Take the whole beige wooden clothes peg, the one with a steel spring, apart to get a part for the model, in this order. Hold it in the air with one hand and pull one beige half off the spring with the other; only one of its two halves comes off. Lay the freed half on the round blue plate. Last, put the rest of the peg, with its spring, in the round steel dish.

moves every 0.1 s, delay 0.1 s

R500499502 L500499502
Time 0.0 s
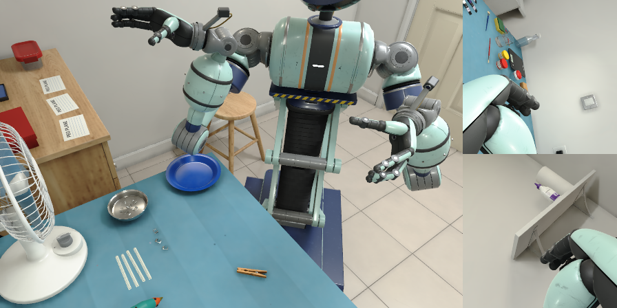C541 R448567434439486422427471562096t515488623i521606624m504606625r487607622e469659458 L565603376403486480484473595096t515512623i521394624m504394625r487393622e641675433

R500499502 Lm500502500
Li498500500m500519499r500511501
Li496500500m500544485r500542494
Li495500500m502554462r502563467
Lm502539457r503549448
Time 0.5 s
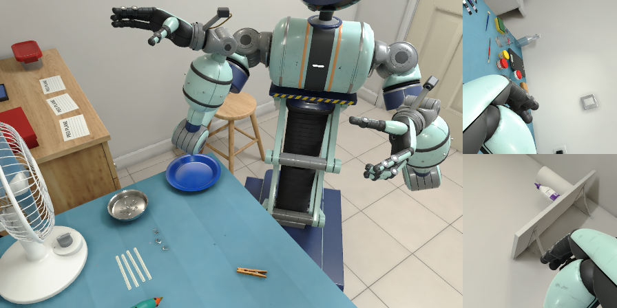C541 R448567435439486422427471562096t515488623i521606624m504606625r487607622e469659459 L565603376403486480484473595091t515512623i519395624m504418622r487412622e641675433

Li498500500m502516471r502521457
Lr501502478
Lm500501494
Lm500500495r500499497
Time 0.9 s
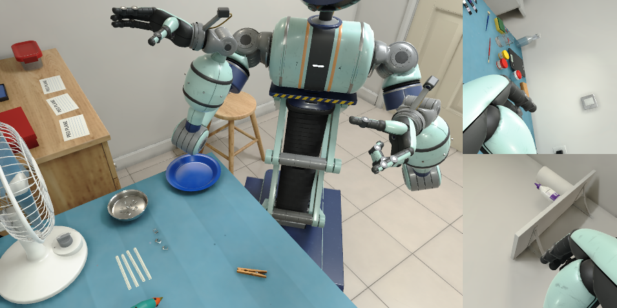C541 R448567435439486422427471562096t515488623i521606624m504606625r487607622e469659459 L565603376403486480484473595071t515512623i515395624m506457579r490460569e641675433

hold
Ri501500500r500489501
Ri502500500m501500500r500458494
Rm502500500r502437467
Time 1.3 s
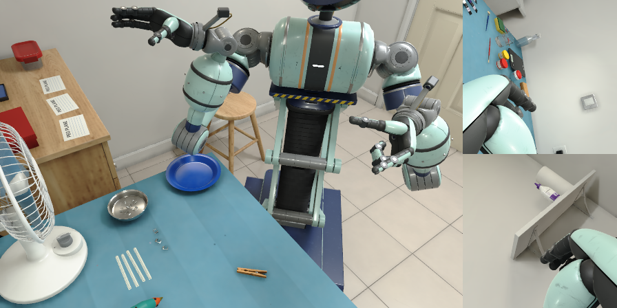C541 R448567435439486422427471562096t515488623i521606624m504606625r487604622e469659459 L565603376403486480484473595072t515512623i515394624m506457574r490459566e641675433

Rm502500500r503451448
Ri501500500r502480459
Rr501497481
Rr500499493
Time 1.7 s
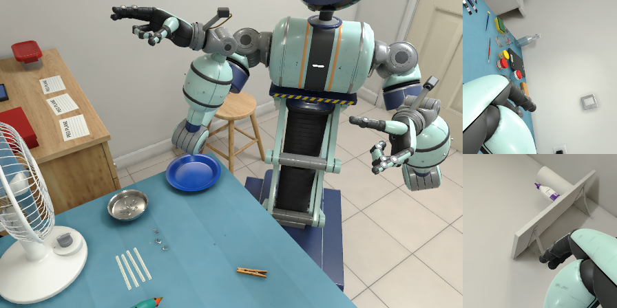C541 R448567435439486422427471562096t515488623i523605624m506606625r490540574e469659458 L565603376403486480484473595072t515512623i515394624m506457574r490459566e641675433

Rr500501495
R501497501 L501497501
R501491502e502497502 L501491501e499493500
R500484502e502489503 L500484501e499485501
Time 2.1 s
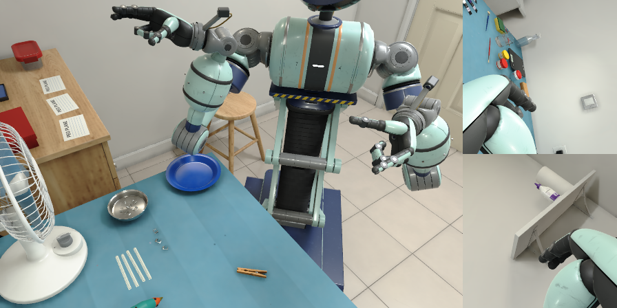C541 R448567434439486422427471562096t515488623i524605624m506606625r490540567e470658458 L565603376403486480484473595072t515512623i515394624m506457574r490459566e641675433

R500477502e502483502 L500477502e498479500
R500474502e502480499 L500474502e498477497
R501474502e502480499 L500474502e498477496
R501478502e502484501 L500478501e498480499
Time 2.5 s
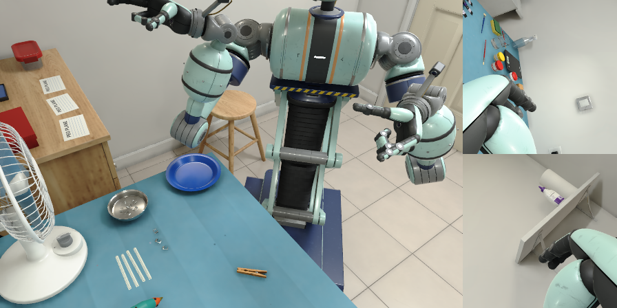C541 R448558434439486422427471562096t515488623i524605624m506606625r490541566e470649457 L565593376403486480484473595072t515512623i515394624m506457574r490459566e641666432

R500481502e502487503 L500481502e499482501
R500480502e502486503 L500480502e499481501
R500479502e502486503 L500479502e499481501
R501478502e502485503 L501478501e498480500
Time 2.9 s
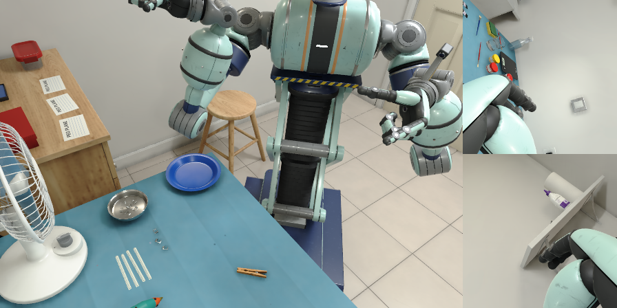C541 R448549434439486422427471562096t515488623i524605624m506606625r490541566e470640457 L565584376403486480484473595072t515512623i515394624m506457574r490459566e641657432

R501480502e502486503 L501480501e499481501
R500484502e501490506 L500484502e500483504
R500491502e501497507 L500491502e500490504
hold
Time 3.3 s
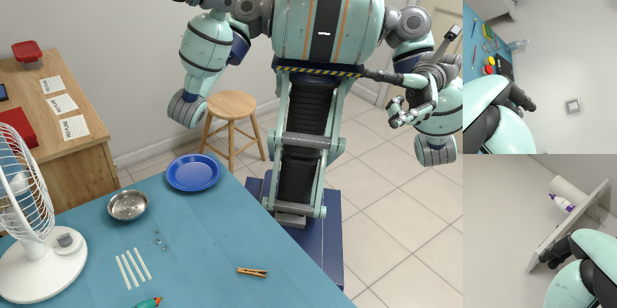C541 R448541434439486422427471562096t515488623i524605624m506606625r490541566e469632458 L565576376403486480484473595072t515512623i515394624m506457574r490459566e641648432

hold
hold
hold
R500500500500499501500i500498501 L499501502500500499500
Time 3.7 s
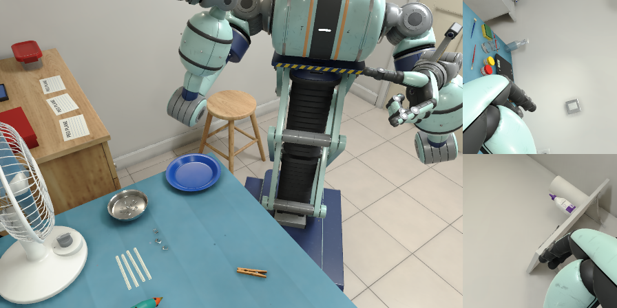C541 R448540434439486422427471562096t515488623i524605624m506606625r490541566e469632459 L565576376403486480484473595072t515512623i515394624m506457574r490459566e641648433

R499511491500494504500t500503501i500493501m500496500 L492514499499502493500t500496501i500503501
R497523481500488508500t500507501i500490501m500493500 L485529496498504486500t500493502i500507502
R495529476500486510500t500510501i500489500m500490500 L481535494498505482500t500491501i500509501
R495529475500486510500t500510501i500490500m500490500e492536553 L480536494498506482500t500490500i500510500
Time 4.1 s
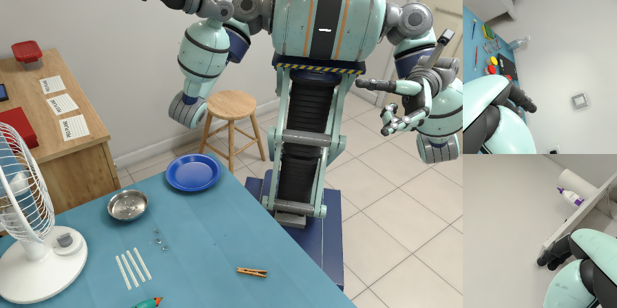C541 R448545429447483417424466555094t515491624i524598626m506602625r490541566e468640467 L562583375402497483484476596066t515509624i515398625m506457574r490459566e643648434

R497529476500485510500t500510500i500490500m500489500e491528553 L481536495498506482500t500491499i500510497
R498528478500485510500t500510500i500490500m500489500e493521548 L482536495498505482500t500491494i500510492
R498527480500486509500t500510500i500490500m500489500e496515542 L482535495498505482500t500490488i500509488
R499526481500486510500t500510500i500490500m500490500 L481536494498505482500t500489484i500509486
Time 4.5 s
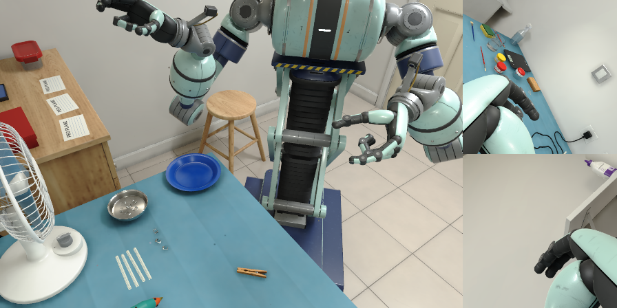C541 R447558418470477408420454538067t515505625i524584626m506588625r490541566e464653491 L553600372403523491486483598045t515495623i515413622m506457574r490459566e646645432

R500525484500485510500t500510500i500490500m500490500 L480536494498505482500t501491488i501509491
R501524487500485510500t500510500i500489500m500490500 L480536495498505482500t501491493i501509495
R503521490500486510500t500510500i500494500m500489500 L480535495498505482500t501491498i501509499
R504520491500486510500t500510500i500494500m500490500 L480535495498505483500t501490499
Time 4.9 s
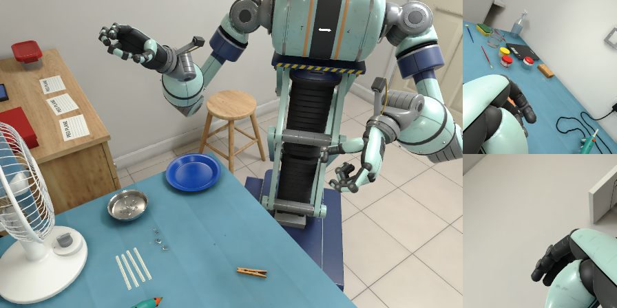C541 R448570409495475403421441520041t515517625i524571626m506575625r490541566e463657508 L544618369413549496490490599026t517482607i516426608m506457574r490459566e643642429

R505520493500485510500t500509500i500496500m500495500 L480536495498505483500i501505500e482490488
R506519495500485510500t500504500m500497500 L480536495498505482500t499503499i500501499r500500499
R506519496500485510500t500501499i500498499 L480536495497505482500t500501499i501505498m500500498r500500497
R507518496500486510500t500505498i500497499m500496499r500500499 L480535495497505482500t500502500i500502500m500500501r500501500
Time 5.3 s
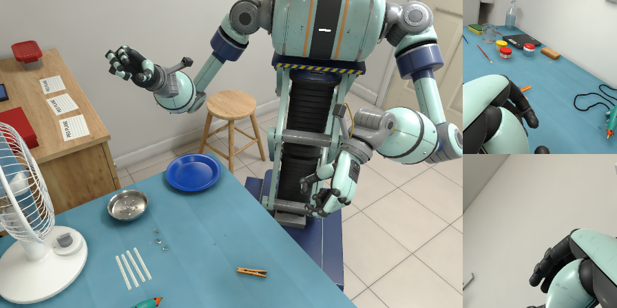C541 R451579405520477405429429502023t515527625i524565626m506566625r490541566e465659515 L536636366429570501496495600015t517474606i517433608m506457574r490459566e636639425

R507518496500486510500t500502500i500501500m500499500r500499500 L481535496498505482500t501497501i500501501m500500501r500500501
R507518496500485510500i500501500 L482534495498505483500t500499501
R507518495500485510500e502500482 L484533495498505483500t500498499i500503499m500500499
R507518495500485510500e499497480 L486531495498505482500t500499500i500500499m500499500
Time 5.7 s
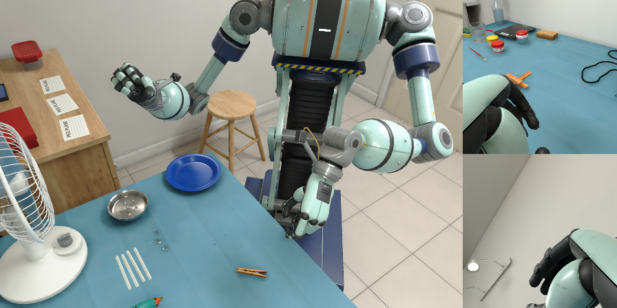C541 R455588403544482412442420488020t515530624i524564625m506564625r490540566e468661515 L528653364451587503503499600014t517474607i517434608m506457574r490460566e625636422

R507519495500485510500r500501500e495494480 L488530496498505482500i500501500
R507518496500486510500e491492479 L490528496497505483500t500499501i500499501m500500501
R507518495500486510500e489490478 L491527496497505483500t500499500
R508517495501485510500e488487476 L492526496498504483500
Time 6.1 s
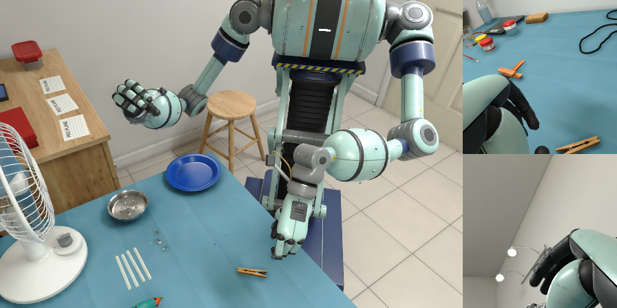C541 R458597400564491424459412476020t515529624i524564625m506564625r490540566e466659510 L523667361476597502511500599012t517473607i518435608m506456574r490459566e613632420

R508517495501485510500e488485475 L494519497498503487500
R507517495500486510500 L497512500499503491500
R506513497500490508500 L499507501499502494500e483491500
R505508498500493506500 L500505501499501497500e486491499
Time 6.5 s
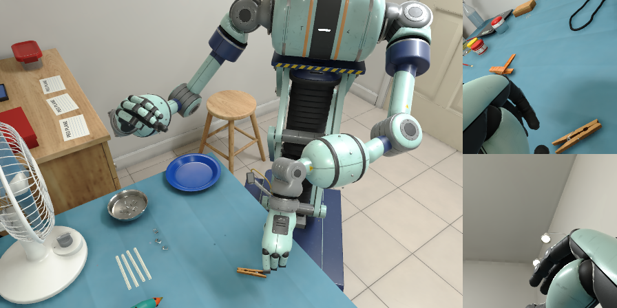C541 R462606398580502440479407469020t515529624i524564625m506564625r490541566e461654503 L521677359497600501517500599012t517472606i518435608m506457575r490459566e603629421

R503505499500495504500
R502502500500497502500 L500499502500500500500
R501502501 L501499502
hold
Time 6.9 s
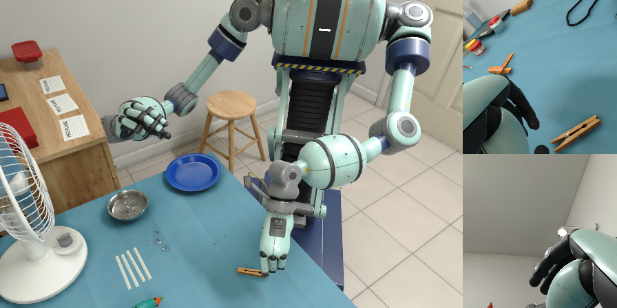C541 R463609397584507447487406467020t515529624i524564625m506564625r490541566e459652500 L521678359500600500517500598012t517472606i518435608m506457575r490459566e602627421

hold
hold
R501499502
hold
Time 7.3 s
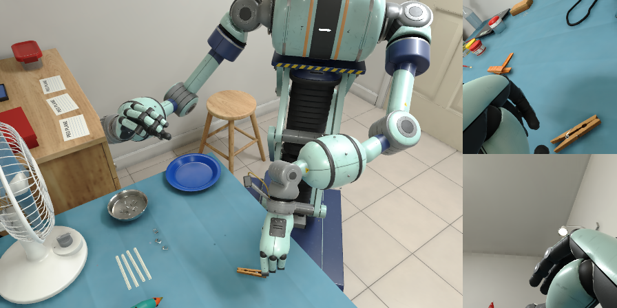C541 R463609397584508447488406467020t515529624i524564625m506564625r490541566e459652500 L521678359500600500517500598012t517472606i518435608m506457575r490459566e602627421

L501498503
hold
hold
hold
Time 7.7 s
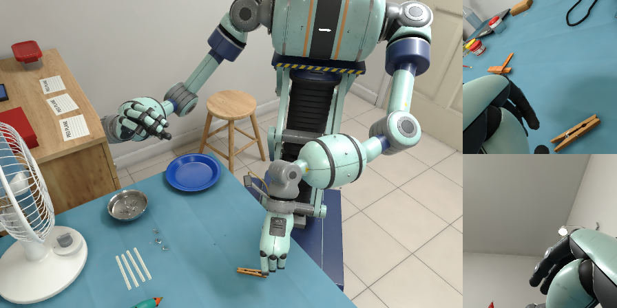C541 R464609397584508447488406467020t515529624i524564625m506564625r490541566e459652500 L521678359500600500517500598012t517472606i518435608m506457575r490459566e602627421

L498512499e485493501
L495524496e478490502
L497522497e479492503
L500515500e484494502
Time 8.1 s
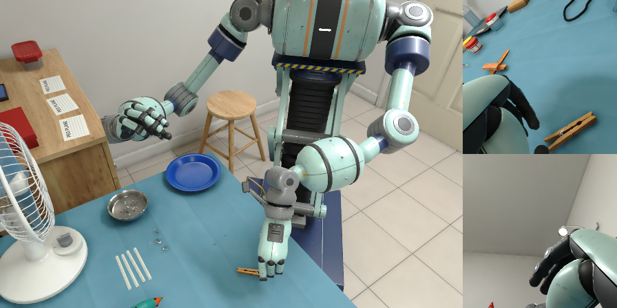C541 R464609397584508447488406467020t515529624i524564625m506564625r490541566e459652500 L520684358500600500517500598012t517472606i518435608m506457575r490459566e599625421

L502510502e487496503
L502506503e488498503
L501504503500500500500
L501504502
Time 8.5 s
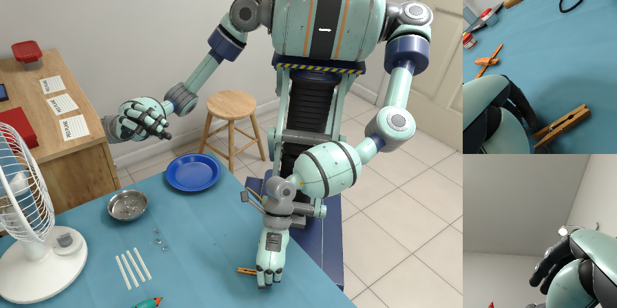C541 R464609397584508447488406467020t515529624i524564625m506564625r490541566e459652500 L519689357500600500517500598012t517472606i518435608m506457575r490459566e598624420

hold
hold
Lt500498500i500501501
Lt500495500i500504501
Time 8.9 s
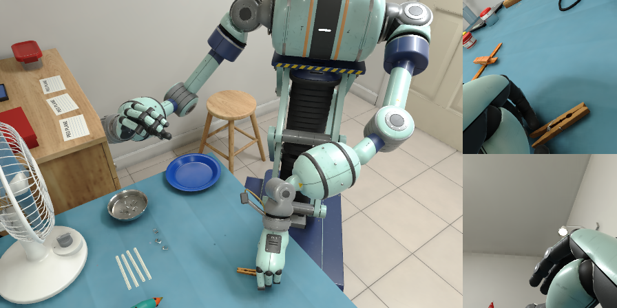C541 R464609397584508447488406467020t515529624i524564625m506564625r490541566e459652500 L519690357500600500517500599011t517472606i518435607m506457575r490459566e597624421

hold
Lt500496500i500505500
Li500505500
Lt500498500i500505500
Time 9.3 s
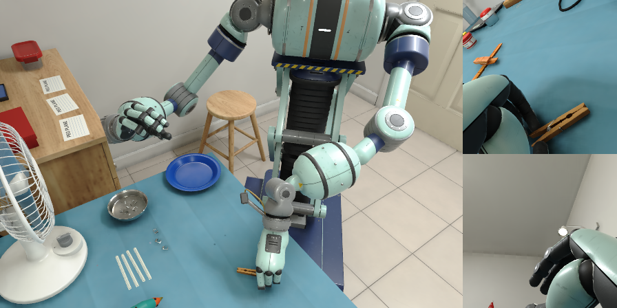C541 R464609397584508447488406467020t515529624i524564625m506564625r490541566e459652500 L519690357500600500517500599005t517467607i518439608m506457574r490459566e597624421

Lt500501499i500501499m500500499
L502501504t501499498i501502498m500500498r500500498
Lt501496497i501504497m500500497r500500497
Lm500500497r500500497
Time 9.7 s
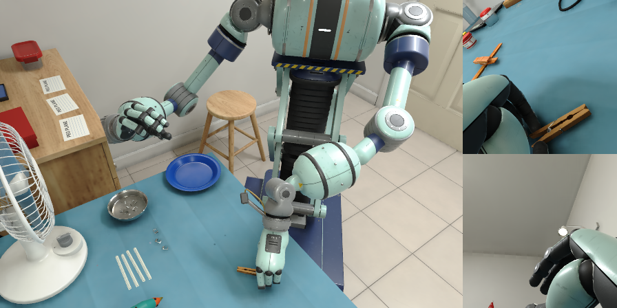C541 R464609397584508447488406467020t515529624i524564625m506564625r490541566e459652500 L519691357500600500517500599004t517468606i518441607m506457573r490459565e597624421

Lt500495499i500505499m500500497r500500497
Li501506499m500500497r500500497
Lt500495498m500500497r500500497
Lt500494498i501506498m500500497r500499497
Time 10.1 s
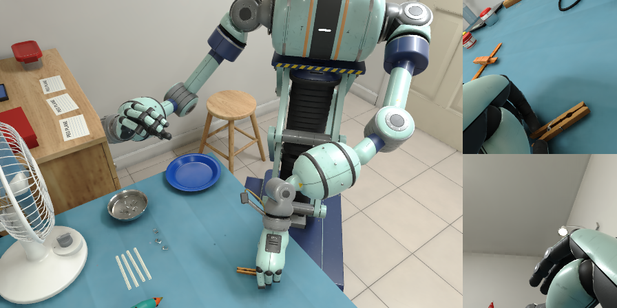C541 R464609397584508447488406467020t515529624i524564625m506564625r490541566e459652500 L519690357500600500517500599003t518467606i518441607m506457569r490459561e597624421

Lm500500497r500499497
Li501506497m500500497r500499497
L501500503t501494497m500500497r500499498
L501497503m500499498
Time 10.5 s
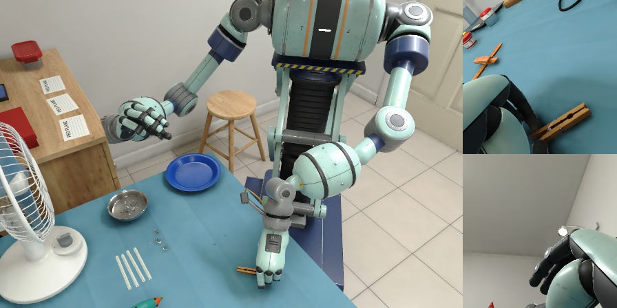C541 R464609397584508447488406467020t515529624i524564625m506564625r490541566e459652500 L519690357500600500517500599002t518466606i518441607m506457565r490458557e597624421

L501493503r500499499
L501490502m500499499
L502489502m500499499
L502489502
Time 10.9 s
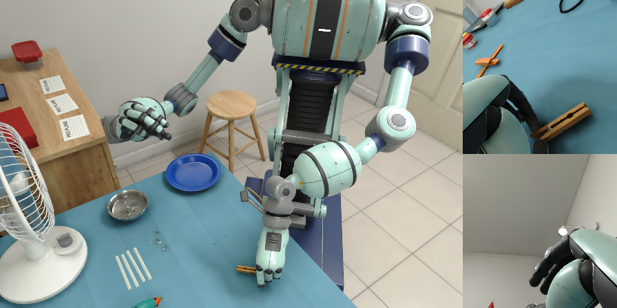C541 R463609397584508447488406467020t515529624i524564625m506564625r490541566e459652500 L519688357500600500517500599003t518466606i519441608m506456563r490457556e598623420

L501490502
L501493503
hold
hold
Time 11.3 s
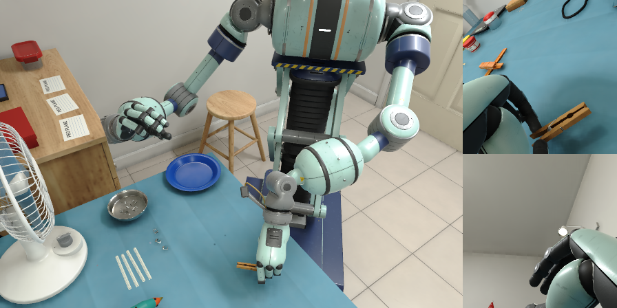C541 R464609397584508447488406467020t515529624i524564625m506564625r490541566e459652500 L519685357500600500517500599003t518466606i519441608m506455563r490457556e599622419

hold
hold
hold
L499482504499506503500e505491495
L498465506498513507500e521486488
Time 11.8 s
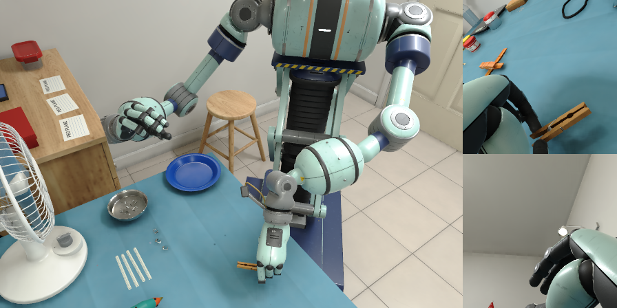C541 R463609397584508447488406467020t515529624i524564625m506564625r490541566e459652500 L519684357499600500518500598003t518466606i519441608m506455563r490457556e599622419

L500460506498515509500
L499463508499516509500
L497467509499516508500
L496472509499516508500
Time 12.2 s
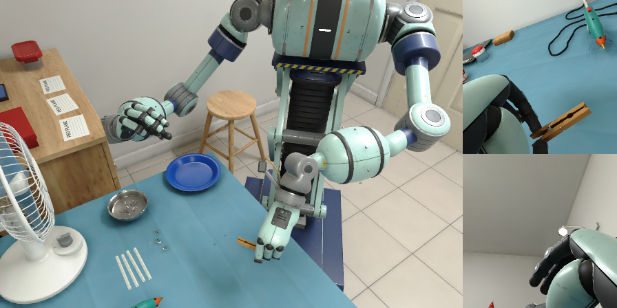C541 R464609397584508447488406467020t515529624i524564625m506564625r490541566e459652500 L518668360486599499540507591003t518466606i519441608m506455563r490457556e612617414

L496478509499516508500
L496482510498515509500i501507497
L495485511498515509500e508499499
L495488511499516508500e505498499
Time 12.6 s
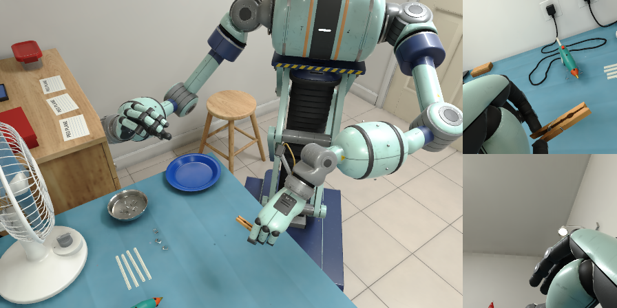C541 R464609397584508447488406467020t515529624i524564625m506564625r490541566e459652500 L515659363474597501559515579003t518466606i519442608m506455563r490457556e620616412

L494488511499516508500e503499500
L494489512499515509500
L495489512499515509500
L495489512498516509500
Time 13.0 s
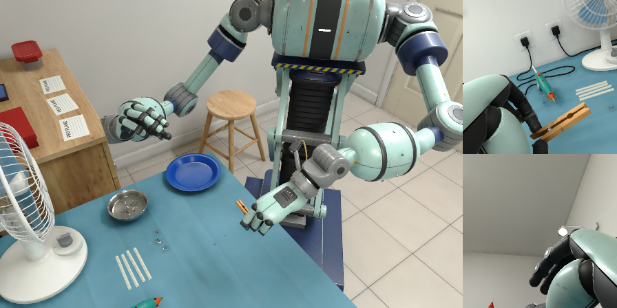C541 R463609397584508447488406467020t515529624i524564625m506564625r490541566e459652500 L512654368463593507574525563003t518466606i519442608m506455563r490457556e625615412

L494488512498516508500
L494488512498515508500
L493488512498516509500t500494498
R502500502500499501500 L494489512499516509500
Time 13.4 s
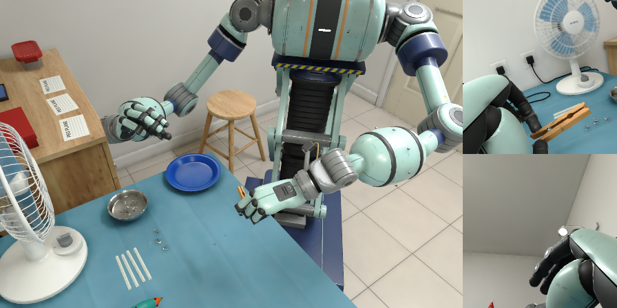C541 R463609397584508447488406467020t515529624i524564625m506564625r490541566e459652500 L509649372454588514582537543003t518466606i519442608m506455563r490457556e626617412

R513508501500493505500 L494488511499516508500e479510506
R524517499500488508500 L494488511498515508500e476507504
R529521499500486510500 L493488511498515509500e472507505
R531521500500485511500 L494489511498516509500
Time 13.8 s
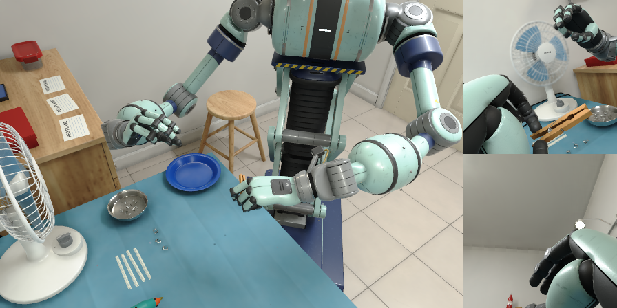C541 R471615396589515458500406466020t515529624i524564625m506564625r490541566e459651497 L506644376447581524585548522003t518467606i519442608m506455563r490457556e621621414

R531519499500485511500 L494487511498516508500
R532519499501486510500 L494488512498515508500
R536519498501490507500 L496491510498512506500
R538517496500494504500 L498494507499508504500
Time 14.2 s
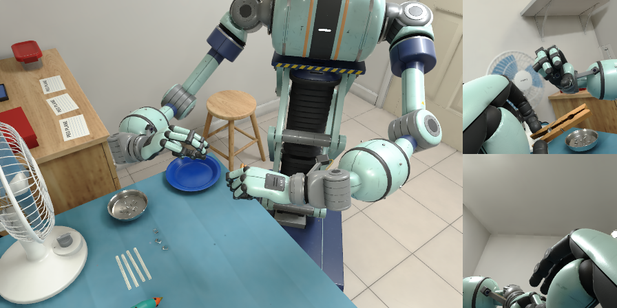C541 R485625396593530477521408468020t515529624i524564625m506564625r490541566e459648489 L502639381444575535581559502003t518467606i519442608m506455563r490457556e611623416

R533512496 L500494505499505503500
R524507497e515505486 L500496505499503502500
R515505499e512503488
R510502500500500500500e508500488
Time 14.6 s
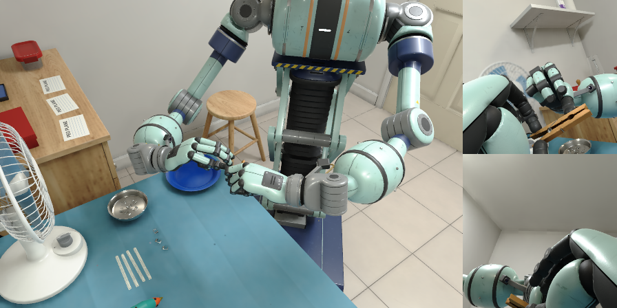C541 R498630393593532481525408469020t515529624i524564625m506564625r490541566e464651487 L502638382444573538578563495003t518467606i519442608m506455563r490457556e606622417

R505501501
hold
hold
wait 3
R501498503
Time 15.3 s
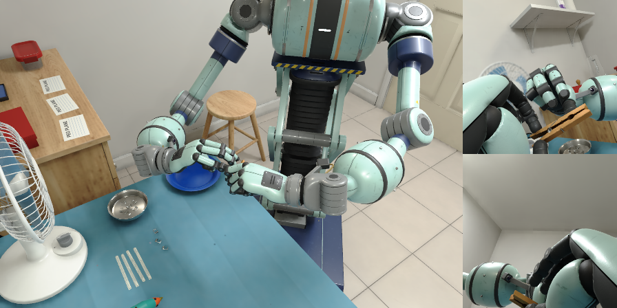C541 R499631393593532481525408469020t515529624i524564625m506564625r490541566e465652487 L502638382444573538578562495003t518467606i519442608m506455563r490457556e606622417

hold
hold
R500499502
hold
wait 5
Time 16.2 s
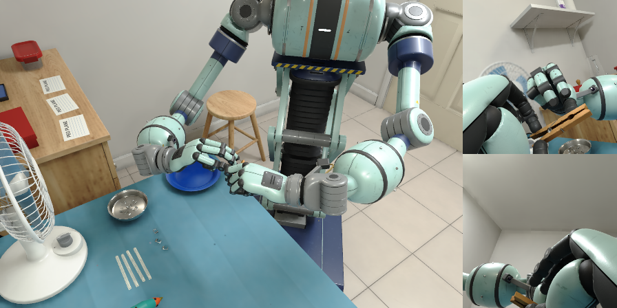C541 R499631393593532481525408468020t515529624i524564625m506564625r490541566e465652487 L502638382444573538578562495003t518467606i519442608m506455563r490457556e606622417

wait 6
Lt501495498
hold
hold
hold
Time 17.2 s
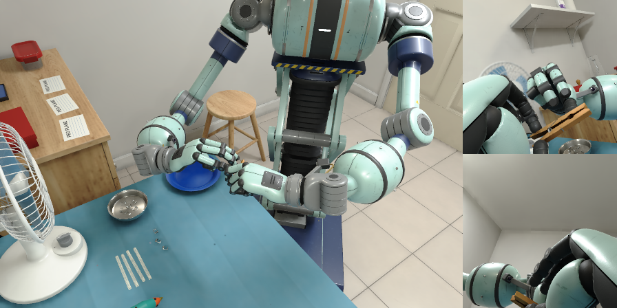C541 R499631393593532481525408468020t515529624i524564625m506564625r490541566e465652487 L502638382444573538578562495003t518467607i519442608m506455563r490457556e606622417

hold
hold
hold
hold
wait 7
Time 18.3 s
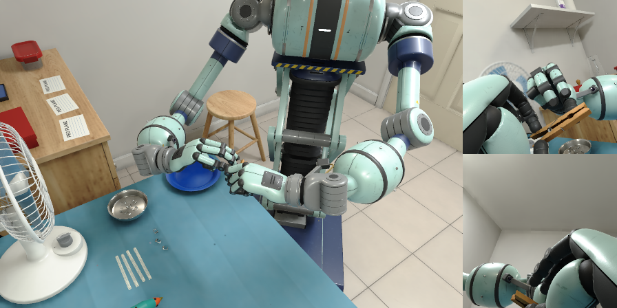C541 R500631393593532481525408468020t515529624i524564625m506564625r490541566e465652487 L502638382444573538578562495003t518467607i519442608m506455563r490457556e606622417

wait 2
R504500502499499499500
R507502502498499498500
R508502502498499498500
R508502503498498498500 Li501507496
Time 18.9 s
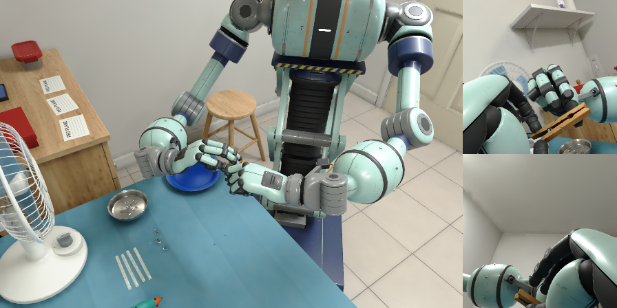C541 R501631394594530482524407470020t515529624i524564625m506564625r490541566e466653487 L502638382444573538578562495003t518467607i519442608m506455563r490457556e606622417

R507501502
R505501501
R505500501 Li501506496
R505500501
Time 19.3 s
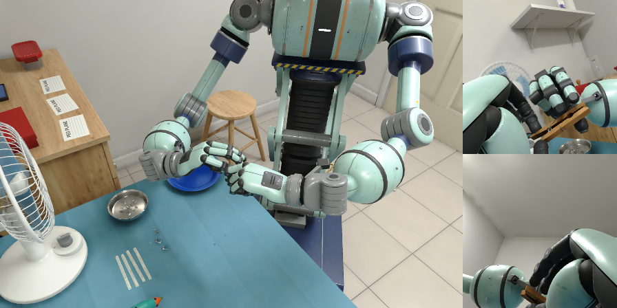C541 R504632394594528483523407472020t515529624i524564625m506564625r490541566e468654486 L502638382444573538578562495003t518467607i518442608m506455563r490457556e606622417

hold
hold
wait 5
R499498502
hold
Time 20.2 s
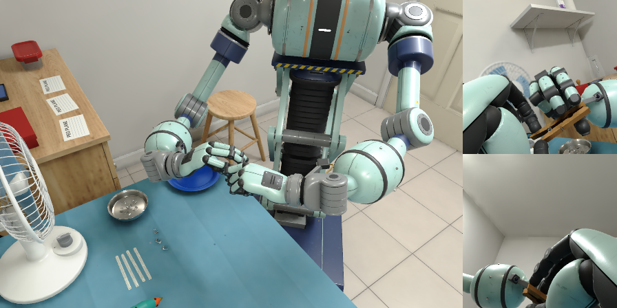C541 R505632393594528483523407472020t515529624i524564625m506564625r490541566e469654486 L502638382444573538578562495003t518467607i518442608m506455563r490457556e606622417

R499498501
hold
hold
hold
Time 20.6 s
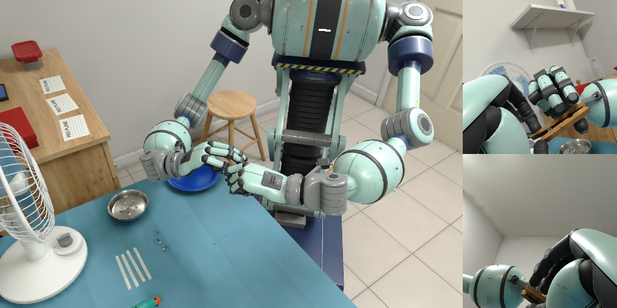C541 R504632393594528483523407472020t515529624i524564625m506564625r490541566e468653486 L502638382444573538578562495003t518467607i518442608m506455563r490457556e606622417

hold
Rt500504500i500498501m500496500
Rt500505500i500497501m500495500
Rt500505500i500495500m500495500
Rt500505500i500493500m500495500
Rt500505500i500494500m500495500
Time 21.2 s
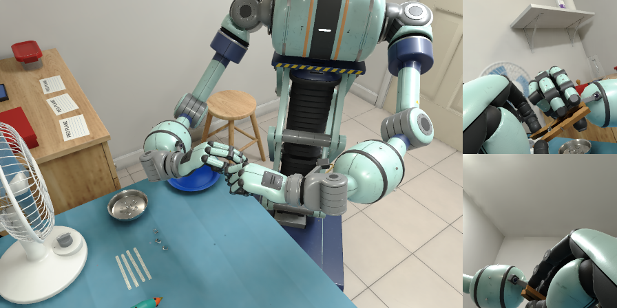C541 R504632393594528483523407472012t515534625i524561626m506560625r490541566e468654486 L502638382444573538578562495003t518467607i518442608m506455563r490457556e606622417

Rt500505500i500494500m500494500
Rt500503499i500497499m500499499 Lt500494497
Rt500507497i499496498m500498498r500500498
Rt501510496i499496498m500497497r500500497
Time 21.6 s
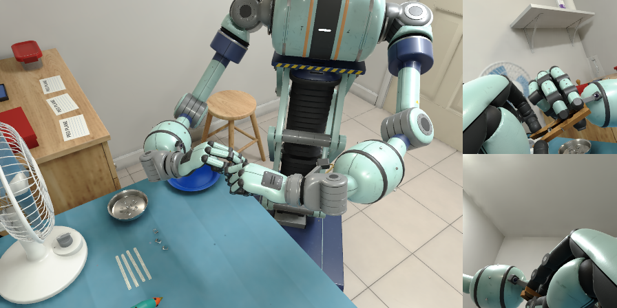C541 R504632393594528483523407472006t515535625i524556626m506556626r490541566e468654486 L502638382444573538578562495003t518467607i518442608m506455563r490457556e606622417

Rr500500497 Lt500494498
Ri499495498m500496498r500500497
Rr500500497
Rr500500497
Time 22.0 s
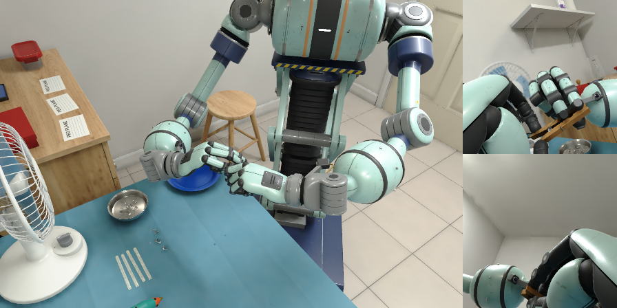C541 R504632393594528483523407472004t515537624i524556626m506556625r490541563e468654486 L502637382444573538578562495003t518467607i518442607m506455563r490457556e606622417

hold
Rr500501497
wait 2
Rr500501498
Rt502514496i498493498m499493498
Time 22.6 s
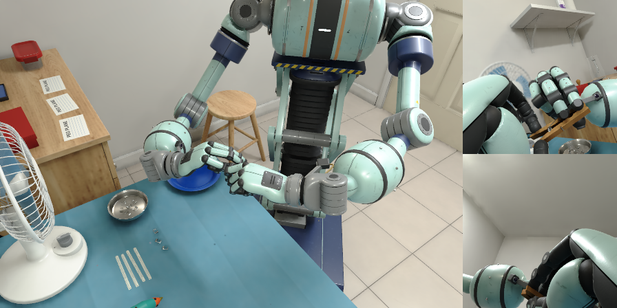C541 R504632393594528483523407472004t515537624i524556625m507556625r490542558e468654486 L502637382444573538578562495003t518467607i518442608m506455563r490457556e606622417

Rt502520492i498490496m499491496
Rt502520492
Rt502520492r500501500
Rm499491496
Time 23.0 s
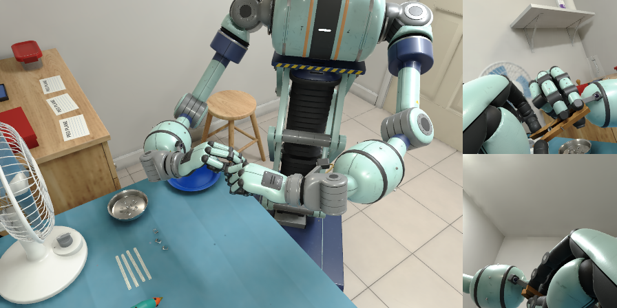C541 R504632393594528483523407472003t515538624i524555625m506555625r490543556e468654486 L502638382444573538578562495003t518467607i518442607m506455563r490457556e606622417

hold
hold
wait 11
Lt499494497
Li501506497
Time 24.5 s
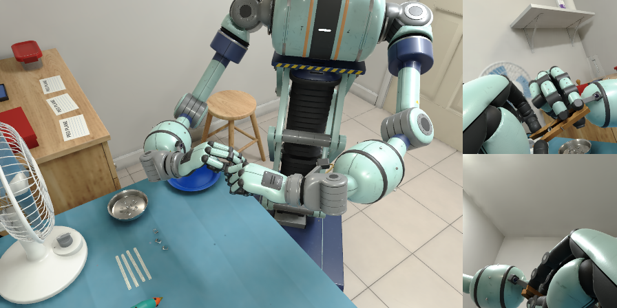C541 R504632393594528483523407472003t515538624i524555625m506555625r490543556e468654486 L502638382444573538578562495003t518467607i518442607m506455563r490457556e606622417

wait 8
Lt500494497
hold
hold
hold
Lt500496498i501505498
Lt500498499i500502499
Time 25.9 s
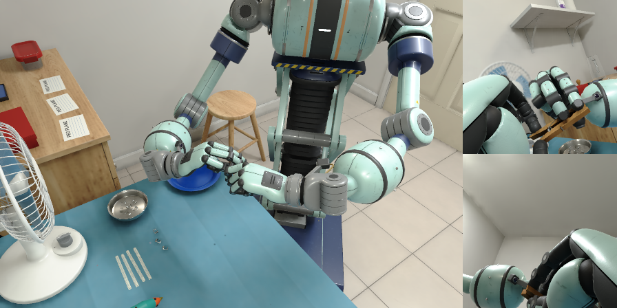C541 R504632393594528483523407472003t515538624i524555625m506555625r490543556e468654486 L502638382444573538578562495003t518466607i518442607m506455563r490457556e606622417

Lt500501500i500499500
hold
Lt500501500i500499500
Lt500501500
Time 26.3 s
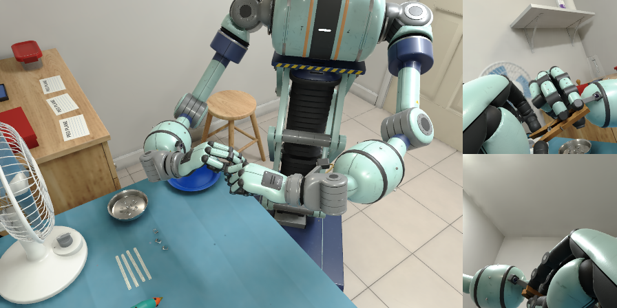C541 R504632393594528483523407472003t515538624i524555625m506555625r490543556e468654486 L502638382444573538578562495005t518468607i518441608m506455563r490457556e606622417

Lt500503500i500497500
Lt500505500i499494499m500501503r500501502
Lt500503500i499494500m500501506r500502506
Li500497500m500500506r500503507
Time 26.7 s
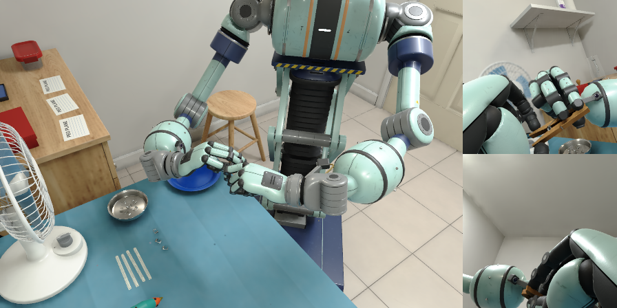C541 R504632393594528483523407472003t515538624i524555625m506555625r490543556e468654486 L502638382444573538578562495010t518471607i518437607m506455563r490457556e606622417

Lm500500506r500502506
Lm500500505r500500504
Lm500501504r500500503
hold
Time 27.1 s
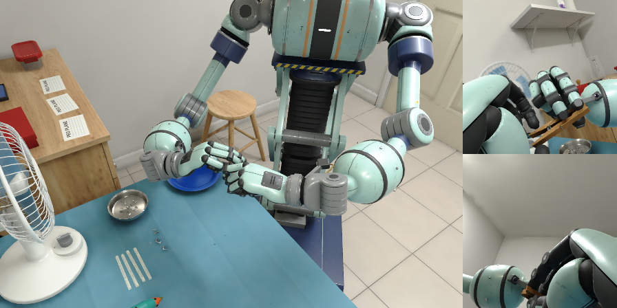C541 R504632393594528483523407472003t515538624i524555625m506555625r490543556e468654486 L502638382444573538578562495012t518472607i518434607m506456572r490460564e606622417

Lr500500501
L502497502m500500501
L506493500
L512489498
L517485496
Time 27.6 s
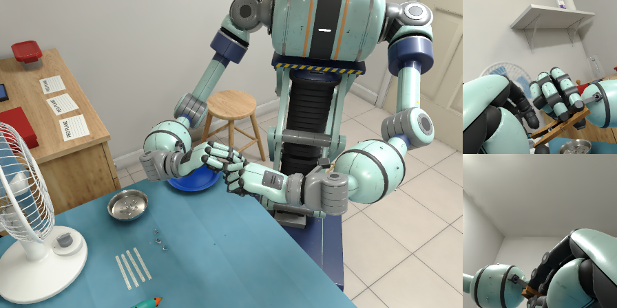C541 R504632393594528483523407472003t515538624i524555625m506555625r490543556e468654486 L502637382444573538578562495012t518472607i518434607m506457574r490460566e607622417

L519483495
L518492495506496501500
L514504497512492503500
R498503500504503497500 L512510497515490504500
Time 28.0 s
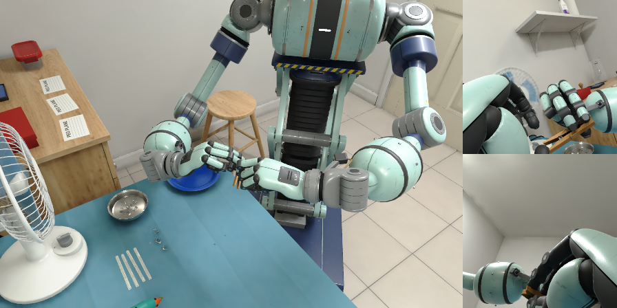C541 R504632393594528483523407472003t515538624i524555625m506555625r490543556e468653486 L509631379442572539578563499012t518472607i518434607m506457574r490460566e613621415

R496507498509506494500 L512511497515490504500
R495509497511507493500 L513510497515490504500e507514507
R495509497511507493500 L512510498515490504500
R495509497511507493500 L512510498514490504500
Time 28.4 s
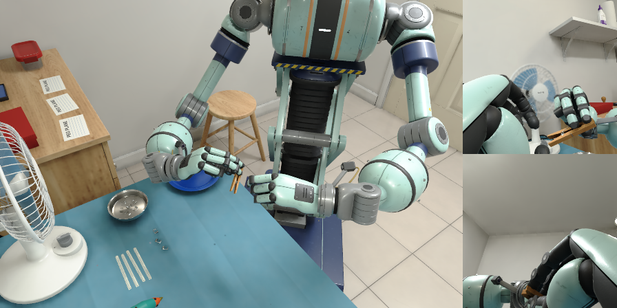C541 R503635392595523479514409460003t515538624i524555625m506555625r490543556e469656489 L514636376432558545572564525012t518472607i518434607m506457574r490460566e621630419

R495509497511507493500 L511511498515490504500
R495509497511507492500 L509511498515490504500
R495509497511507492500 L506512499515490504500
R495509497511506493500e507505500 L502514500515490504500
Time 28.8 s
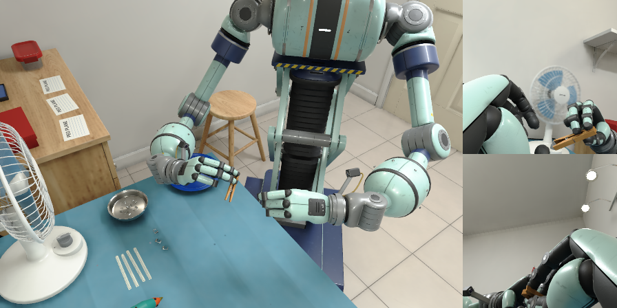C541 R500639390595516473499417445003t515538624i524555625m506555625r490543556e470659495 L518640374422543545563560550012t518472607i518434607m506457574r490460566e627639424

R495508497511506493500 L499515501514490504500
R495508497511507493500 L496517502514490504500
R495509497511507493500 L493517503515490505500
R495509497511507493500m500490495 L490518503515490504500
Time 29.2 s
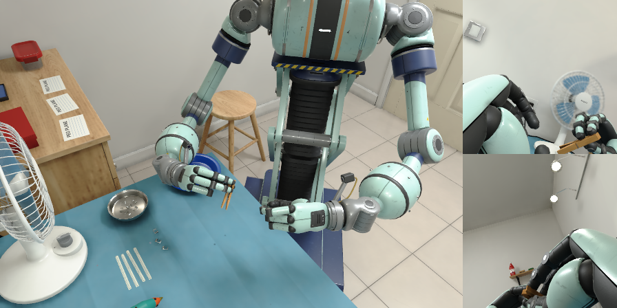C541 R498643387593511466484428432003t515538624i524555625m506555625r490543556e472661500 L518647374413528541550549571012t518472607i518434607m506457574r490460566e628647430

R495509497511507493500 L490518502515490504500e484510511
R495509497511507493500 L490518503515490504500
R496509497511507493500 L490519503515490504500
R496509497511507493500 L490518503514490504500
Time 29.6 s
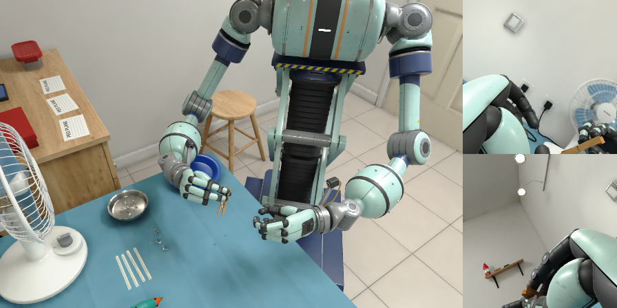C541 R495647385590507458469443424003t515538624i524555625m506555625r490543556e472662505 L513655374406514533535533588012t518472607i518434607m506457574r490460566e625654437

R495508497511507493500 L490517503514490503500
R495508497512507493500 L493512503510493502500
R496508497511507493500 L497505502505496501500
R495509497511507493500 L499501502
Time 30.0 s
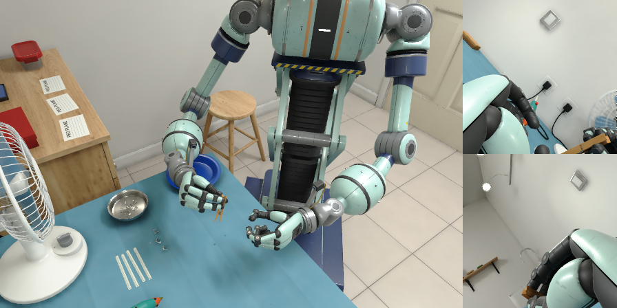C541 R493651382586505450455461419003t515538624i524555625m506555625r490543556e469661509 L508663374402504522522516596012t518472607i518434607m506457574r490460566e620659444

R495508497511507493500
R496506498508505494500e487490493 L501498501500500500500
R498503499506503496500e490491491 L501498501
R498502500504502498500
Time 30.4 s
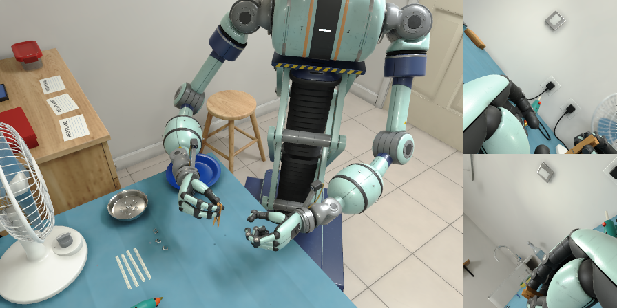C541 R491655380582504443445479419003t515538624i524555625m506555625r490543556e463658511 L508663374402503520520514597012t518472607i518434607m506457574r490460566e620659445

R499501501502502499500e496496490
R500501501501501499500e497497490
Re500499490
hold
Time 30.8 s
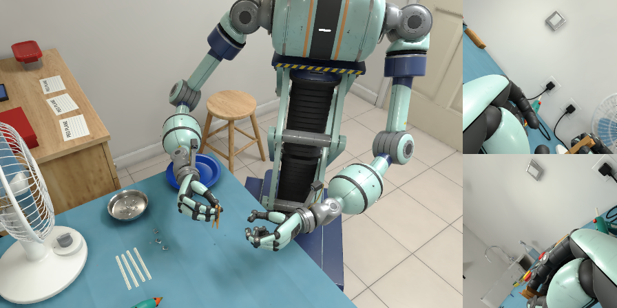C541 R490656380580504441442484420003t515538624i524555625m506555625r490543556e461656511 L508663374402503520520514597012t518472607i518434607m506457574r490460566e620659445

hold
Li499499502
Lt500506507i499492510m499499509
Lt500519516i501478517m499492530
Lt501531516i503468513m499465546
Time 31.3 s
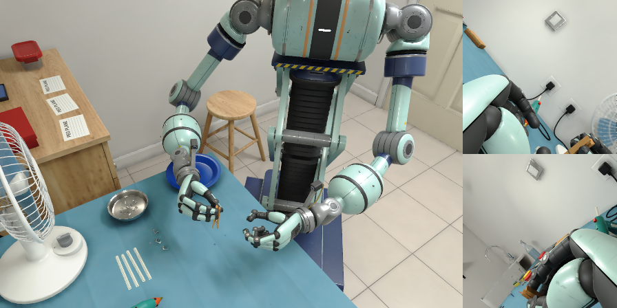C541 R490656380580504441442484420003t515538624i524555625m506555625r490543556e461656511 L508663374402503520520514597019t518476612i517428616m506457581r490460566e620659445

Lt500531508i503472505m501445538
Lt497521500i504488500m501450518
Li504495499m501470502
hold
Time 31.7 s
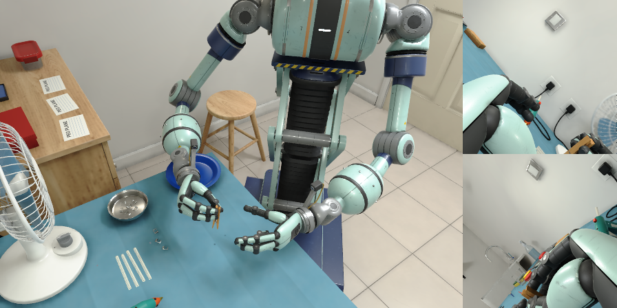C541 R490656380581504441442484420003t515538624i524555625m506555625r490543556e461656511 L508663374402503520520514597096t516510624i521397625m506401626r490460566e620659445

hold
Lm500499500
L498498502t500492501i500506501m500504500
L492499503t500489501i500510501m500507500
L485499504t500488501i500512501m500510500
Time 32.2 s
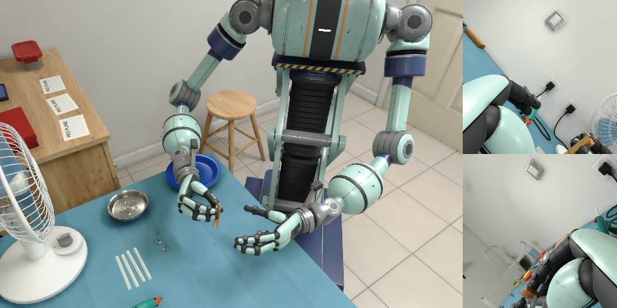C541 R490656380581504441442484420003t515538624i524555625m506555625r490543556e461656511 L508663374402503520520514597096t515510623i523397625m506395625r490460566e620659445

L482499504t500489500i500511500m500510500
L484499503t500489500i500510500m500511500
L489499503t500489500i500510500m500511500
L493498503t500489500i500510500m500511500
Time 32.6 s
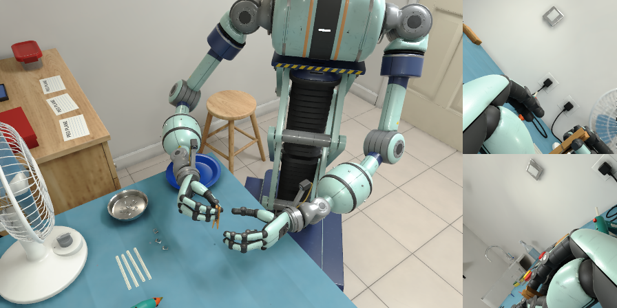C541 R490656380581504441442484420003t515538624i524555625m506555625r490543556e461656511 L500664375402502520521514597069t515494624i523412625m506408625r490460566e612659446

L496499502t500489500i500511500m500510500
L498498502t500490500i500511500m500510500
Lt500491500i500511500m500511500
Lt500491500i500510500m500511500
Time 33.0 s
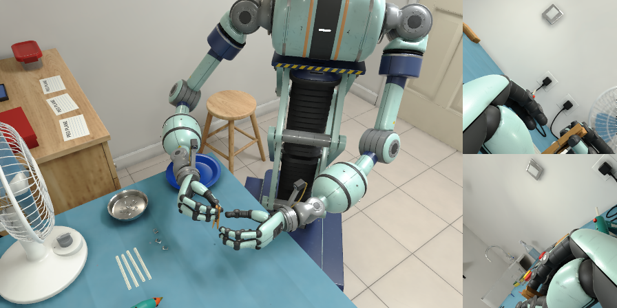C541 R490656380581504441442484420003t515538624i524555625m506555625r490543556e461656511 L498664376402502520520514597042t515481624i523426625m506422625r490460566e610659446

L501498501t500492500i500505500m500510500
Lt500498500i500503500m500504500
Lt500497500m500503500
Lt500498499i500503499
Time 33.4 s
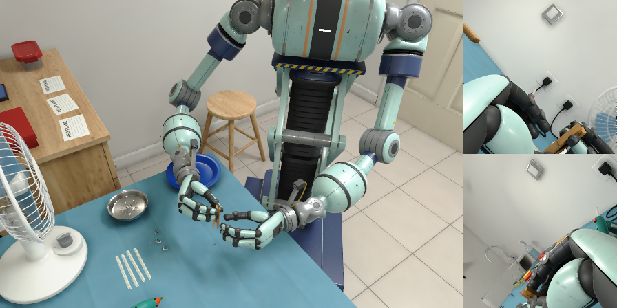C541 R490656380581504441442484420003t515538624i524555625m506555625r490543556e461656511 L498664376402503520520514597023t515472624i523435625m506434625r490460566e610658446

L500499502500500501500t500499500i500501500
L498501502502501502500t500498500i500501500e486494497
L496503503505501504500t501491498i500504499m500504499r500500498e484493496
L496503503506501505500t499500500i500499500m500501500r500499500e482493497
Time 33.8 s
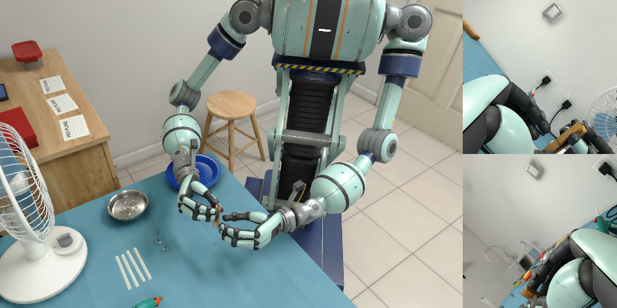C541 R490656380581504441442484420003t515538624i524555625m506555625r490543556e461656511 L497665376402500521521512597018t515470624i523437625m506436625r490460566e609658446

L496503504505501504500t499502501r500500501e482493497
L497501504502501502500i500498501r500500501e486492495
L497498503e488492493
L497497502500500500500e489492493
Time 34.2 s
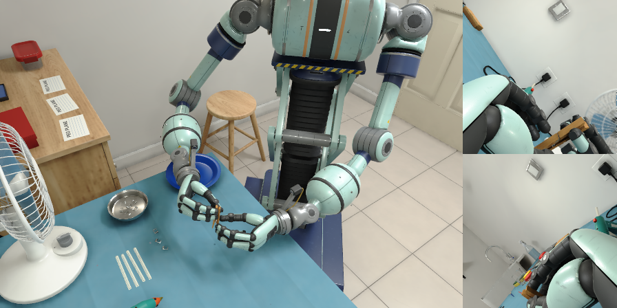C541 R490656380581504441442484420003t515538624i524555625m506555625r490543556e461655511 L495666377403494523522507597018t515470625i523436626m506437625r490460566e605658447

L497498502e489492493
Rt503520492i497491497m499490494
hold
L501498502
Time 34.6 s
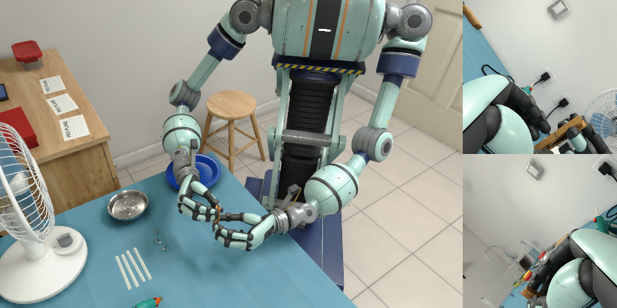C541 R490656380581504441442484420003t516538624i523556625m506555625r490543556e461656511 L493666377403493522522507597018t515470625i523436626m506437625r490460566e604657446

hold
Lt500496500i500503500m500502501
Lt500494500i500506500m500504501
Lt500494500i500506500m500505500
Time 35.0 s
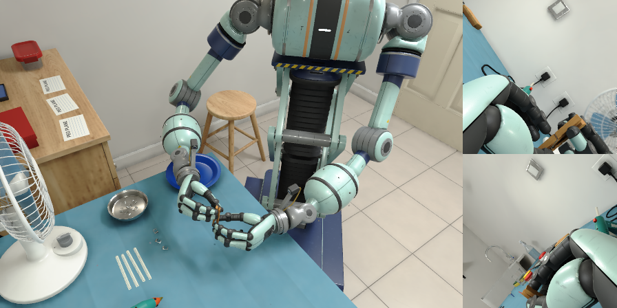C541 R490656380581504441442484420003t516538624i523556626m506554624r490543556e461656511 L493666377403494522522507597015t515468625i523438626m506438626r490460566e604657446

Lt500499500i500506500m500506500
Li500506500m500506500
Li500506500m500506500
Lt500497499i500502499m500501499
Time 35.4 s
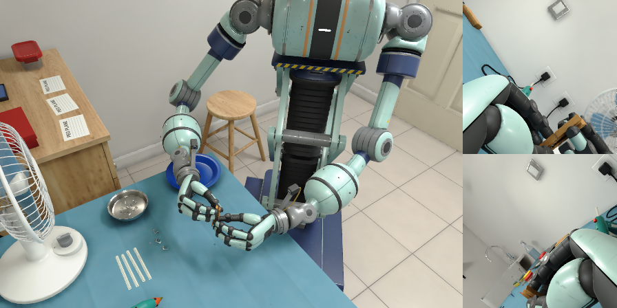C541 R490656380581504441442484420003t516538624i523556626m506555624r490543556e461656511 L493666377403494522522507597007t515467625i524445626m506445626r490460566e604657446

Rt502520492m499491496 Lt501491497i499503498m500501498r500500499
Lt501487497i499504498m500503498r500500497
Lt501489497i499505498
Li499506498r500500497
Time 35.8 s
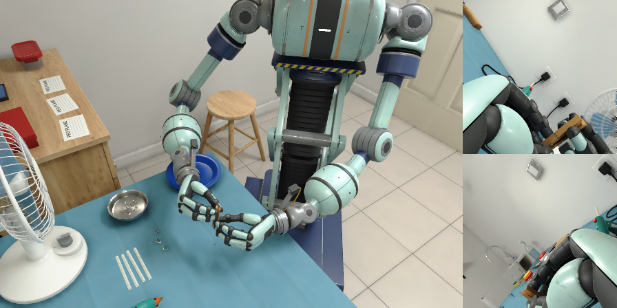C541 R490656380581504441442484420003t516538624i523556626m506555625r490543556e461656511 L493666377403494522522507597004t515465624i524445626m507446625r490460564e604657446

Lt501491497r500500497
hold
Lr500500497
hold
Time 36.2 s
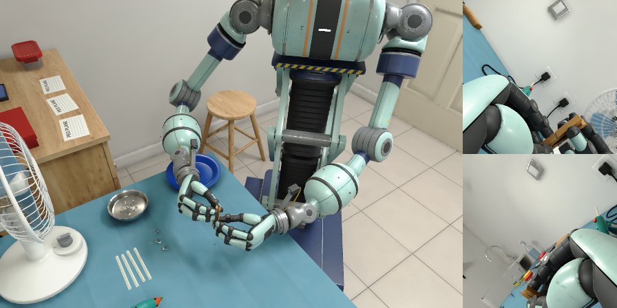C541 R490656380581504441442484420003t516538624i523556626m506555625r490543556e461656511 L493666377403494522522507597004t515465624i524445626m507446625r490460561e604657446

Lt501488496i498507497m499505497r500499497
Lt502482494i497510496m499508496
Lt502481493r500499498
Li498510496r500499499
Lr500499499
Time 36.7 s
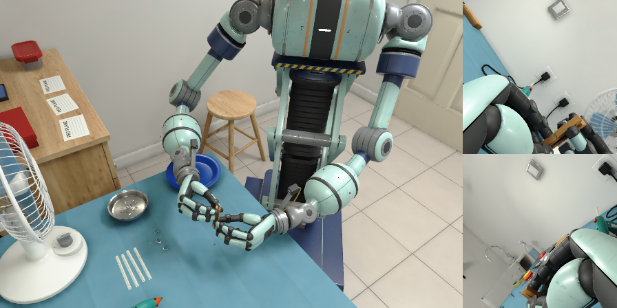C541 R490656380581504441442484420003t516538624i523556626m506555625r490543556e461656511 L493666377403494522522507597003t515464624i523446626m506446625r490458557e604657446

hold
Rt501520492i499490496
R500499502
R500499503 L501498500
R500499504 L501498499
R501499503
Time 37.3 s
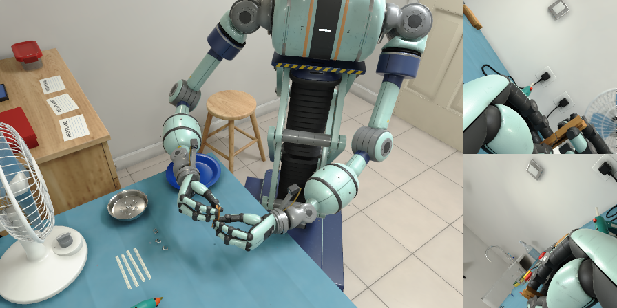C541 R490656380580504441442484420003t515538624i524555625m506555625r490543556e461656511 L493666377403494522522507597003t515464624i524446625m506446625r490457556e604657446

hold
hold
hold
Rt503525489i497489495m500487493 Lm499509495r500499499
Rt504526489
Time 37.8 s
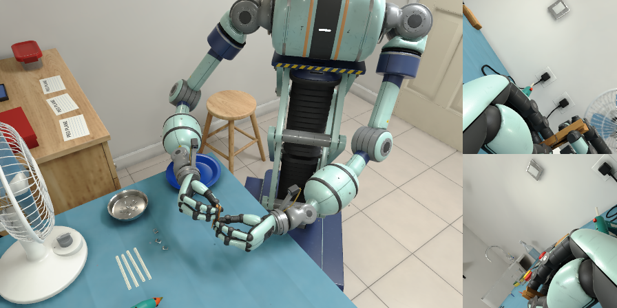C541 R491656380580504441442484420003t514538624i524555625m506556625r490543556e461656512 L493666377403494522522507597003t514464624i524447625m506446625r490457556e604657446

Ri498488496
Rt504526488m497487493
hold
Rt504524489i497489495m497488493
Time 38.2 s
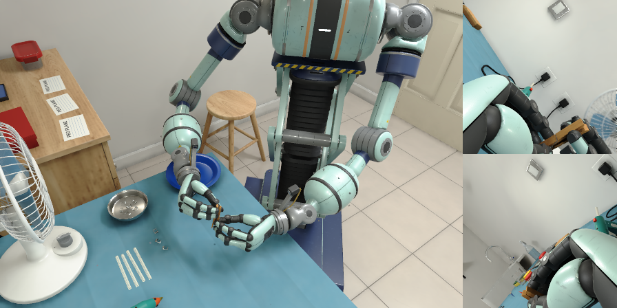C541 R491656380581504441442484420002t515538624i524555626m508555625r490543556e461656512 L493666377403493522522507597003t514464624i524447625m506446625r490457555e604657446

Rt504521491i497491496m498489494
Rt503519492i497492496
Rt503518493i498492497m499490495
Rt503517494i498493497m499491495
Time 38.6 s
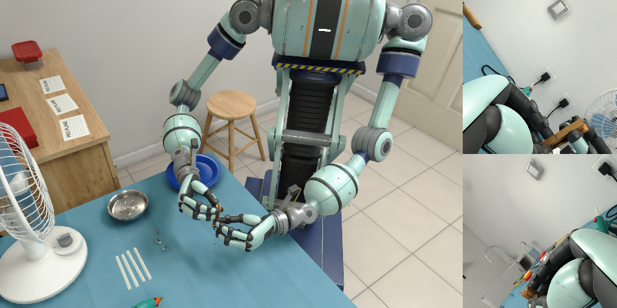C541 R491656380580504441442484420002t515538624i524555625m507556625r490543556e461656512 L493666377403494522522507597003t514464624i524447625m506446625r490457555e604657446

Rt504516494
hold
Rt504519493i499491497m499490495
Rt505529486i498486494m498484491r500499500
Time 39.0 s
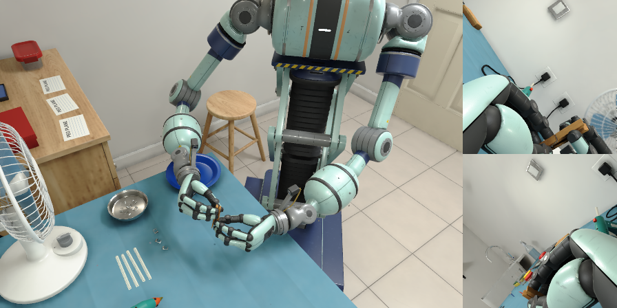C541 R491656380580504441442484420003t515538624i523556625m507556625r490543556e461656512 L493666377403494522522507597003t514464624i524447625m506446625r490457555e604657446

Rt506534483i497483493m498482490
Rt506534482
Rm497482490
Rr500501500
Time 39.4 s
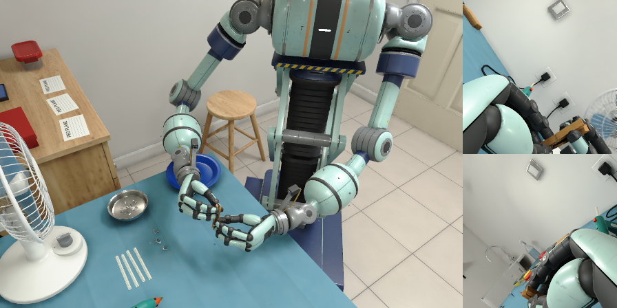C541 R491656380581504441442484420001t515539624i525554625m507556625r490543556e461656512 L493666377403494522522507597003t514464624i524447625m506446625r490457555e604657446

hold
Rt507537479i494482491m499480487
Rt508539477i494480491m499478487
Rt508540476i493481490m499478486
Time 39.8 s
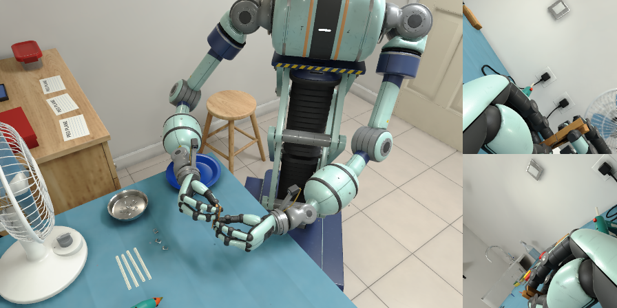C541 R491656380580504441442484420000t515539624i526554625m506556625r490543556e461656512 L493666377403493522522507597003t514464624i524447625m506446625r490457555e604657446

hold
Lt504481493i498508497
hold
Rt509538477
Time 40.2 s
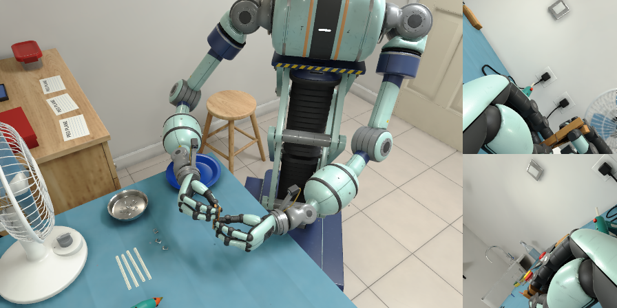C541 R491656380580504441442484420000t514541623i522554625m506555625r490543556e461656512 L493666377403494522522507597003t515465624i524447625m506447624r490457555e604657446

Rt509541474i497478489m499476485
Rt509542471i496477488m498475483
R500500502501500500500t509543471
Rt507540472i495477487m498477485
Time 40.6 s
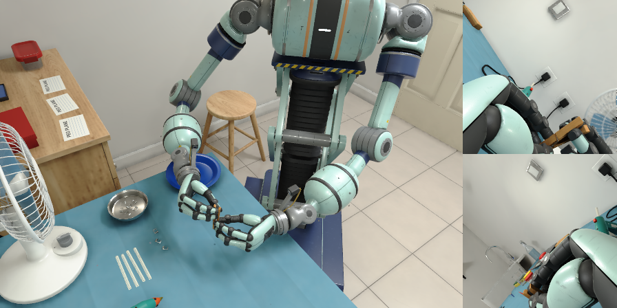C541 R491656380580504441442484420000t516544622i523553625m506554625r490543556e461656512 L493666377403494522522507597003t515465624i524446625m506447624r490457555e604657446

hold
hold
hold
Rt507539474i495480489m498478486
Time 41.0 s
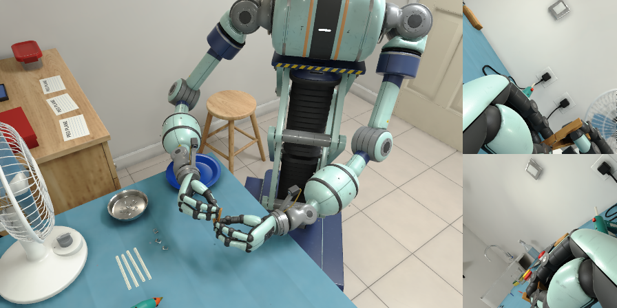C541 R490656381580505441442485420000t515545622i523551624m506554625r490543556e460655512 L493666376403494522522507597003t514464624i524446625m506445625r490457555e604657446

Rt505528483i496487493m498485490r500499502
Rt502505497i499501499m500499497r500499505
Rt500487502i502511501m500509500r500497507
Rt499484503i504511501m499510501r500498507
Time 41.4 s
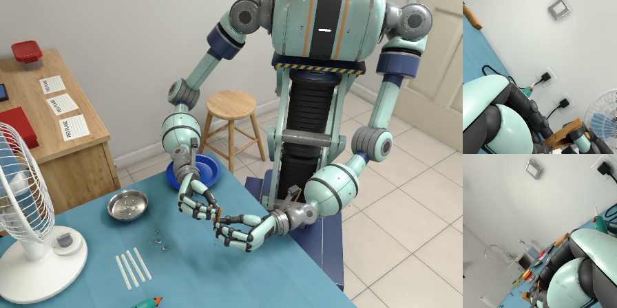C541 R490656381580505441442485420000t516545622i519553624m508555624r490542559e460655512 L493666376403494522522507597003t514464624i524446626m506445625r490457555e604657446

Rt499481503i502509501m499509501
Rt499492501i501503500m499503500
Rt500499500r500500501 Lt503482494i498510496m500510495
Rt500502500i500499500m500499500
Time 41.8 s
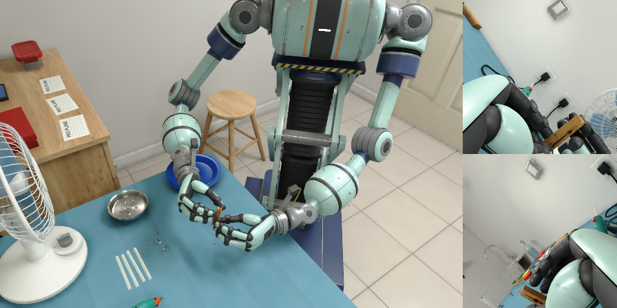C541 R490656380580505441442485420023t515527624i524565625m506565625r490540565e460655512 L493666377403493523522507597003t515464624i524446626m506446625r490457555e604657446

hold
hold
R501499502501504502500i500501500m500501500
R502500502502509505500t501505499i500498500m500498500
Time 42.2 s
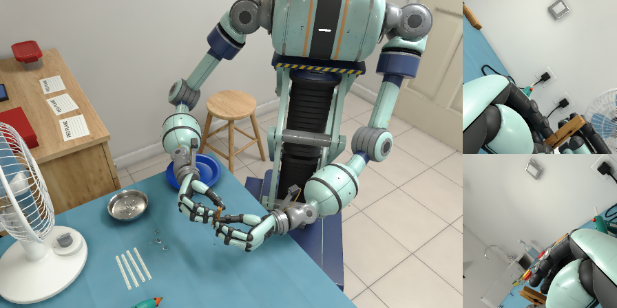C541 R490656380580505441442485420020t515529624i524564625m506565625r490540566e460655512 L493666377403493522522507597003t516464624i524446626m508446624r490457555e604657446

R502501502502510506500t500501500i500499500m500499500
R503501501502510505500t500504499i500498499m500498499
R503501501502510505500t501510497i499495498m500495498r500500498
R503501501502509505500t500501500i500500501m500499500r500499500e505503492
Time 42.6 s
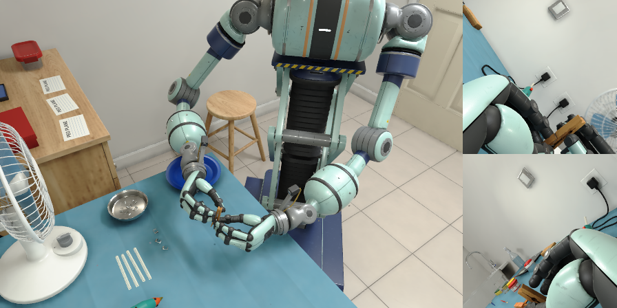C541 R491657380571512430432483428016t515532624i524563625m506563625r490540566e460655514 L493666377403494522522507597003t516464624i524446626m508446624r490457555e604657446

R501500501501505503500t500505499i500498500m500498500r500500499
Rt499493502i500502501m500502501r500500501
Rm500502501
hold
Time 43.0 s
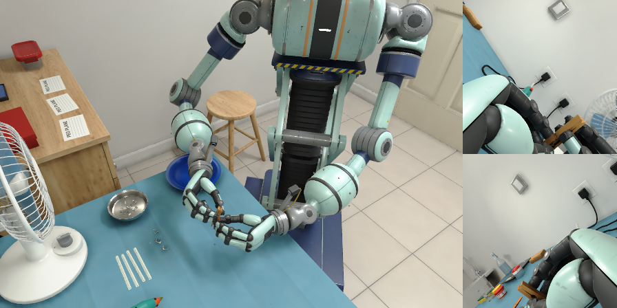C541 R491657380564517425427481434010t515536623i523561625m506561624r490540565e461656514 L493666377403494522522507597003t516464624i524446626m508446624r490457555e604657446

hold
Rt501500500
R501500501t500502500i500498500m500499500
Rt500505500i500495500m500495500
Rt500505500
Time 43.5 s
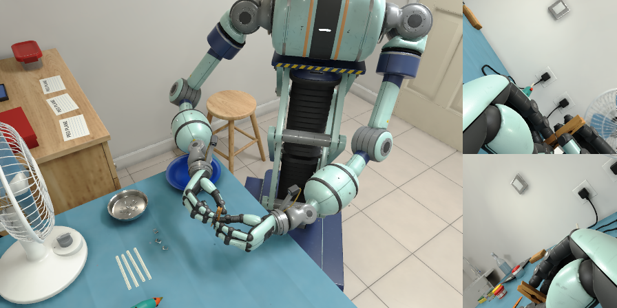C541 R491658380564517425428481434017t515531624i523562625m506563625r490540566e461656514 L493666377403494522522507597003t516464624i524446626m508446624r490457555e604657446

Rt500505500i500495500m500495500
Rt500505500i500495500m500495500
Rt500502499i500499499m500499499
Rt501506497i500498498m500498498r500500499
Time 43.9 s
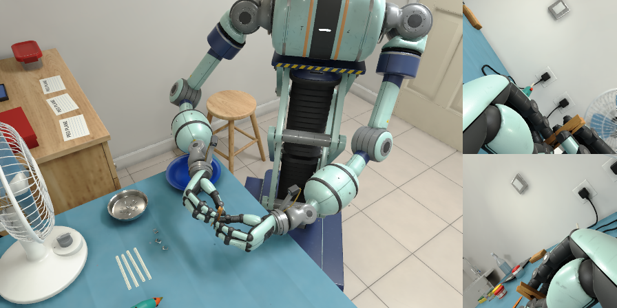C541 R491658380564517425428481434008t515535625i524557626m506558626r490540566e461656514 L493666377403494522522507597003t516464624i524446626m508447624r490457555e604657446

Rt502511496i499497498m500497497r500500497
Rt501510497m500496498
R500499502t501508498r500500497 Lt502482494m498507497
Rr500500497
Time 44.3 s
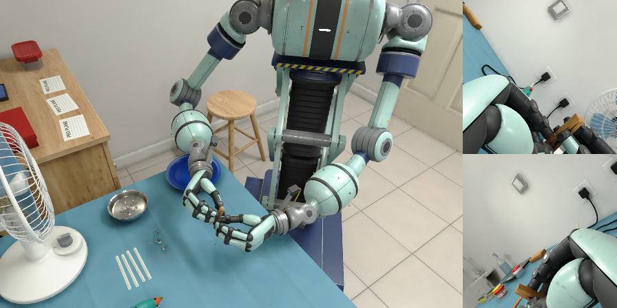C541 R491658380564517425428481434005t515537624i523556625m507557624r490540563e461656514 L493666377403494522522507597002t515463624i524446626m507448624r490457555e604657446

hold
Rr500500497
Rt501510497i500495499m499495499
Rt502513496i499494498m499494498r500501497
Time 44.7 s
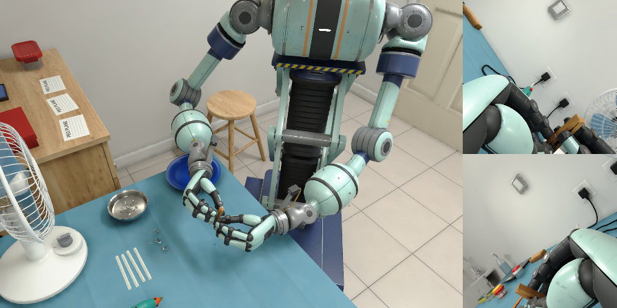C541 R491658380564517425428481434005t515537624i523556625m507557624r490540560e461656514 L493666377403494522522507597001t515463624i524446626m506448624r490457555e604657446

Rm499493497 Lt501490496i498506498m500503499
Rt502513495i499493497m500492496 Lt500495498i499503499m501500500
Rr500501499 Lt500498500i500502500m500499501
Ri499493498 Lt500498499r500501501
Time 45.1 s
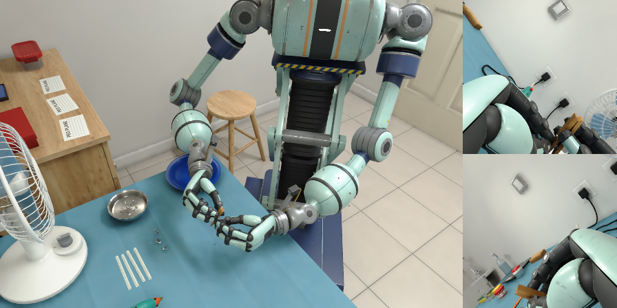C541 R491658380564517425428481434003t515538624i523556625m506557625r490541557e461656514 L493666377403494522522507597000t515457623i523449625m506450624r490457555e604657446

Lt500496499i499504499m500501500
Rr500501499 L502498502m500502499
L506498501e498494492
R500499501500500499500 L510499500e503494490
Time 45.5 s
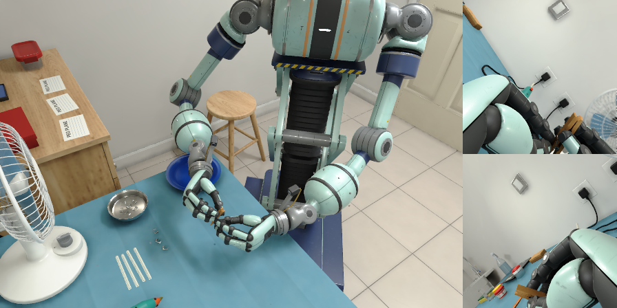C541 R491658380564517425428481434003t515538624i524556625m507557625r490542556e461656514 L493666377403493522522507597000t515458623i523450625m506450624r490457556e604657446

R498500500500496495500 L515498498t500499499i500499499m500498500r500500502e506495490
R495501499500492490500 L516498497t500506500i501492500m500491501r500501505e508495490
R493501499501491488500 L509498498501501500500t500511501i501487500m500487501r500500507e502492488
R493501499501491488500 L501499500501502499500t500511501i500489501r500501506e494489488
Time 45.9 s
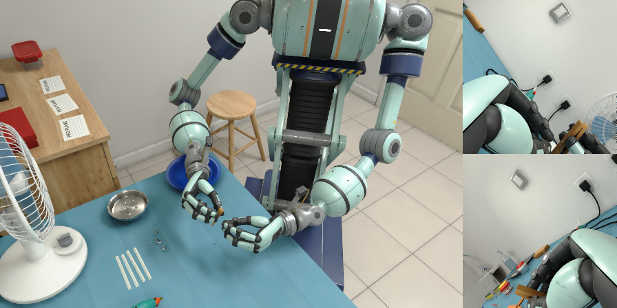C541 R491658379570512429431486429003t515538624i524556625m507557625r490543556e460655513 L499666375403494522522507597000t515459623i524447625m506447624r490458559e610657444

R494501499500491488500 L497499501501503498500r500501505e489488489
R494501499500490488500e498495481 L497499501501503498500
R495501499500490488500e494492479 L497499501501503498500r500501501
R494501499500491489500e494492478 L497500501501503498500
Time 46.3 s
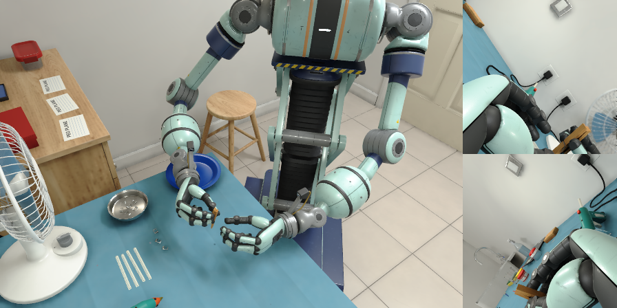C541 R488658379580498440440499420003t515538624i524556625m507557625r490543556e458653510 L498666375404495526526505596018t515470624i524436626m506437625r490459566e610654441

R495501499500493491500e498494480 L497499501501503499500
R497500500500496494500 L497499501501503499500
R499499501500497497500 L497498501501503498500
R501500501500498498500 L498499502
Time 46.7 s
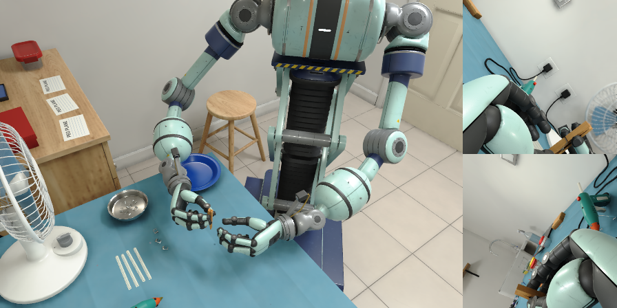C541 R486658378585487449450506414003t515538624i524556625m507557625r490543556e456651506 L496667375405496530530503595019t515470624i524436626m506437625r490460566e609652438

L498499501500502498500
L497499501501503498500
R500499502 L498498502
Rm499493497 L500499503500501500500
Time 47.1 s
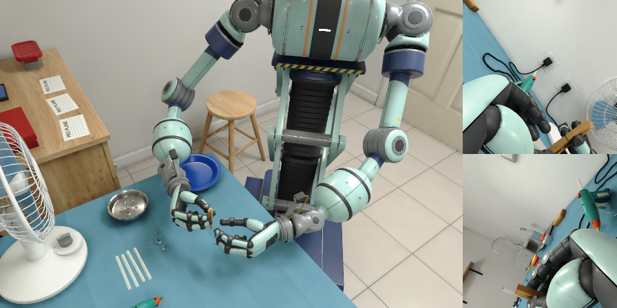C541 R486658378586485451451507413003t515538624i524556625m507557625r490543556e456651505 L494667374406499534534501594019t515470624i524436626m506437625r490460566e608649435

L501498502
L501497502
Ri498492497
hold
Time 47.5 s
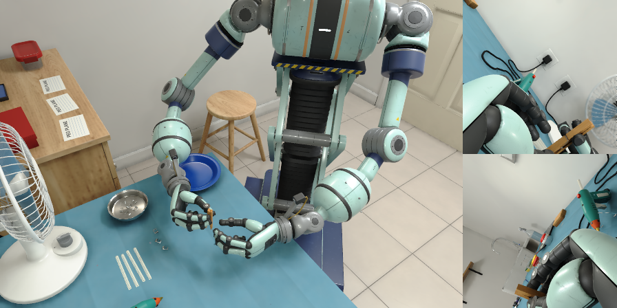C541 R486658378586485451451507413003t515538624i524556625m506557625r490543556e456650505 L494667375406499535535501594019t515470624i524436626m506437625r490460566e607648435

L501498502
L498498504501498500500
L495497506502496501500
L493498506503496501500
L493499506502496501500
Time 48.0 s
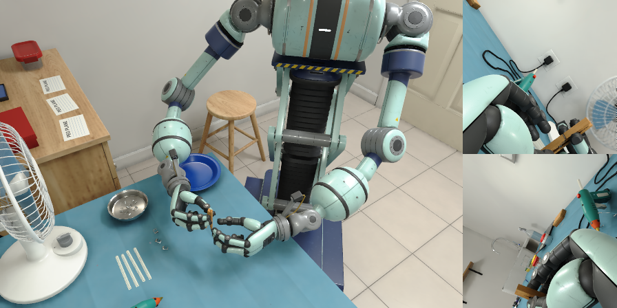C541 R486658378586485451451507413003t515538624i524556625m506556625r490543556e456650505 L493667375405498532532499595019t515470624i524436626m506437625r490460566e606650436

L494498505
L495498505
L498498503
hold
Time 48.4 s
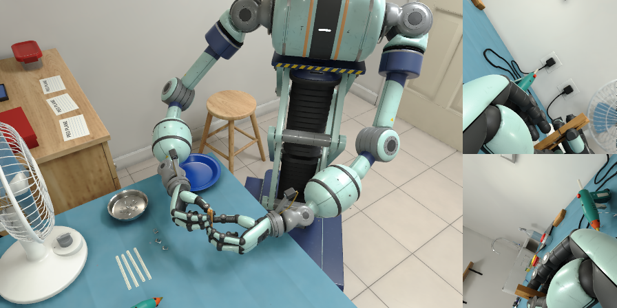C541 R486658378586485451451507413003t515538624i524556625m506556625r490543556e456650505 L489667377404496529529498596019t515470624i524436626m506437625r490460566e604651439

L501498502
hold
Lt500499500i500503499m500501500
Lt500496500i500506499m500504500
Li500505500
Lt500496500i500503500m500504500
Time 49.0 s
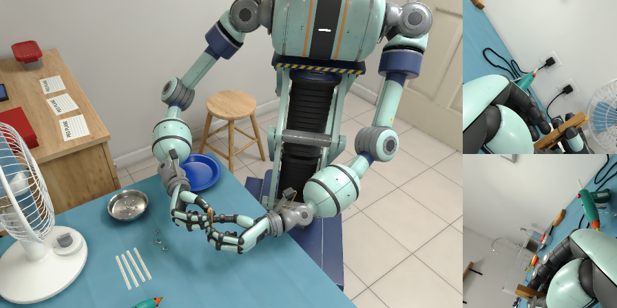C541 R486658378586485451451507413003t515538624i524556625m506556625r490543556e456650505 L489667377404496529529498596015t515469624i524439625m506438625r490460566e603651439

Lt500497500i500504500m500504500
Lt500497500i500504500m500504500
Lt500496500i500503500m500504500
Lt500501500i500499500m500505500
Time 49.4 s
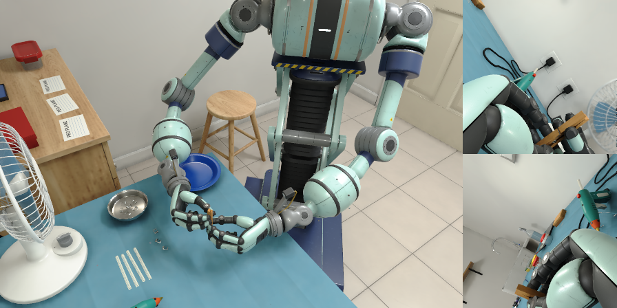C541 R486658378586485451451507413003t516537624i524556625m506556625r490543556e456650505 L489667377404496529529498596007t515465624i524443626m506443625r490460566e603651439

Lt500499500i500502500m501500500
Lt500494498i499504499m500501499r500500499
Lt501489497i499506498m500502498r500500497
Li499505498m500503498
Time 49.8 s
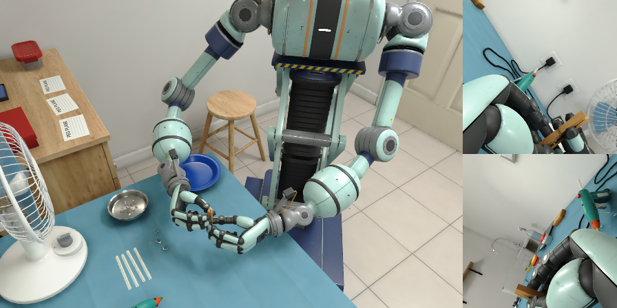C541 R486658378586485451451507413003t516537624i524556625m506556624r490543556e456650505 L489667377404496529529498596006t515465625i524444626m506444625r490460566e603651439

Li499505498m500504498r500500497
Lr500500497
hold
Lt501489497i499506498m499505498r500500497
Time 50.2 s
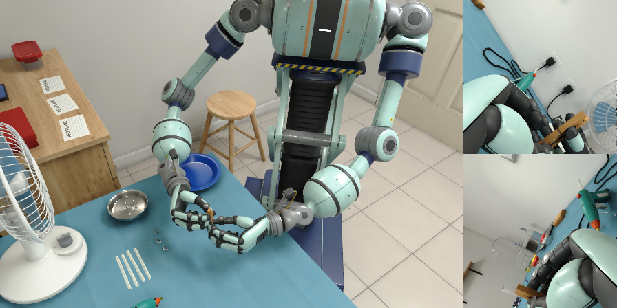C541 R486658378586485451451507413003t516537624i524555625m506556624r490543556e456650505 L489667377404496529529498596004t516464624i524444626m507445625r490460561e603651439

Lt501483494i498510497m499508497
Lt502479492i497511496m499510496r500499498
Li497512495m499510495r500499498
Lt502479492
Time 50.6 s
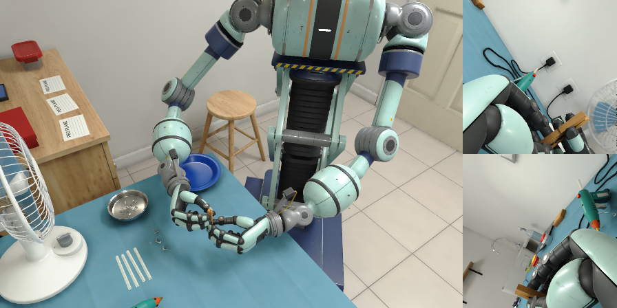C541 R486658378586485451451507413003t516537624i524555625m506556624r490543556e456650505 L489667377404496529529498596003t515463624i524445626m506445625r490459558e603651439

Lr500499498
hold
Rt501510497i499494498m500496499
Rt500503499i500498499m500499499
Rt500499500i500501500m500500499
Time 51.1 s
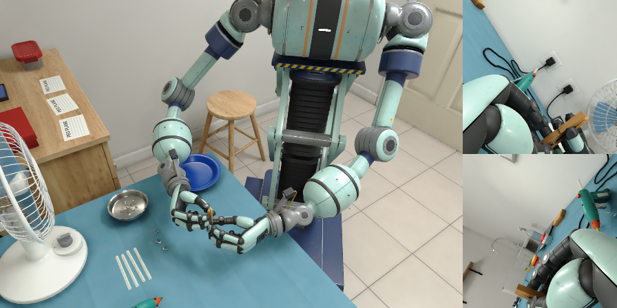C541 R486659378586485451451507413004t516537624i524556625m507556625r490543556e456650505 L489667377404496529529498596003t515463624i523445625m505446625r490458556e603651439

Rm500501500
Ri500501500m500501500
Rt500499500i500501500m500501500
Rt500497500i500503500m500503500
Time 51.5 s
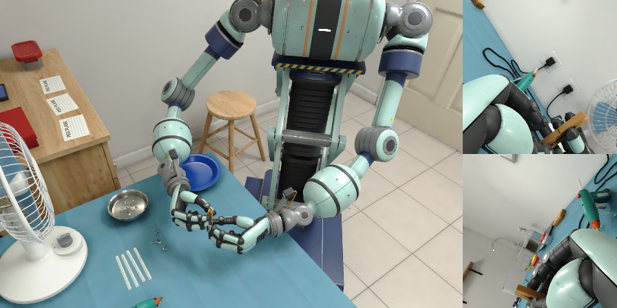C541 R486658378586485451451507413007t515535624i524557625m507557625r490543556e456650505 L489667377404496529529498596003t515463624i523445625m505446625r490458556e603651439

Rt500494500i500506500m500505500r500499503
Rm500505501r500498506
Rt500498500r500497507
Rr500499506
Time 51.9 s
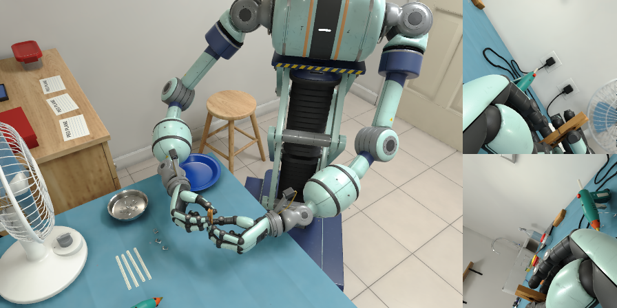C541 R486658378586485451451507413017t515530624i524562625m507562625r490542559e456650505 L489667377404496529529498596003t515463624i523445625m505446625r490458556e603651439

Rr500500504
hold
hold
R501499503502503504500m500501500r500500501 Lt501478491i498511496r500499500
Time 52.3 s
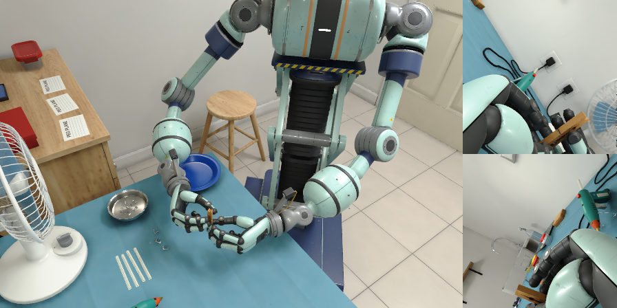C541 R486658378586485451451507413018t515530624i524563625m507563625r490540565e456650505 L489667377404496529529498596003t515463624i523445625m505446625r490458556e603651439

R501498504504507509500
R501498504505509511500
R501498503505509511500
R501499503505509511500
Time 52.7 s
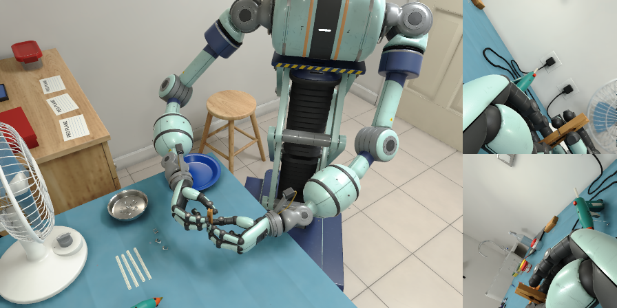C541 R486659378582497443443506418019t515530624i524563625m507564625r490540566e453649509 L489667377404496529529498596003t514463624i524445626m505445625r490457556e603651439

R502500504504508511500
R501500503503506507500
R501499502502503504500
hold
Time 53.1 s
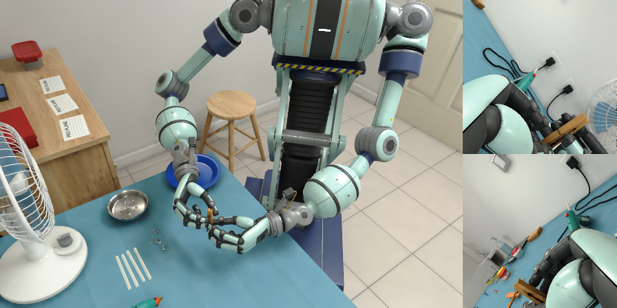C541 R486659379574512434433502425019t515530624i524563625m507564625r490540566e451646511 L489667377404496529529498596003t514463624i524445626m505445625r490457556e603651439

hold
hold
hold
R500500503497503501500
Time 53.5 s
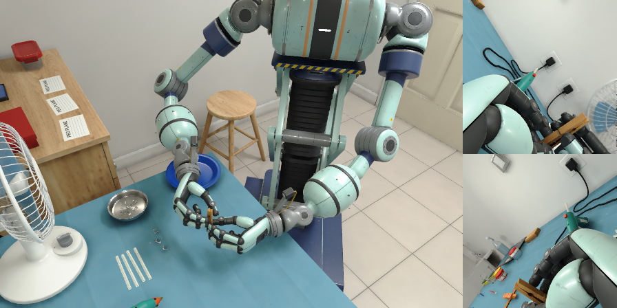C541 R487659379574514434433502426019t515530624i524563625m507564625r490540566e450645510 L489667377404496529529498596003t514463624i524445626m505445625r490457556e603651439

R500500504495505501500
R501500503497504500500
hold
hold
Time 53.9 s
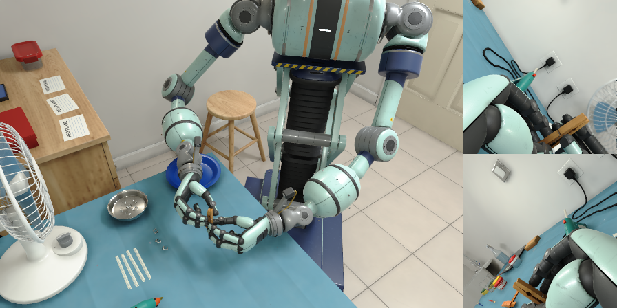C541 R486659379570512429429498430019t515530624i524563625m507564625r490540566e455651513 L489667377404496529529498596003t514463624i524445626m505445625r490457556e603651439

hold
Rt500502500i500497500m500496500 Lt503479491
Rt500504500i500495500m500495500
Ri500495500m500495500
Rt500503500i500495500m500494500
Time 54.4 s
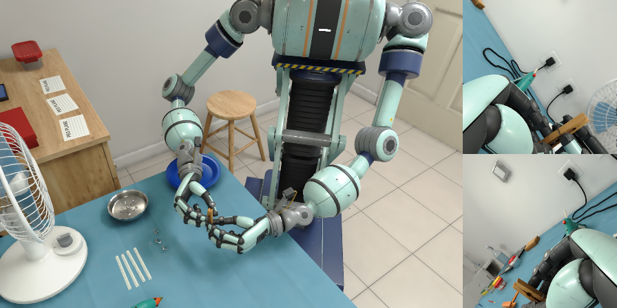C541 R486659379570512429429498430012t515533624i524560625m507560626r490540566e455651513 L489667377404496529529498596003t515463624i524445626m505445625r490457556e603651439

Rt500503501i500495500m500494500
Rt500503501i500494500m499494500
Rt500501500i499498500m499498499
Rt500506497i499498498m499496497r500500499
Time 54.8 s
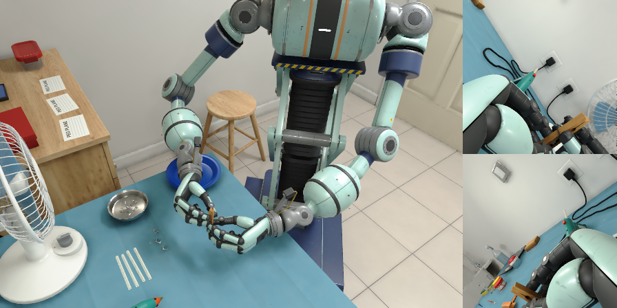C541 R486659379570512429429498430007t515534625i524555626m506556627r490540566e455651513 L489667377404496529529498596003t515463624i524446626m505445625r490457556e603651439

Rt501510496i499496498m500495497r500500497
Ri499496498m500494497
Rt501509497i499495498r500500497
Rm499494497r500500497
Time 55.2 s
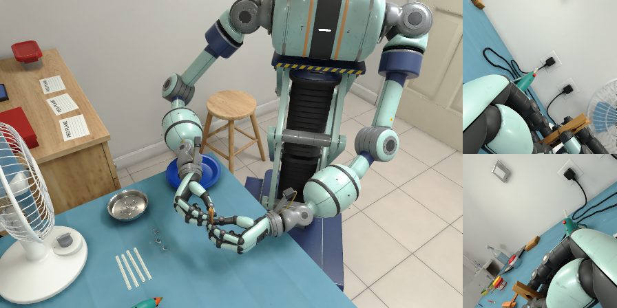C541 R486659379570512429429498430005t515536624i524555625m507556626r490540563e455651513 L489667377404496529529498596003t515463624i524446626m505445625r490457556e603651439

hold
Rr500500497
hold
Rt501513496i498493498m500492497r500501497
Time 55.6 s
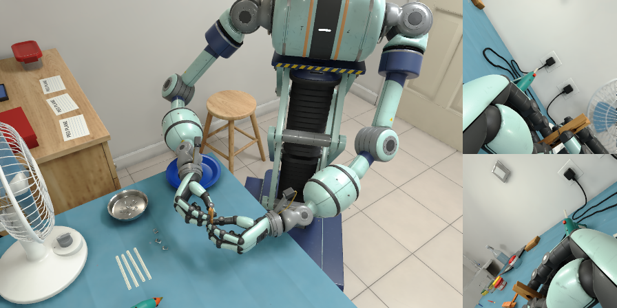C541 R486659379570512429429498430004t515536624i524555625m506556626r490541559e455651513 L489667377404496529529498596003t515463624i524446626m505445625r490457556e603651439

Rt502515495m500491496
Rr500501498
Rt502515495i499492497m499491496r500501499
Rr500501499
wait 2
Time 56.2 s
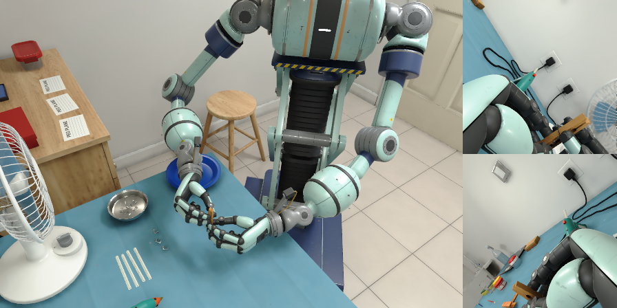C541 R486659379570512429429498430003t515537624i524555625m507556626r490542556e455651513 L489667377404496529529498596003t514463624i524446626m505445625r490457556e603651439

Rt503524490i497488495m498487493 Lt505470487i496516493m500515492
Rt504530485i496485493m498483490 Lt505468485i496517492m500516491
Rt504530485
Rt504530485i497484492m499482490r500501500 Lt505468484
hold
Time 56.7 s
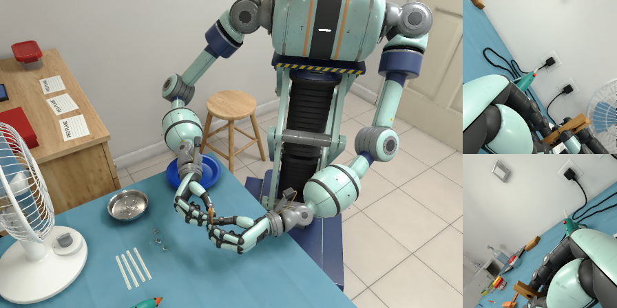C541 R486659379570512429429498429002t515538623i523555625m506555626r490543556e455651513 L489667377404496529529498596002t515463624i524446626m504446625r490457556e603651439

Ri496484493
Rt505535481i494484493m497481489 Lt506463480i495519490m501518489
Rt506540476i494480490m496478486 Lt508458475i494522489m501521487
Rt506541475i493479489 Lt508457474i494523488
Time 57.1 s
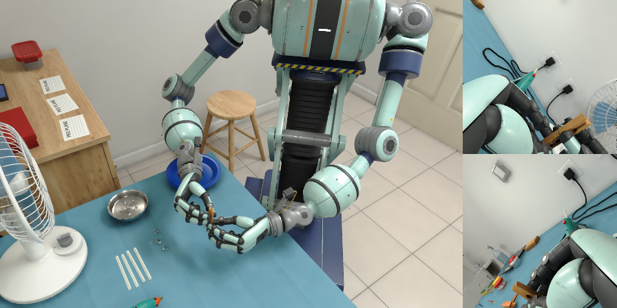C541 R486659379570512429429498430002t515538624i526553625m508555626r490543556e455651513 L489667377404496529529498596002t514463624i524446625m504446625r490457556e603651439

Rm497477486
hold
hold
hold
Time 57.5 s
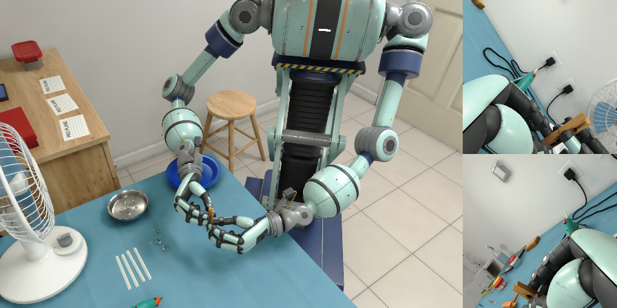C541 R486659379570512429429498430001t515538623i524554625m507555626r490543556e455651513 L489667377404496529529498596002t515462624i524446625m505446625r490457556e603651439

hold
L502497501
hold
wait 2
Rt509547466i493474485m497472481 Lt510450464i493528483m498526482
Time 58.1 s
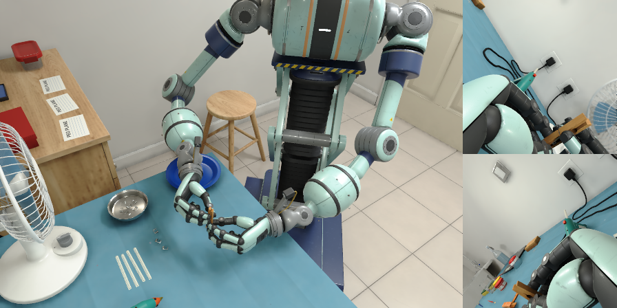C541 R486659379570512429429498430001t515538623i524554625m507555626r490543556e455651513 L489667377404496529529498596002t515462624i524446625m505446625r490457556e603651439

Rt510549463i493473484m496471479 Lt510449461i492529482m498527481
hold
Rt509543466m497474480 L501497503500500500500t510448461
Rt509542467 L500497504t511449461
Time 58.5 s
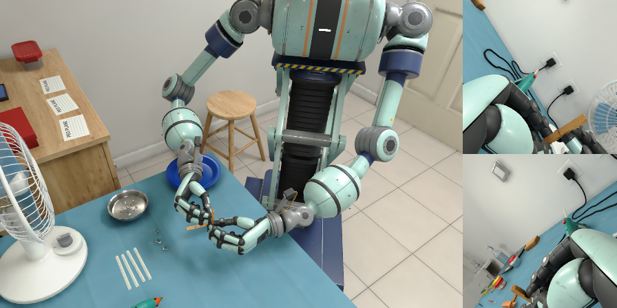C541 R486659379570512429429498430000t515545621i523550624m506553625r490543556e455651513 L489667376404496528529498596001t515462624i524446625m506446625r490457556e603651439

hold
hold
hold
R500500501
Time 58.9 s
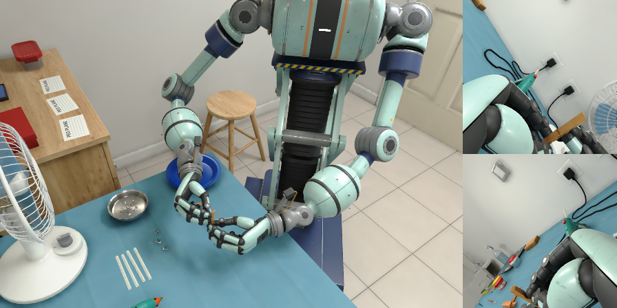C541 R486659379570512429429498429000t515545621i523548623m506553626r490543556e455651513 L489667376404496528528498596001t515462624i524446625m507446625r490457556e603651439

hold
hold
Rt508537474i495482489m498476483r500500499 Lt509453468i494526485m498524484
Rt506531481i496485492m498480487 Lt508459475i495522488m498520487r500499499
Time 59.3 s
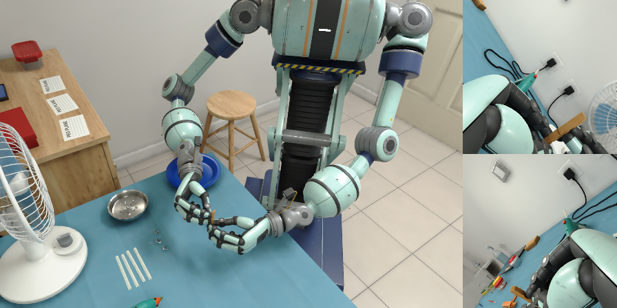C541 R486659379570512429429498430000t515545620i523548623m506553626r490543556e455651513 L489667376404496528528497596001t515462624i524446625m506446625r490457556e603651439

Rt505525486i497489494m499483489 Lt506465482i496519491m498517490
Rt504518491i498492496m499487491 L501497503t505472487i497515493m499513492
Rt504511495i498493497m500489494 Lt504475489i498514494m499512493
Rt503509496i497495498m501491495 Lt504477491i499512495m499511494
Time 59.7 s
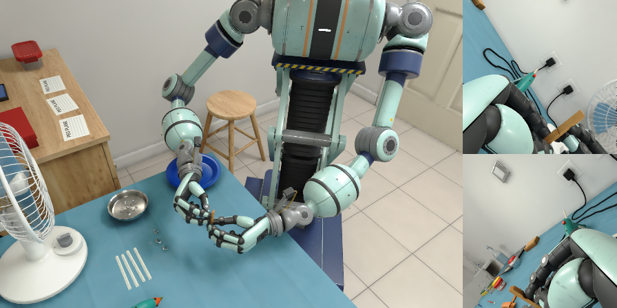C541 R486659379570512429429498430000t514549619i524549623m504551624r490543555e455651513 L489667377404496529529498596002t516463624i522446625m506446625r490456555e603651439

Rt503507497i498496498m501493496 Lt503479492i499511496m499509495
R498498504t502506498m499493496 Lt502480492i499510496r500501501
R493498507 Lt502480493m499508496
R488494510502500505500t502503499i498497499m499495497r500499501 Lt502481493i499509496m500508496
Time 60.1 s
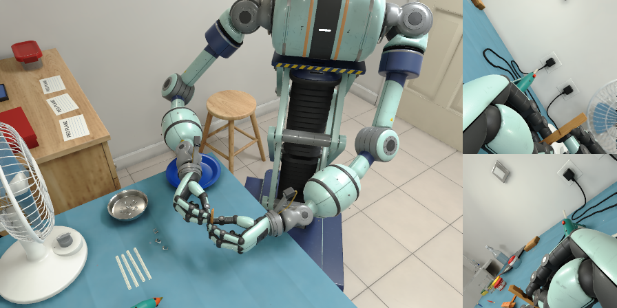C541 R485659380570512429429498429000t515548620i524551624m506552625r490543555e455651513 L489667377404496529529498596003t516464624i523446625m506446625r490457555e604651439

R483490511505500511500t501494501i499504500m500503499r500498505
R481486512507500515500t501484504i501511501m501511501r500496507
R482487512507500516500t501482504i501512501m501512501r500497507 Li498509497
R482487511507500517500t500487503r500499506 Lt502482494
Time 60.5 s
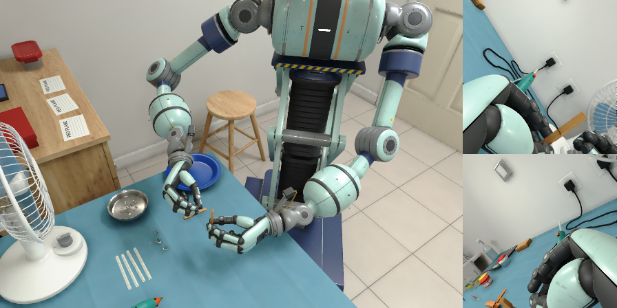C541 R478656384566529431430491429006t515538623i524558625m506559625r490540561e444638515 L489667377404496529529498596003t516464624i524446625m506446625r490457556e603651439

R483488511508500516500r500501504
R483488511508500516500
R483489511507500516500
R484489510507500516500
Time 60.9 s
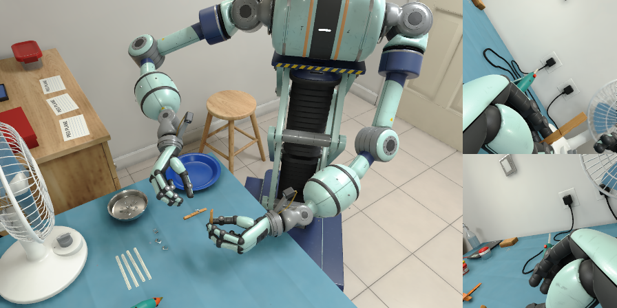C541 R470651388556552436433483428020t515529624i524564625m507564625r490540566e433618515 L489667377404496529529498596003t516464625i523446626m506446625r490457556e603651439

R485489509508500516500
R486490509508500516500
R487490509508500516500
R486490509508500516500
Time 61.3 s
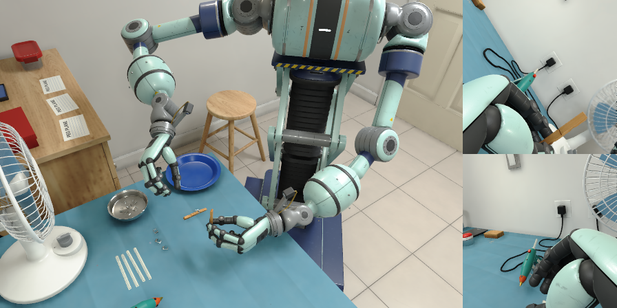C541 R463648392540571443438476426020t515529624i524564625m507564625r490540566e430605516 L489667377404496529529498596003t516464625i523446626m506446625r490457556e603651439

R486490509508500516500
R486490509507500516500
R487491509507500516500
R487491508508500517500
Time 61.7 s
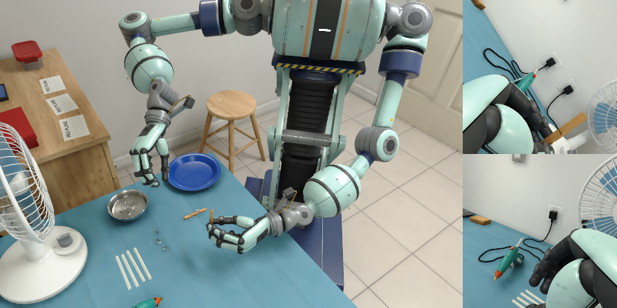C541 R456644396521585452444470423020t515529624i524564625m507564625r490540566e429600517 L489667377404496529529498596003t516464625i523446626m506446625r490457556e603651439

R487490508508500516500
R487490508507500516500
R487491508507500516500
R489493506506500513500
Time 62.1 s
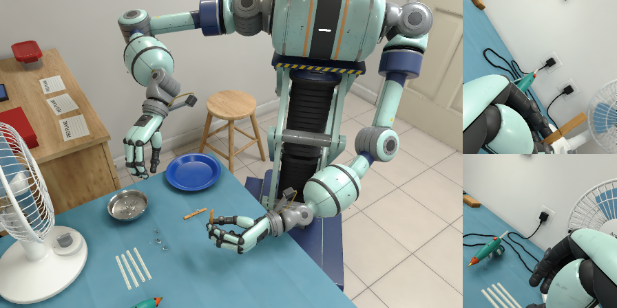C541 R449641399498593463452467419020t515529624i524564625m507564625r490540566e428598517 L489667377404496529529498596003t516464625i523446626m506446625r490457556e603651439

R492495505505500509500 Lt501482493i499508497m499507497
R495496504503500507500
R497497503502500505500
R498498502
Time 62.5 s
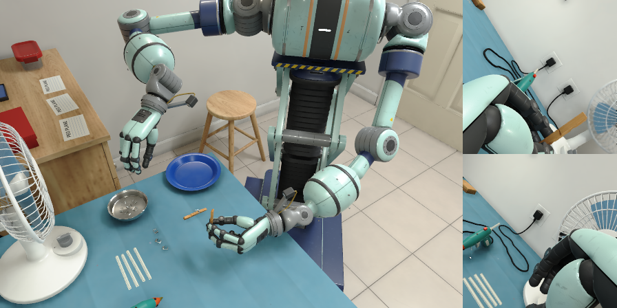C541 R445639401485594469457466417020t515529624i524564625m507564625r490540566e428597516 L489667377404496529529498596003t516464624i524446626m506445625r490457556e603651439

hold
hold
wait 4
Le488496500
hold
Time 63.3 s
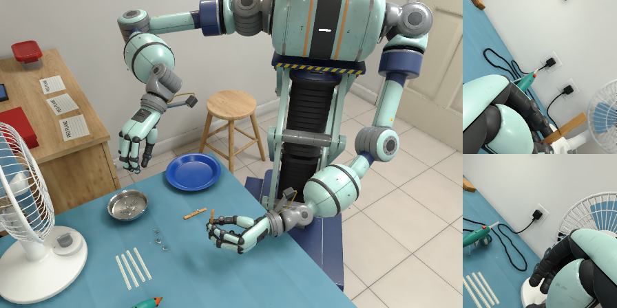C541 R445639401485594470457466416020t515529624i524564625m507564625r490540566e428597515 L489667377404496529529498596003t515464624i524446626m506445625r490457556e603651439

Le486497503
L500496503499501499500
L498494511495506497500
L497490516490510496500
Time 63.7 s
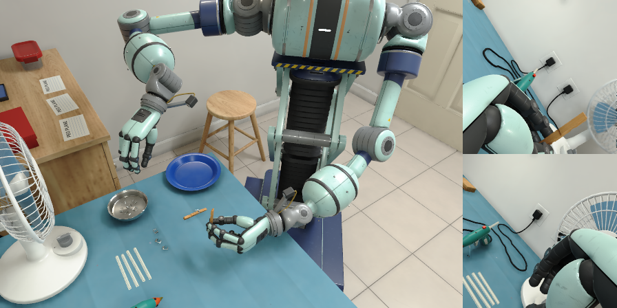C541 R445639401485594470457466416020t515529624i524564625m507564625r490540566e428597515 L489667377404497529529498596003t515464624i524446626m506445625r490457556e602652441

L495489519488512495500
L494489520488513494500
L494489520488513494500
L494489520488513494500
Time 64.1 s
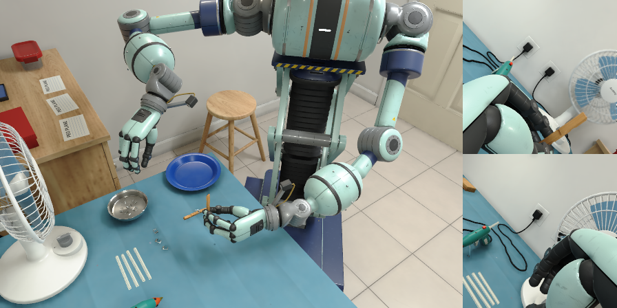C541 R445639401485594470457466416020t515529624i524564625m507564625r490540566e428597515 L486664385411509545546510588003t515464624i524446626m506445625r490457556e604648436

L495490520488513495500
L495490521488512495500
L494491522488512494500
L494492522488513494500
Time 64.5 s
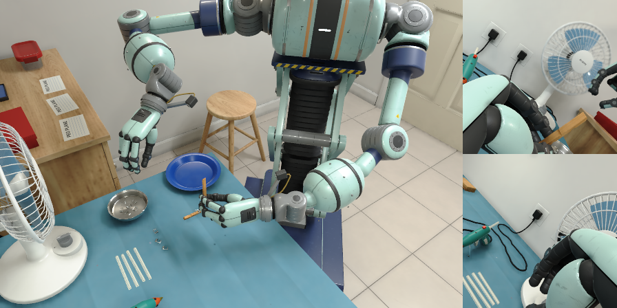C541 R445639401485594470457466416020t515529624i524564625m507564625r490540566e428597515 L484661394422525558563521575003t515464624i524446626m506445625r490457556e604643430

L493493523487511493500
L493494524487509492500
L494495524486508492500
L494496524485507492500
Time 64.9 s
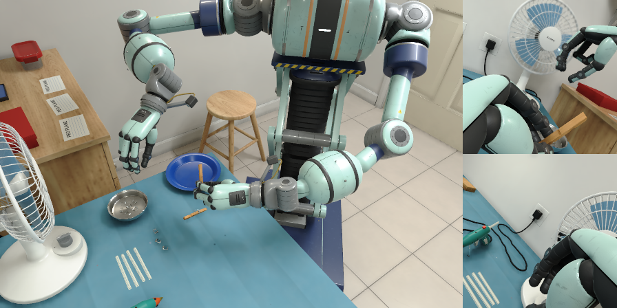C541 R445639401485594470457466416020t515529624i524564625m507564625r490540566e428597515 L481660404436544563576526559003t515464624i524446626m506445625r490457556e603636426

L494497525485507492500e491477489
L494498526486507491500
L494499526486507491500
L493499526485507492500
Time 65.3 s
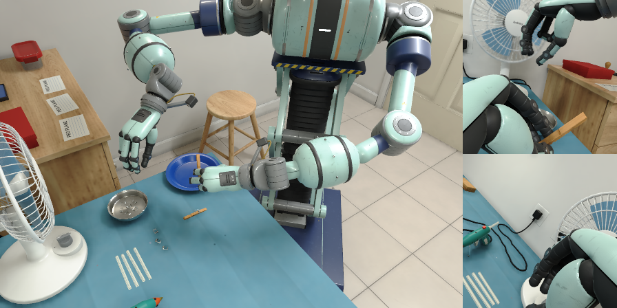C541 R445639401485594470457466416020t515529624i524564625m507564625r490540566e428597515 L479660414450565557585528544003t515464624i524446626m506445625r490457556e602625419

L494501525485507492500
L495503523485506492500
L496504523484503493500e485481500
L498504522484500495500e487482500
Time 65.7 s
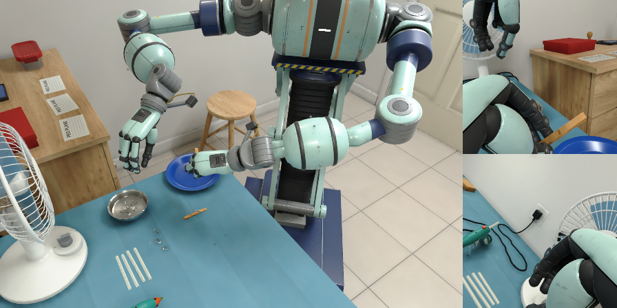C541 R445639401485594470457466416020t515529624i524564625m507564625r490540566e428597515 L476662423464582545592525529003t515464624i524446626m506445625r490457556e596612416

L499505519486499497500e490487501
L500507517488499498500e492499503
L500508515489498499500e496511504
L499508514486498499500e499521506
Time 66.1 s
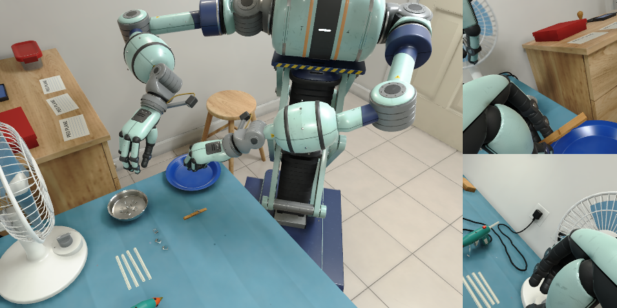C541 R445639401485594470457466416020t515529624i524564625m507564625r490540566e428597515 L475665430468591526594526523003t515463624i524446626m506445625r490457556e592605416

L499511515483498498500e497530510
R500499502 L498512517482498498500e494533514
L497513516482499498500e493530516
L498510513485499498500e493524514
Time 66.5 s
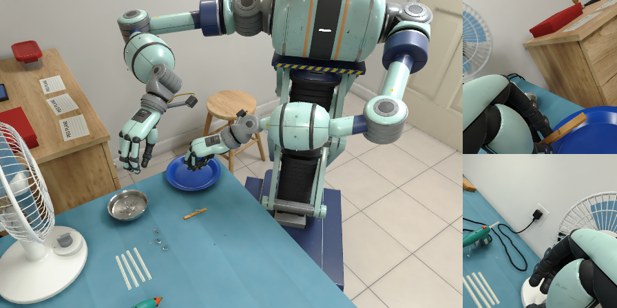C541 R445639401485594470457466416020t515529624i524564625m507564625r490540566e428597515 L474670434469595503593530520003t515463624i524446626m506445625r490457556e591618420

L499507509490499499500e496516510
L500504507493499499500e497511507
L500502505495499499500e499509506
hold
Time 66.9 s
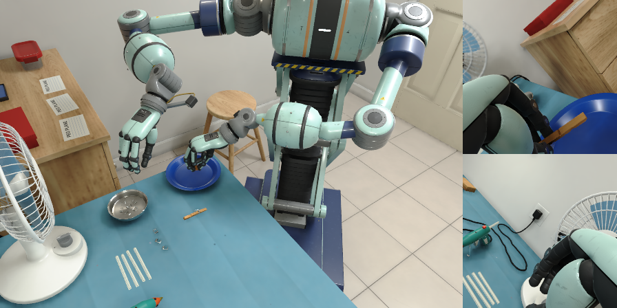C541 R445639401485594470457466416020t515529624i524564625m507564625r490540566e428597515 L474673437471595486594531516003t515463624i524446626m506445625r490457556e589626426

Lm500509496
L501500501
hold
hold
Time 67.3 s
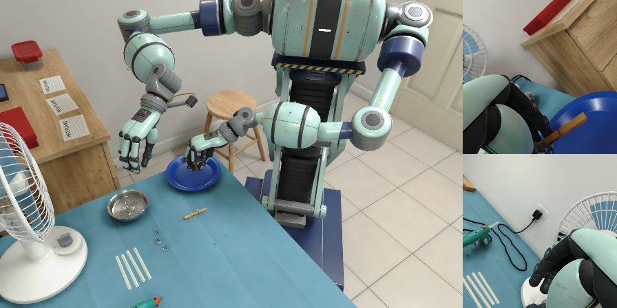C541 R445639401485594470457466416020t515529624i524564625m507564625r490540566e428597515 L473674438472595484594531516003t515463624i524446626m507445626r490457556e589628427

hold
hold
L501501502
hold
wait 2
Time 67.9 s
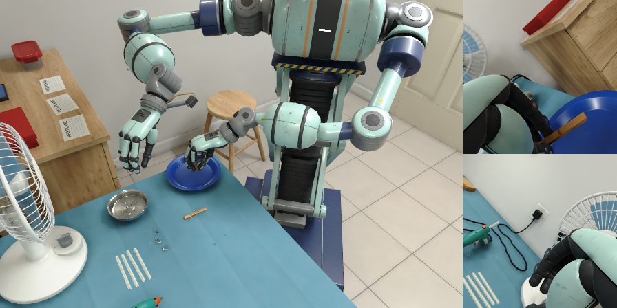C541 R445639401485594470457466416020t515529624i524564625m507564625r490540566e428597515 L474674438472595485594531516003t515463624i524446626m507445626r490457556e589629427

L499508503e501510506
L498516504e501520513
L498518505e501522515
L499514504t503482494m498509495e501518513
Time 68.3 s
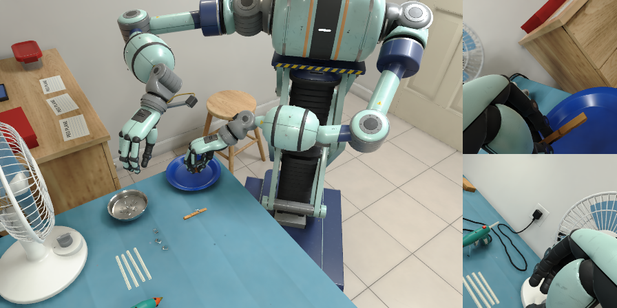C541 R445639401485594470457466416020t515529624i524564625m507564625r490540566e428597515 L473678439472595485594531516003t515463624i524446626m507445626r490457556e589633430

L499511504e500511509
L499508503
L500506502
L500504502
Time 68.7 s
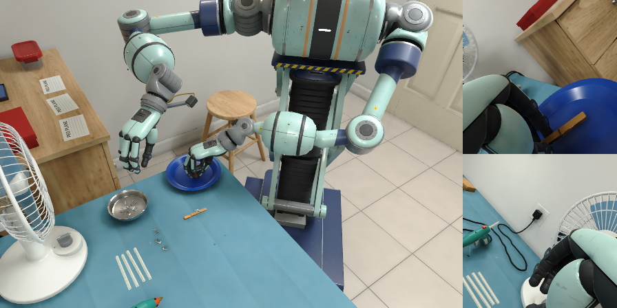C541 R445639401485594470457466416020t515529624i524564625m507564625r490540566e428597515 L472683439472595485594531516003t516464625i524445626m505446625r490457556e589639435

hold
L500503501
hold
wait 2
Lt501491497i499504498m500504498
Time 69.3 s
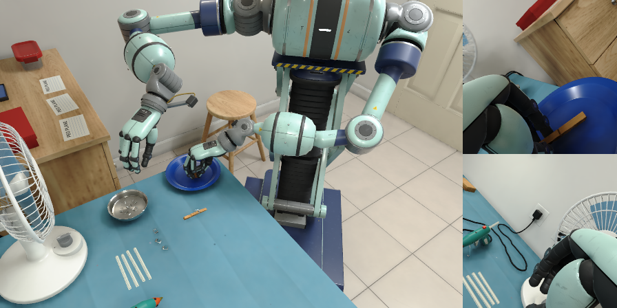C541 R445639401485594470457466416020t515529624i524564625m507564625r490540566e428597515 L472684440471595485594531516003t516463625i524445626m505446625r490457556e589640435

Lt500501500i500501500m500501500
Li500499500m500499500
L501503501t500501500
Lt500501500i500500499m500500499
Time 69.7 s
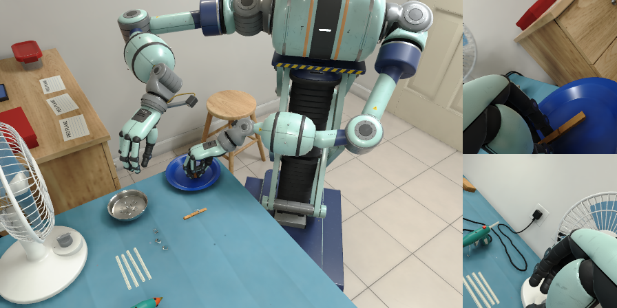C541 R445639401485594470457466416020t515529624i524564625m507564625r490540566e428597515 L472684440471595485594531516006t515464624i525443626m505443626r490457556e589640435

Lt500502500i500499499m500500499
Lt501506500i500496499m500497499
Lt501507501i499496500m499496500
Lt501508501
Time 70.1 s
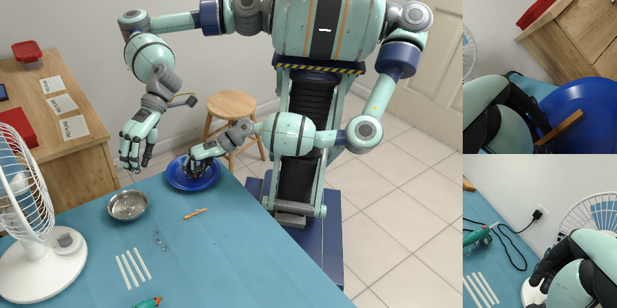C541 R445639401485594470457466416020t515529624i524564625m507564625r490540566e428597515 L472684440471595485594531516008t515464623i525440625m505441625r490457556e589640435

Lt501509501m500499500
Lt501510502i500501500
Lt501510502m500501500
hold
Lt501510502
Lt501509503
Lt501509503
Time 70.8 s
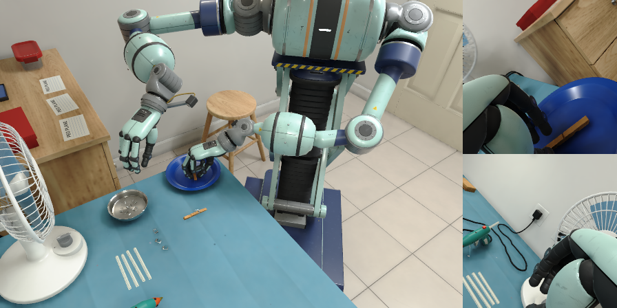C541 R445639401485594470457466416020t515529624i524564625m507564625r490540566e428597515 L472684440471595484594531516013t515468623i524440625m505440625r490457556e589640435

Lt501509502
Lt501510502
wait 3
Lt501510502
hold
hold
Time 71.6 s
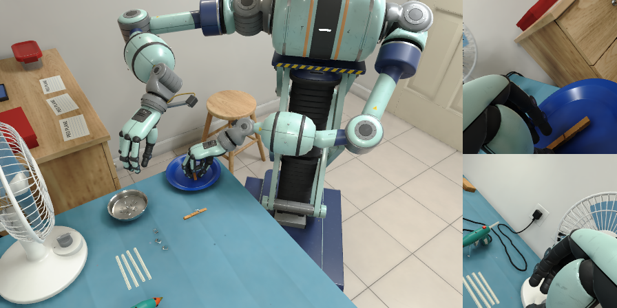C541 R445639401485594470457466417020t515529624i524564625m507564625r490540566e428597515 L472683440471595485594531516014t515469625i524440625m505440625r490457556e589640435

hold
hold
hold
Lt502509501
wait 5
L501505501500500500500
hold
hold
Rt500499500i500501500 Lt501508502
Rt500493501i499510502m499494495
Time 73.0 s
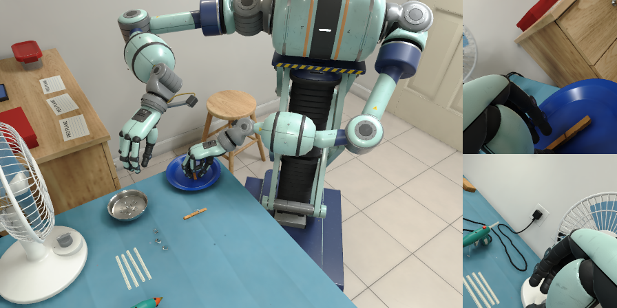C541 R445639401485594470457466416020t515529624i524564625m507564625r490540566e428597515 L472683440471594485594531516015t516470624i524440625m505440625r490457556e589640435

Rt500479502i497524502m498482480 Lt501507502
Rt500467500i494533499m499479463
Rt500468497i495529496m502488460 Lt502507501
Rt500479496i494517496m501497475
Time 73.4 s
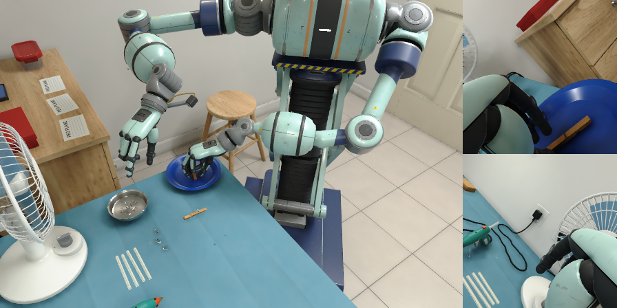C541 R445639401485594470457466417051t515502626i520594627m506543594r490540566e428597515 L472683440471594485594531516015t515470625i524440625m505440625r490457556e589640435

Rt500490498m500499490
Rm500501495
hold
Lt502506501
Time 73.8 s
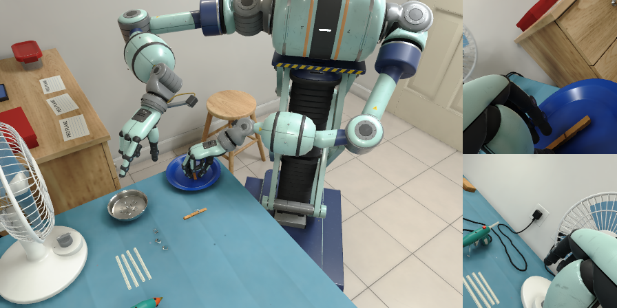C541 R445639401485594470457466417072t515487623i515606623m506543575r490540566e428597515 L472683440471594485594531516015t515470624i524440625m505440625r490457556e589640435

Rt500508502i500491502 L501503501
Rt500511502i500487502 L501497501
Rt500513501i500486500 L505487499
Rt500510499i500489494 L515473495t500502500i500499500
Rt500509493i500490488 L525465492t498495499m501499500r500502505
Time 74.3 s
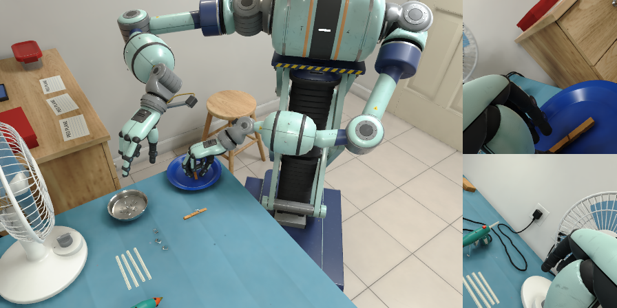C541 R445639401485594470457466416054t515499625i515592625m506544574r490540566e428597515 L473681439471595485594531516020t517474625i524440625m505440625r490457556e590639434

Rt500510487i501491485 L530468488500498500500t498493499r500501505
R503503502501498500500t500510485i501492489 L533474484501497500500r500501505e530487479
R509511502503491500500t501509488i501491494 L536481480501495501500m501500500r500501505e534489481
R515518503505485501500t501509494i501491499 L538485478501494501500r500501505
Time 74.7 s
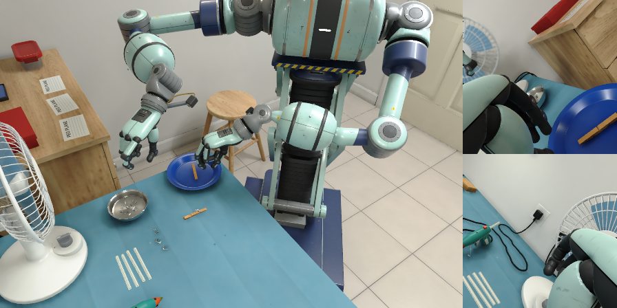C541 R445639401485594470458467416033t516513612i516578609m506544574r490540566e428597515 L485668433471594484593531519015t515469624i524439625m506439625r490458561e601634425

R517521503506483501500t501510498i501490500 L539487477501493501500
R517521503506483500500t501510499i501495500 L539487477501493501500
R517521503506483499500t500506500i500499500 L539488477502494500500
R517521503506483500500t500498499i501498499m500500499r500500499 L538488477502494500500
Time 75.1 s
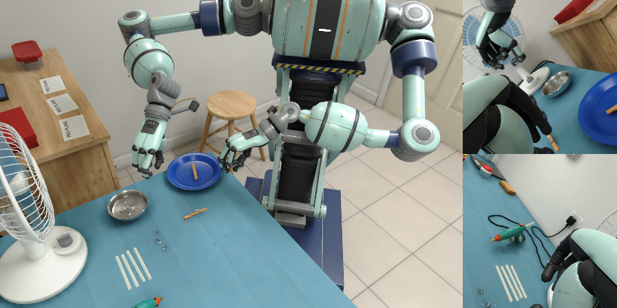C541 R452648402491597476480474405016t517525607i517567608m506544574r490540566e428598516 L502662422471594483590533529014t515468624i524439625m506439625r490459566e618633420

R517521502506483500500t499494500i500497500m500499500r500499500 L538488476501493501500e538489495
R518521503506484500500t500498500m500500501r500500501 L539488477501493501500e538487496
R517522503506484500500t501503500m500500501r500500501 L539487477501493501500
R517524503506483500500e504509477 L539488477501493501500
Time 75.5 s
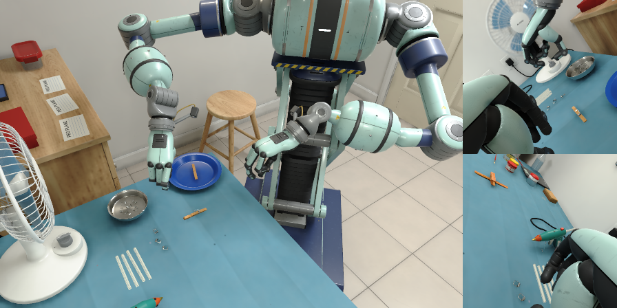C541 R460658403496599483505483402017t516523606i517565608m506543574r490540566e429601513 L519656411471594482586534538014t515468624i524439625m506439625r490459566e635629418

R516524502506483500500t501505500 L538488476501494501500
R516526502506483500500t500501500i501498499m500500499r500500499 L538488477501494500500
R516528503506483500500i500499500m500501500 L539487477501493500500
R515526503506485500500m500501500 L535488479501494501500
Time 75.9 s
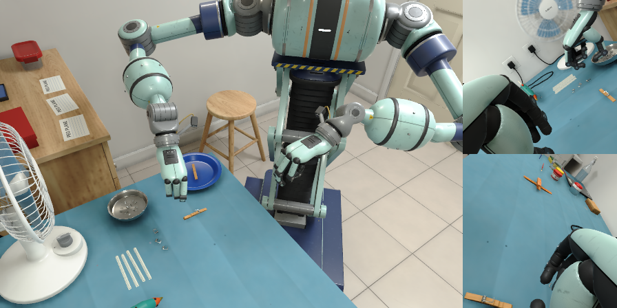C541 R468670403499600492531493405011t518528606i518565608m506543574r490540566e430603507 L536651400472594481581534547014t515468624i524439625m506439625r490459566e652624419

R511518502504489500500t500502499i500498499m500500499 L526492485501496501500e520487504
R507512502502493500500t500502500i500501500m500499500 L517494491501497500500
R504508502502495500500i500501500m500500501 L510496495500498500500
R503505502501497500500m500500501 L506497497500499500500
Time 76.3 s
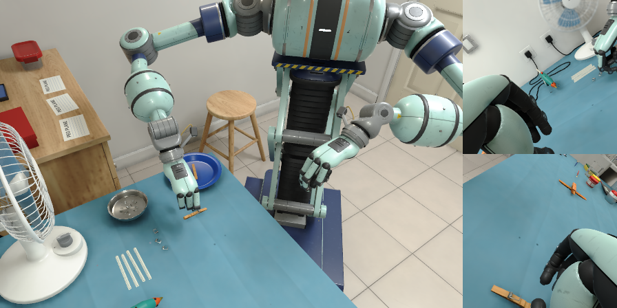C541 R472679404500600499547499412010t517529606i518564607m506543573r490540566e432607501 L548647392472594480577534554014t515468624i524439625m506439625r490459566e663618422

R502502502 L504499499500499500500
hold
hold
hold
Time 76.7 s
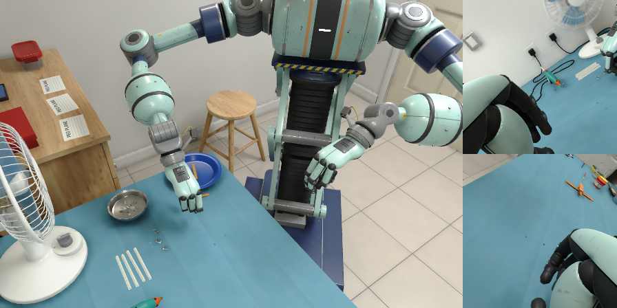C541 R473680404500600500549499413010t517529606i518565608m506543574r490540566e432608500 L550646391472594480576534555014t515468624i524439625m506439625r490459566e665618423

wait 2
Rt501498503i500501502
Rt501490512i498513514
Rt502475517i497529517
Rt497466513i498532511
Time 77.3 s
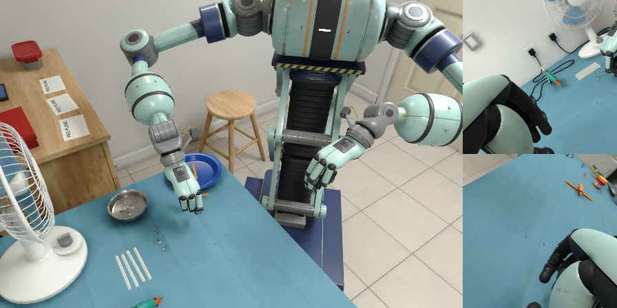C541 R473680404500600500549499413022t518522615i516574619m506543574r490540566e432608500 L550646391472594480576534555014t515468624i524439625m506439625r490459566e665618423

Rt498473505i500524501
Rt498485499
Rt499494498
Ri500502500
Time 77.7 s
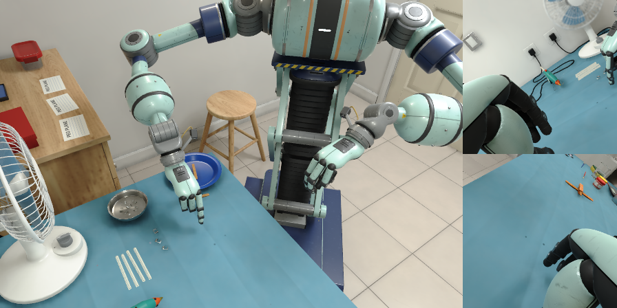C541 R473680404500600500549499413069t516490624i515604624m506543574r490540566e432608500 L550646391472594480576534555014t515468624i524439625m506439625r490459566e665618423

hold
Rt499503501i500496501
R499498506t500509502i500489502
R497496513500502500500t500512501i500488501
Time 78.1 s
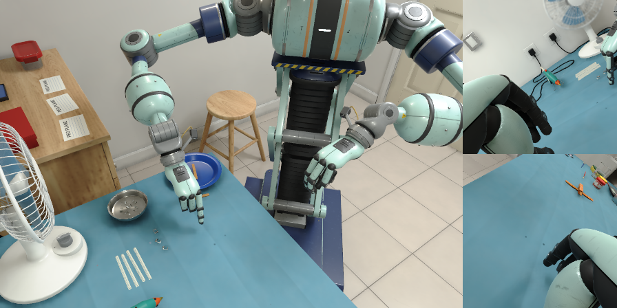C541 R473680404500600500549499413068t515490624i515602625m506543574r490540566e432608500 L550647391472594480576534555014t515468624i524439625m506439625r490459566e665618423

R496495518500504500500t500512500i500488500
R496495519500504500500t500510500i500490500
R496495518500504500500t500510500i500490500 L500499502
R496495518500504501500t500510500i500490500
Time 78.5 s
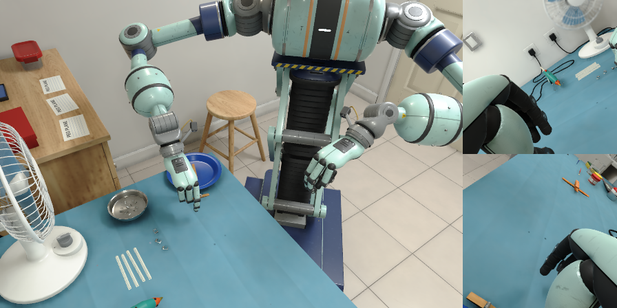C541 R471679411500600500545500411045t515505624i515587625m506543574r490540566e430605506 L550646391472594480576534555014t515468624i524439625m506439625r490459566e665618423

R497496515500503500500t500511500i500489500
R498498510500502500500t500510500i500489500
R499498507t500509500i500489500
R500498506500501500500t500509500i500489500
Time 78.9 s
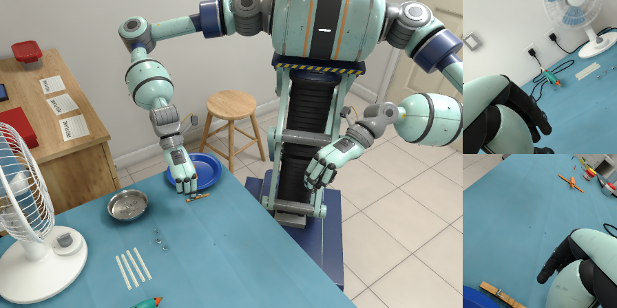C541 R470677417500600500541500409025t515518625i515573625m506543574r490540566e429603512 L550646391472594480576534555014t515468624i524439625m506439625r490459566e665618422

R500499504t500510500i500490500
Rt500510500i500495500
Rt500504500i500497500
Rt500504500
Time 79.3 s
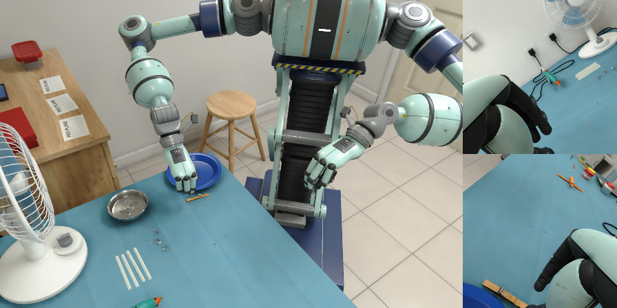C541 R470677418500600500540500408008t515530625i515563625m506543574r490540566e429602513 L550646391472594480576534555014t515468624i524439625m506439625r490459566e665618422

Rt500503499i501495499m500500499
Rt500501500i499500500m500501500
Rt500501500i500501500m500500501
R501504500m500500501
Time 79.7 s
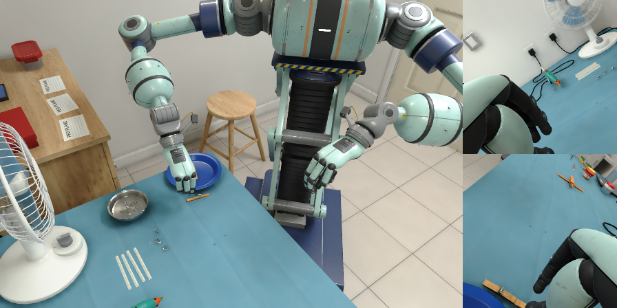C541 R470677418500600500540500408005t515532624i516560625m506544574r490540566e429602513 L550646391472594480576534555014t515468624i524439625m506439625r490459566e665618422

R501511498
R501514498
R500514499
R500511501
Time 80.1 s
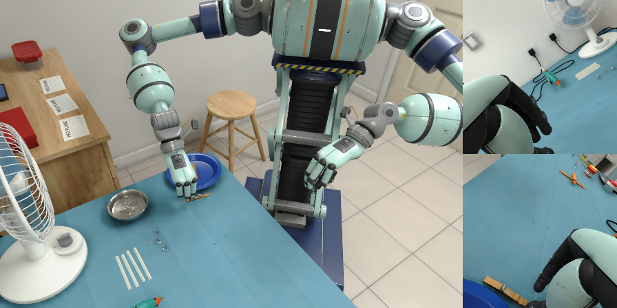C541 R470682416500600500540500409005t515532625i516561625m506544575r490540566e430604512 L550646391472594480576534555014t515468624i524439625m506439625r490459566e665618422

R501508502
R501506502
R501505501
R501503501
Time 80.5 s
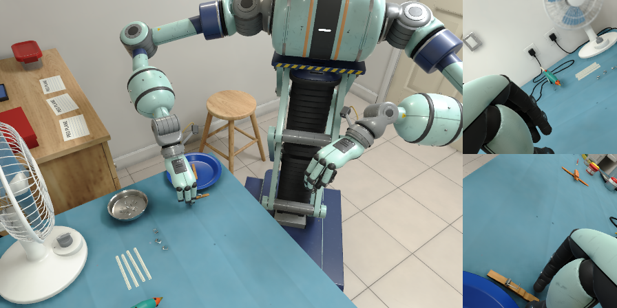C541 R470686416500600499540499408005t515532625i516561625m506544575r490540566e430606511 L550646391472594480576534555014t515468624i524439625m506439625r490459566e665618422

hold
hold
Rt500503500i500499501
Rt500506500i500496501
Ri500495500
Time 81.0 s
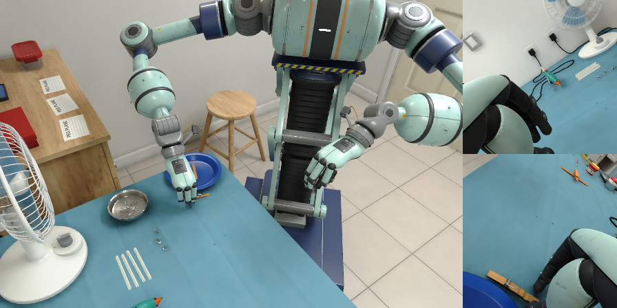C541 R470686416500600499540499408004t515533625i516560626m506544575r490540566e430606510 L550646391472594480576534555014t515468624i524439625m506439625r490459566e665618423

Rt500506500i501493500
Rt500505500i501493499
Rt500502500i501495499
Rt500505498i501492497m500500499
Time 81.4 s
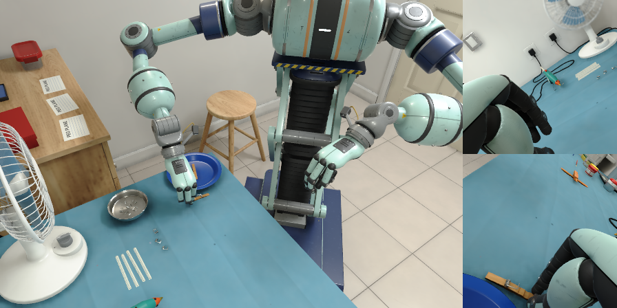C541 R470685416500600499540499408000t516539625i516556627m506544575r490540566e430606510 L550646391472594480576534555014t515468624i524439625m506439625r490459566e665618422

Rt500507497i501490497m500500497r500501498
Rt500509497r500500497
Ri502491497m500500497r500500497
Rm500500497r500500497
Ri501492497m500500497
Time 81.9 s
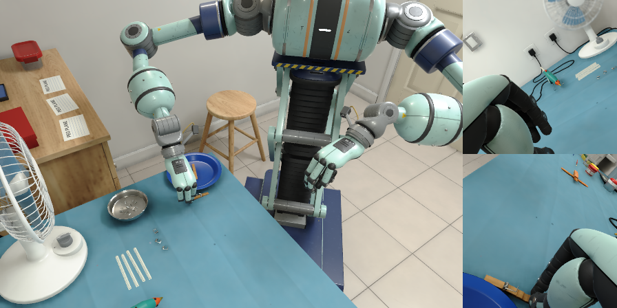C541 R470685416500600499540499408000t515542624i516553626m506544572r490540563e430606510 L550646391472594480576534555014t515468624i524439625m506439625r490459566e665618422

Rm500500497r500501498
R500503502501500500500
R498503499501499500500
R496503495500497500500
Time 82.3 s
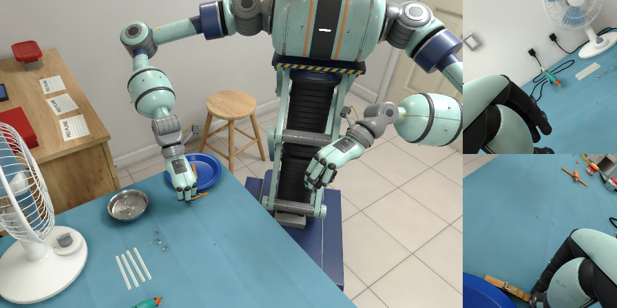C541 R470685416500600499540499408000t515542624i516553626m506544568r490541560e430606510 L550646391472594480576534555014t515468624i524439625m506439625r490459566e665618422

R494503491500496500500
R493503489501496500500
R492503488500495500500
R492503487500495500500
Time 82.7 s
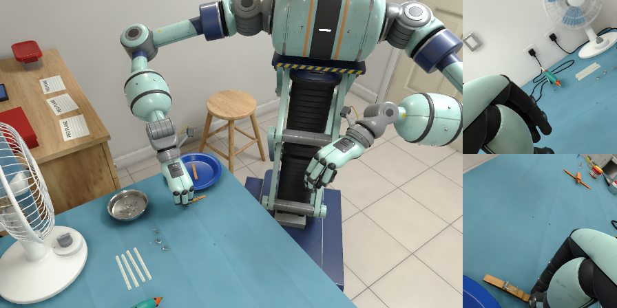C541 R467685412500600500545500411000t515542624i516553626m506544568r490541560e431607507 L550646391472594480576534555014t515468624i524439625m506439625r490459566e665618422

R492503489500495500500e506506478
R494503492500496500500
R496503495500497501500
R498503498
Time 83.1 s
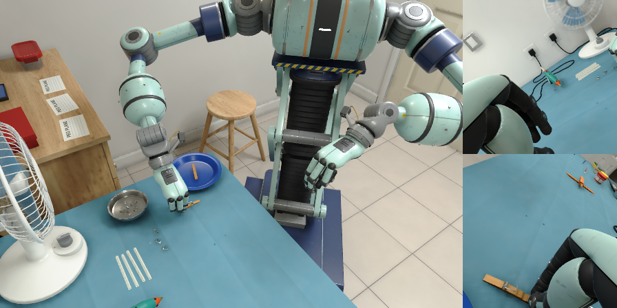C541 R464685406500600500551499414000t515542624i516553626m506544568r490541560e432607503 L550646391472594480576534555014t515468624i524439625m506439625r490459566e665618423

R499503500
hold
hold
R500500502
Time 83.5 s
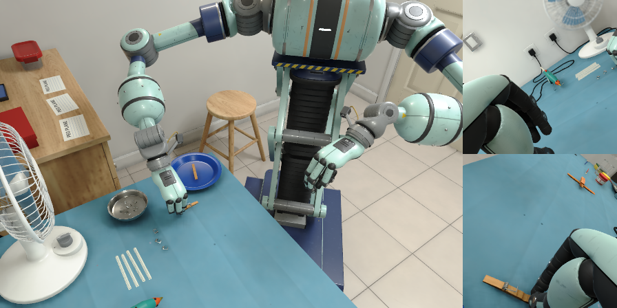C541 R464685405500600499552500415000t515542624i516553626m506544568r490541560e432608502 L550646391472594480576534555014t515468624i524439625m506439625r490459566e665618423

R500495502t501504499i501494498m500500501r500500501
R500490502t500499500i500499499m500500504r500499503
R500485501t500495501i499504500m500500506r500499505
R501483501t500495500i499505500m500500505r500499505
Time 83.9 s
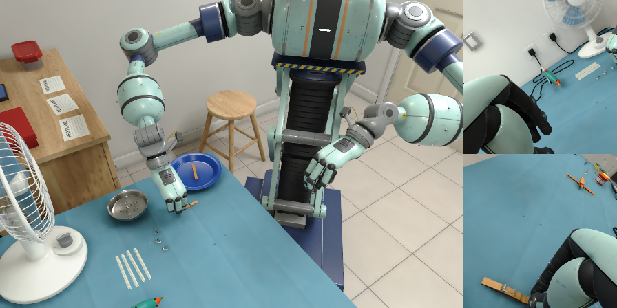C541 R463683405500600500552500415000t515541624i516553625m506544569r490541561e431607502 L550647391472594480576534555014t515468624i524439625m506439625r490459566e665618423

R501485502
R500491502i500502500
hold
hold
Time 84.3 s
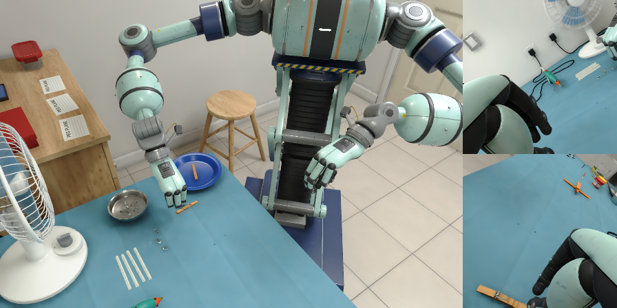C541 R463678406500600500552500415000t515537624i516557625m506544574r490540566e431605503 L550646391472594480576534555014t515468624i524439625m506439625r490459566e665618423

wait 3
R501499500
hold
R501499501
hold
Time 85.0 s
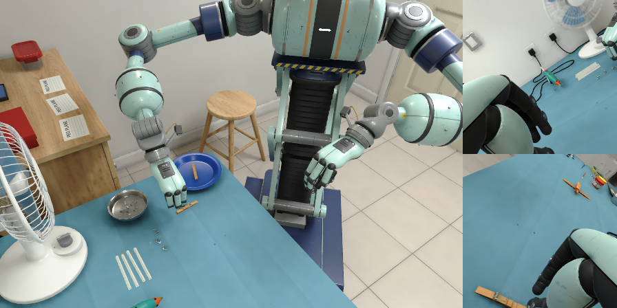C541 R464678405500600500552500415000t515536624i516557625m506544574r490540566e431605503 L550646391472594480576534555014t515468624i524439625m506439625r490459566e665618423

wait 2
Rt500495502i499507502
Rt500480503i498523503
Rt500465501i499537500
Rt500460497i500538496
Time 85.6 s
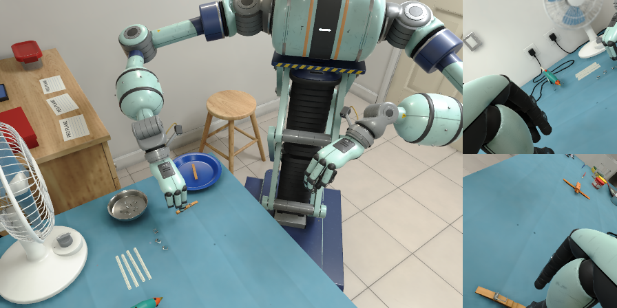C541 R464678405500600500552500415020t515523627i515574628m506544574r490540566e431605503 L550646391472594480576534555014t515468624i524439625m506439625r490459566e665618423

Rt501471496
hold
Rt500495499
hold
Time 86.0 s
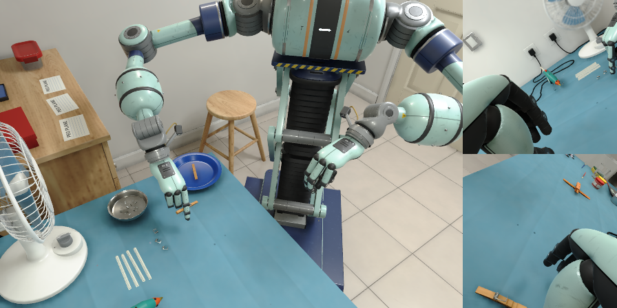C541 R464678405500600500552500415071t515488623i515605624m506544574r490540566e431605503 L550646391472594480576534555014t515468624i524439625m506439625r490459566e665618423

hold
R501500502i500498501
R503501504500498500500t500503501i500491502
R505503507500497500500t500507501i500488501
R506504508500497500500t500509501i500488499
R506504508500496500500t500510501i500490493
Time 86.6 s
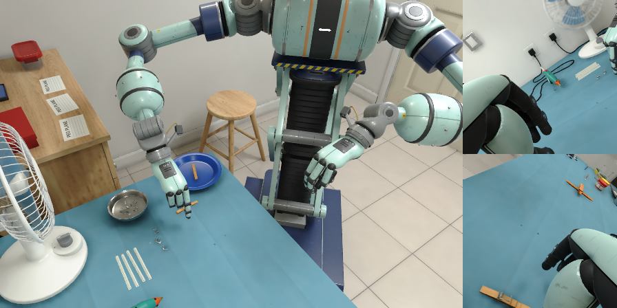C541 R465679406500600500554500416063t515491624i515596626m506544574r490540566e431605504 L550646391472594480576534555014t515468624i524439625m506439625r490459566e665618423

R506504507500496500500t500509499i500490488
R506504507500497500500t500509494i501491485
R506504508500496500500t500510487i501491489
R505504508500496500500t500511484i501491495
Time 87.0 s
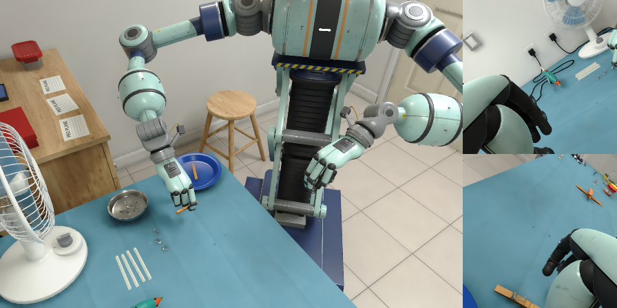C541 R467681409500600500559500419042t515505623i515580613m506544574r490540566e431606504 L550646391472594480576534555014t515468624i524439625m506439625r490459566e665618423

R504503506t501510488i501491499
R503502504500499500500t501510494i501490500
R502501503500499500500t501510498i501495500
R502500503500499500500t501510499i500496500
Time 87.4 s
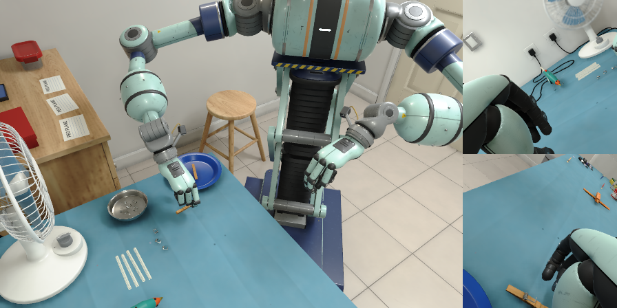C541 R469683411500600500562500422023t516518607i517569608m506544574r490540566e431606505 L550646391472594480576534555014t515468624i524439625m506439625r490459566e665618423

Rt500499500i500498499
Rt500498499i501496498m500500498r500500497
Rt500499500i500499500m500500501r500500499
Rt501503500m500500501r500500501
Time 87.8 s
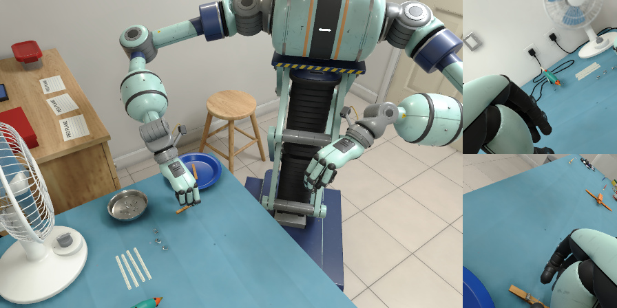C541 R469683412500600500563500422016t517523606i518564607m506544574r490540566e431606505 L550646391472594480576534555014t515468624i524439625m506439625r490459566e665618423

Rt501504500
Rt500505500r500500501
R500500501t500501499i501498499m500500499r500500499
R500505500t500502500i500499500m499500500r500500499
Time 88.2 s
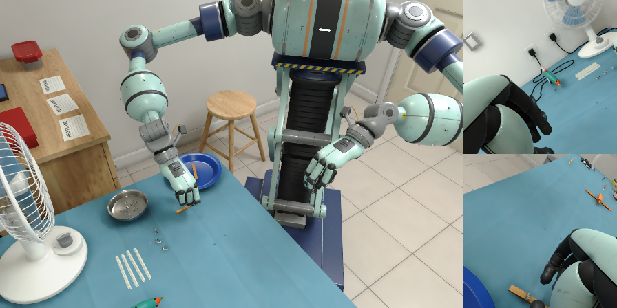C541 R469683412500600500563500422012t518527606i518565608m506543574r490540566e431606505 L550646391472594480576534555014t515468624i524439625m506439625r490459566e665618423

R501511499t500501500i500498500m500500499
R501512499t500503499i500497499m500500498r500500498
R500511500t500501500i500501500m500500501r500500501
R500508502
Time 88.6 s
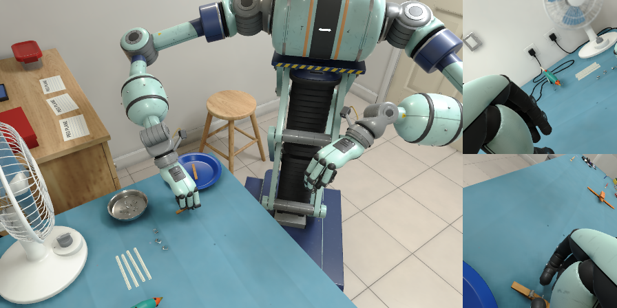C541 R469687411500600500563500422008t517530606i518562607m506543573r490540565e432608504 L550646391472594480576534555014t515468624i524439625m506439625r490459566e665618423

R501506502t500499501
R501504501
R501502501
R500501501
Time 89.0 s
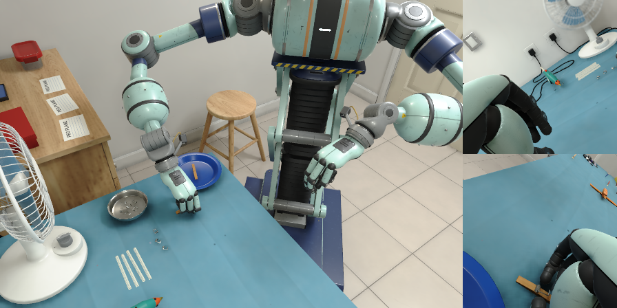C541 R469690411500600500563500422009t517530606i518564608m506543575r490540566e432610503 L550646391472594480576534555014t515468624i524439625m506439625r490459566e665618423

Rt500502500i500499500
Rt500505500i500496500
hold
Ri500495500
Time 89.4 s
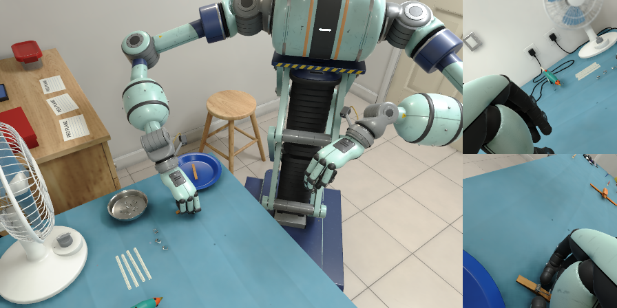C541 R469690411500600500563500422007t517532606i518563607m506543575r490540566e432610503 L550646391472594480576534555014t515468624i524439625m506439625r490459566e665618423

Ri500496501
Rt500501500i500496501
Rt500502500i500495500
Rt500503500i501495500
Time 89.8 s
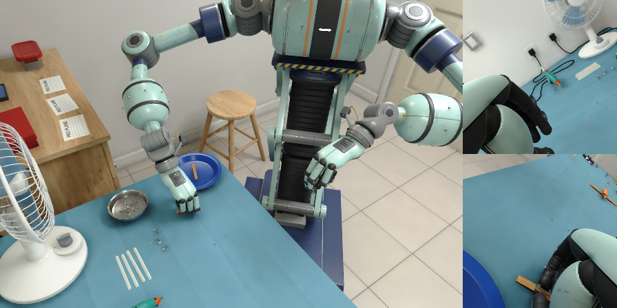C541 R469690411500600500563500422001t517535606i518558608m506543575r490540566e432610503 L550646391472594480576534555014t515468624i524439625m506439625r490459566e665618423

Rt500503500i501495500
Rt500500499i500499499m500500499r500500499
Rt500502497i500497497m500500497r500500497
hold
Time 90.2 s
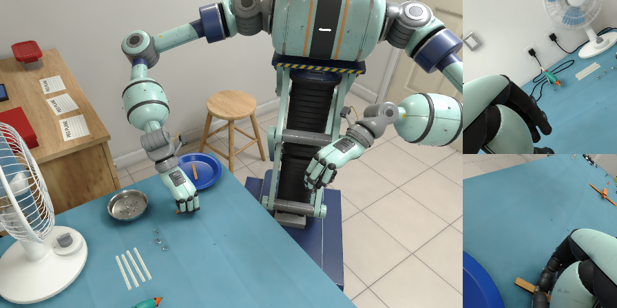C541 R469690411500600500563500422000t517536607i519555608m506543574r490540566e432610503 L550646391472594480576534555014t515468624i524439625m506439625r490459566e665618423

Rt501504498i501496498m500500497r500500497
Rm500500497r500500497
Rt501505499m500500497r500500497
Rm500500497r500500497
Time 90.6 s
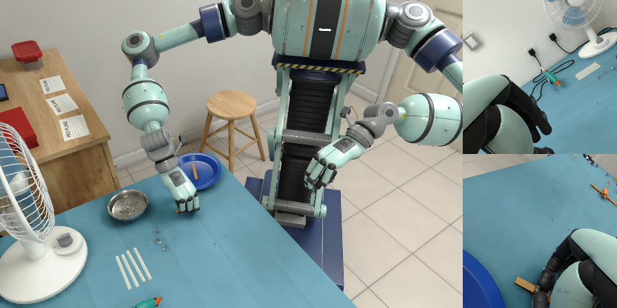C541 R469690411500600500563500422000t518536606i519555607m506543570r490540561e432610503 L550646391472594480576534555014t515468624i524439625m506439625r490459566e665618423

hold
R501499501i500495498m500500497r500501497
R501496501
R500492502m500500497r500501498
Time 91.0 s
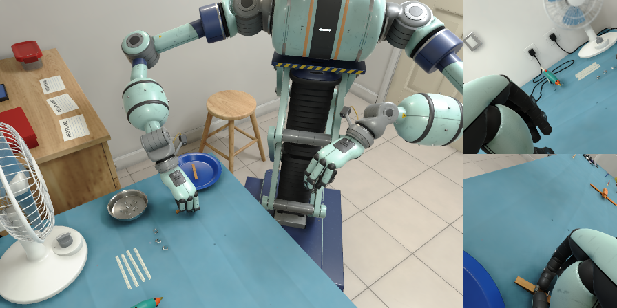C541 R469690411500600500563500422000t518536606i519555608m506544566r490541558e432610503 L550646391472594480576534555014t515468624i524439625m506439625r490459566e665618423

R500489501
R501488501m500501498r500501499
R501488501
R500490501
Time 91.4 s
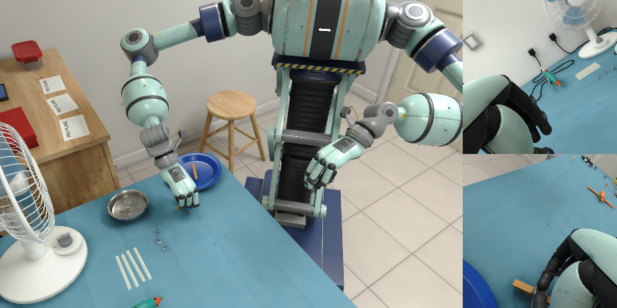C541 R469686411500600500563500422000t518536607i519555608m506544564r490542556e431608504 L550646391472594480576534555014t515468624i524439625m506439625r490459566e665618423

R500494501
hold
hold
R489488501500503500500
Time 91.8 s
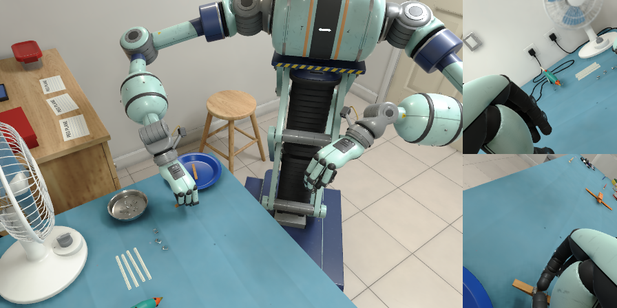C541 R469684411500600500563500422000t518536607i519555608m506545563r490542556e431607504 L550646391472594480576534555014t515468624i524439625m506439625r490459566e665618423

R477477501500507500500
R473475501500509500500
R472478500500509500500
R469485500500510500500
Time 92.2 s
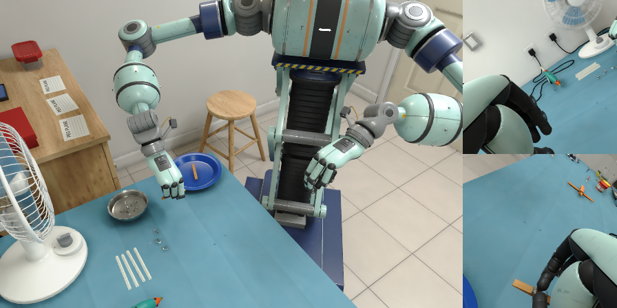C541 R459675411500600500554500416000t518536607i519555608m506545563r490542556e430603508 L550646391472594480576534555014t515468624i524439625m506439625r490459566e665618423

R467492499500511500500
R464499499500512500500e500498494
R463502499500512500500e501501492
R462502499499512501500
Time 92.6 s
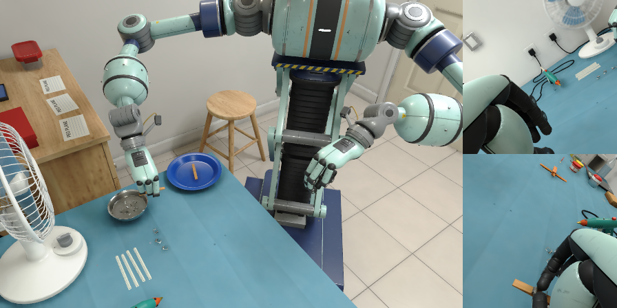C541 R444673410500600500539500408000t518536607i519555608m506545563r490542556e429600512 L550647391472594480576534555014t515468624i524439625m506439625r490459566e665618422

R465503500500511501500
R473503501500509501500
R483501500500506500500
R489500501500504500500
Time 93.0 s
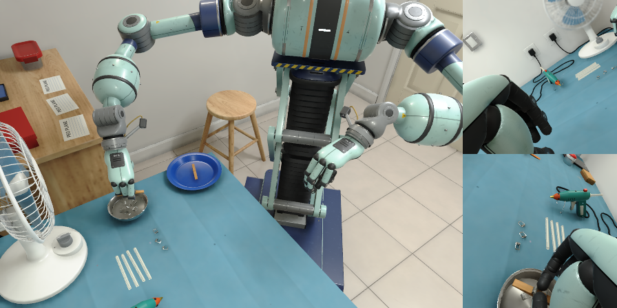C541 R431674410500600500525500403000t518536607i519555608m506545563r490542556e429600512 L550646391472594480576534555014t515468624i524439625m506439625r490459566e665618423

R493500501500503501500
R496500501
hold
hold
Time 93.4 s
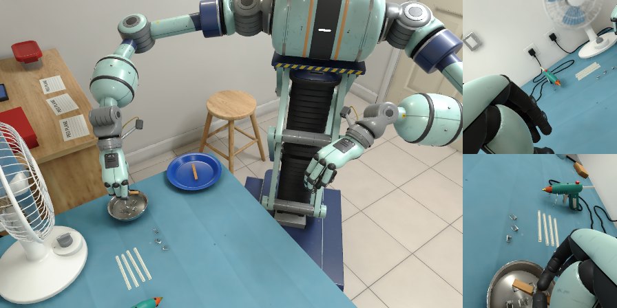C541 R428675409500600500522501402000t518536607i519555608m506545563r490542556e429600512 L550646391472594480576534555014t515468624i524439625m506439625r490459566e665618423

R502508497
R503517492
R503519493
R502515497499500500500
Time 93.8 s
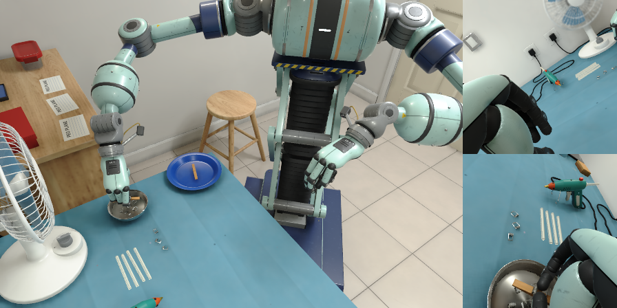C541 R428680407500600501522501402000t518536607i519555608m506545563r490542556e429603509 L550646391472594480576534555014t515468624i524439625m506439625r490459566e665618422

R502510500
R501507502
R500505502500500500500
R500504501
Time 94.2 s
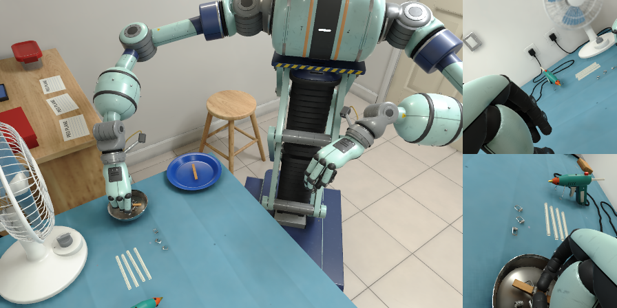C541 R428685406500600500522500402000t518536607i519555608m506545563r490542556e430605507 L550646391472594480576534555014t515468624i524439625m506439625r490459566e665618422

hold
hold
hold
hold
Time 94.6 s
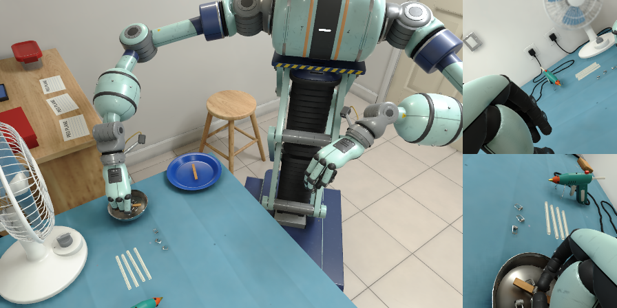C541 R428685406500600500522500402000t518536606i519555608m506545563r490542556e430606507 L550646391472594480576534555014t515468624i524439625m506439625r490459566e665618422

R502500502t500504498i501496498r500501500
R502499502t500502499i500498499
Rt500499500i500501500r500499500
Rr500499500
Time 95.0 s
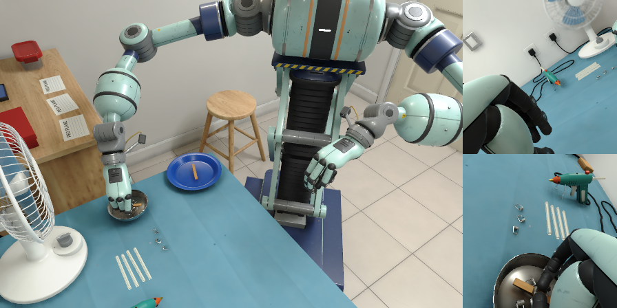C541 R429685406500600500522500402000t518536606i519555608m506545563r490543556e430606507 L550646391472594480576534555014t515468624i524439625m506439625r490459566e665618422

Rt500499500
Rt500497500i499504500m500499503r500499502
Rt500496500i499506500m500500506r500499505
Rt500497500m500499507r500499507
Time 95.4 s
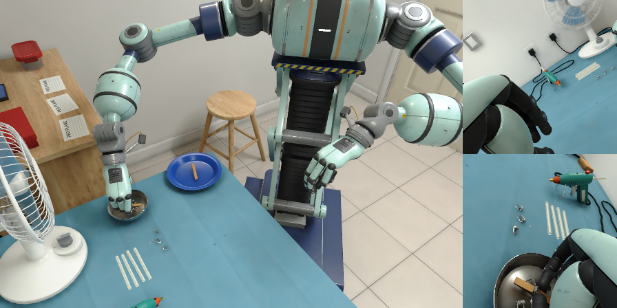C541 R429685406500600500522500402002t518533606i518558608m506544565r490541557e430606507 L550646391472594480576534555014t515468624i524439625m506439625r490459566e665618422

Rt500499500m500500503r500499506
Rm500500502r500500504
Rt500501500m500500502r500500503
hold
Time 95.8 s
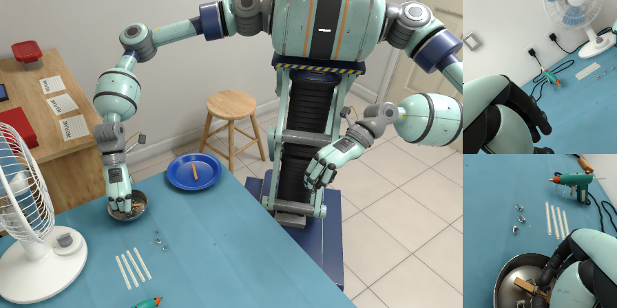C541 R429685406500600500522500402006t518532606i518562608m506543571r490540565e430606507 L550646391472594480576534555014t515468624i524439625m506439625r490459566e665618422

Rm500500502
Rm500500502
Rm500500502
R500496501
R500493501
R501490501
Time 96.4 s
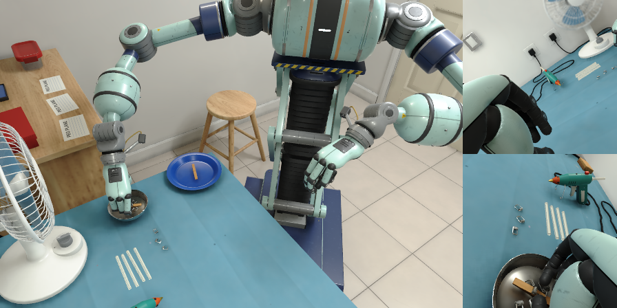C541 R428684406500600500522500402005t518532606i518562608m506543573r490540566e430605507 L550646391472594480576534555014t515468624i524439625m506439625r490459566e665618422

R501487502
R500482501
R500481501
R501487502
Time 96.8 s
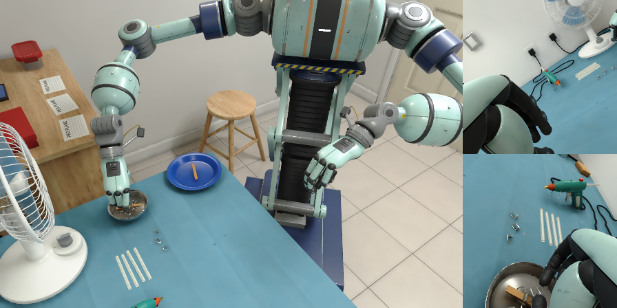C541 R428678406500600500522500402005t518532606i518562608m506543574r490540566e430603509 L550646391472594480576534555014t515468624i524439625m506439625r490459566e665618422

R501494501
hold
hold
R507482501496503499500
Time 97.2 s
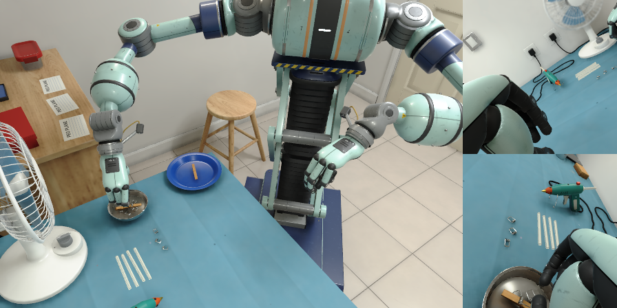C541 R429676406500600500522500402005t518532606i518562608m506543574r490540566e429602509 L550646391472594480576534555014t515468624i524439625m506439625r490459566e665618422

R514464500492505499500
R518459499490506500500
R523463497490506499500
R526467495490506498500
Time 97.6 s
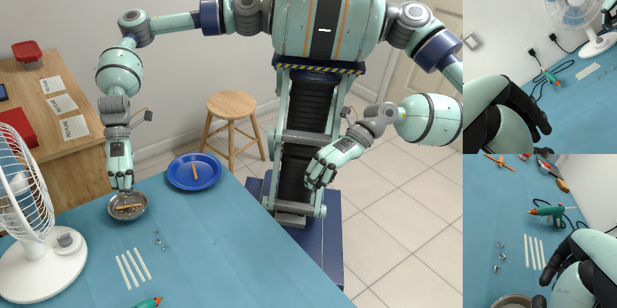C541 R435662405500599488514488402005t518532606i518562608m506543574r490540566e428598515 L550646391472594480576534555014t515468624i524439625m506439625r490459566e665618422

R529469494490507499500
R531470494490507499500
R530470494490507498500
R523477496493505498500
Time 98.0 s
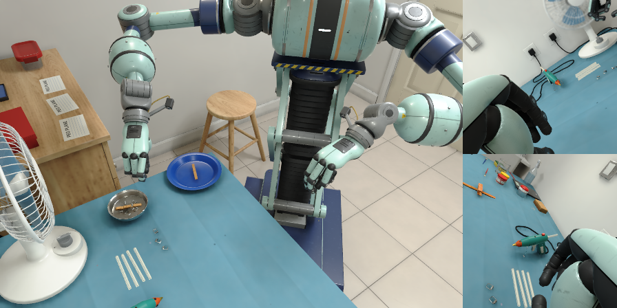C541 R448648401500596473505473404005t518532606i518562608m506543574r490540566e428595519 L550646391472594480576534555014t515468624i524439625m506439625r490459566e665618422

R516485498495503499500
R511490499496502500500e501504486
R507493499498502500500e500503488
R504496500
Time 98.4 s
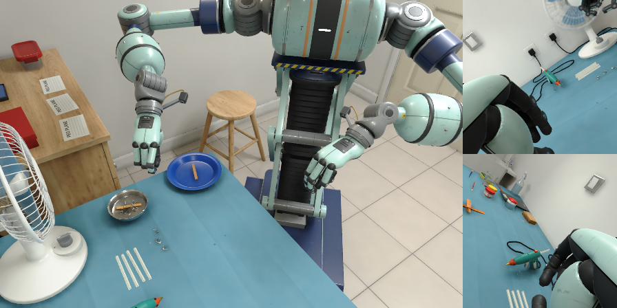C541 R454642399499594466500466406005t518532606i518562608m506543574r490540566e428595519 L550646391472594480576534555014t515468624i524439625m506439625r490459566e665618423

hold
hold
R500500502499500500500
hold
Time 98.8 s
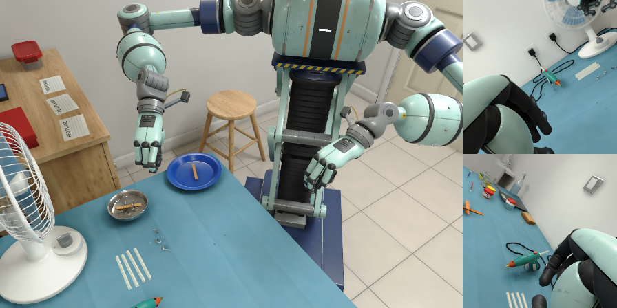C541 R455641399499594466499466406005t518532606i518562608m506543574r490540566e428594519 L550646391472594480576534555014t515468624i524439625m506439625r490459566e665618423

hold
hold
hold
hold
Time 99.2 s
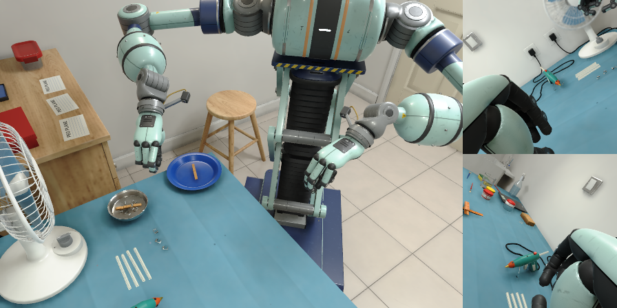C541 R455641399499594466499466406005t518532606i518562608m506543574r490540566e428594519 L550646391472594480576534555014t515468624i524439625m506439625r490459566e665618423

hold
hold
hold
hold
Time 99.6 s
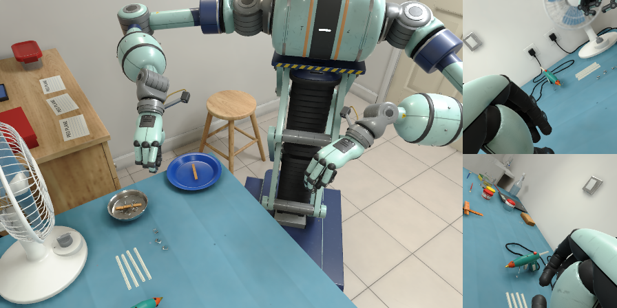C541 R455641399499594466499466406005t518532606i518562608m506543574r490540566e428594519 L550646391472594480576534555014t515468624i524439625m506439625r490459566e665618423

done
